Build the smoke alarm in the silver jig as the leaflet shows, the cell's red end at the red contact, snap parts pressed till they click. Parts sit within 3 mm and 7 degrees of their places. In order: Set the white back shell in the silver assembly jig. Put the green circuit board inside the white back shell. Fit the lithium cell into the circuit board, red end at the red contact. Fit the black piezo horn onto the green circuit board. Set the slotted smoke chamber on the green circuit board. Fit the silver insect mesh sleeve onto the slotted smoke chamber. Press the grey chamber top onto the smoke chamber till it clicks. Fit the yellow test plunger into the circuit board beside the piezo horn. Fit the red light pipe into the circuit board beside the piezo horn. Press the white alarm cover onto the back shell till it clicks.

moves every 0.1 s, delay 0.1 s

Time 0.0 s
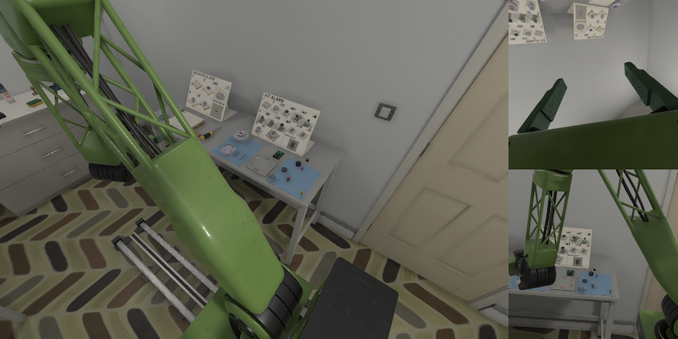C545 R402619420500523597400509498104e425492342 E447545

hold
B499500497
B498500489
B496500479
B493500468
B491500459
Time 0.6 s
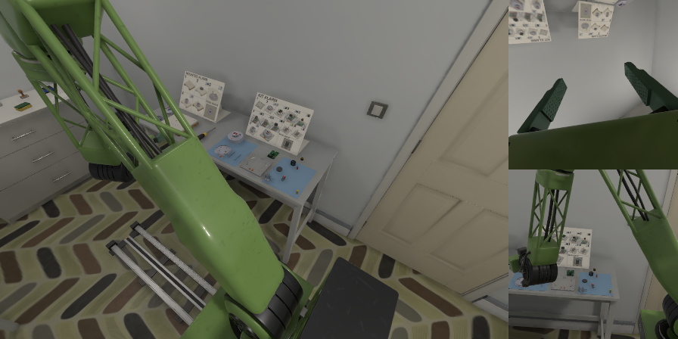C545 R402619420500523597400509498104e424492341 E447545

B489499450
B487498442
B486498435
B485498429
B483496425
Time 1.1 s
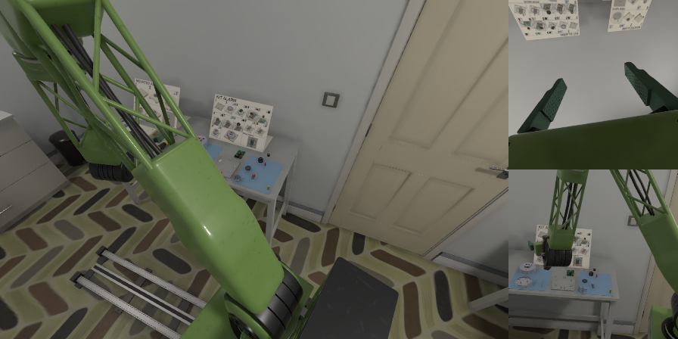C545 R402619420500523597400509498104e425492342 E447545

B483494423
B483494422
B484493421
B485492423
B485492426
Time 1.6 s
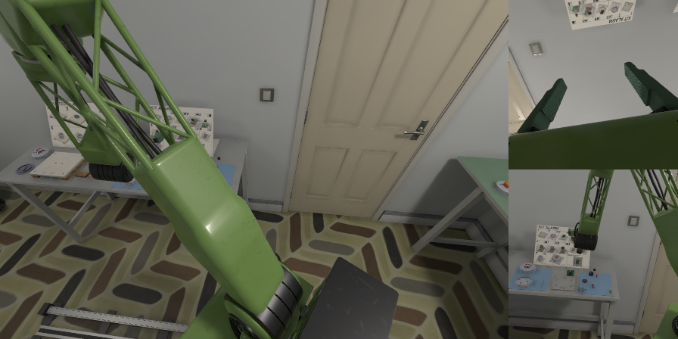C545 R402619420500523597400509498104e422492339 E447545

B487491431
B489491437
B490493444
B492493452
B495494461
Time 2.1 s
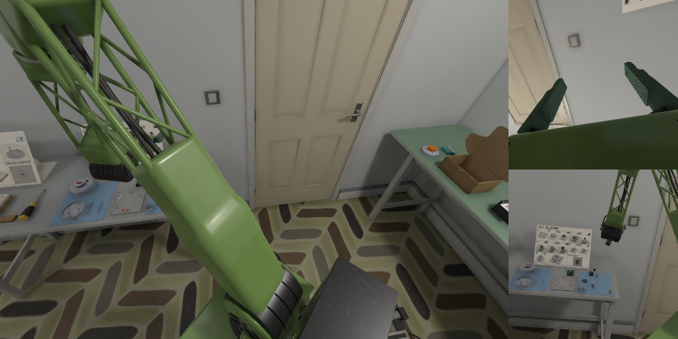C545 R402619420500523597400509498104e423492341 E447545

B496496470
B497497480
B499498491
hold
hold
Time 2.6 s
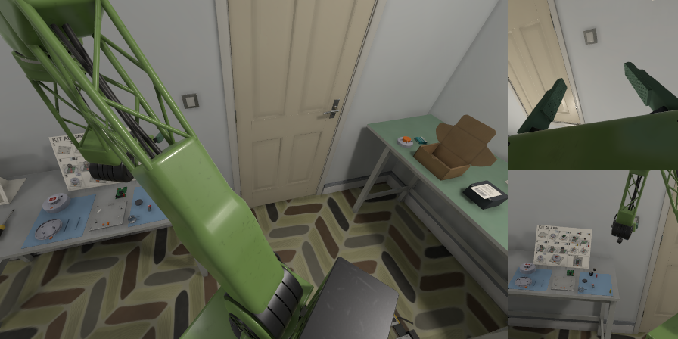C545 R402619420500523597400509498104e425492342 E447545

hold
hold
hold
hold
hold
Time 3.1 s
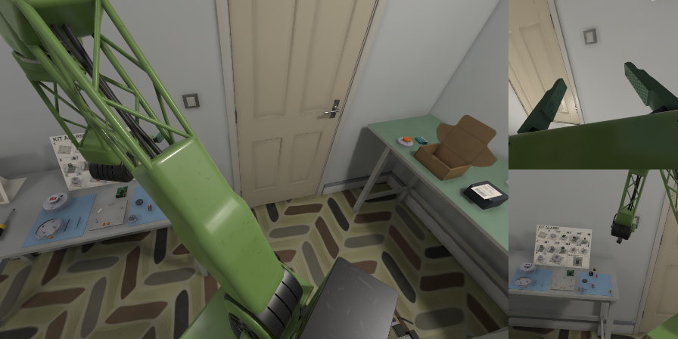C545 R402619420500523597400509498104e425492342 E447545

hold
E513497
E540490
E574482
E605475
E624470
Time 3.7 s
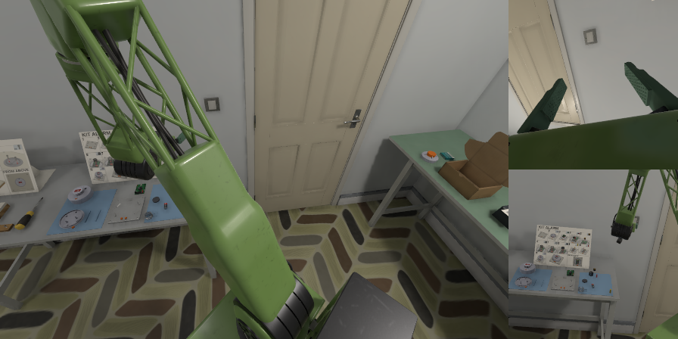C543 R429620431514523596401509512104e441493351 E455543

E628469
E616472
E588479
E553487
hold
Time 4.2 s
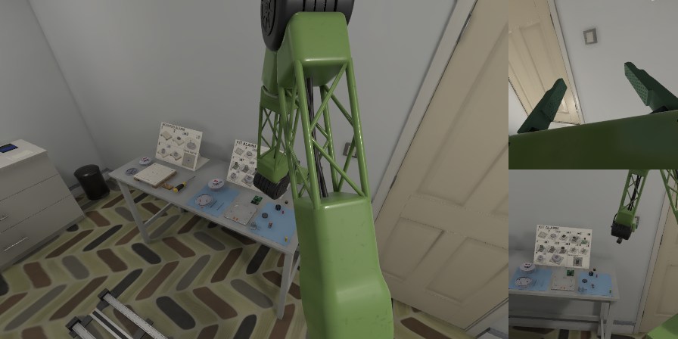C534 R563623432568523570427509568104e525496360 E491534

hold
hold
hold
hold
hold
R499503511505506505500
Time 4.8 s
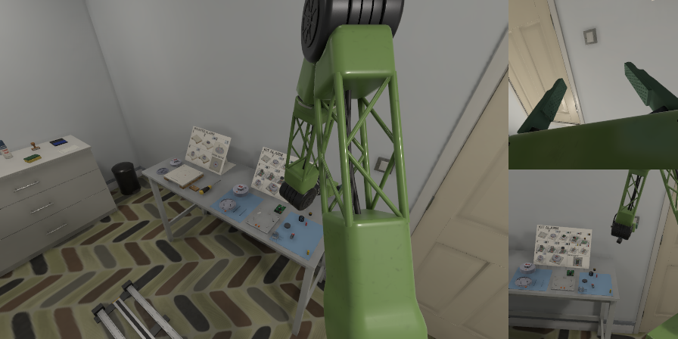C533 R580623426574523564433509574104e536497357 E496533

R498506524510513510500
R492511535514519515500
R487514539518523519500
R480516539520523521500
R474518538519522521500
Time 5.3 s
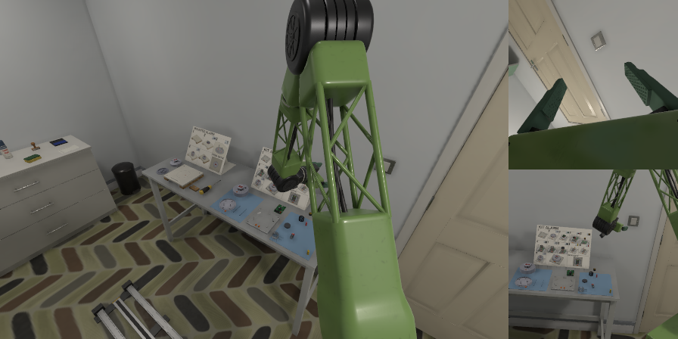C533 R576629441584530545462475589104e531503365 E496533

R470518536518520520500
R466518535517518520500
R464518533516517520500
R461517531516516519460
R458517532515516519460
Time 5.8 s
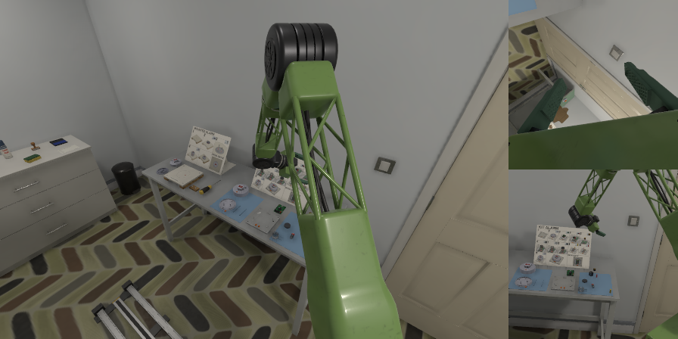C533 R556639462581553525516438577102e520515377 E496533

R455516533515516519460
R453514531514515519466
R453512530513513518500
R453511530512512518500
R452510529511512518500
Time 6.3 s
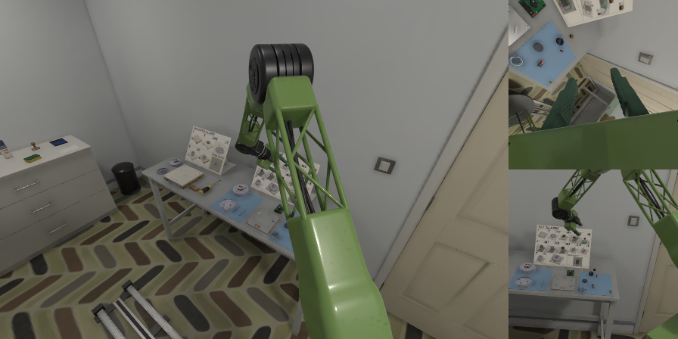C533 R533646478567571520554434553057e513522383 E496533

R452507528511512517500
R453506526510512517500
R451504526510511517500
R450502527509511517500
R449500527509511517500
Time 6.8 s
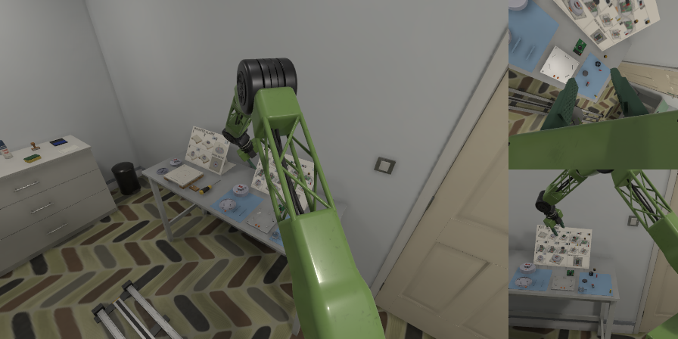C533 R503650494545587522584451522057e504531388 E496533

R448499527509510518500
R446497525508510518500
R446495525508510518500
R448493525507510518500
R450492523507510517500
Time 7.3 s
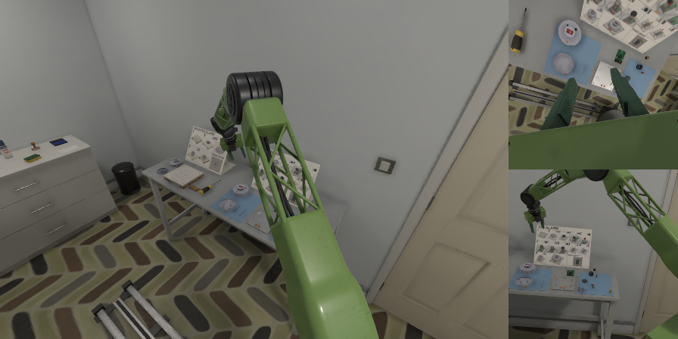C533 R476648507522593528597477499057e498537391 E496533

R458492519506508515500
R468493513504506513500
R482495508503504508500
R493499503
R497500501
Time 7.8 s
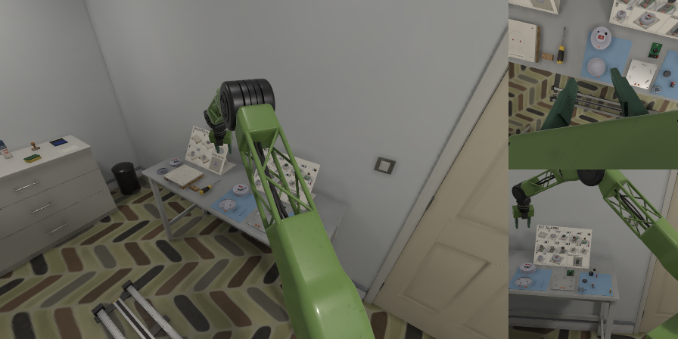C533 R458644515506594534599499486057e494542393 E496533

R498500501500499500500
R499500501
hold
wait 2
R500502500
R500506500e500506500
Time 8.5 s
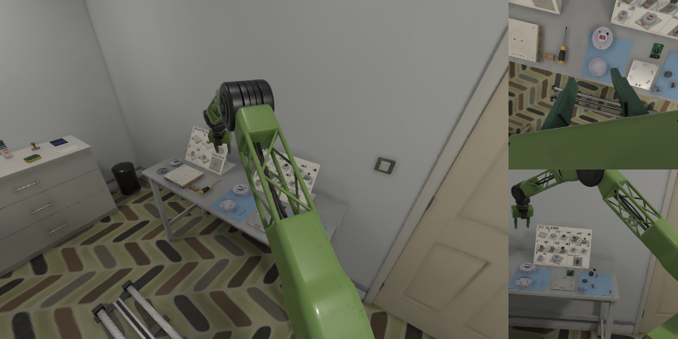C533 R457644515505594534599499487057e493543393 E496533

R500510500e500511500
R500513500e500514500
R500516500e500516500
R500520500e500519500
R500524500e500522501
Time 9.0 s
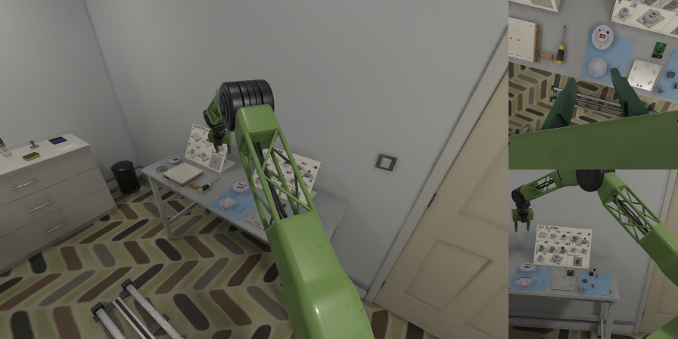C533 R457645515505594534599499487057e493543394 E496533

R500526500e500523501
R500524500e500522501
R500520500e500520500
R500519500e500520500
R500520500e500520500
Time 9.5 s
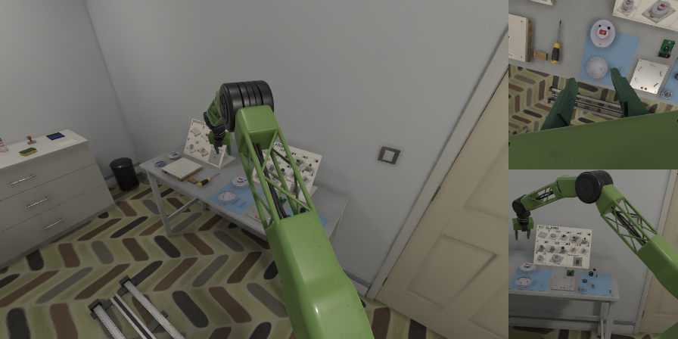C533 R457646515505594534599499487057e493543394 E496533

R500520500e500520500
R500519500e500520500
R500519500e500520500
R500521500e500520500
R500520500e500520500
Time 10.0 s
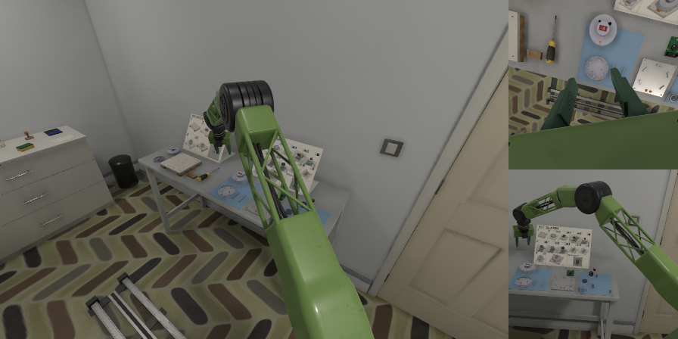C533 R457646515505594534599499487057e493543394 E496533

R500519500e500520500
R500520500e500521500
R500521500e500521500
R500521500e500521500
R500520500e500521500
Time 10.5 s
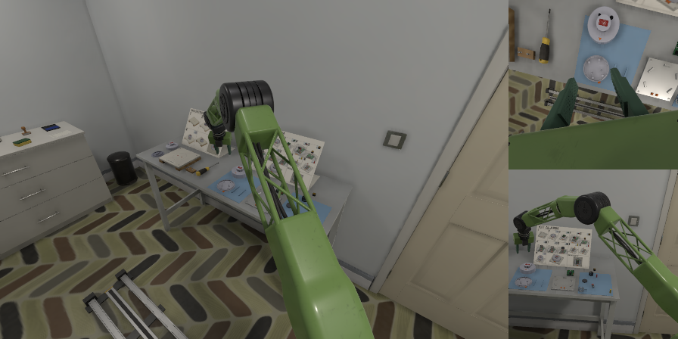C533 R457646515505594534599499487057e493544394 E496533

R500521500e500521500
R500522500e500521500
R500520500e500521500
R500521500e500521500
R500521500e500521500
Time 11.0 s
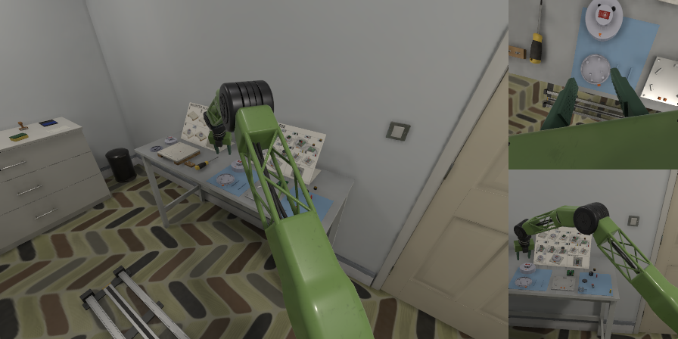C533 R457646515505594534599499487057e493544394 E496533

R500521500e500521500
R500521500e500521500
R500521500e500521500
R500520500e500521500
R500521500e500521500
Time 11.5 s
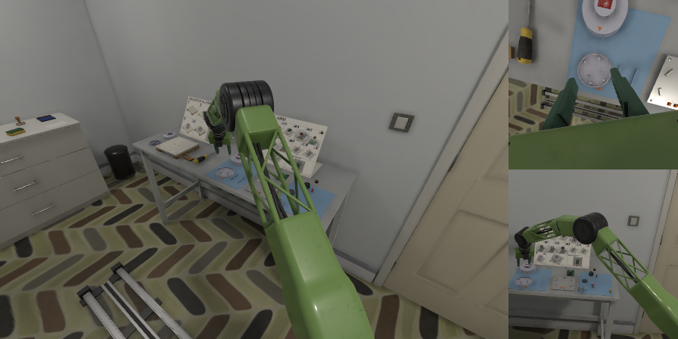C533 R457646515505594534599499487057e493543394 E496533

R500521500e500521500
R500520500e500521500
R500517500e500520499
R500513500e501517499
R500510500e500512499
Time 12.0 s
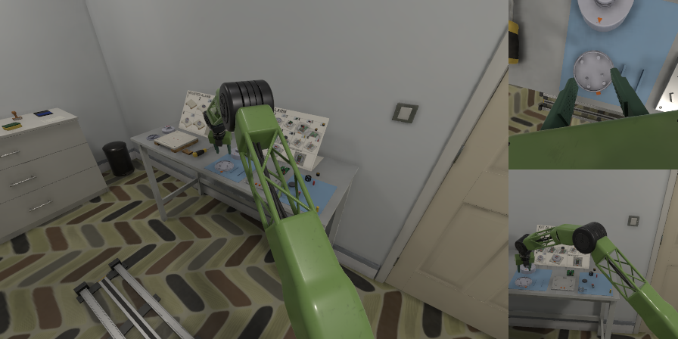C533 R457645515505594534599499487057e493543394 E496533

R500506500
hold
hold
hold
hold
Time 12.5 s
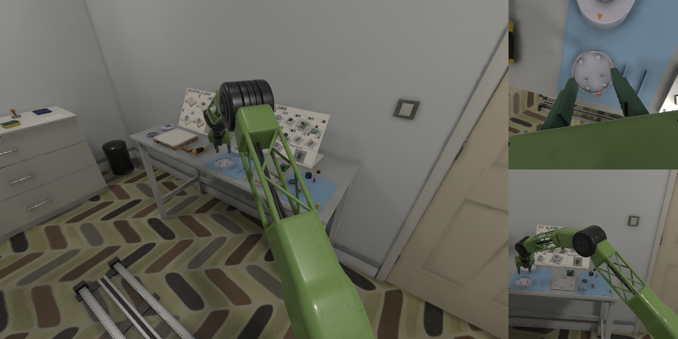C533 R457645515505594534599499487057e493543393 E496533

R497511498
R495522497
R495531498
R498532498
R499528499
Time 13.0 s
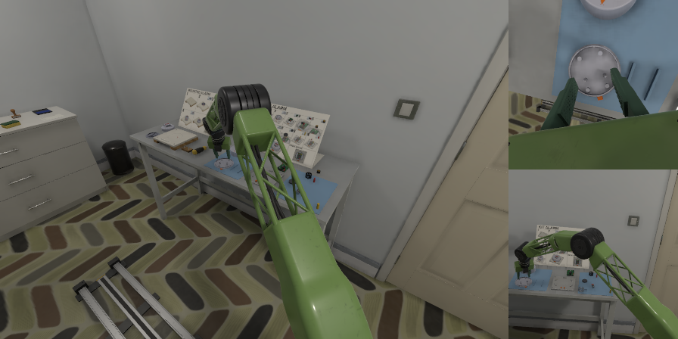C533 R455654514505594534599499487057e492546395 E496533

R499518500
R500508500
hold
hold
R500500499500500500460
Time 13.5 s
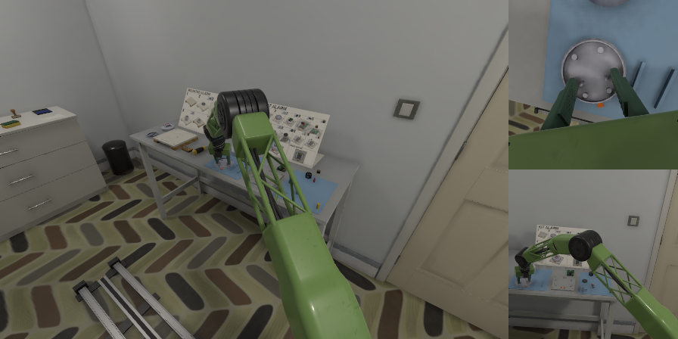C533 R455661514505594534599499487057e491549397 E496533

R500500500500500500460
R500500500500500500460
R500500500500500500460
R500500500500500500490
R500500500500500500490
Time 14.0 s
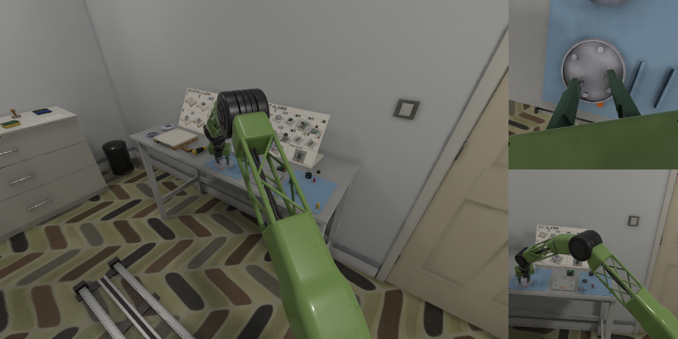C533 R455661514505594534599499487045e491549397 E496533

R500500500500500500490
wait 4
R503488497500501500500
R510475494500502500500
R524471485500506500500
R538477478500509500500
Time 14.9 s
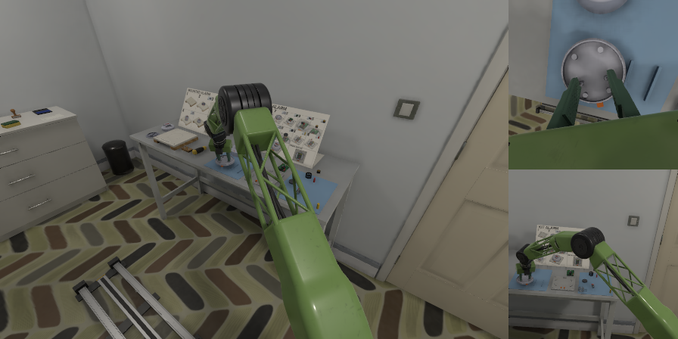C533 R459654512506594534599500484045e492545395 E496533

R545482473500511500500
R547487472499512500500
R546494472499512500500
R546496472499511500500
R547498471499511499500
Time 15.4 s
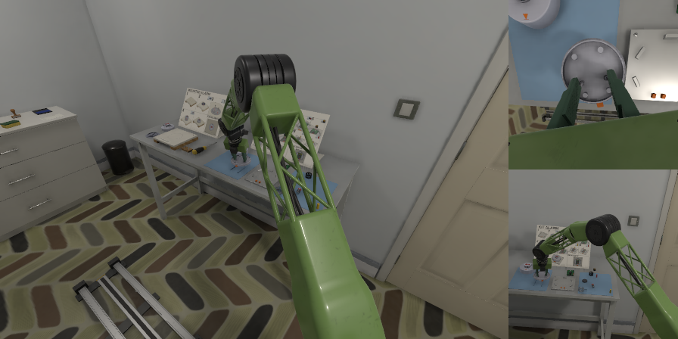C533 R483647497512594533593500464045e504527385 E496533

R548501471499512499500
R547505472500512500500
R544509473500511500500
R533514480499508499500
R520517487499505499500
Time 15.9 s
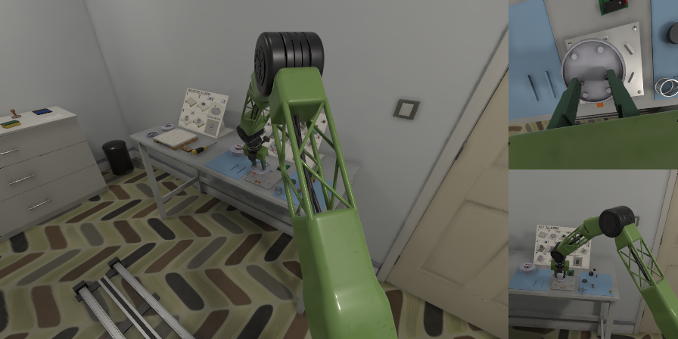C533 R509650482519594529583500444045e517516378 E496533

R509512495
R503504498500501500500
hold
hold
R499506501
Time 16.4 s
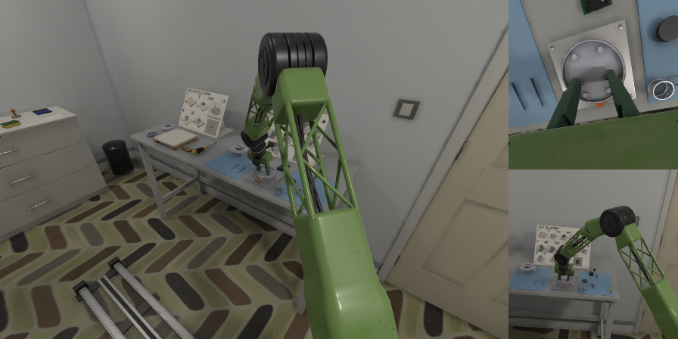C533 R512654480520594528582499442045e518517379 E496533

R499511502
R499510501
R499505500
R499505500
R500508500
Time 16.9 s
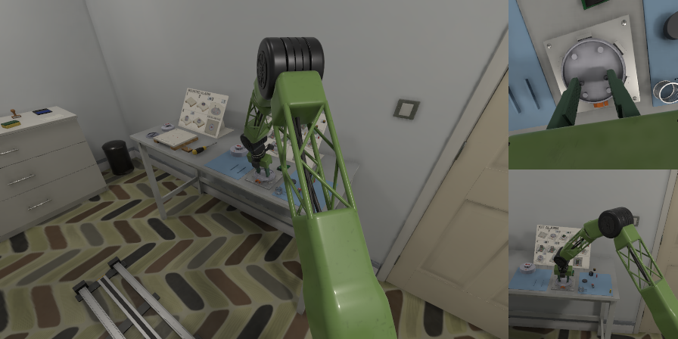C533 R511658480520594528582499443045e518519381 E496533

R500506500
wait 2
R501506500
R501508501
R501510501
R501511501
hold
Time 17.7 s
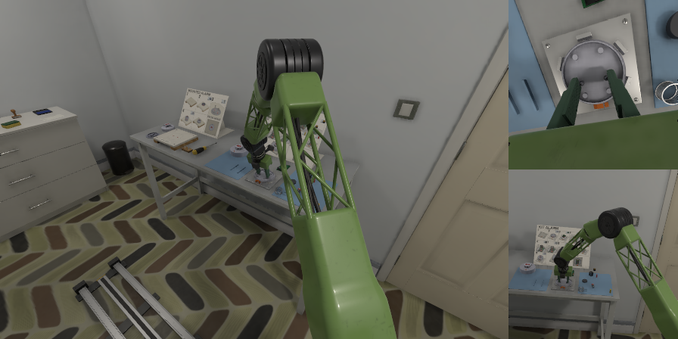C533 R511659481520594528582500442045e517520382 E496533

R501512501
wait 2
R500506500
R500502499499500500510
R500501499
hold
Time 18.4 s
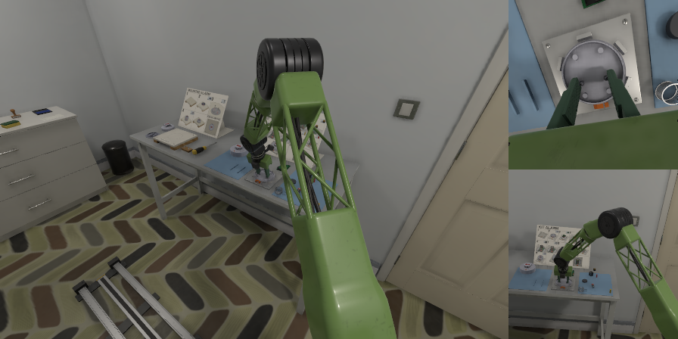C533 R511658480521594528582500442046e517519381 E496533

hold
R500499500
R500498500
R500498501
hold
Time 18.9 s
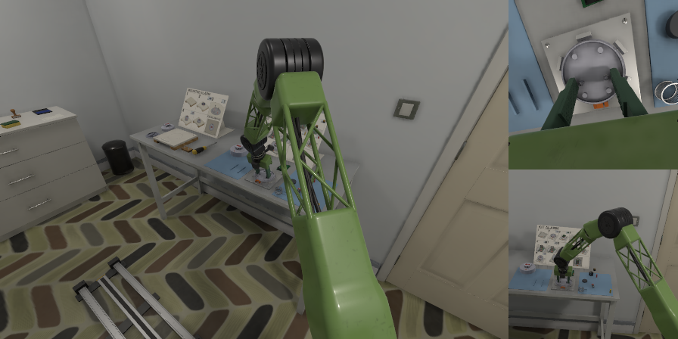C533 R511658480520594528582499442055e517519381 E496533

R500500500
R500500500500500500460
R500500500500500500460
R500500500500500500460
R500500500500500500460
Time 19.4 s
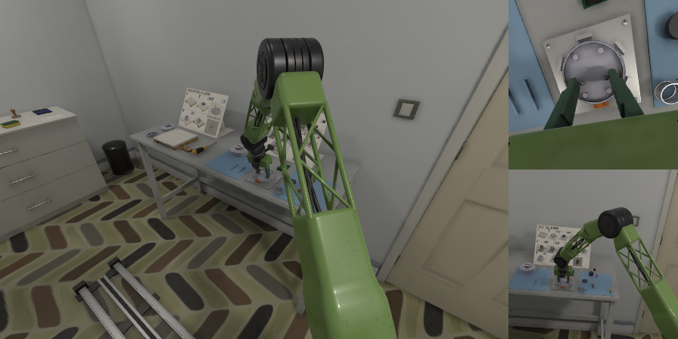C533 R511658480520594528582499442046e518519381 E496533

R500500500500500500490
R500500500500500500490
R500500500500500500490
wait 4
R500503500
R500505500
R501508500
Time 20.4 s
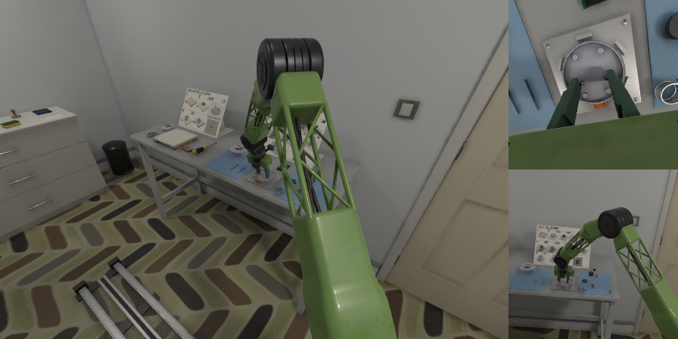C533 R511658481520594528582499442045e517519381 E496533

R501511501
hold
hold
hold
R500506500
R500502499499500500510
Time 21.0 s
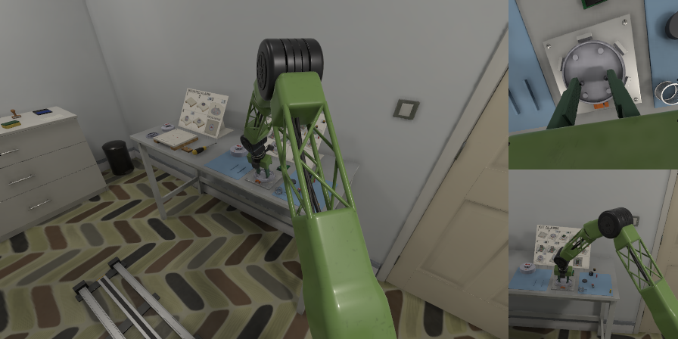C533 R511658481521594528582500442045e517519382 E496533

R500501499
hold
hold
R500499500
R500498500
R500498500
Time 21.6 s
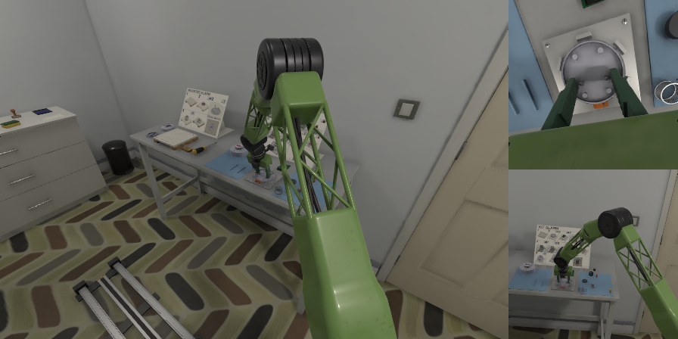C533 R511658480521594528582499442055e517519381 E496533

hold
R500500500500500500460
R500500500500500500460
R500500500500500500460
R500500500500500500490
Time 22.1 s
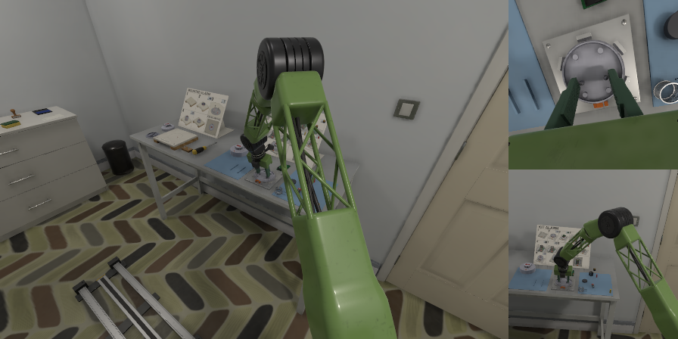C533 R511658480521594528582499442047e518519381 E496533

R500500500500500500490
R500500500500500500490
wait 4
R500502500
R500505501
R501508501
R501510501
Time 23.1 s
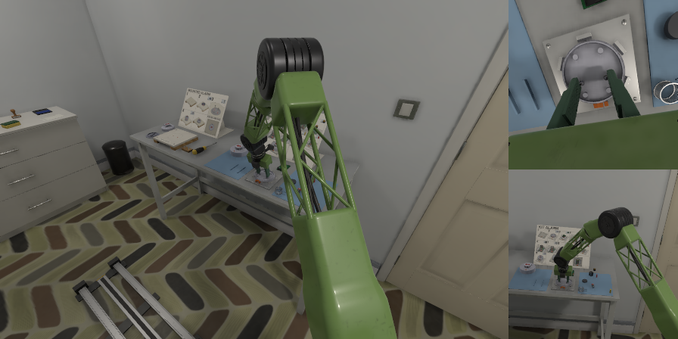C533 R511658480521594528582499442045e517519381 E496533

hold
R501511501
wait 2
R501507501
R501502501
R500497501
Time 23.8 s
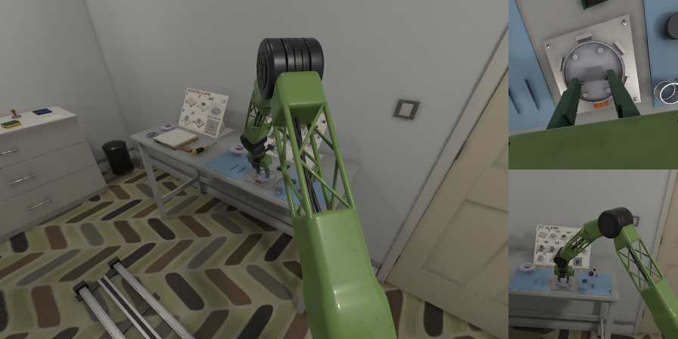C533 R511658480521594528582499442045e517519381 E496533

R500491500
R500486500
R500486499
R500492500
hold
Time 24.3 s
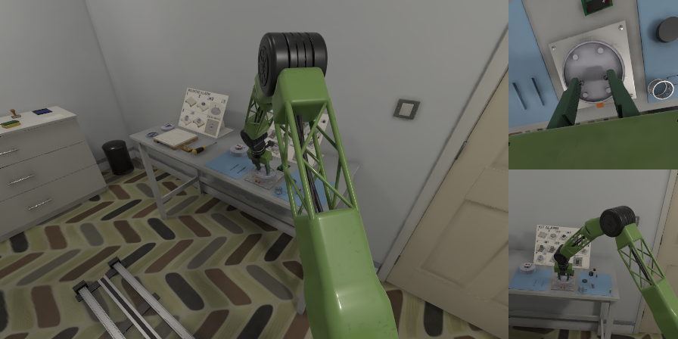C533 R511652480520594528582499442045e518517379 E496533

hold
hold
hold
R500504499503500497500
R500507499506499495500
R499508499
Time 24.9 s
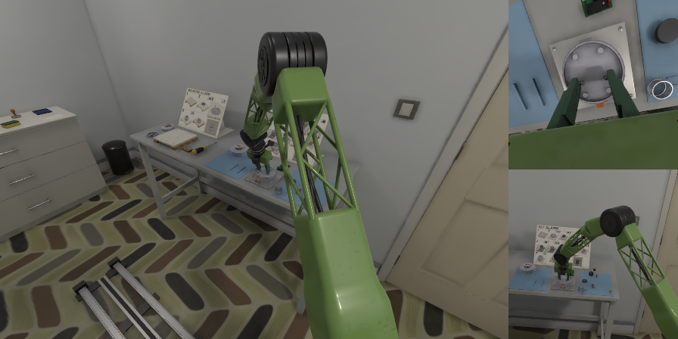C533 R511653480522593529582499442045e517517378 E496533

R500508500
R501506500
R500504500
R500505500
R500508500
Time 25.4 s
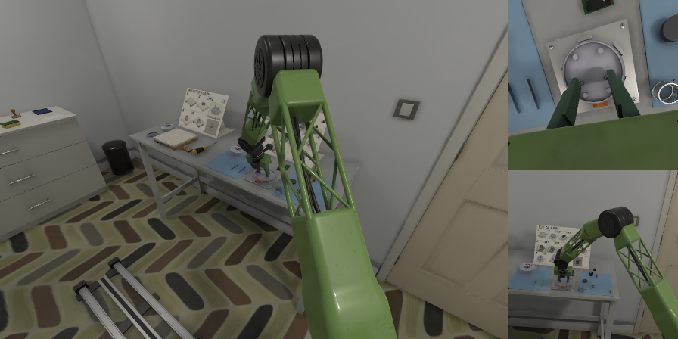C533 R511657480524591533582499443045e516518380 E496533

R500506500
hold
hold
R500501500500500500510
hold
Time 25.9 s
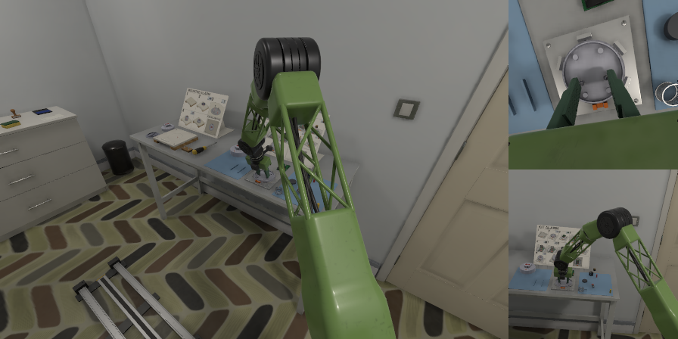C533 R511659480525591533582498443045e516519380 E496533

hold
hold
R500498500
R501489501
R504479503500500500496
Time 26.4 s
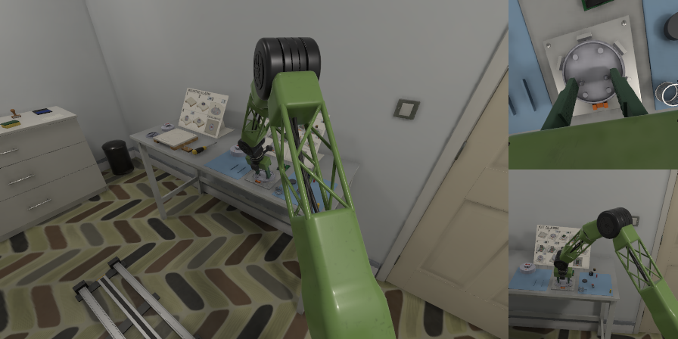C533 R511658480525591533582498443055e516519380 E496533

R514477511500500501500
R525482521499499502500
R533490527498499502500
R536495529499499502500
R536503530499498502500
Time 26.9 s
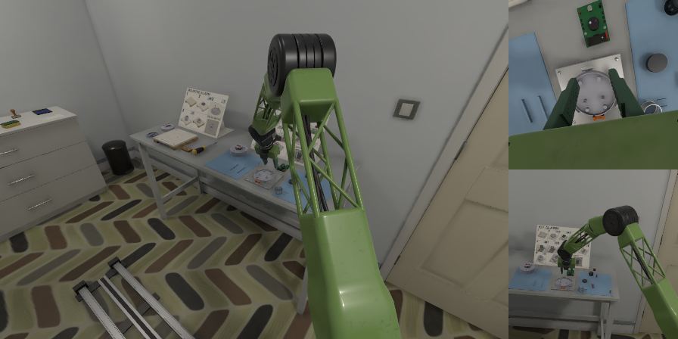C533 R523649490522592531583499444051e523517380 E496533

R534509528499498502500
R523515520
R512517510
R504511503500500500500
hold
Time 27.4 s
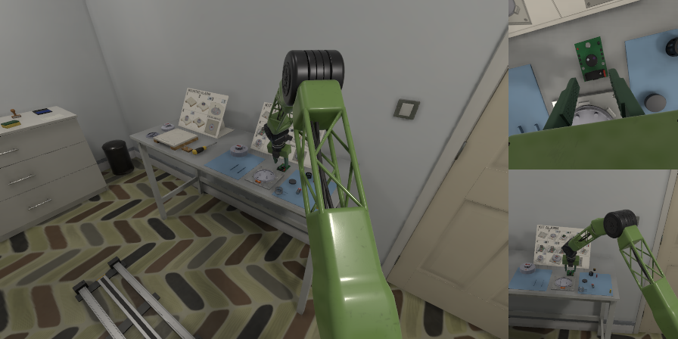C533 R536655500519593530584500446051e533525389 E496533

hold
hold
R500510500499500500500
R500518500
R500520501
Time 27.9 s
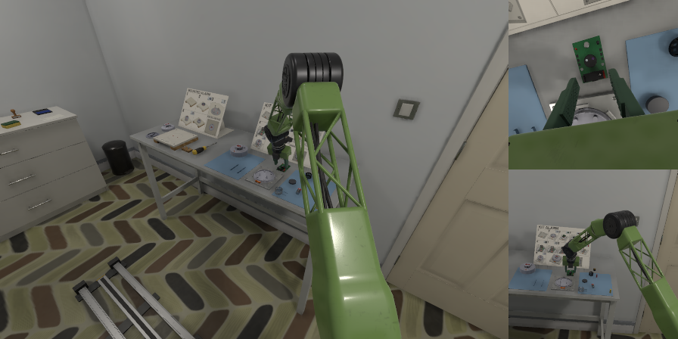C533 R536658500519594529584500446051e533527391 E496533

R500514500
R500508500
hold
hold
R500500500500500500460
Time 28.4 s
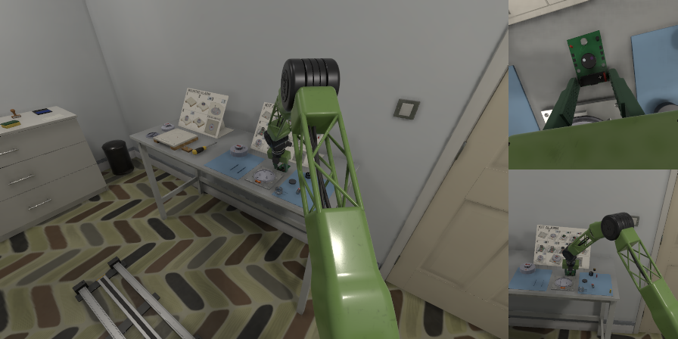C533 R536663500519594529584500446051e533530393 E496533

R500500500500500500460
R500500500500500500460
R500500500500500500490
R500500500500500500490
R499500500500500500490
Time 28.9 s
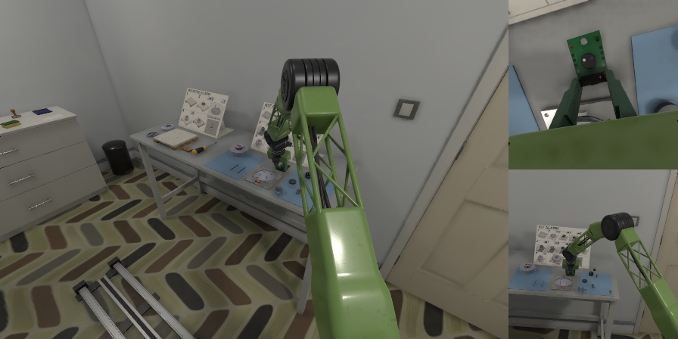C533 R536663500519594529584500446041e533530393 E496533

hold
R500500500
hold
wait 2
R498487498
R494475495
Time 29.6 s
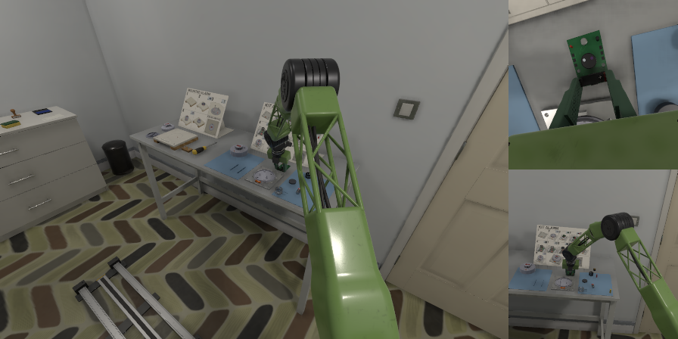C533 R536663500519594529584500446041e533530393 E496533

R483471484500501500500
R472477475
R465482470500501500500
R463489468500502500500
R463498466
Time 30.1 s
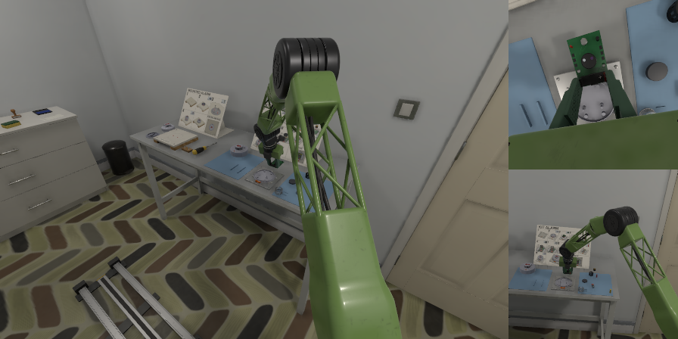C533 R523650489519594529583500444041e526519383 E496533

R464502467500501500500
R473510476
R484515486499501500500
R494510495
R498503498
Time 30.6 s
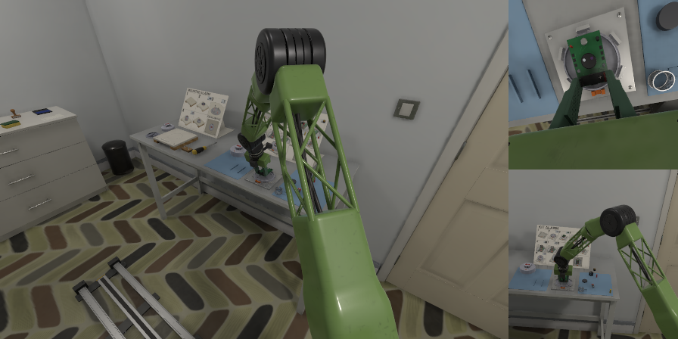C533 R509654476520594529582500442041e517515376 E496533

hold
hold
R500502501
R500505501
R500507500
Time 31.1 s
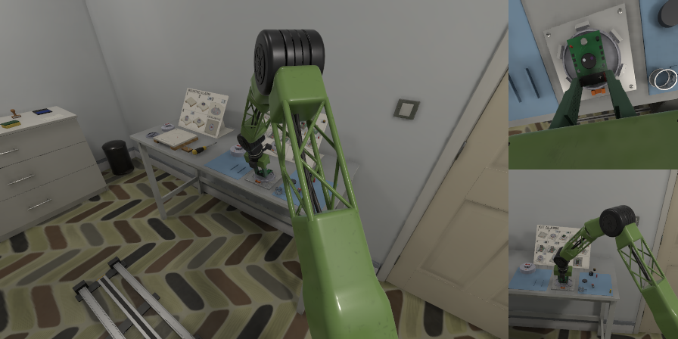C533 R508655476520594529582500442041e516515377 E496533

R500507499
R500507500
R500508501
hold
hold
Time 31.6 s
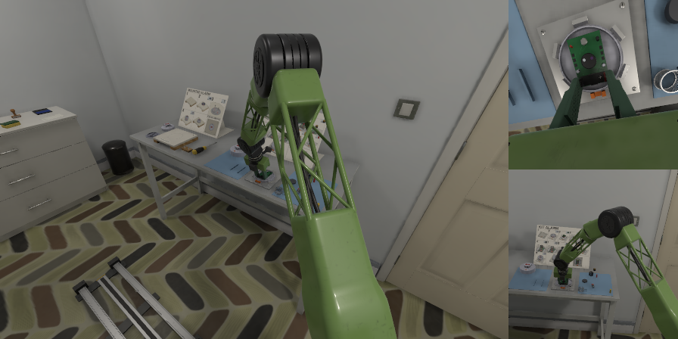C533 R508658476520594529582500442041e516517379 E496533

R500501500
hold
R500501500500500500510
R500501500500500500508
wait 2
R500498501
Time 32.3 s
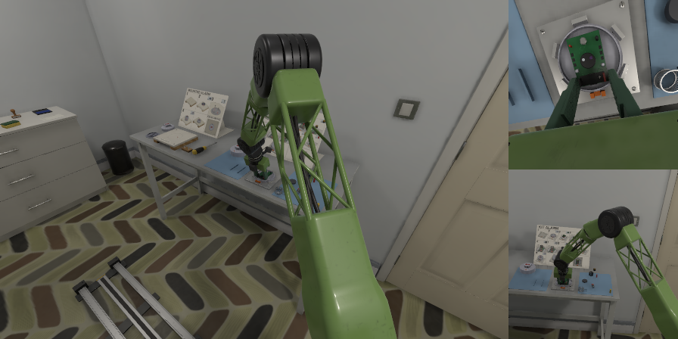C533 R508659476520594529582500443049e516517379 E496533

R501489500
R503478498500500501476
R513474491498499503500
R526478485495498504500
R535484480494497506500
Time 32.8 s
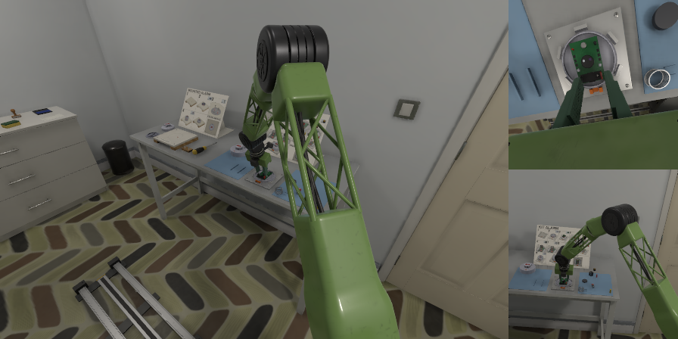C533 R511651474518594528582501443029e519513374 E496533

R538490478493496507500
R540495476493496507500
R540499477493496507500
R540503476492497506500
R541507476492497506500
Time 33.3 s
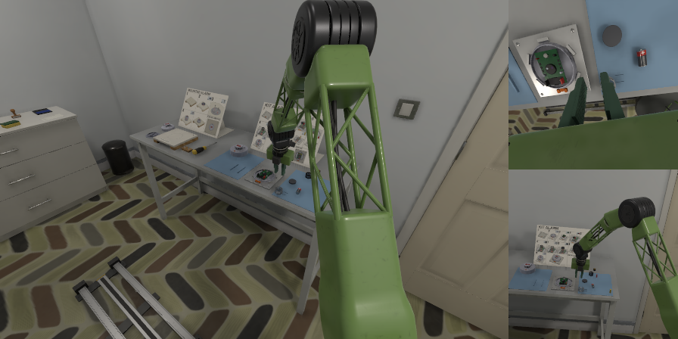C533 R531646462505598517586504449025e536504368 E496533

R539512476492496506500
R535516479493497506500
R522522487495498504500
R510522494
R503515498
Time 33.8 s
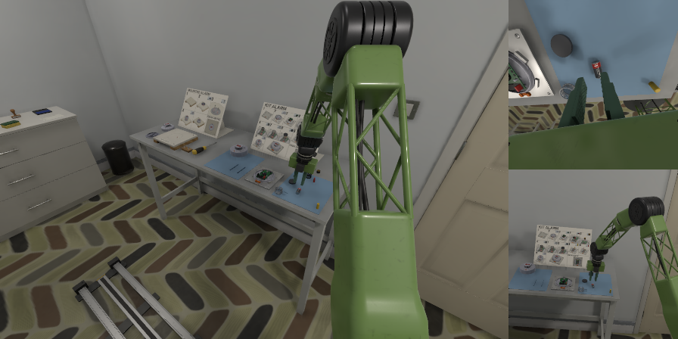C533 R550653451494600505588507453025e550506369 E496533

hold
hold
hold
R499508500
R498516500
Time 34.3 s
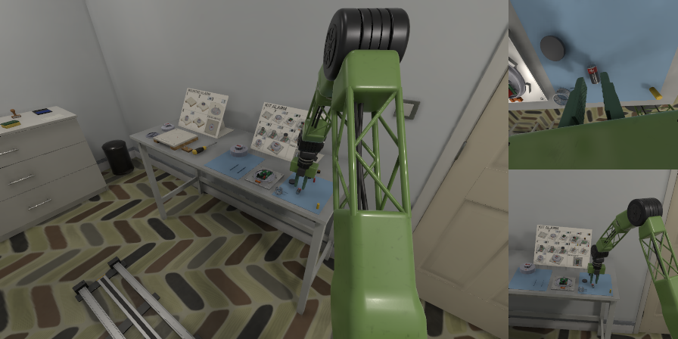C533 R551657451494600504588507453025e551507371 E496533

R498518501
R499514500
R500508500
hold
hold
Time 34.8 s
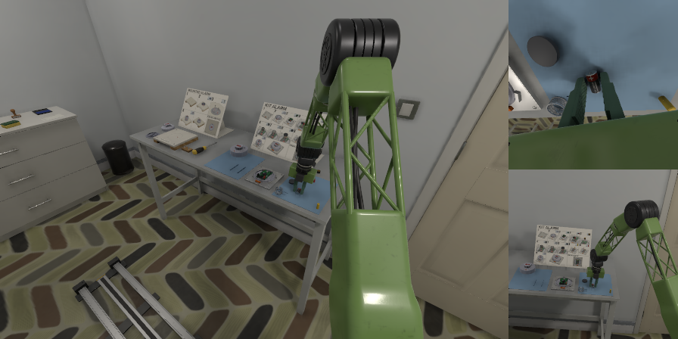C533 R550665450494600504588507453025e551511376 E496533

R500500500500500500475
R500500500
hold
hold
hold
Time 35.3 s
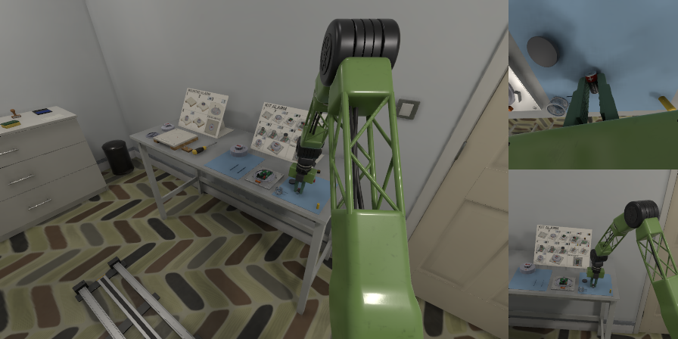C533 R550665451494600504588507453016e551511376 E496533

hold
hold
hold
R498488502500502500500
R494476504500507500500
R485473508500517500500
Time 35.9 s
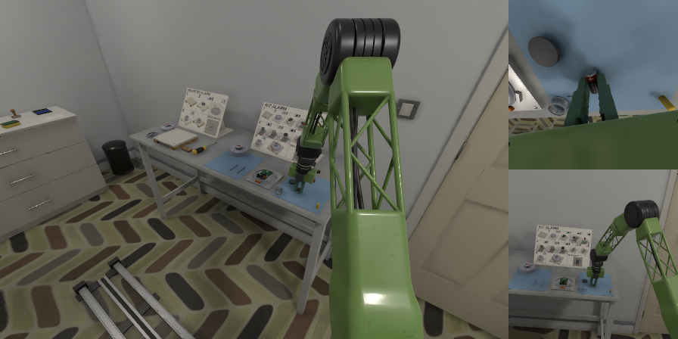C533 R550661451494600504587507451015e550509373 E496533

R477478513499526500500
R472484516500531500500
R472488516500532500500
R472492517500532500500
R472494517500532500500
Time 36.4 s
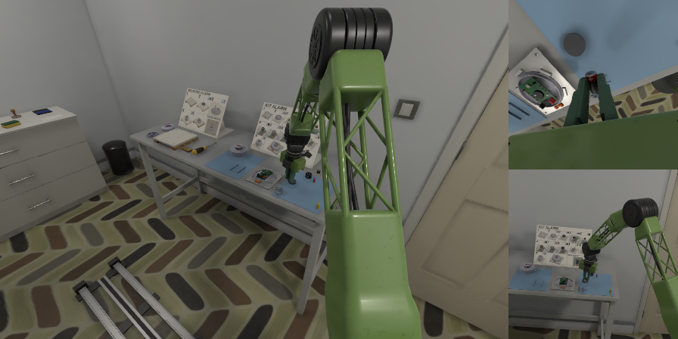C533 R537651459497600506550506414015e540508372 E496533

R471495516501532500500
R472498517501532500500
R472500517500533500500
R471501517500533500500
R471502517500533500500
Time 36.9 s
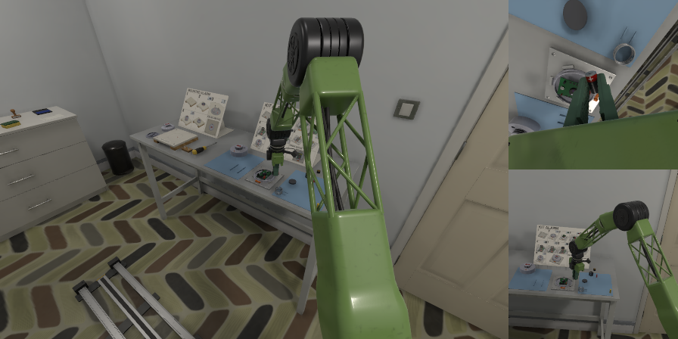C533 R522650467501600506497506400015e532511375 E496533

R471505517500534500500
R475509514500529500500
R482513509501519500500
R492513505501510500500
R497506502500504500500
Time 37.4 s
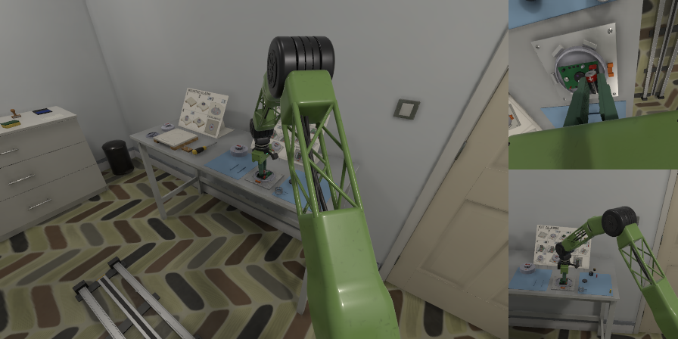C533 R509653475505600505446507416015e523519382 E496533

hold
R500500500
hold
R500501500
R500503501
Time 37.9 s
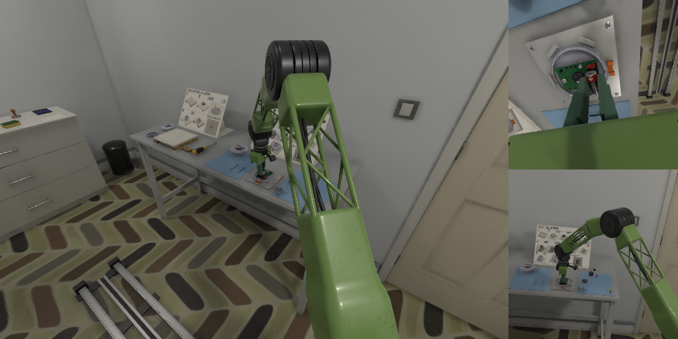C533 R508655475505600505443507418015e522520383 E496533

R500505501
R500504500
R500503500
R500503500
R500503500
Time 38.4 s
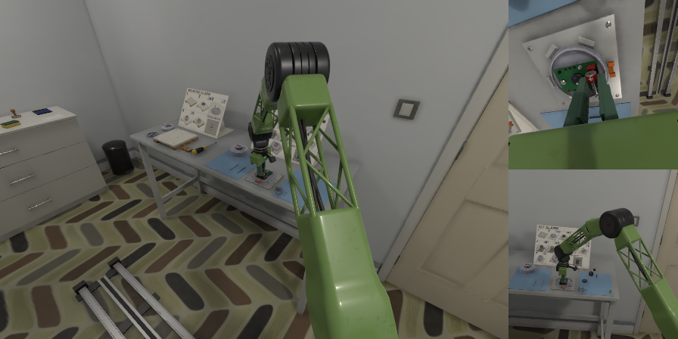C533 R508657476505600505443507418015e522521384 E496533

hold
hold
R500503500
R500505500
R500506500
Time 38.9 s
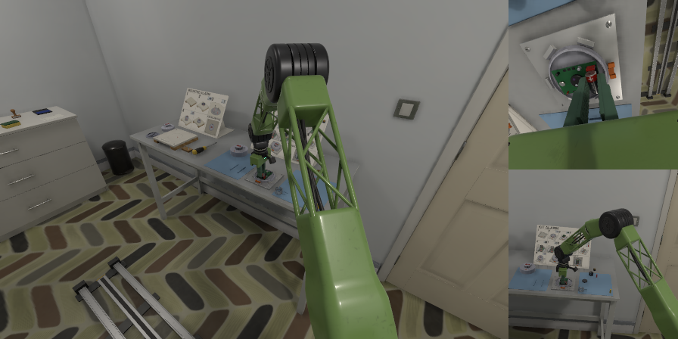C533 R508658476505600505443507418015e522522385 E496533

R500507500
R500510500
R500510500
R500510500
R500512500
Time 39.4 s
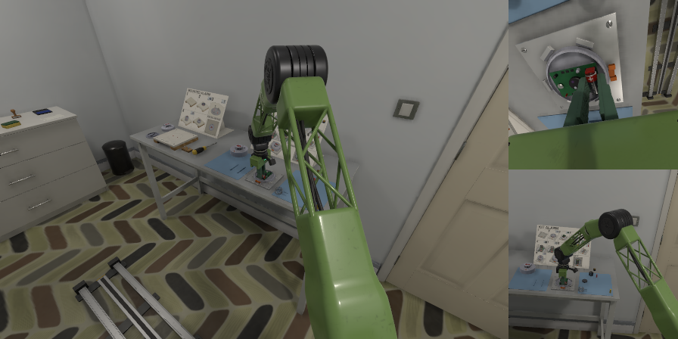C533 R508660476505600505443507418015e522523386 E496533

R500513500
hold
hold
R500507500
R500502500500500500510
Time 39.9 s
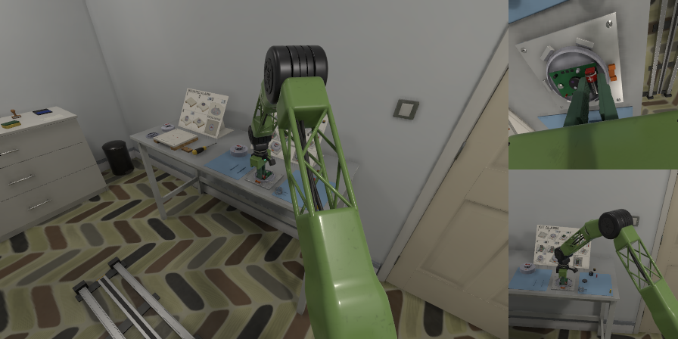C533 R508660476505600505443507418015e522523386 E496533

R500501500500500500507
hold
hold
R500501500
R501490500500499500500
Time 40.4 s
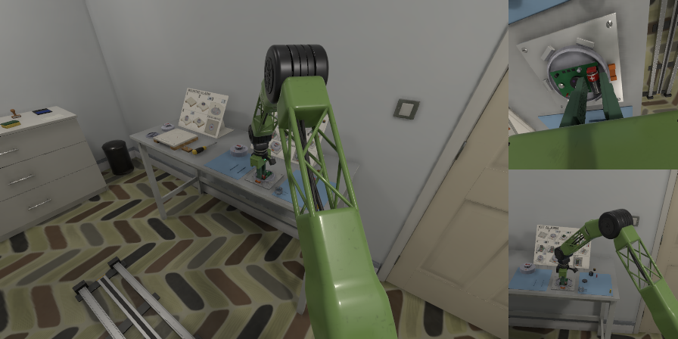C533 R508659476505600505443507418022e522522385 E496533

R505479501499496499500
R518475504498484498500
R532481509498472497505
R541487511498465496500
R542491511498463495500
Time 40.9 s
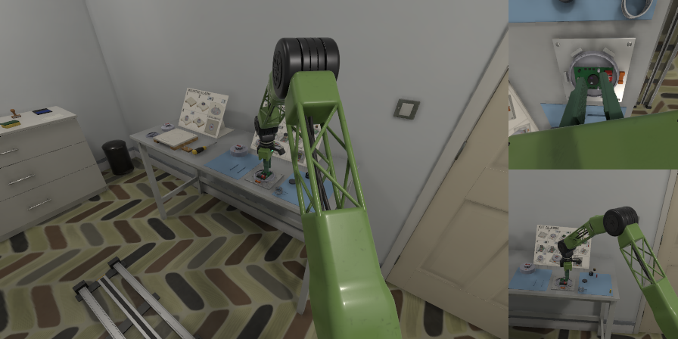C533 R518650478507600505471506405026e526519383 E496533

R543495512498462494500
R542496512499462494500
R542497511500462494500
R541499511501463495500
R540500511502464495500
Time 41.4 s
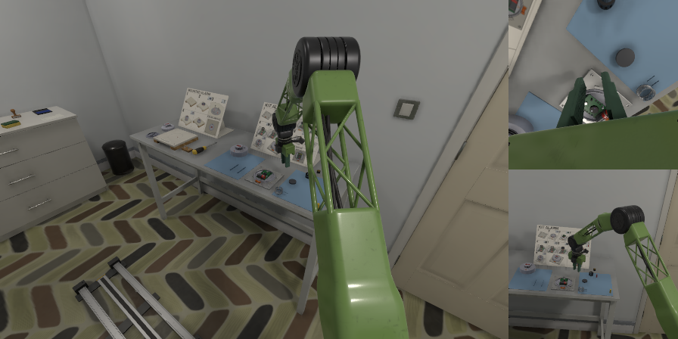C533 R541647484512599510542504409027e538519384 E496533

R539500511503465495500
R536500510503467496500
R534502510503469497500
R531503509503471497500
R529503508504474497500
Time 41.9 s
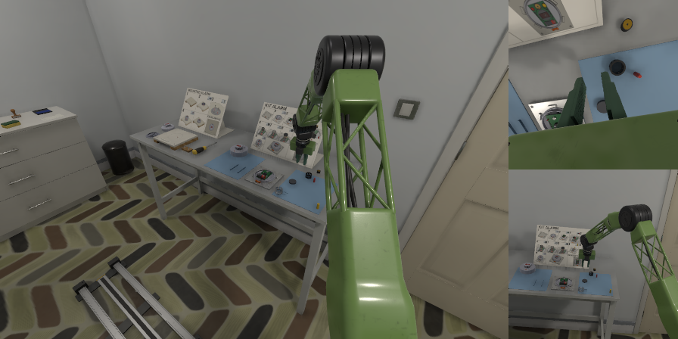C533 R561648490509597522588502452027e550518383 E496533

R527503508504475498500
R526503508503476498500
R525505507503477499500
R524506507503477499500
R524508507503478499500
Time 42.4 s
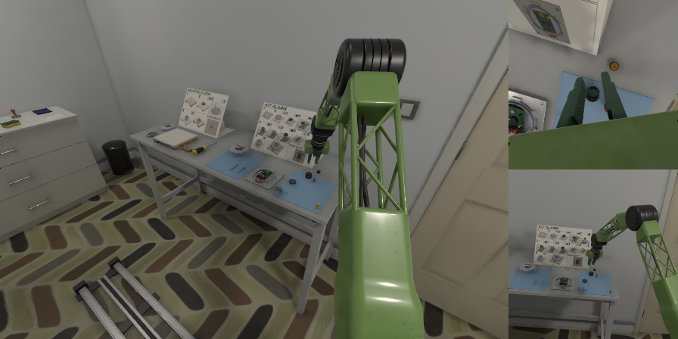C533 R577650495499595531600501501027e564520384 E496533

R522512506503480500500
R517517504503484500500
R511517503502490500500
R504511502501495500500
hold
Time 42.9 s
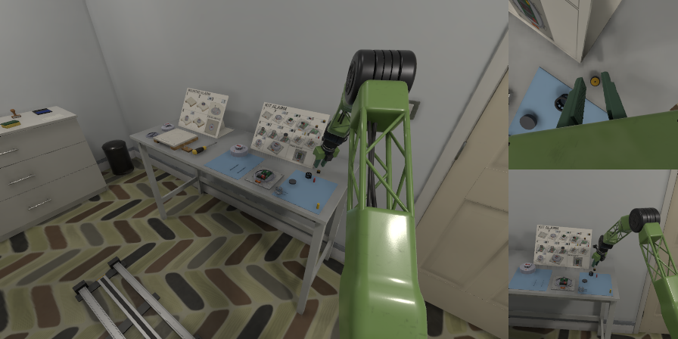C533 R585657497492594533597500525027e571525387 E496533

hold
hold
R499507499
R498514498
R499516499
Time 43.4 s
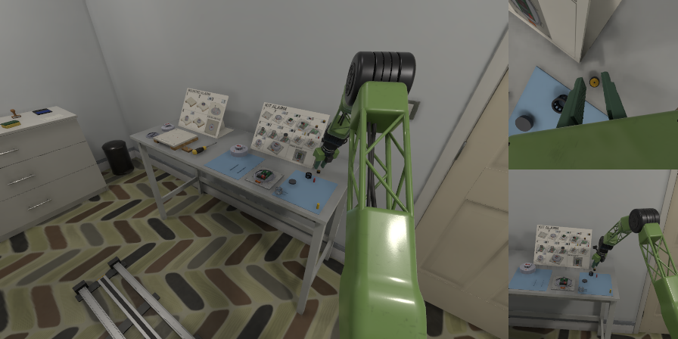C533 R584659497491594533597500526027e572526388 E496533

R500512500
R500507500
hold
hold
R500500500500500500473
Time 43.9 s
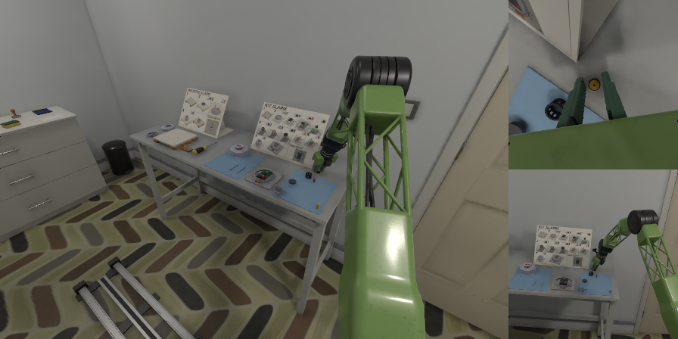C533 R584664497491594533597500526027e572528390 E496533

hold
hold
hold
hold
hold
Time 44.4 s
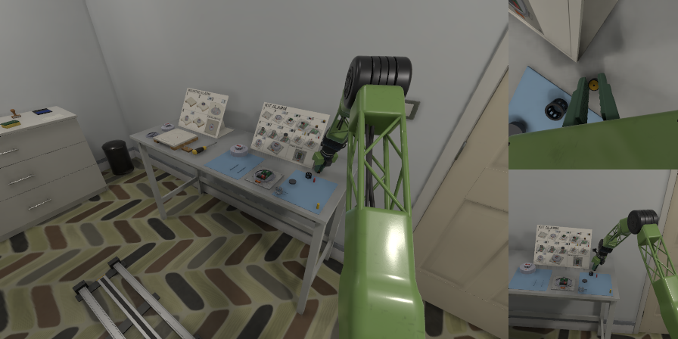C533 R584664497491594533597500526017e572528390 E496533

hold
hold
R497488500
R491477499
R477472497
R464477497
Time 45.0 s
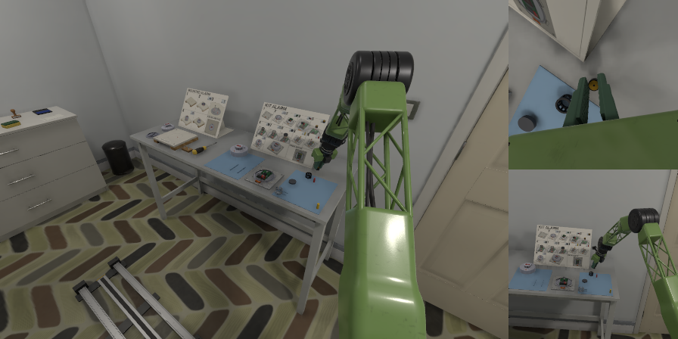C533 R581657496491594534597500525016e571526388 E496533

R454482496
R451486496
R449491495
R450494495
R450496496
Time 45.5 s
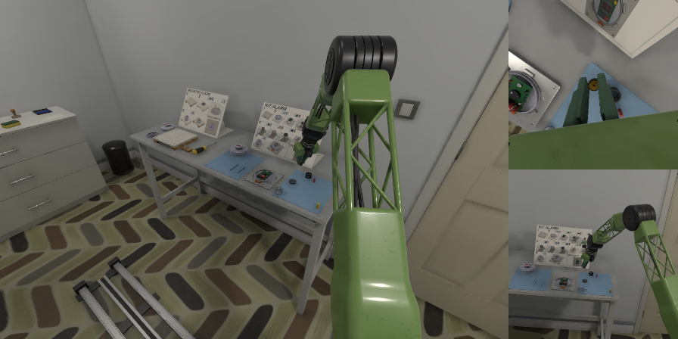C533 R553649494492594534597499525016e553517382 E496533

R450498495
R450501495
R451502495
R451505496
R453509496
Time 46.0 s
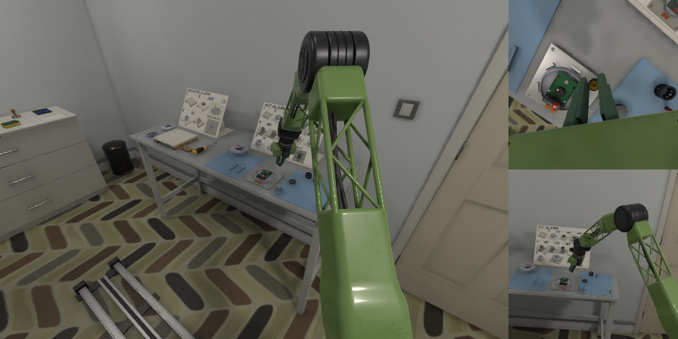C533 R528649491492594533597500526016e540516381 E496533

R466514497
R480516498
R492511499
hold
hold
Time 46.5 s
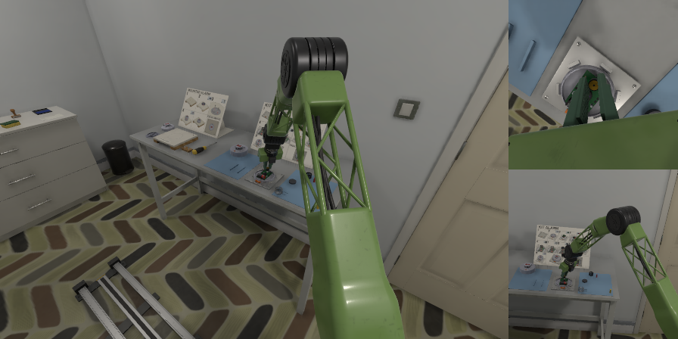C533 R515655490491594533597500526016e531519383 E496533

R500500500
hold
R500502499
R500504499
R500504499
R500504500
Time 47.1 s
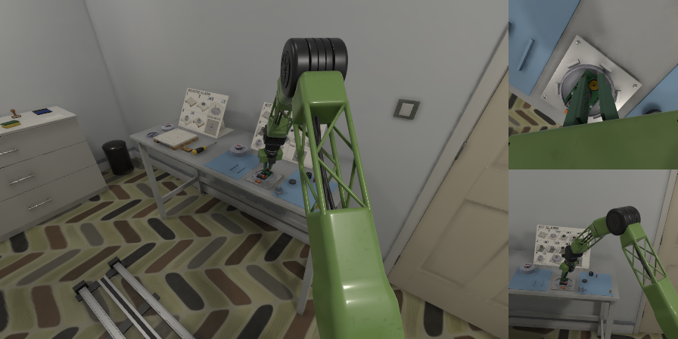C533 R515656490491594533597500526016e531519383 E496533

R500505500
R500507501
R500508501
R500510501
R500512502
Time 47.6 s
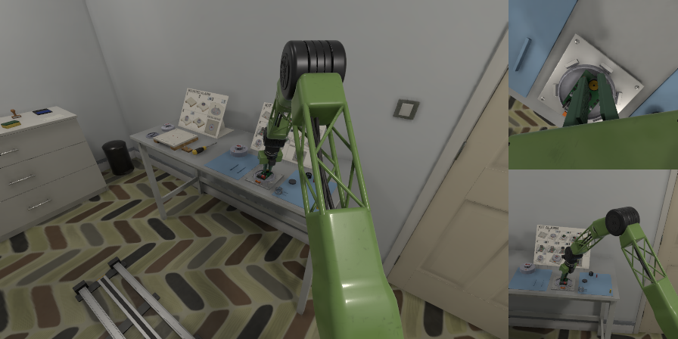C533 R515658490491594534597500526016e531520385 E496533

R500514502
hold
R499514502
hold
hold
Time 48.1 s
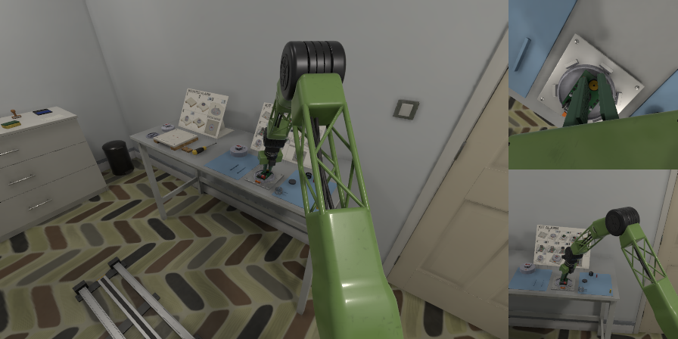C533 R515659490491594534597500526016e531521385 E496533

R500508501
R500502500500500500510
R500501500500500500508
R500501500
hold
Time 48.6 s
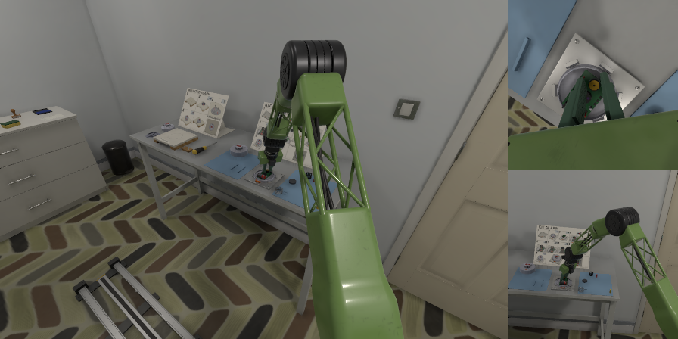C533 R515659490491594534597500526024e531520384 E496533

R501498499
R502489500
R506480500500501500517
R519476498500504500500
R534479497500507500500
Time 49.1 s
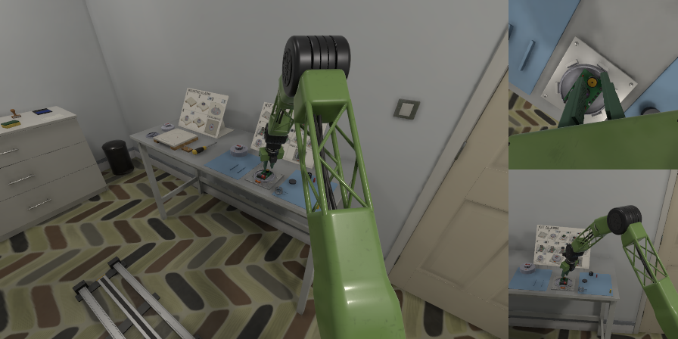C533 R519652489492594534597500523035e533517381 E496533

R544485496500508500500
R547491496500508500500
R549495496499509500500
R549498496499510500500
R549502496500509500500
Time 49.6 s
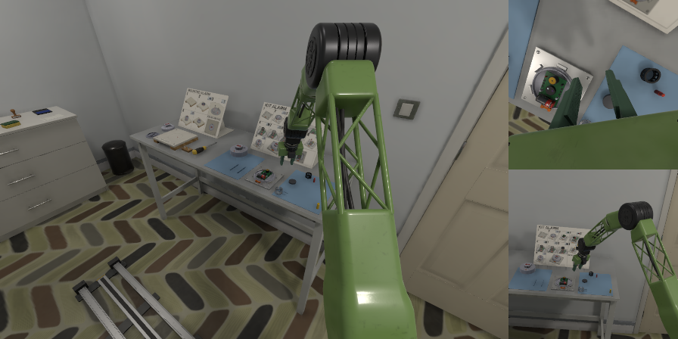C533 R545647487497594534600500507041e546512377 E496533

R548504496500509499500
R548508496500509499500
R544512496500508500500
R531517497500506500500
R516518499
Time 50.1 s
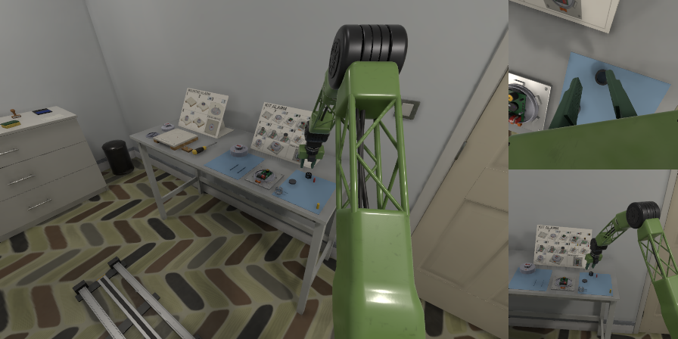C533 R567651485502594534600500492041e556513378 E496533

R505512500
hold
hold
hold
R500508500
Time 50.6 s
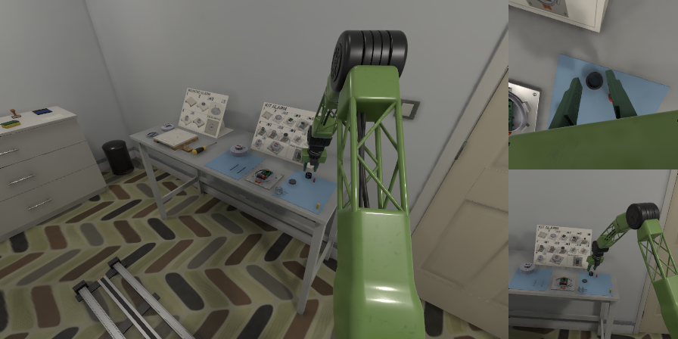C533 R570655485503594534600500491041e559516380 E496533

R499515499
R499518499
R499513499
R500507500
hold
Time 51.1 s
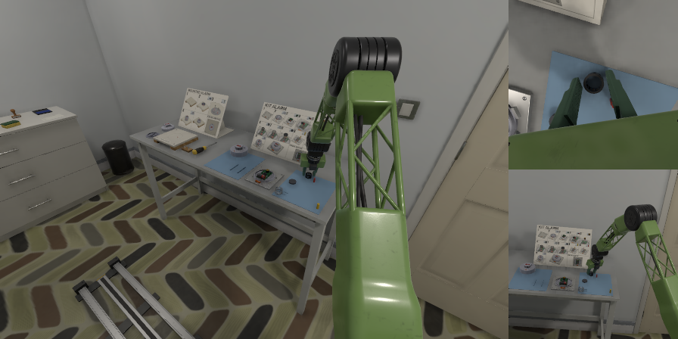C533 R569662485503594534600500491041e559519383 E496533

hold
R500500500500501500460
hold
R500500500500500500500
hold
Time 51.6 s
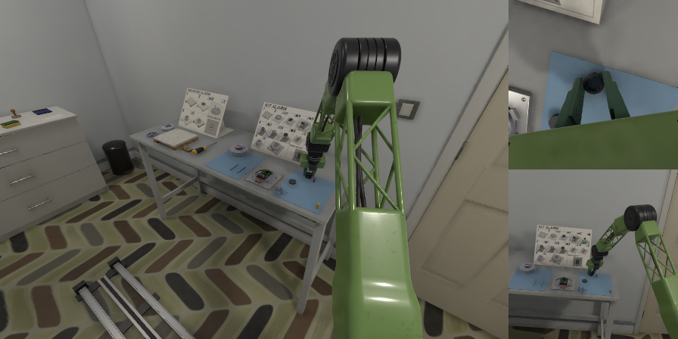C533 R569662485503594534600500491031e559519384 E496533

hold
hold
hold
hold
R497488500
R491476500
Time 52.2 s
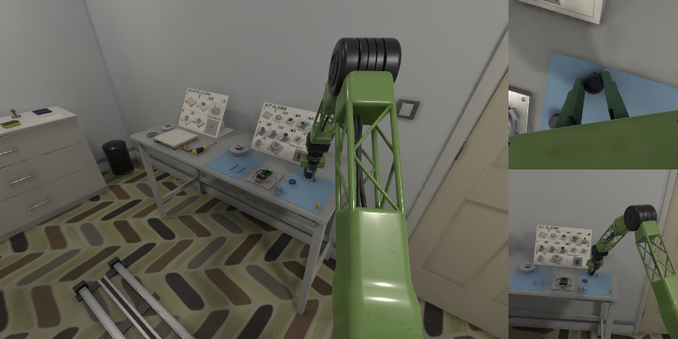C533 R569662485503594534600500491030e559519383 E496533

R477472499500499500500
R464478499500498500500
R455483499500498500500
R453487499500498500500
R451493499500498500500
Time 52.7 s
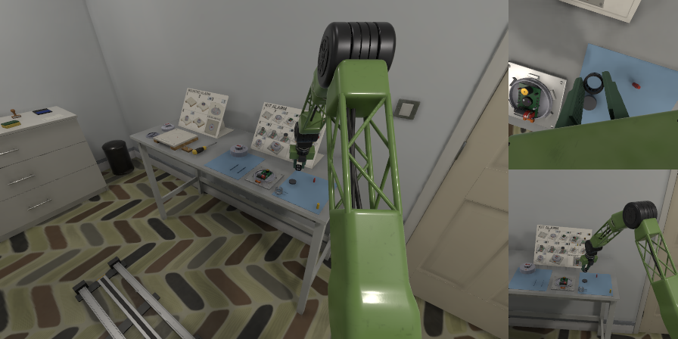C533 R552649484503594535600500493030e550512377 E496533

R450496499500497500500
R450497498500497500500
R450500499500498500500
R450504499500498500500
R453508498500498500500
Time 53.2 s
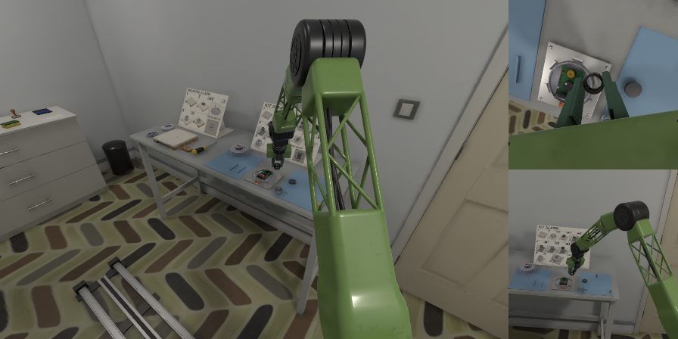C533 R525648484502594535600499497030e535511376 E496533

R467513499500498501500
R481515499
R493511500
R497503500
R500500500
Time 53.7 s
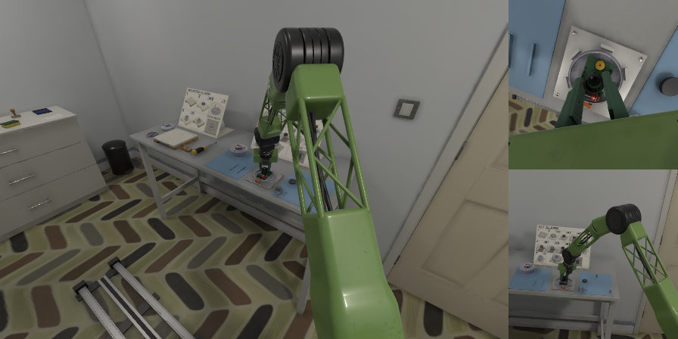C533 R512653483500594535600500499030e526515378 E496533

hold
hold
R500503500
R500506500
R500506501
R500504500
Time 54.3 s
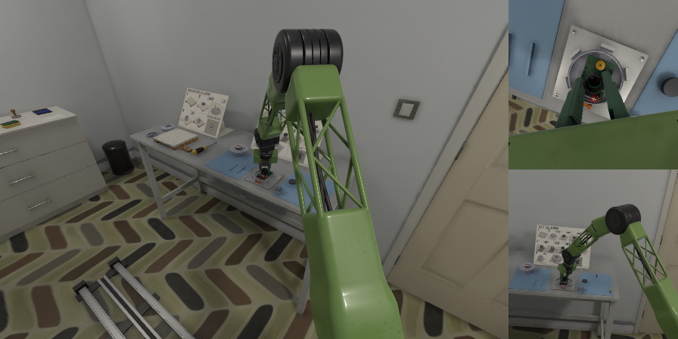C533 R512655483500594535600500499030e526515379 E496533

R500505500
R500507500
R500506500
hold
hold
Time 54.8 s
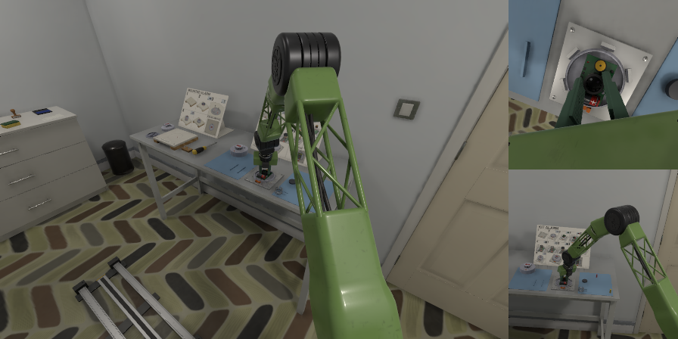C533 R512657483500594535600500500030e526517380 E496533

R500501500500500499510
R500501500500500499508
hold
hold
R500495500
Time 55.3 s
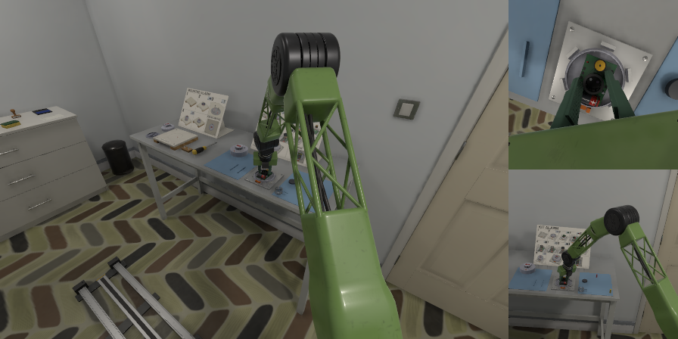C533 R512658483501594535600499500038e525517380 E496533

R501485499
R505478490499501500500
R513480475498502500500
R520486464497503501508
R523493458497504501500
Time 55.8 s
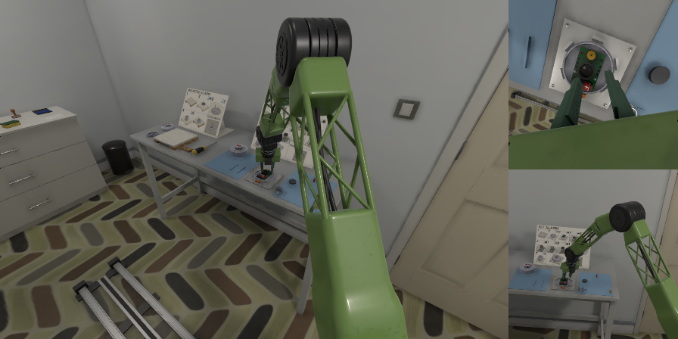C533 R516650476502594533600499498038e527511374 E496533

R524500457497504500500
R523506457497504500500
R519513465497503500500
R511517478
R505516490498501499500
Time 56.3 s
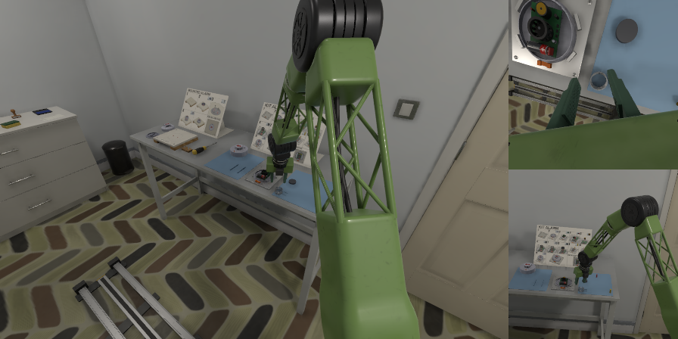C533 R527652455503596529600500491046e534502364 E496533

hold
hold
R500500500
hold
hold
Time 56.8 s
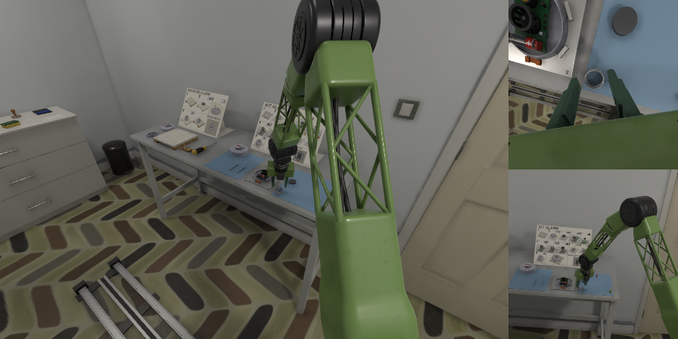C533 R528655453504596527600499491046e534503366 E496533

R500507500
R500514500
R500516501
R500512500
R500508500
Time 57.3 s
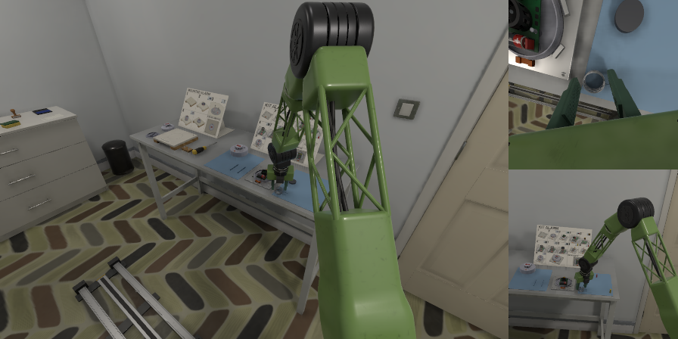C533 R528661453504596527600499491046e533506369 E496533

hold
hold
R500499500500500500460
R500500500500500500460
R500500500500500500460
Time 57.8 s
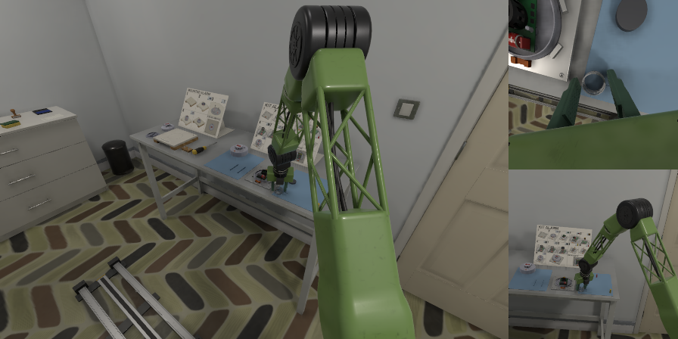C533 R528662453504596527600499491041e533507370 E496533

R500500500500500500464
hold
hold
hold
hold
R499487502
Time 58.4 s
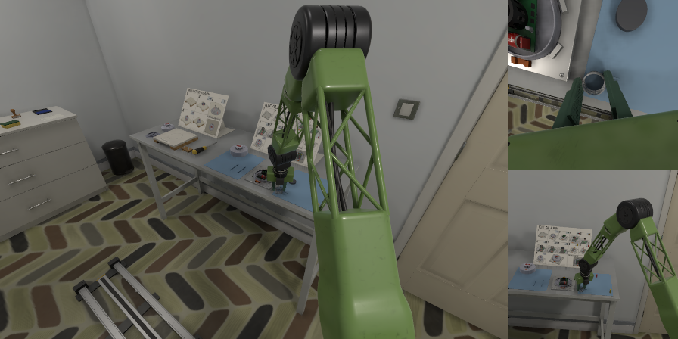C533 R528662453504596527600499491035e533507370 E496533

R497475505
R491468516
R485471529
R481478537500499500500
R479486541
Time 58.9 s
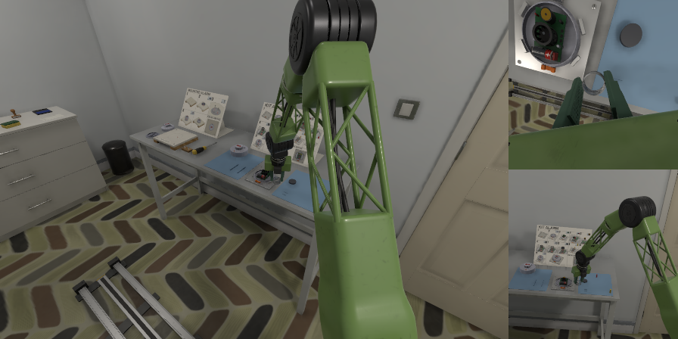C533 R524650460504596527600499491035e532504366 E496533

R477496544
R478502541
R485509530
R491513517
R496509507
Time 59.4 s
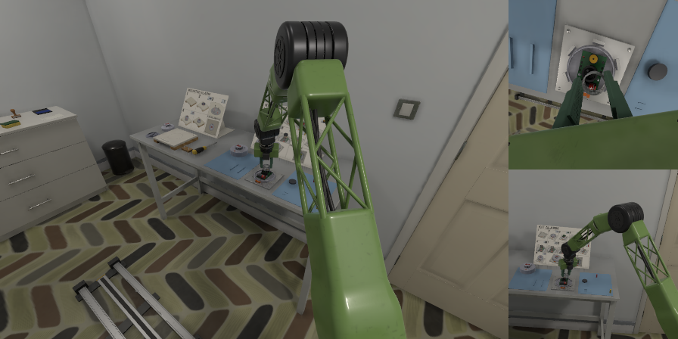C533 R513649482504596527600499491035e526515378 E496533

R499503502
hold
hold
R500503499
R499505499
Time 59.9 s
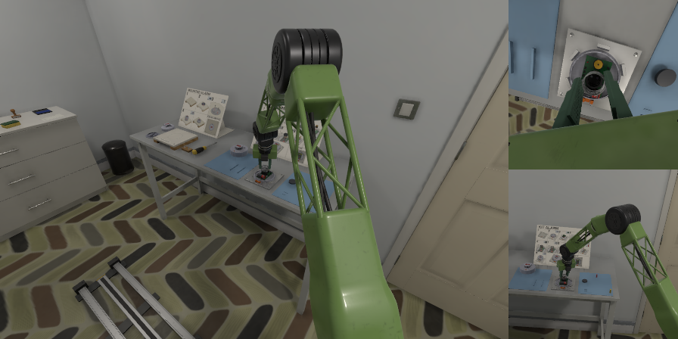C533 R512650483503596528600499491035e525515378 E496533

R499505500
R500503500
R500503500
R500504500
hold
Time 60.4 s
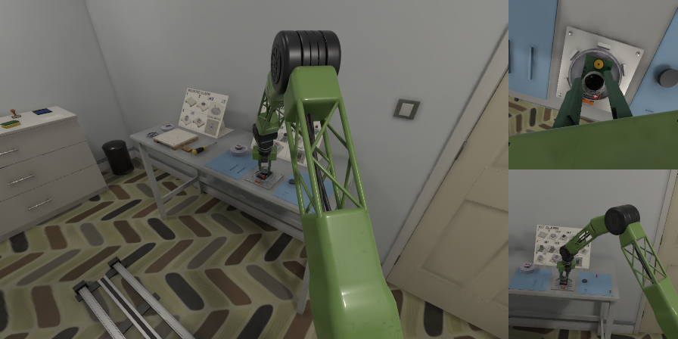C533 R512653483503596528600499491035e525516380 E496533

hold
hold
R500503500
R500506500
R500508500
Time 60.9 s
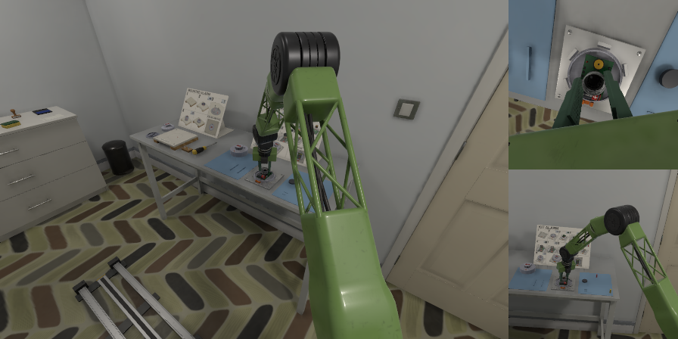C533 R512654483503596527600499491035e525516380 E496533

R500507500
R500506500
R500506500
hold
R500501500
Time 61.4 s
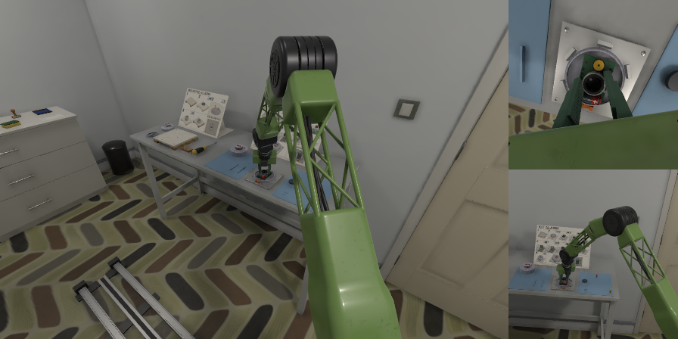C533 R512657483503596528600499491035e525518382 E496533

R500501500
hold
R500501500500500500510
R500501500500500500508
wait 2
R500499500
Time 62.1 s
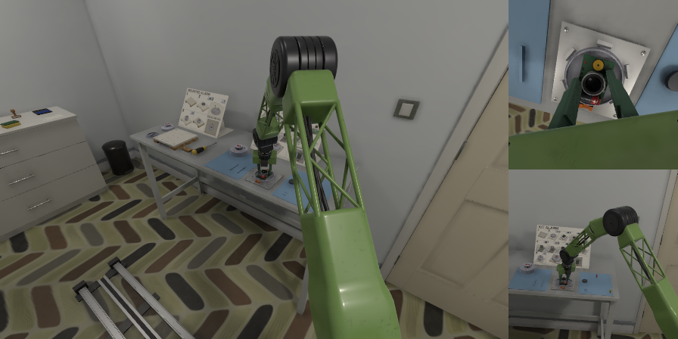C533 R512657483503596528600499491043e525518382 E496533

R501488500
R505475499500500500503
R521472493501500500500
R537479487502500500500
R547487484503500500500
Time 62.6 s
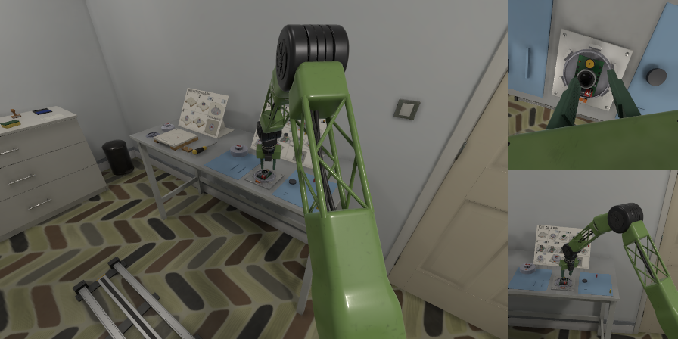C533 R521647480503596529600499491046e530511375 E496533

R551496483503500500500
R552507483503500500500
R547515484503500500500
R531521489
R515525495
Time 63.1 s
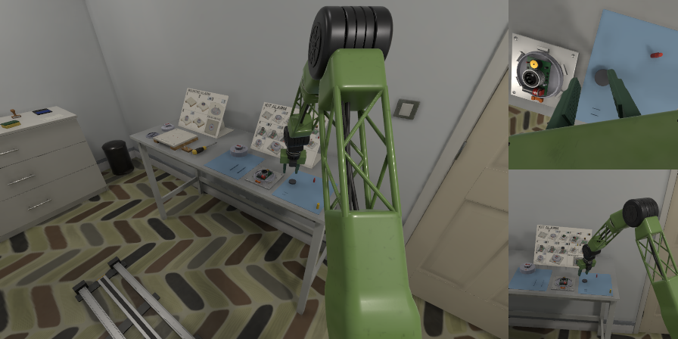C533 R544650472503594534600500492046e543507371 E496533

R505517498
hold
R500500500
hold
hold
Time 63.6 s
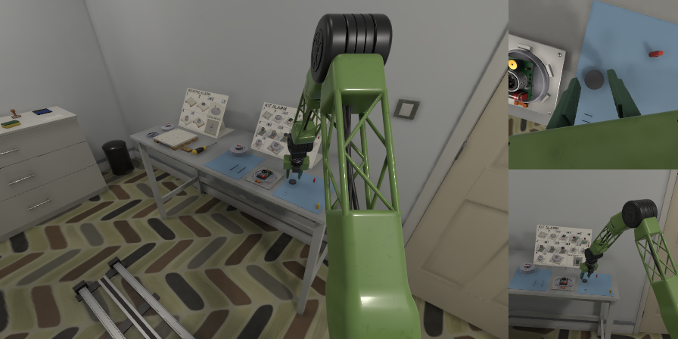C533 R547656471503594534600500491046e545509374 E496533

hold
R499499500
hold
hold
hold
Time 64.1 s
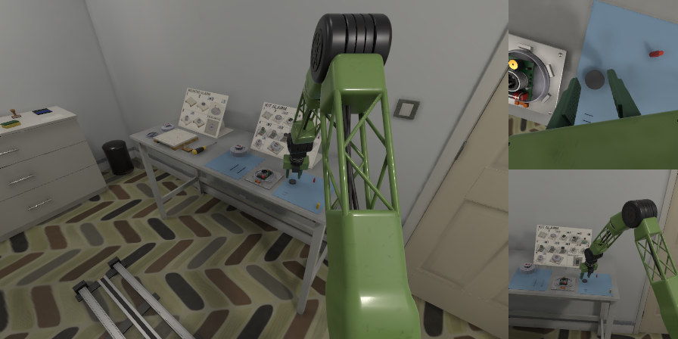C533 R547656471503594534600500491046e545509374 E496533

R500508499
R500515499
R500517500
R500512500
R500507500
hold
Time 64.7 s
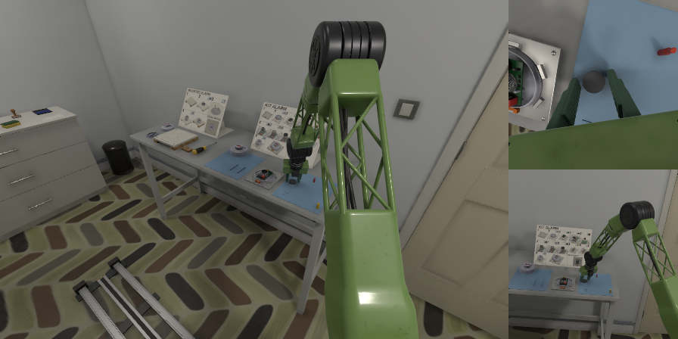C533 R547662471503594534600500491046e545512377 E496533

hold
R500500500500500500460
R500500500500500500460
R500500500500500500460
R500500500500500500490
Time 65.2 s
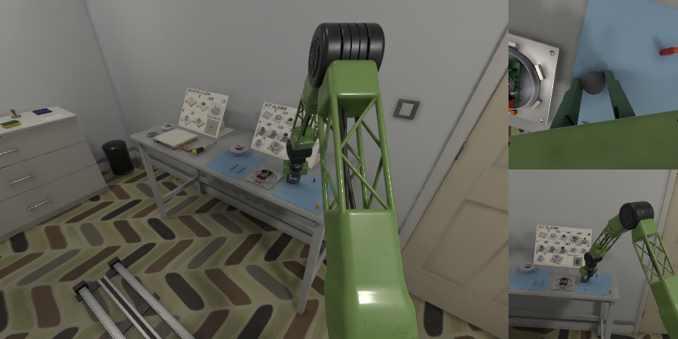C533 R547663471503594534600500491036e545513378 E496533

R500500500500500500490
R500500500500500500490
hold
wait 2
R497487501
R493474502500499500500
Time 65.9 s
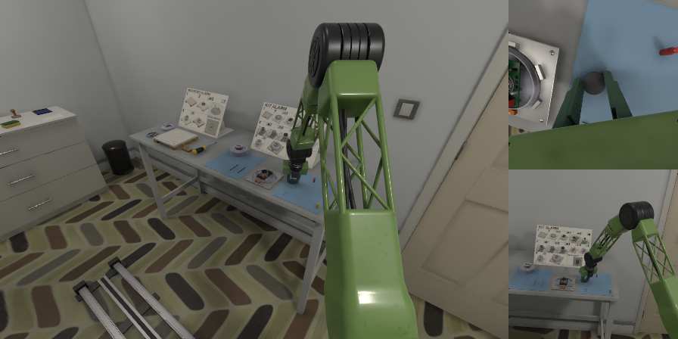C533 R547663471503594534600500491035e545513378 E496533

R480467506500496500500
R466470512500493500500
R456479515500491500500
R453487516501490500500
R452496517500489500500
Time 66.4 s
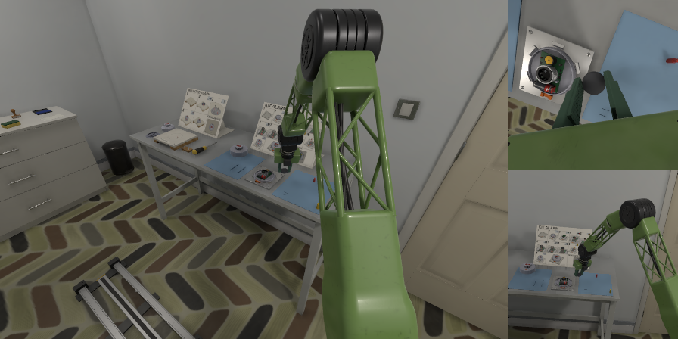C533 R533648476500594534600500501035e538508372 E496533

R453501516500489500500
R465509512500492500500
R479513507501496501500
R491510503
hold
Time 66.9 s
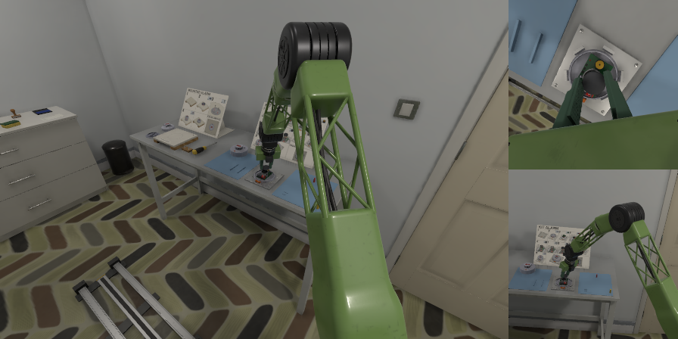C533 R512651483495594534599500517035e528514377 E496533

hold
hold
hold
hold
R500502500499500500500
R500504500
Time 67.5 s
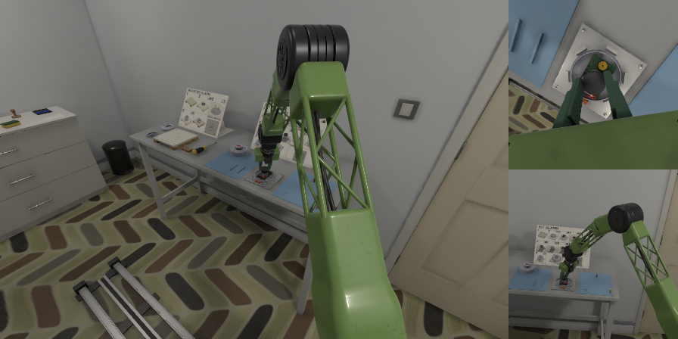C533 R512651483494594534599500517035e528514377 E496533

R500504501499500500500
R500503500
R500505500
R500507500
R500508501
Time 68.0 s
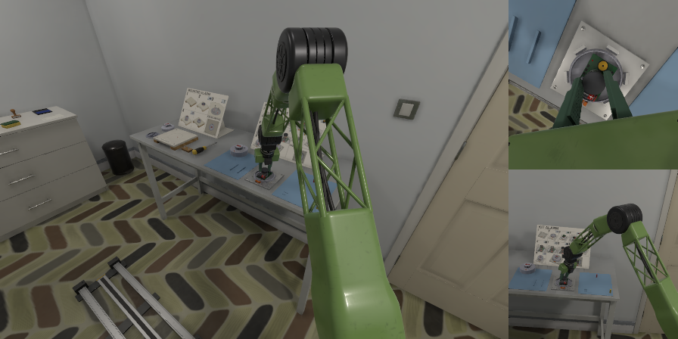C533 R512654483494594533599500517035e528515379 E496533

R500508501
R500511502
R500513502
R500513502
hold
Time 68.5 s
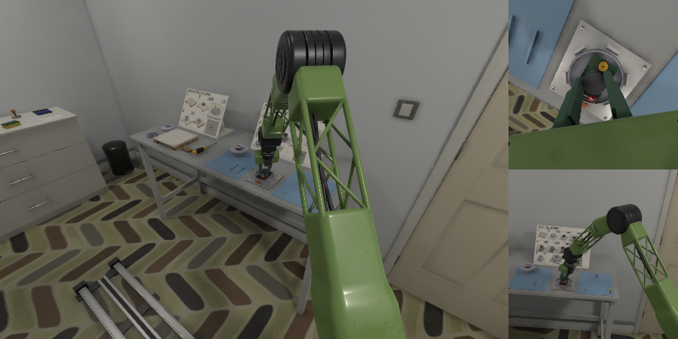C533 R511655483494594533599500517035e528516380 E496533

hold
R500507501
R500502500499500499510
R500501500499500499509
R500501500500500500500
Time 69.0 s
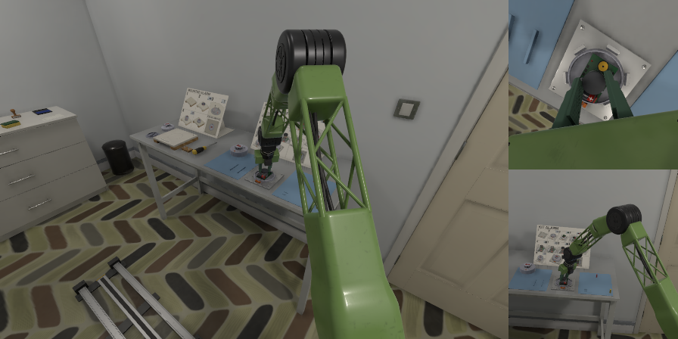C533 R512654483495594533599499517040e528515379 E496533

hold
R501498499
R502489498
R505480495500502500476
R516477484500508500500
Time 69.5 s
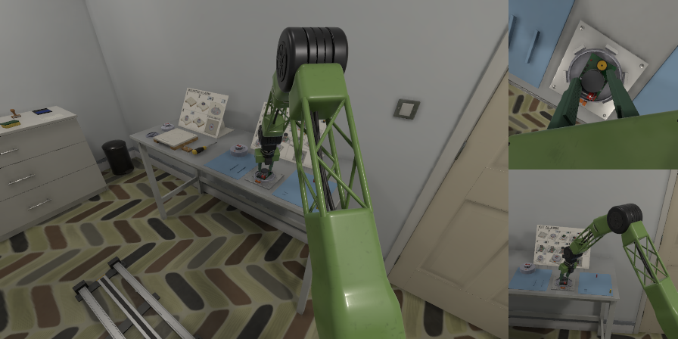C533 R512652482495594533599500516042e528514378 E496533

R528481472499514500500
R534487467499516500500
R535492465499516500500
R536495464498517500500
R537496463498518500500
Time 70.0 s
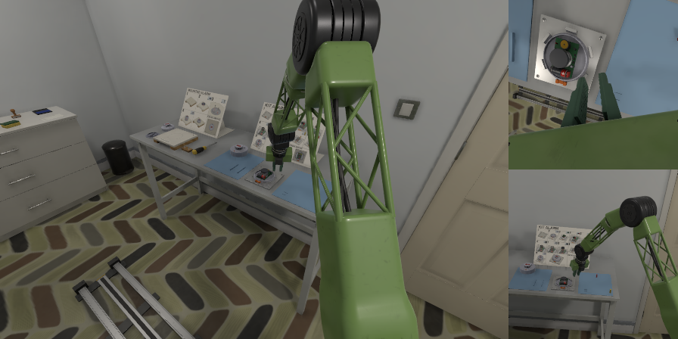C533 R528644466503595532599500490020e534503366 E496533

R536499463498518500500
R536500464498517500500
R536502464499517500500
R536503464499518499500
R536505463498518500500
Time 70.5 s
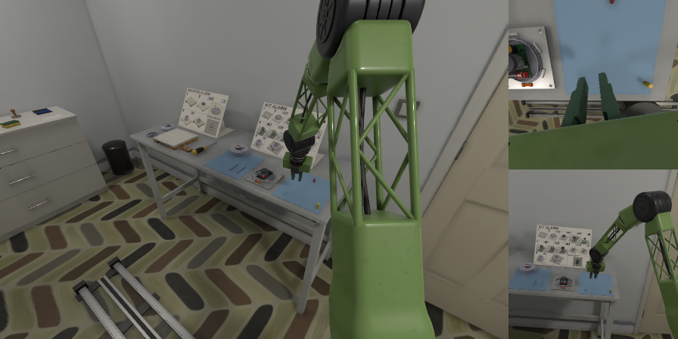C533 R548644446512595528591501458020e542495355 E496533

R536507463498517500500
R536510464499517500500
R533515467499516500500
R523520477499511500500
R513520487499506500500
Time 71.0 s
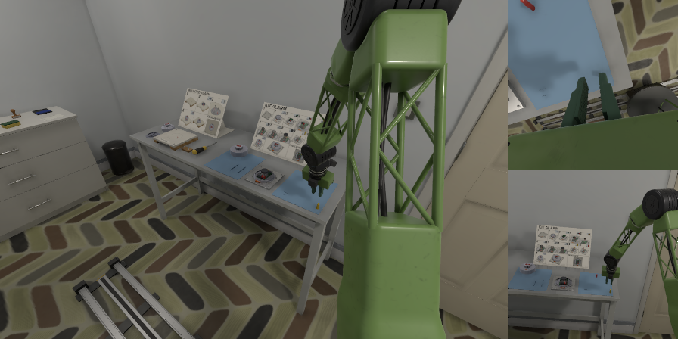C533 R567650428519596521573500432020e550492350 E496533

R505514494499503500500
hold
hold
hold
hold
hold
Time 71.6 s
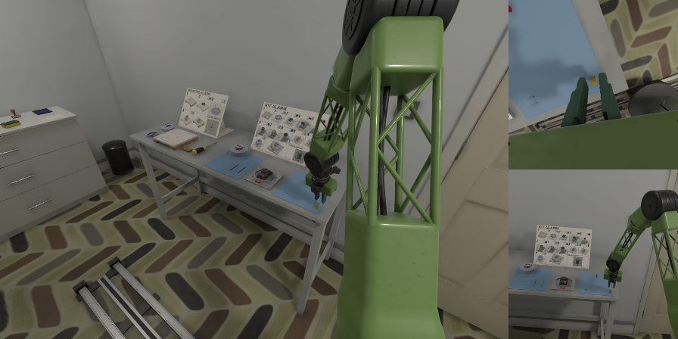C533 R569654425520596519571500429020e552494353 E496533

R500500501
hold
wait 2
R499509500
R498517500
R498518500
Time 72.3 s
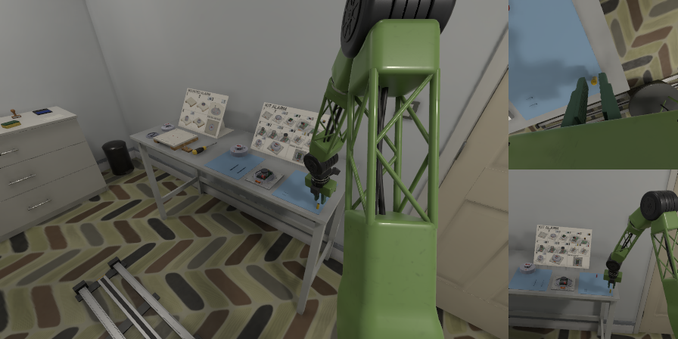C533 R569657425520596520571500429020e552495355 E496533

R499513499
R500507500
hold
hold
R500500500500500500480
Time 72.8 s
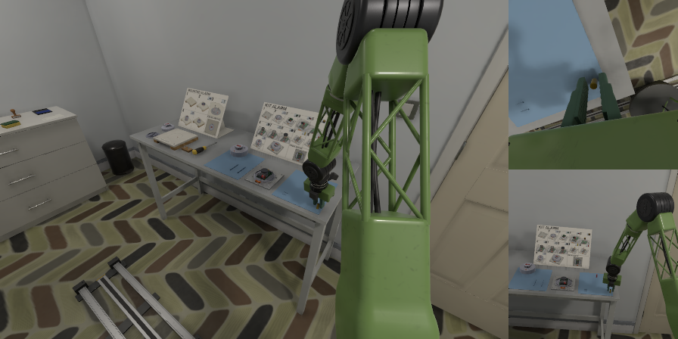C533 R569662425520596519571500429020e552498360 E496533

hold
hold
hold
hold
hold
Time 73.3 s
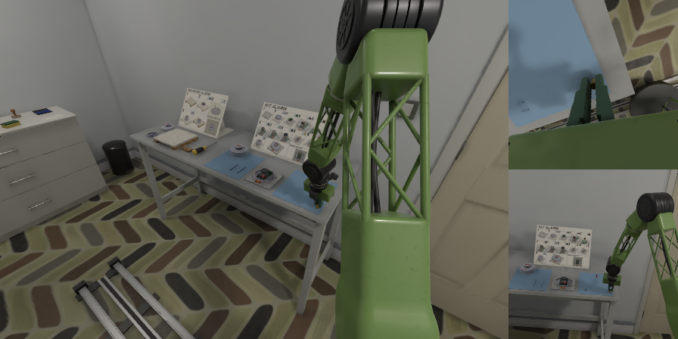C533 R569662425520596519571500429010e552498359 E496533

hold
hold
R498487503
R494475509
R483471520500499500500
R474476533
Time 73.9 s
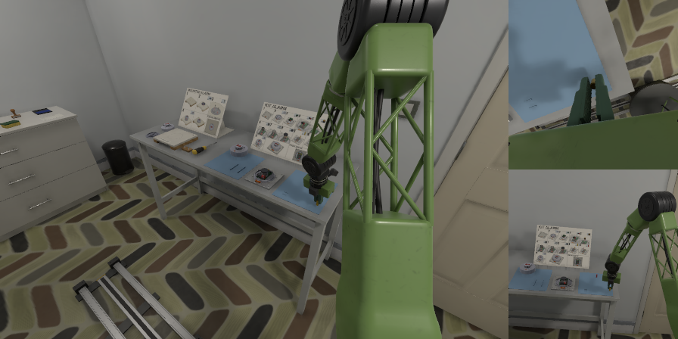C533 R567656427520596520571500429009e551496356 E496533

R469482539500498500500
R468487542
R467492543500498500500
R467494542500498500500
R467495543501498500500
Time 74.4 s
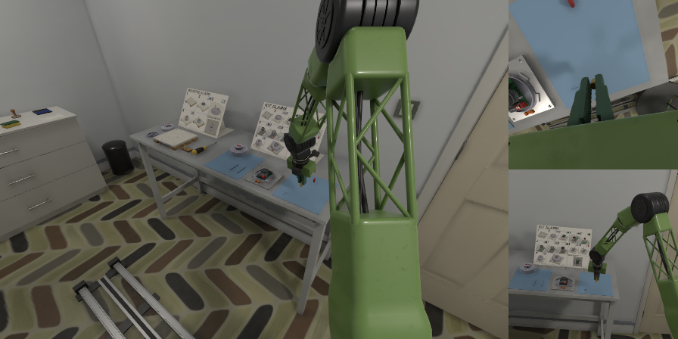C533 R549646450519596519573499432009e540500362 E496533

R466498544501498500500
R466501544501498500500
R466503543501498500500
R467506543501498500500
R469509540500498500500
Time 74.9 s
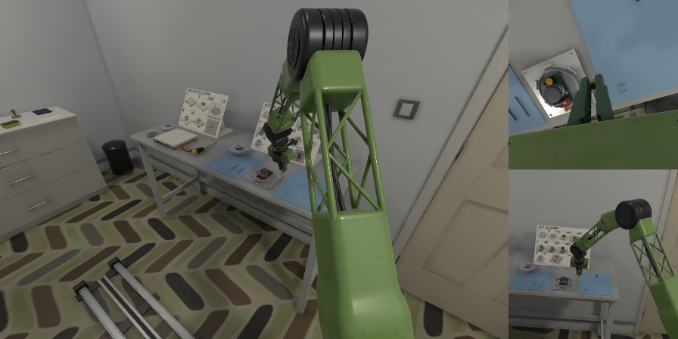C533 R531646474519596520575499434009e529512375 E496533

R477515530
R486518519501499500500
R493512508
R498503502
hold
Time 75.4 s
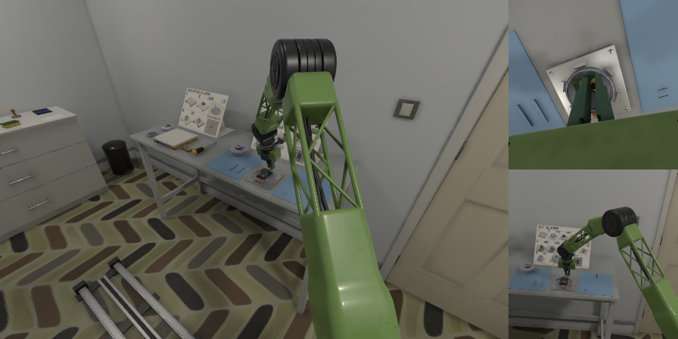C533 R521653485519596521577499436009e525520383 E496533

hold
R500504500
R500506500
R500507500
R500507500
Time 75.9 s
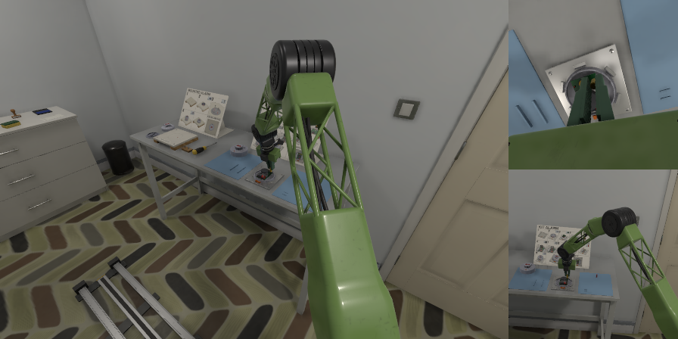C533 R521654485519596521577499436009e525520383 E496533

R500507500
R500507500
hold
R500502500
hold
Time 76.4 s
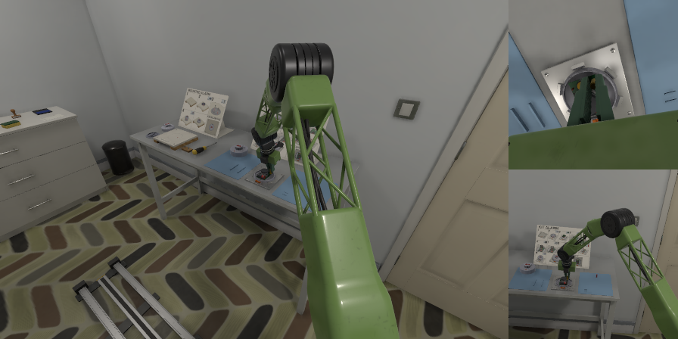C533 R521657485519596521576499436009e524522385 E496533

hold
R500502500500500500510
R500502500500500500507
hold
hold
R500494500
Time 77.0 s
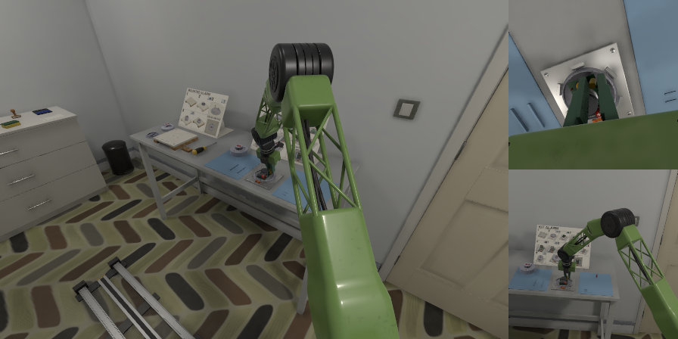C533 R521657485519596521576500436016e524522385 E496533

R501482500
R510473498500497500500
R526473495501494500500
R540479492501491500500
R547486490501489499500
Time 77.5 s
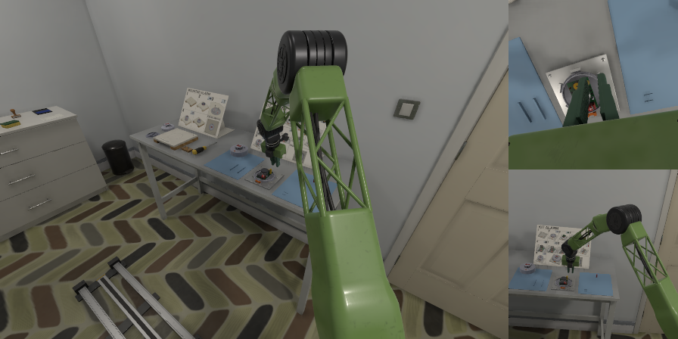C533 R529646484517596523580500441016e529516380 E496533

R549493490501489499500
R550497490501489499500
R551499490502488499500
R550503489502488499500
R549509489501489499500
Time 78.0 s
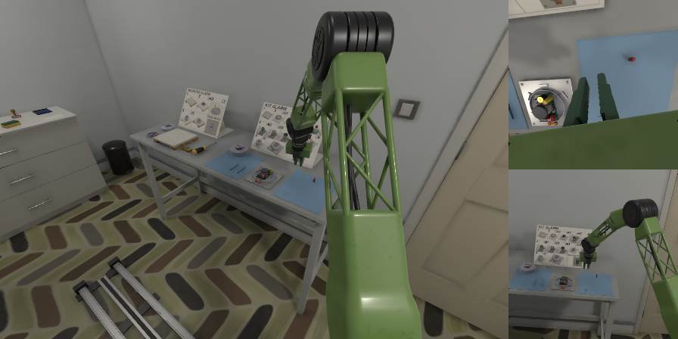C533 R559644478513595530592500462016e549508372 E496533

R547514491501490500500
R537520493501492500500
R521524495501495500500
R508521498
hold
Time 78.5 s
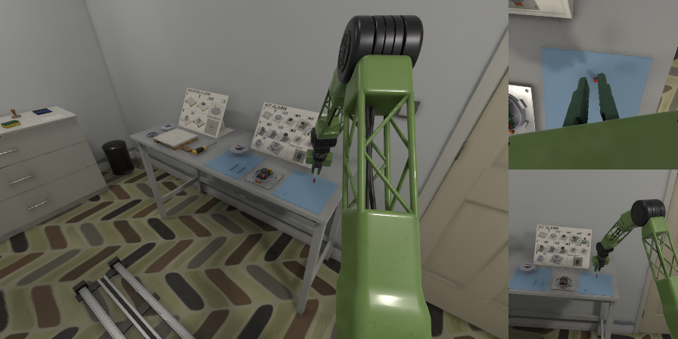C533 R575654474508594533596501474016e559510374 E496533

R500501500
hold
hold
R498507499
R498514499
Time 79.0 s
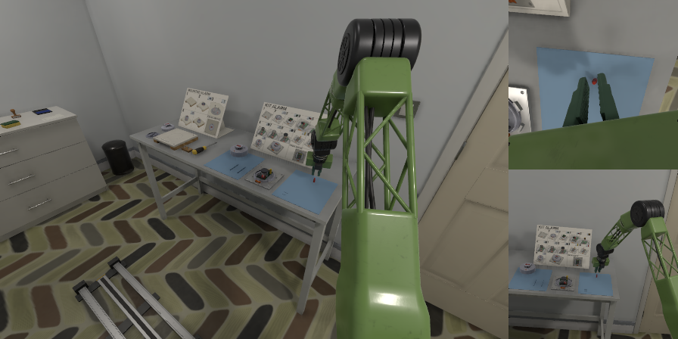C533 R575655475509594533596500473016e560511375 E496533

R499517500
R499513500
R499507500
hold
hold
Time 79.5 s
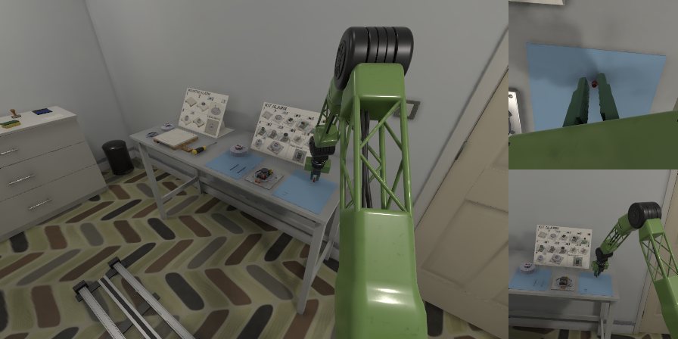C533 R575662474509594533596500473016e560514379 E496533

R500500500500500500484
hold
hold
hold
hold
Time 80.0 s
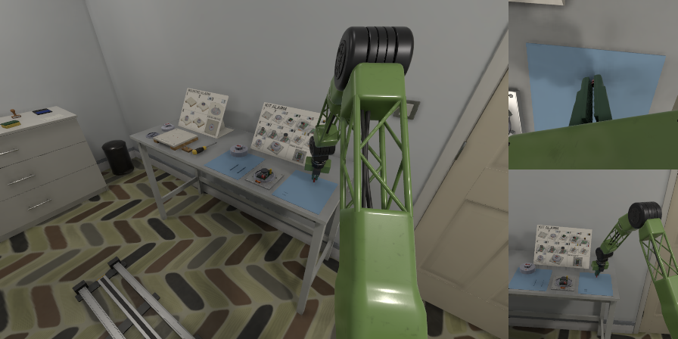C533 R575661474509594533596500473006e560514378 E496533

hold
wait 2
R499487501500499500500
R495475502
R481469504500496500500
R467473509500493500500
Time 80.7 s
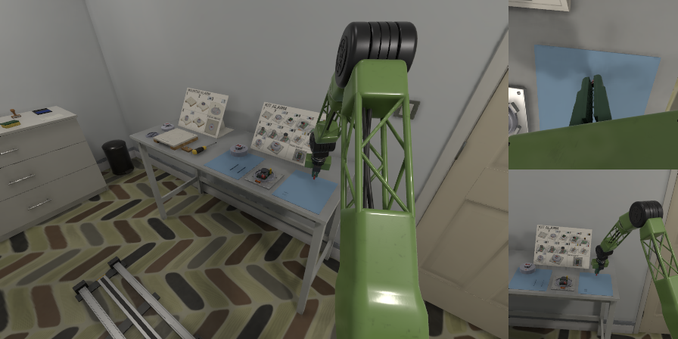C533 R574656475508594533597500474005e559512376 E496533

R458477512500492499500
R454484513500491500500
R453491514500491500500
R453493514500490500500
R451496513500490500500
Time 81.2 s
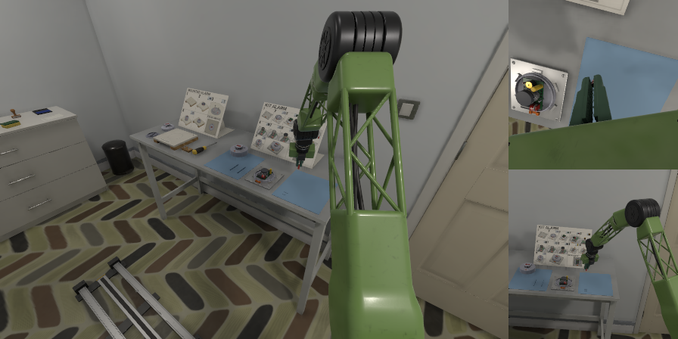C533 R551645481504594534599499489005e547509373 E496533

R451498514500490501500
R451501514500490501500
R452503514500490500500
R452508513500491500500
R456514512500491500500
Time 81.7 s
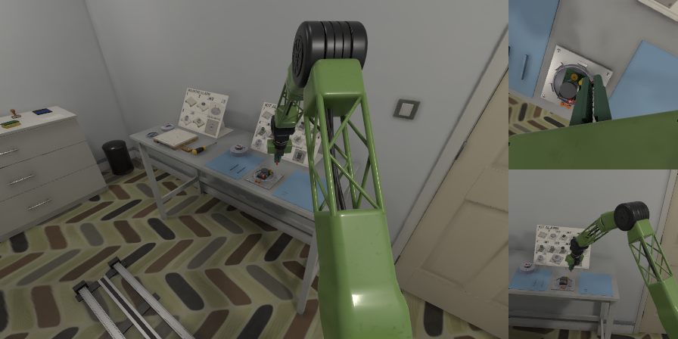C533 R525644488498594534600499508005e535513377 E496533

R471519509501494501500
R486520504501497501500
R496512501
R499504500
hold
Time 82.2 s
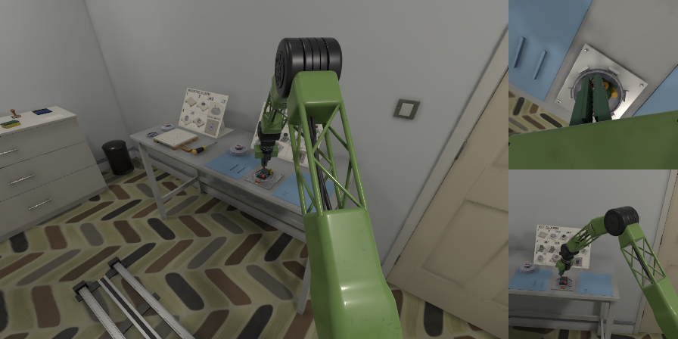C533 R511653492494594534598500518005e528519383 E496533

hold
R500502500
R499504501
R499504501
R500503500
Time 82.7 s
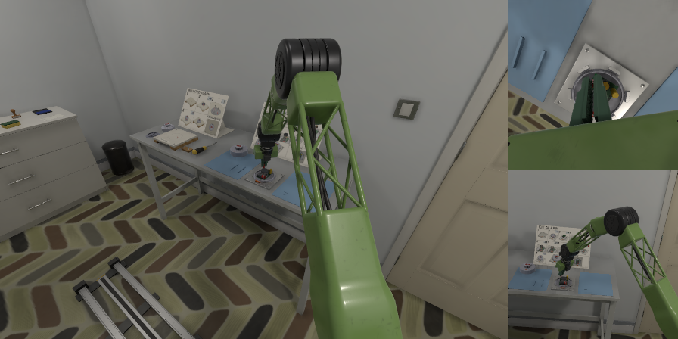C533 R511654492494594534598500518005e527520383 E496533

R501504499
R500506500
R500506500
R500506500
hold
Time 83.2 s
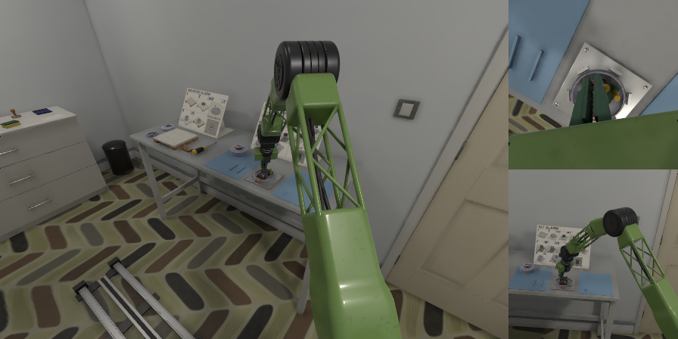C533 R511656492494594534598500518005e527521385 E496533

hold
R500501500500500500510
R500501500500500500508
hold
hold
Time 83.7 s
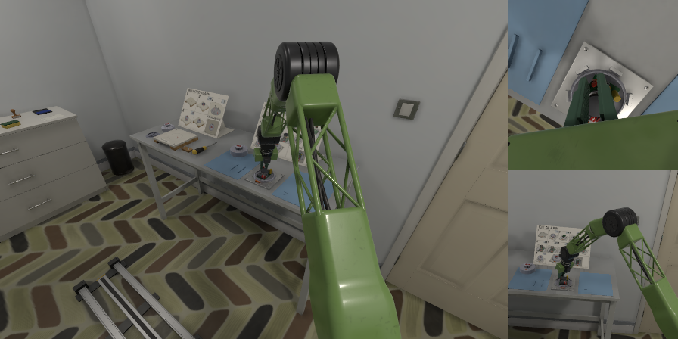C533 R511657492494594534598500518015e527521385 E496533

R500499501
R499489502
R496477505500500500540
R489471517500499500540
R482474530501499500540
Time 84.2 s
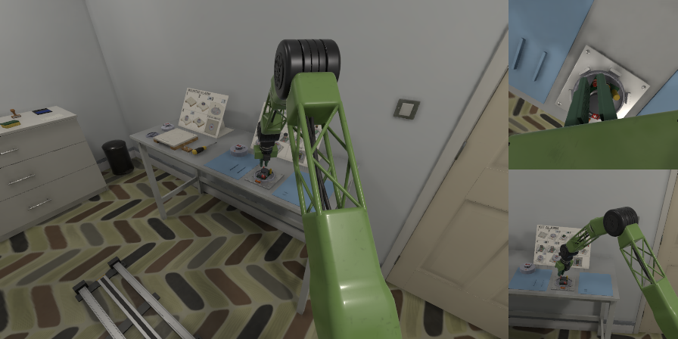C533 R510652493494594534598500518014e527519383 E496533

R477481537501498500536
R474485540501498500500
R474490543502498500500
R474493542502498500500
R474495542502498501500
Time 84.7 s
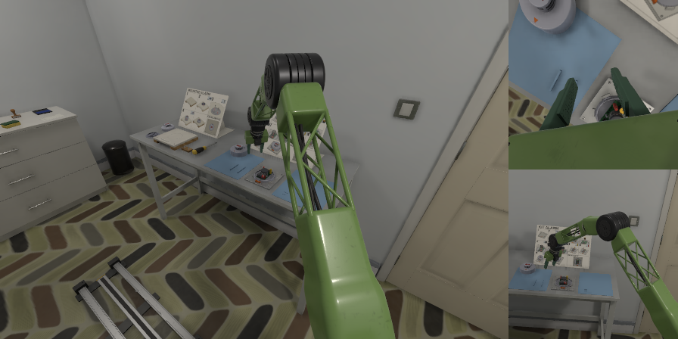C533 R498642513493593535598499521058e521528390 E496533

R473498543502498501500
R474500543502498500500
R474502542503498500500
R474505542503498501500
R475508540502498501500
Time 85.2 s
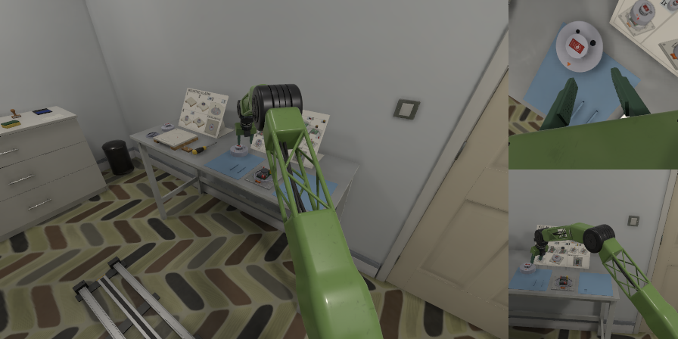C533 R484640536492593537597499524058e513549404 E496533

R481514531
R488516520502499500500
R494509510
hold
hold
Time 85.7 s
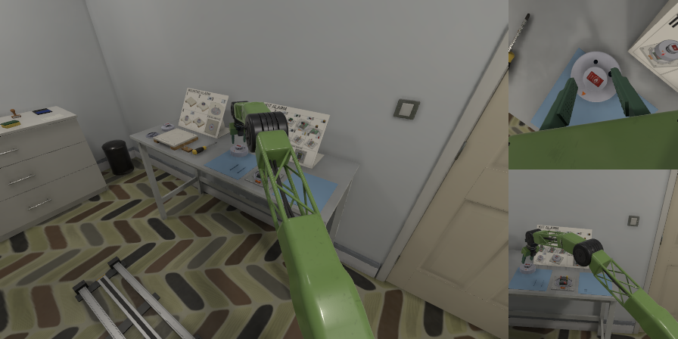C533 R475646550490592539596499527058e508571414 E496533

hold
R501510500
R501518500
R501519500
R501514500
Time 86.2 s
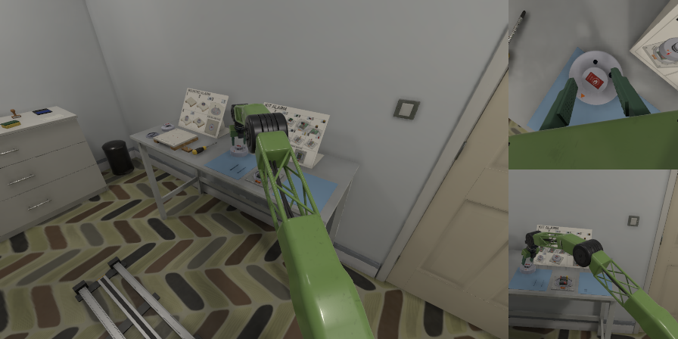C533 R475650550490592539596499527058e508571415 E496533

R500508500
hold
hold
R500499500500500500460
R500500500500500500460
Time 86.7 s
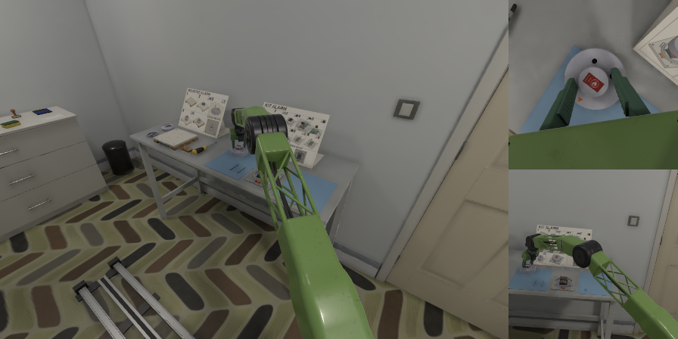C533 R475654550490591539596499527058e508573415 E496533

R500500500500500500460
R500500500500500500460
R500500500500500500490
R500500500500500500490
R500500500500500500490
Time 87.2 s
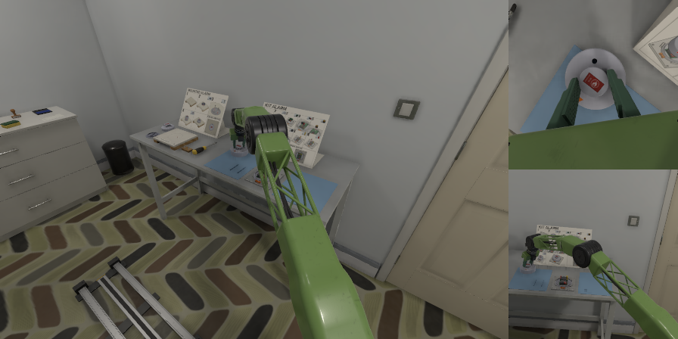C533 R475654550490591539596499527046e508573415 E496533

hold
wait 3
R502487497
R505475492
R511469480
R517474469
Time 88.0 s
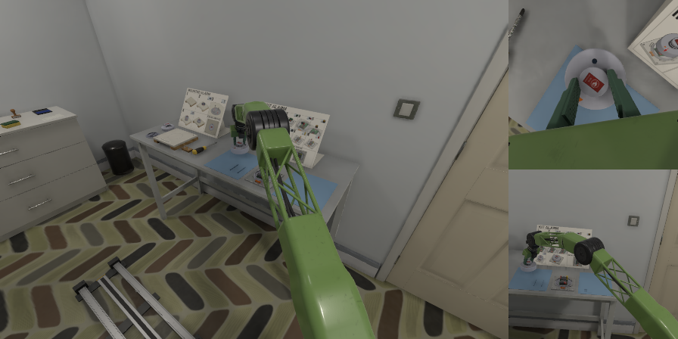C533 R477646546490591539596499527046e510563411 E496533

R521477460
R523483456
R524490456
R524492456
R524494455
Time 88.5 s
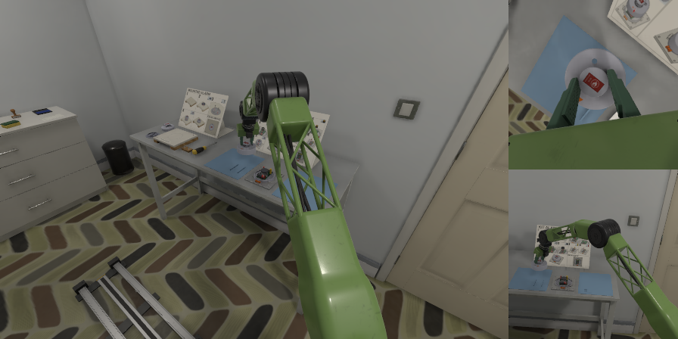C533 R488637525490591540596499527046e516538397 E496533

R525496455
R525498454
R525500454499499500500
R525502454
R525505455
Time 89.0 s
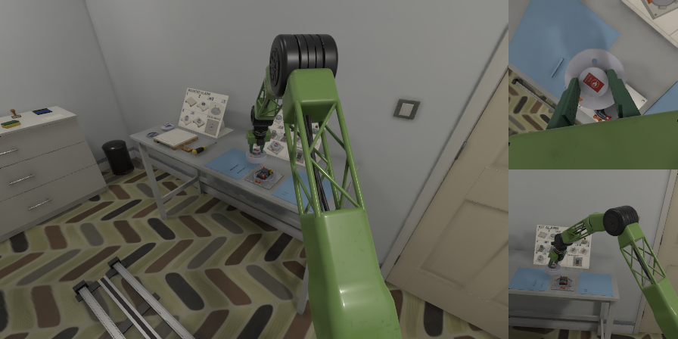C533 R502636500489591540596499528046e524518381 E496533

R522511460
R518516466
R511523479
R504526492
R500519500
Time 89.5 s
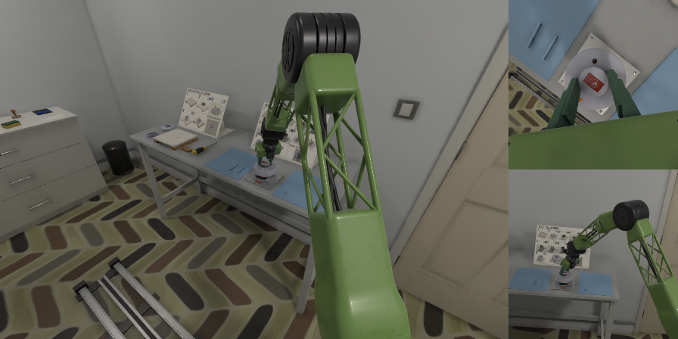C533 R511646483490591539596499528046e530510374 E496533

R500506501
hold
hold
R500502500
R499504500
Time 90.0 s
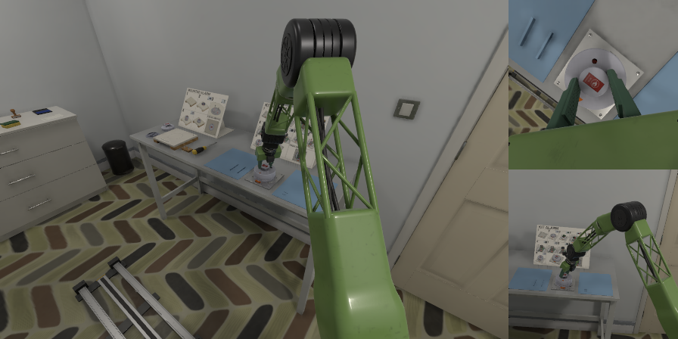C533 R512648483490591539596499528046e530511375 E496533

R499506500
R500506500
R500505500
R500506500
R500507501
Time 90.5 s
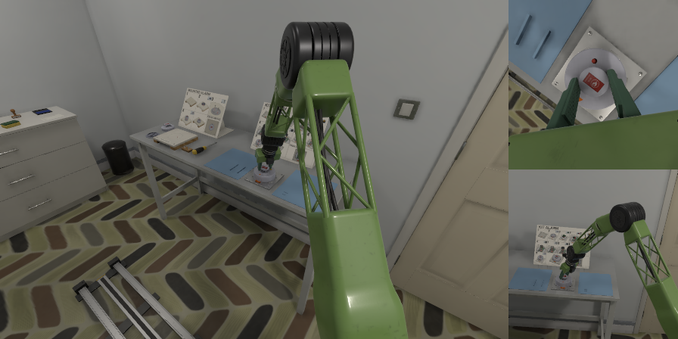C533 R511651483490591539596499528046e529512376 E496533

R500510501
R499513502
R499515502
R499515503
hold
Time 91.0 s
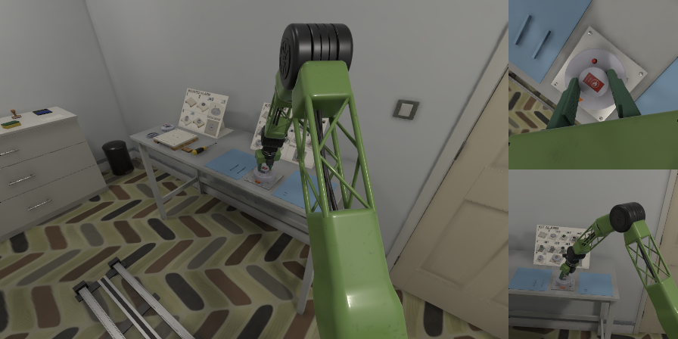C533 R511651484489591540596499527046e529513377 E496533

hold
hold
R500508501
R500503500499500500511
R500502500
R500500500
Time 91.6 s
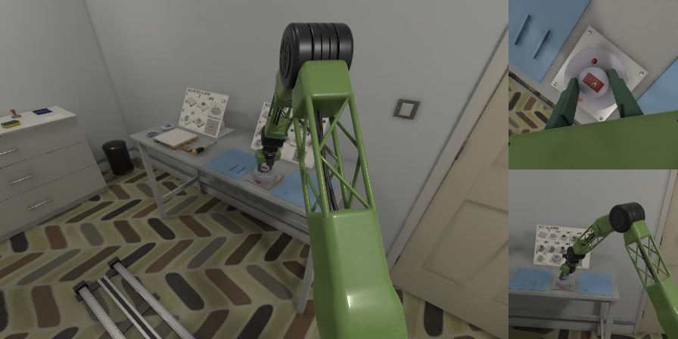C533 R511652483489591540596499527054e529513377 E496533

hold
R500499500
R500494500
R500487500
R500475497
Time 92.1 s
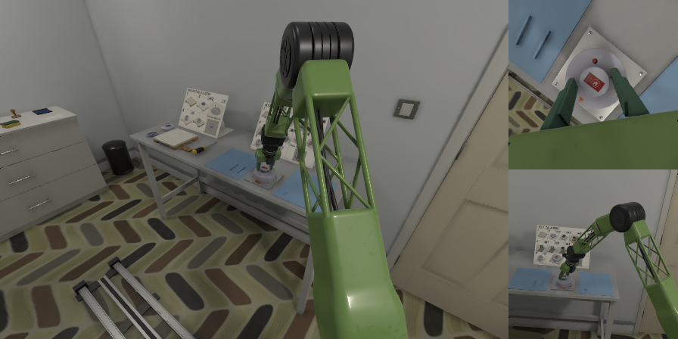C533 R511650483489591539596499527057e530512376 E496533

R501465493
R502459485
R504459479
R504459475
R504463475
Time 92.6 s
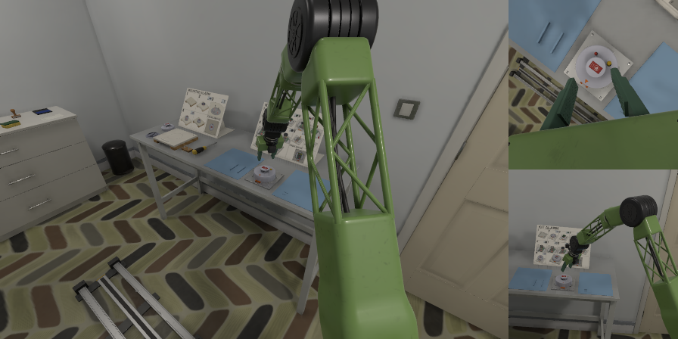C533 R513630476489591539596499527057e531502363 E496533

R503473481
R502483488
R500493495
hold
hold
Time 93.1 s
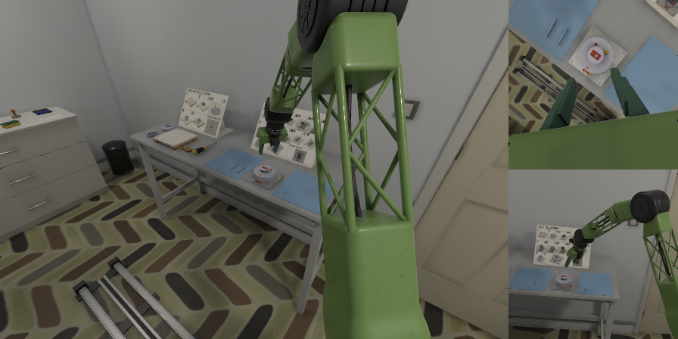C533 R514619468489591539596499527057e533493351 E496533

hold
hold
R500500500
hold
hold
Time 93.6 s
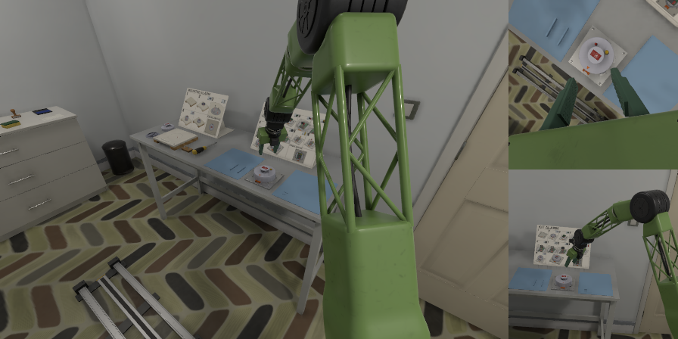C533 R514619468489591539596499527057e533493351 E496533

hold
hold
hold
hold
hold
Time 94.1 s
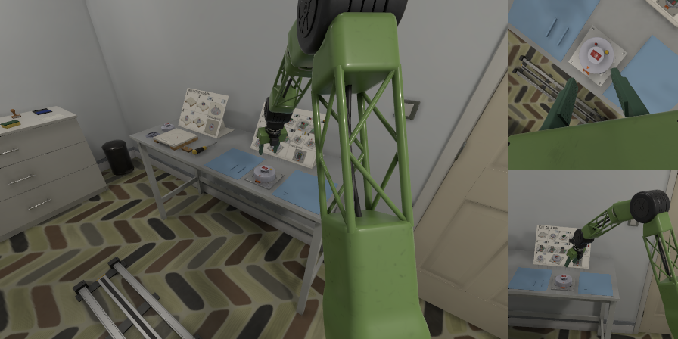C533 R514619468489591539596499527057e533493351 E496533

done
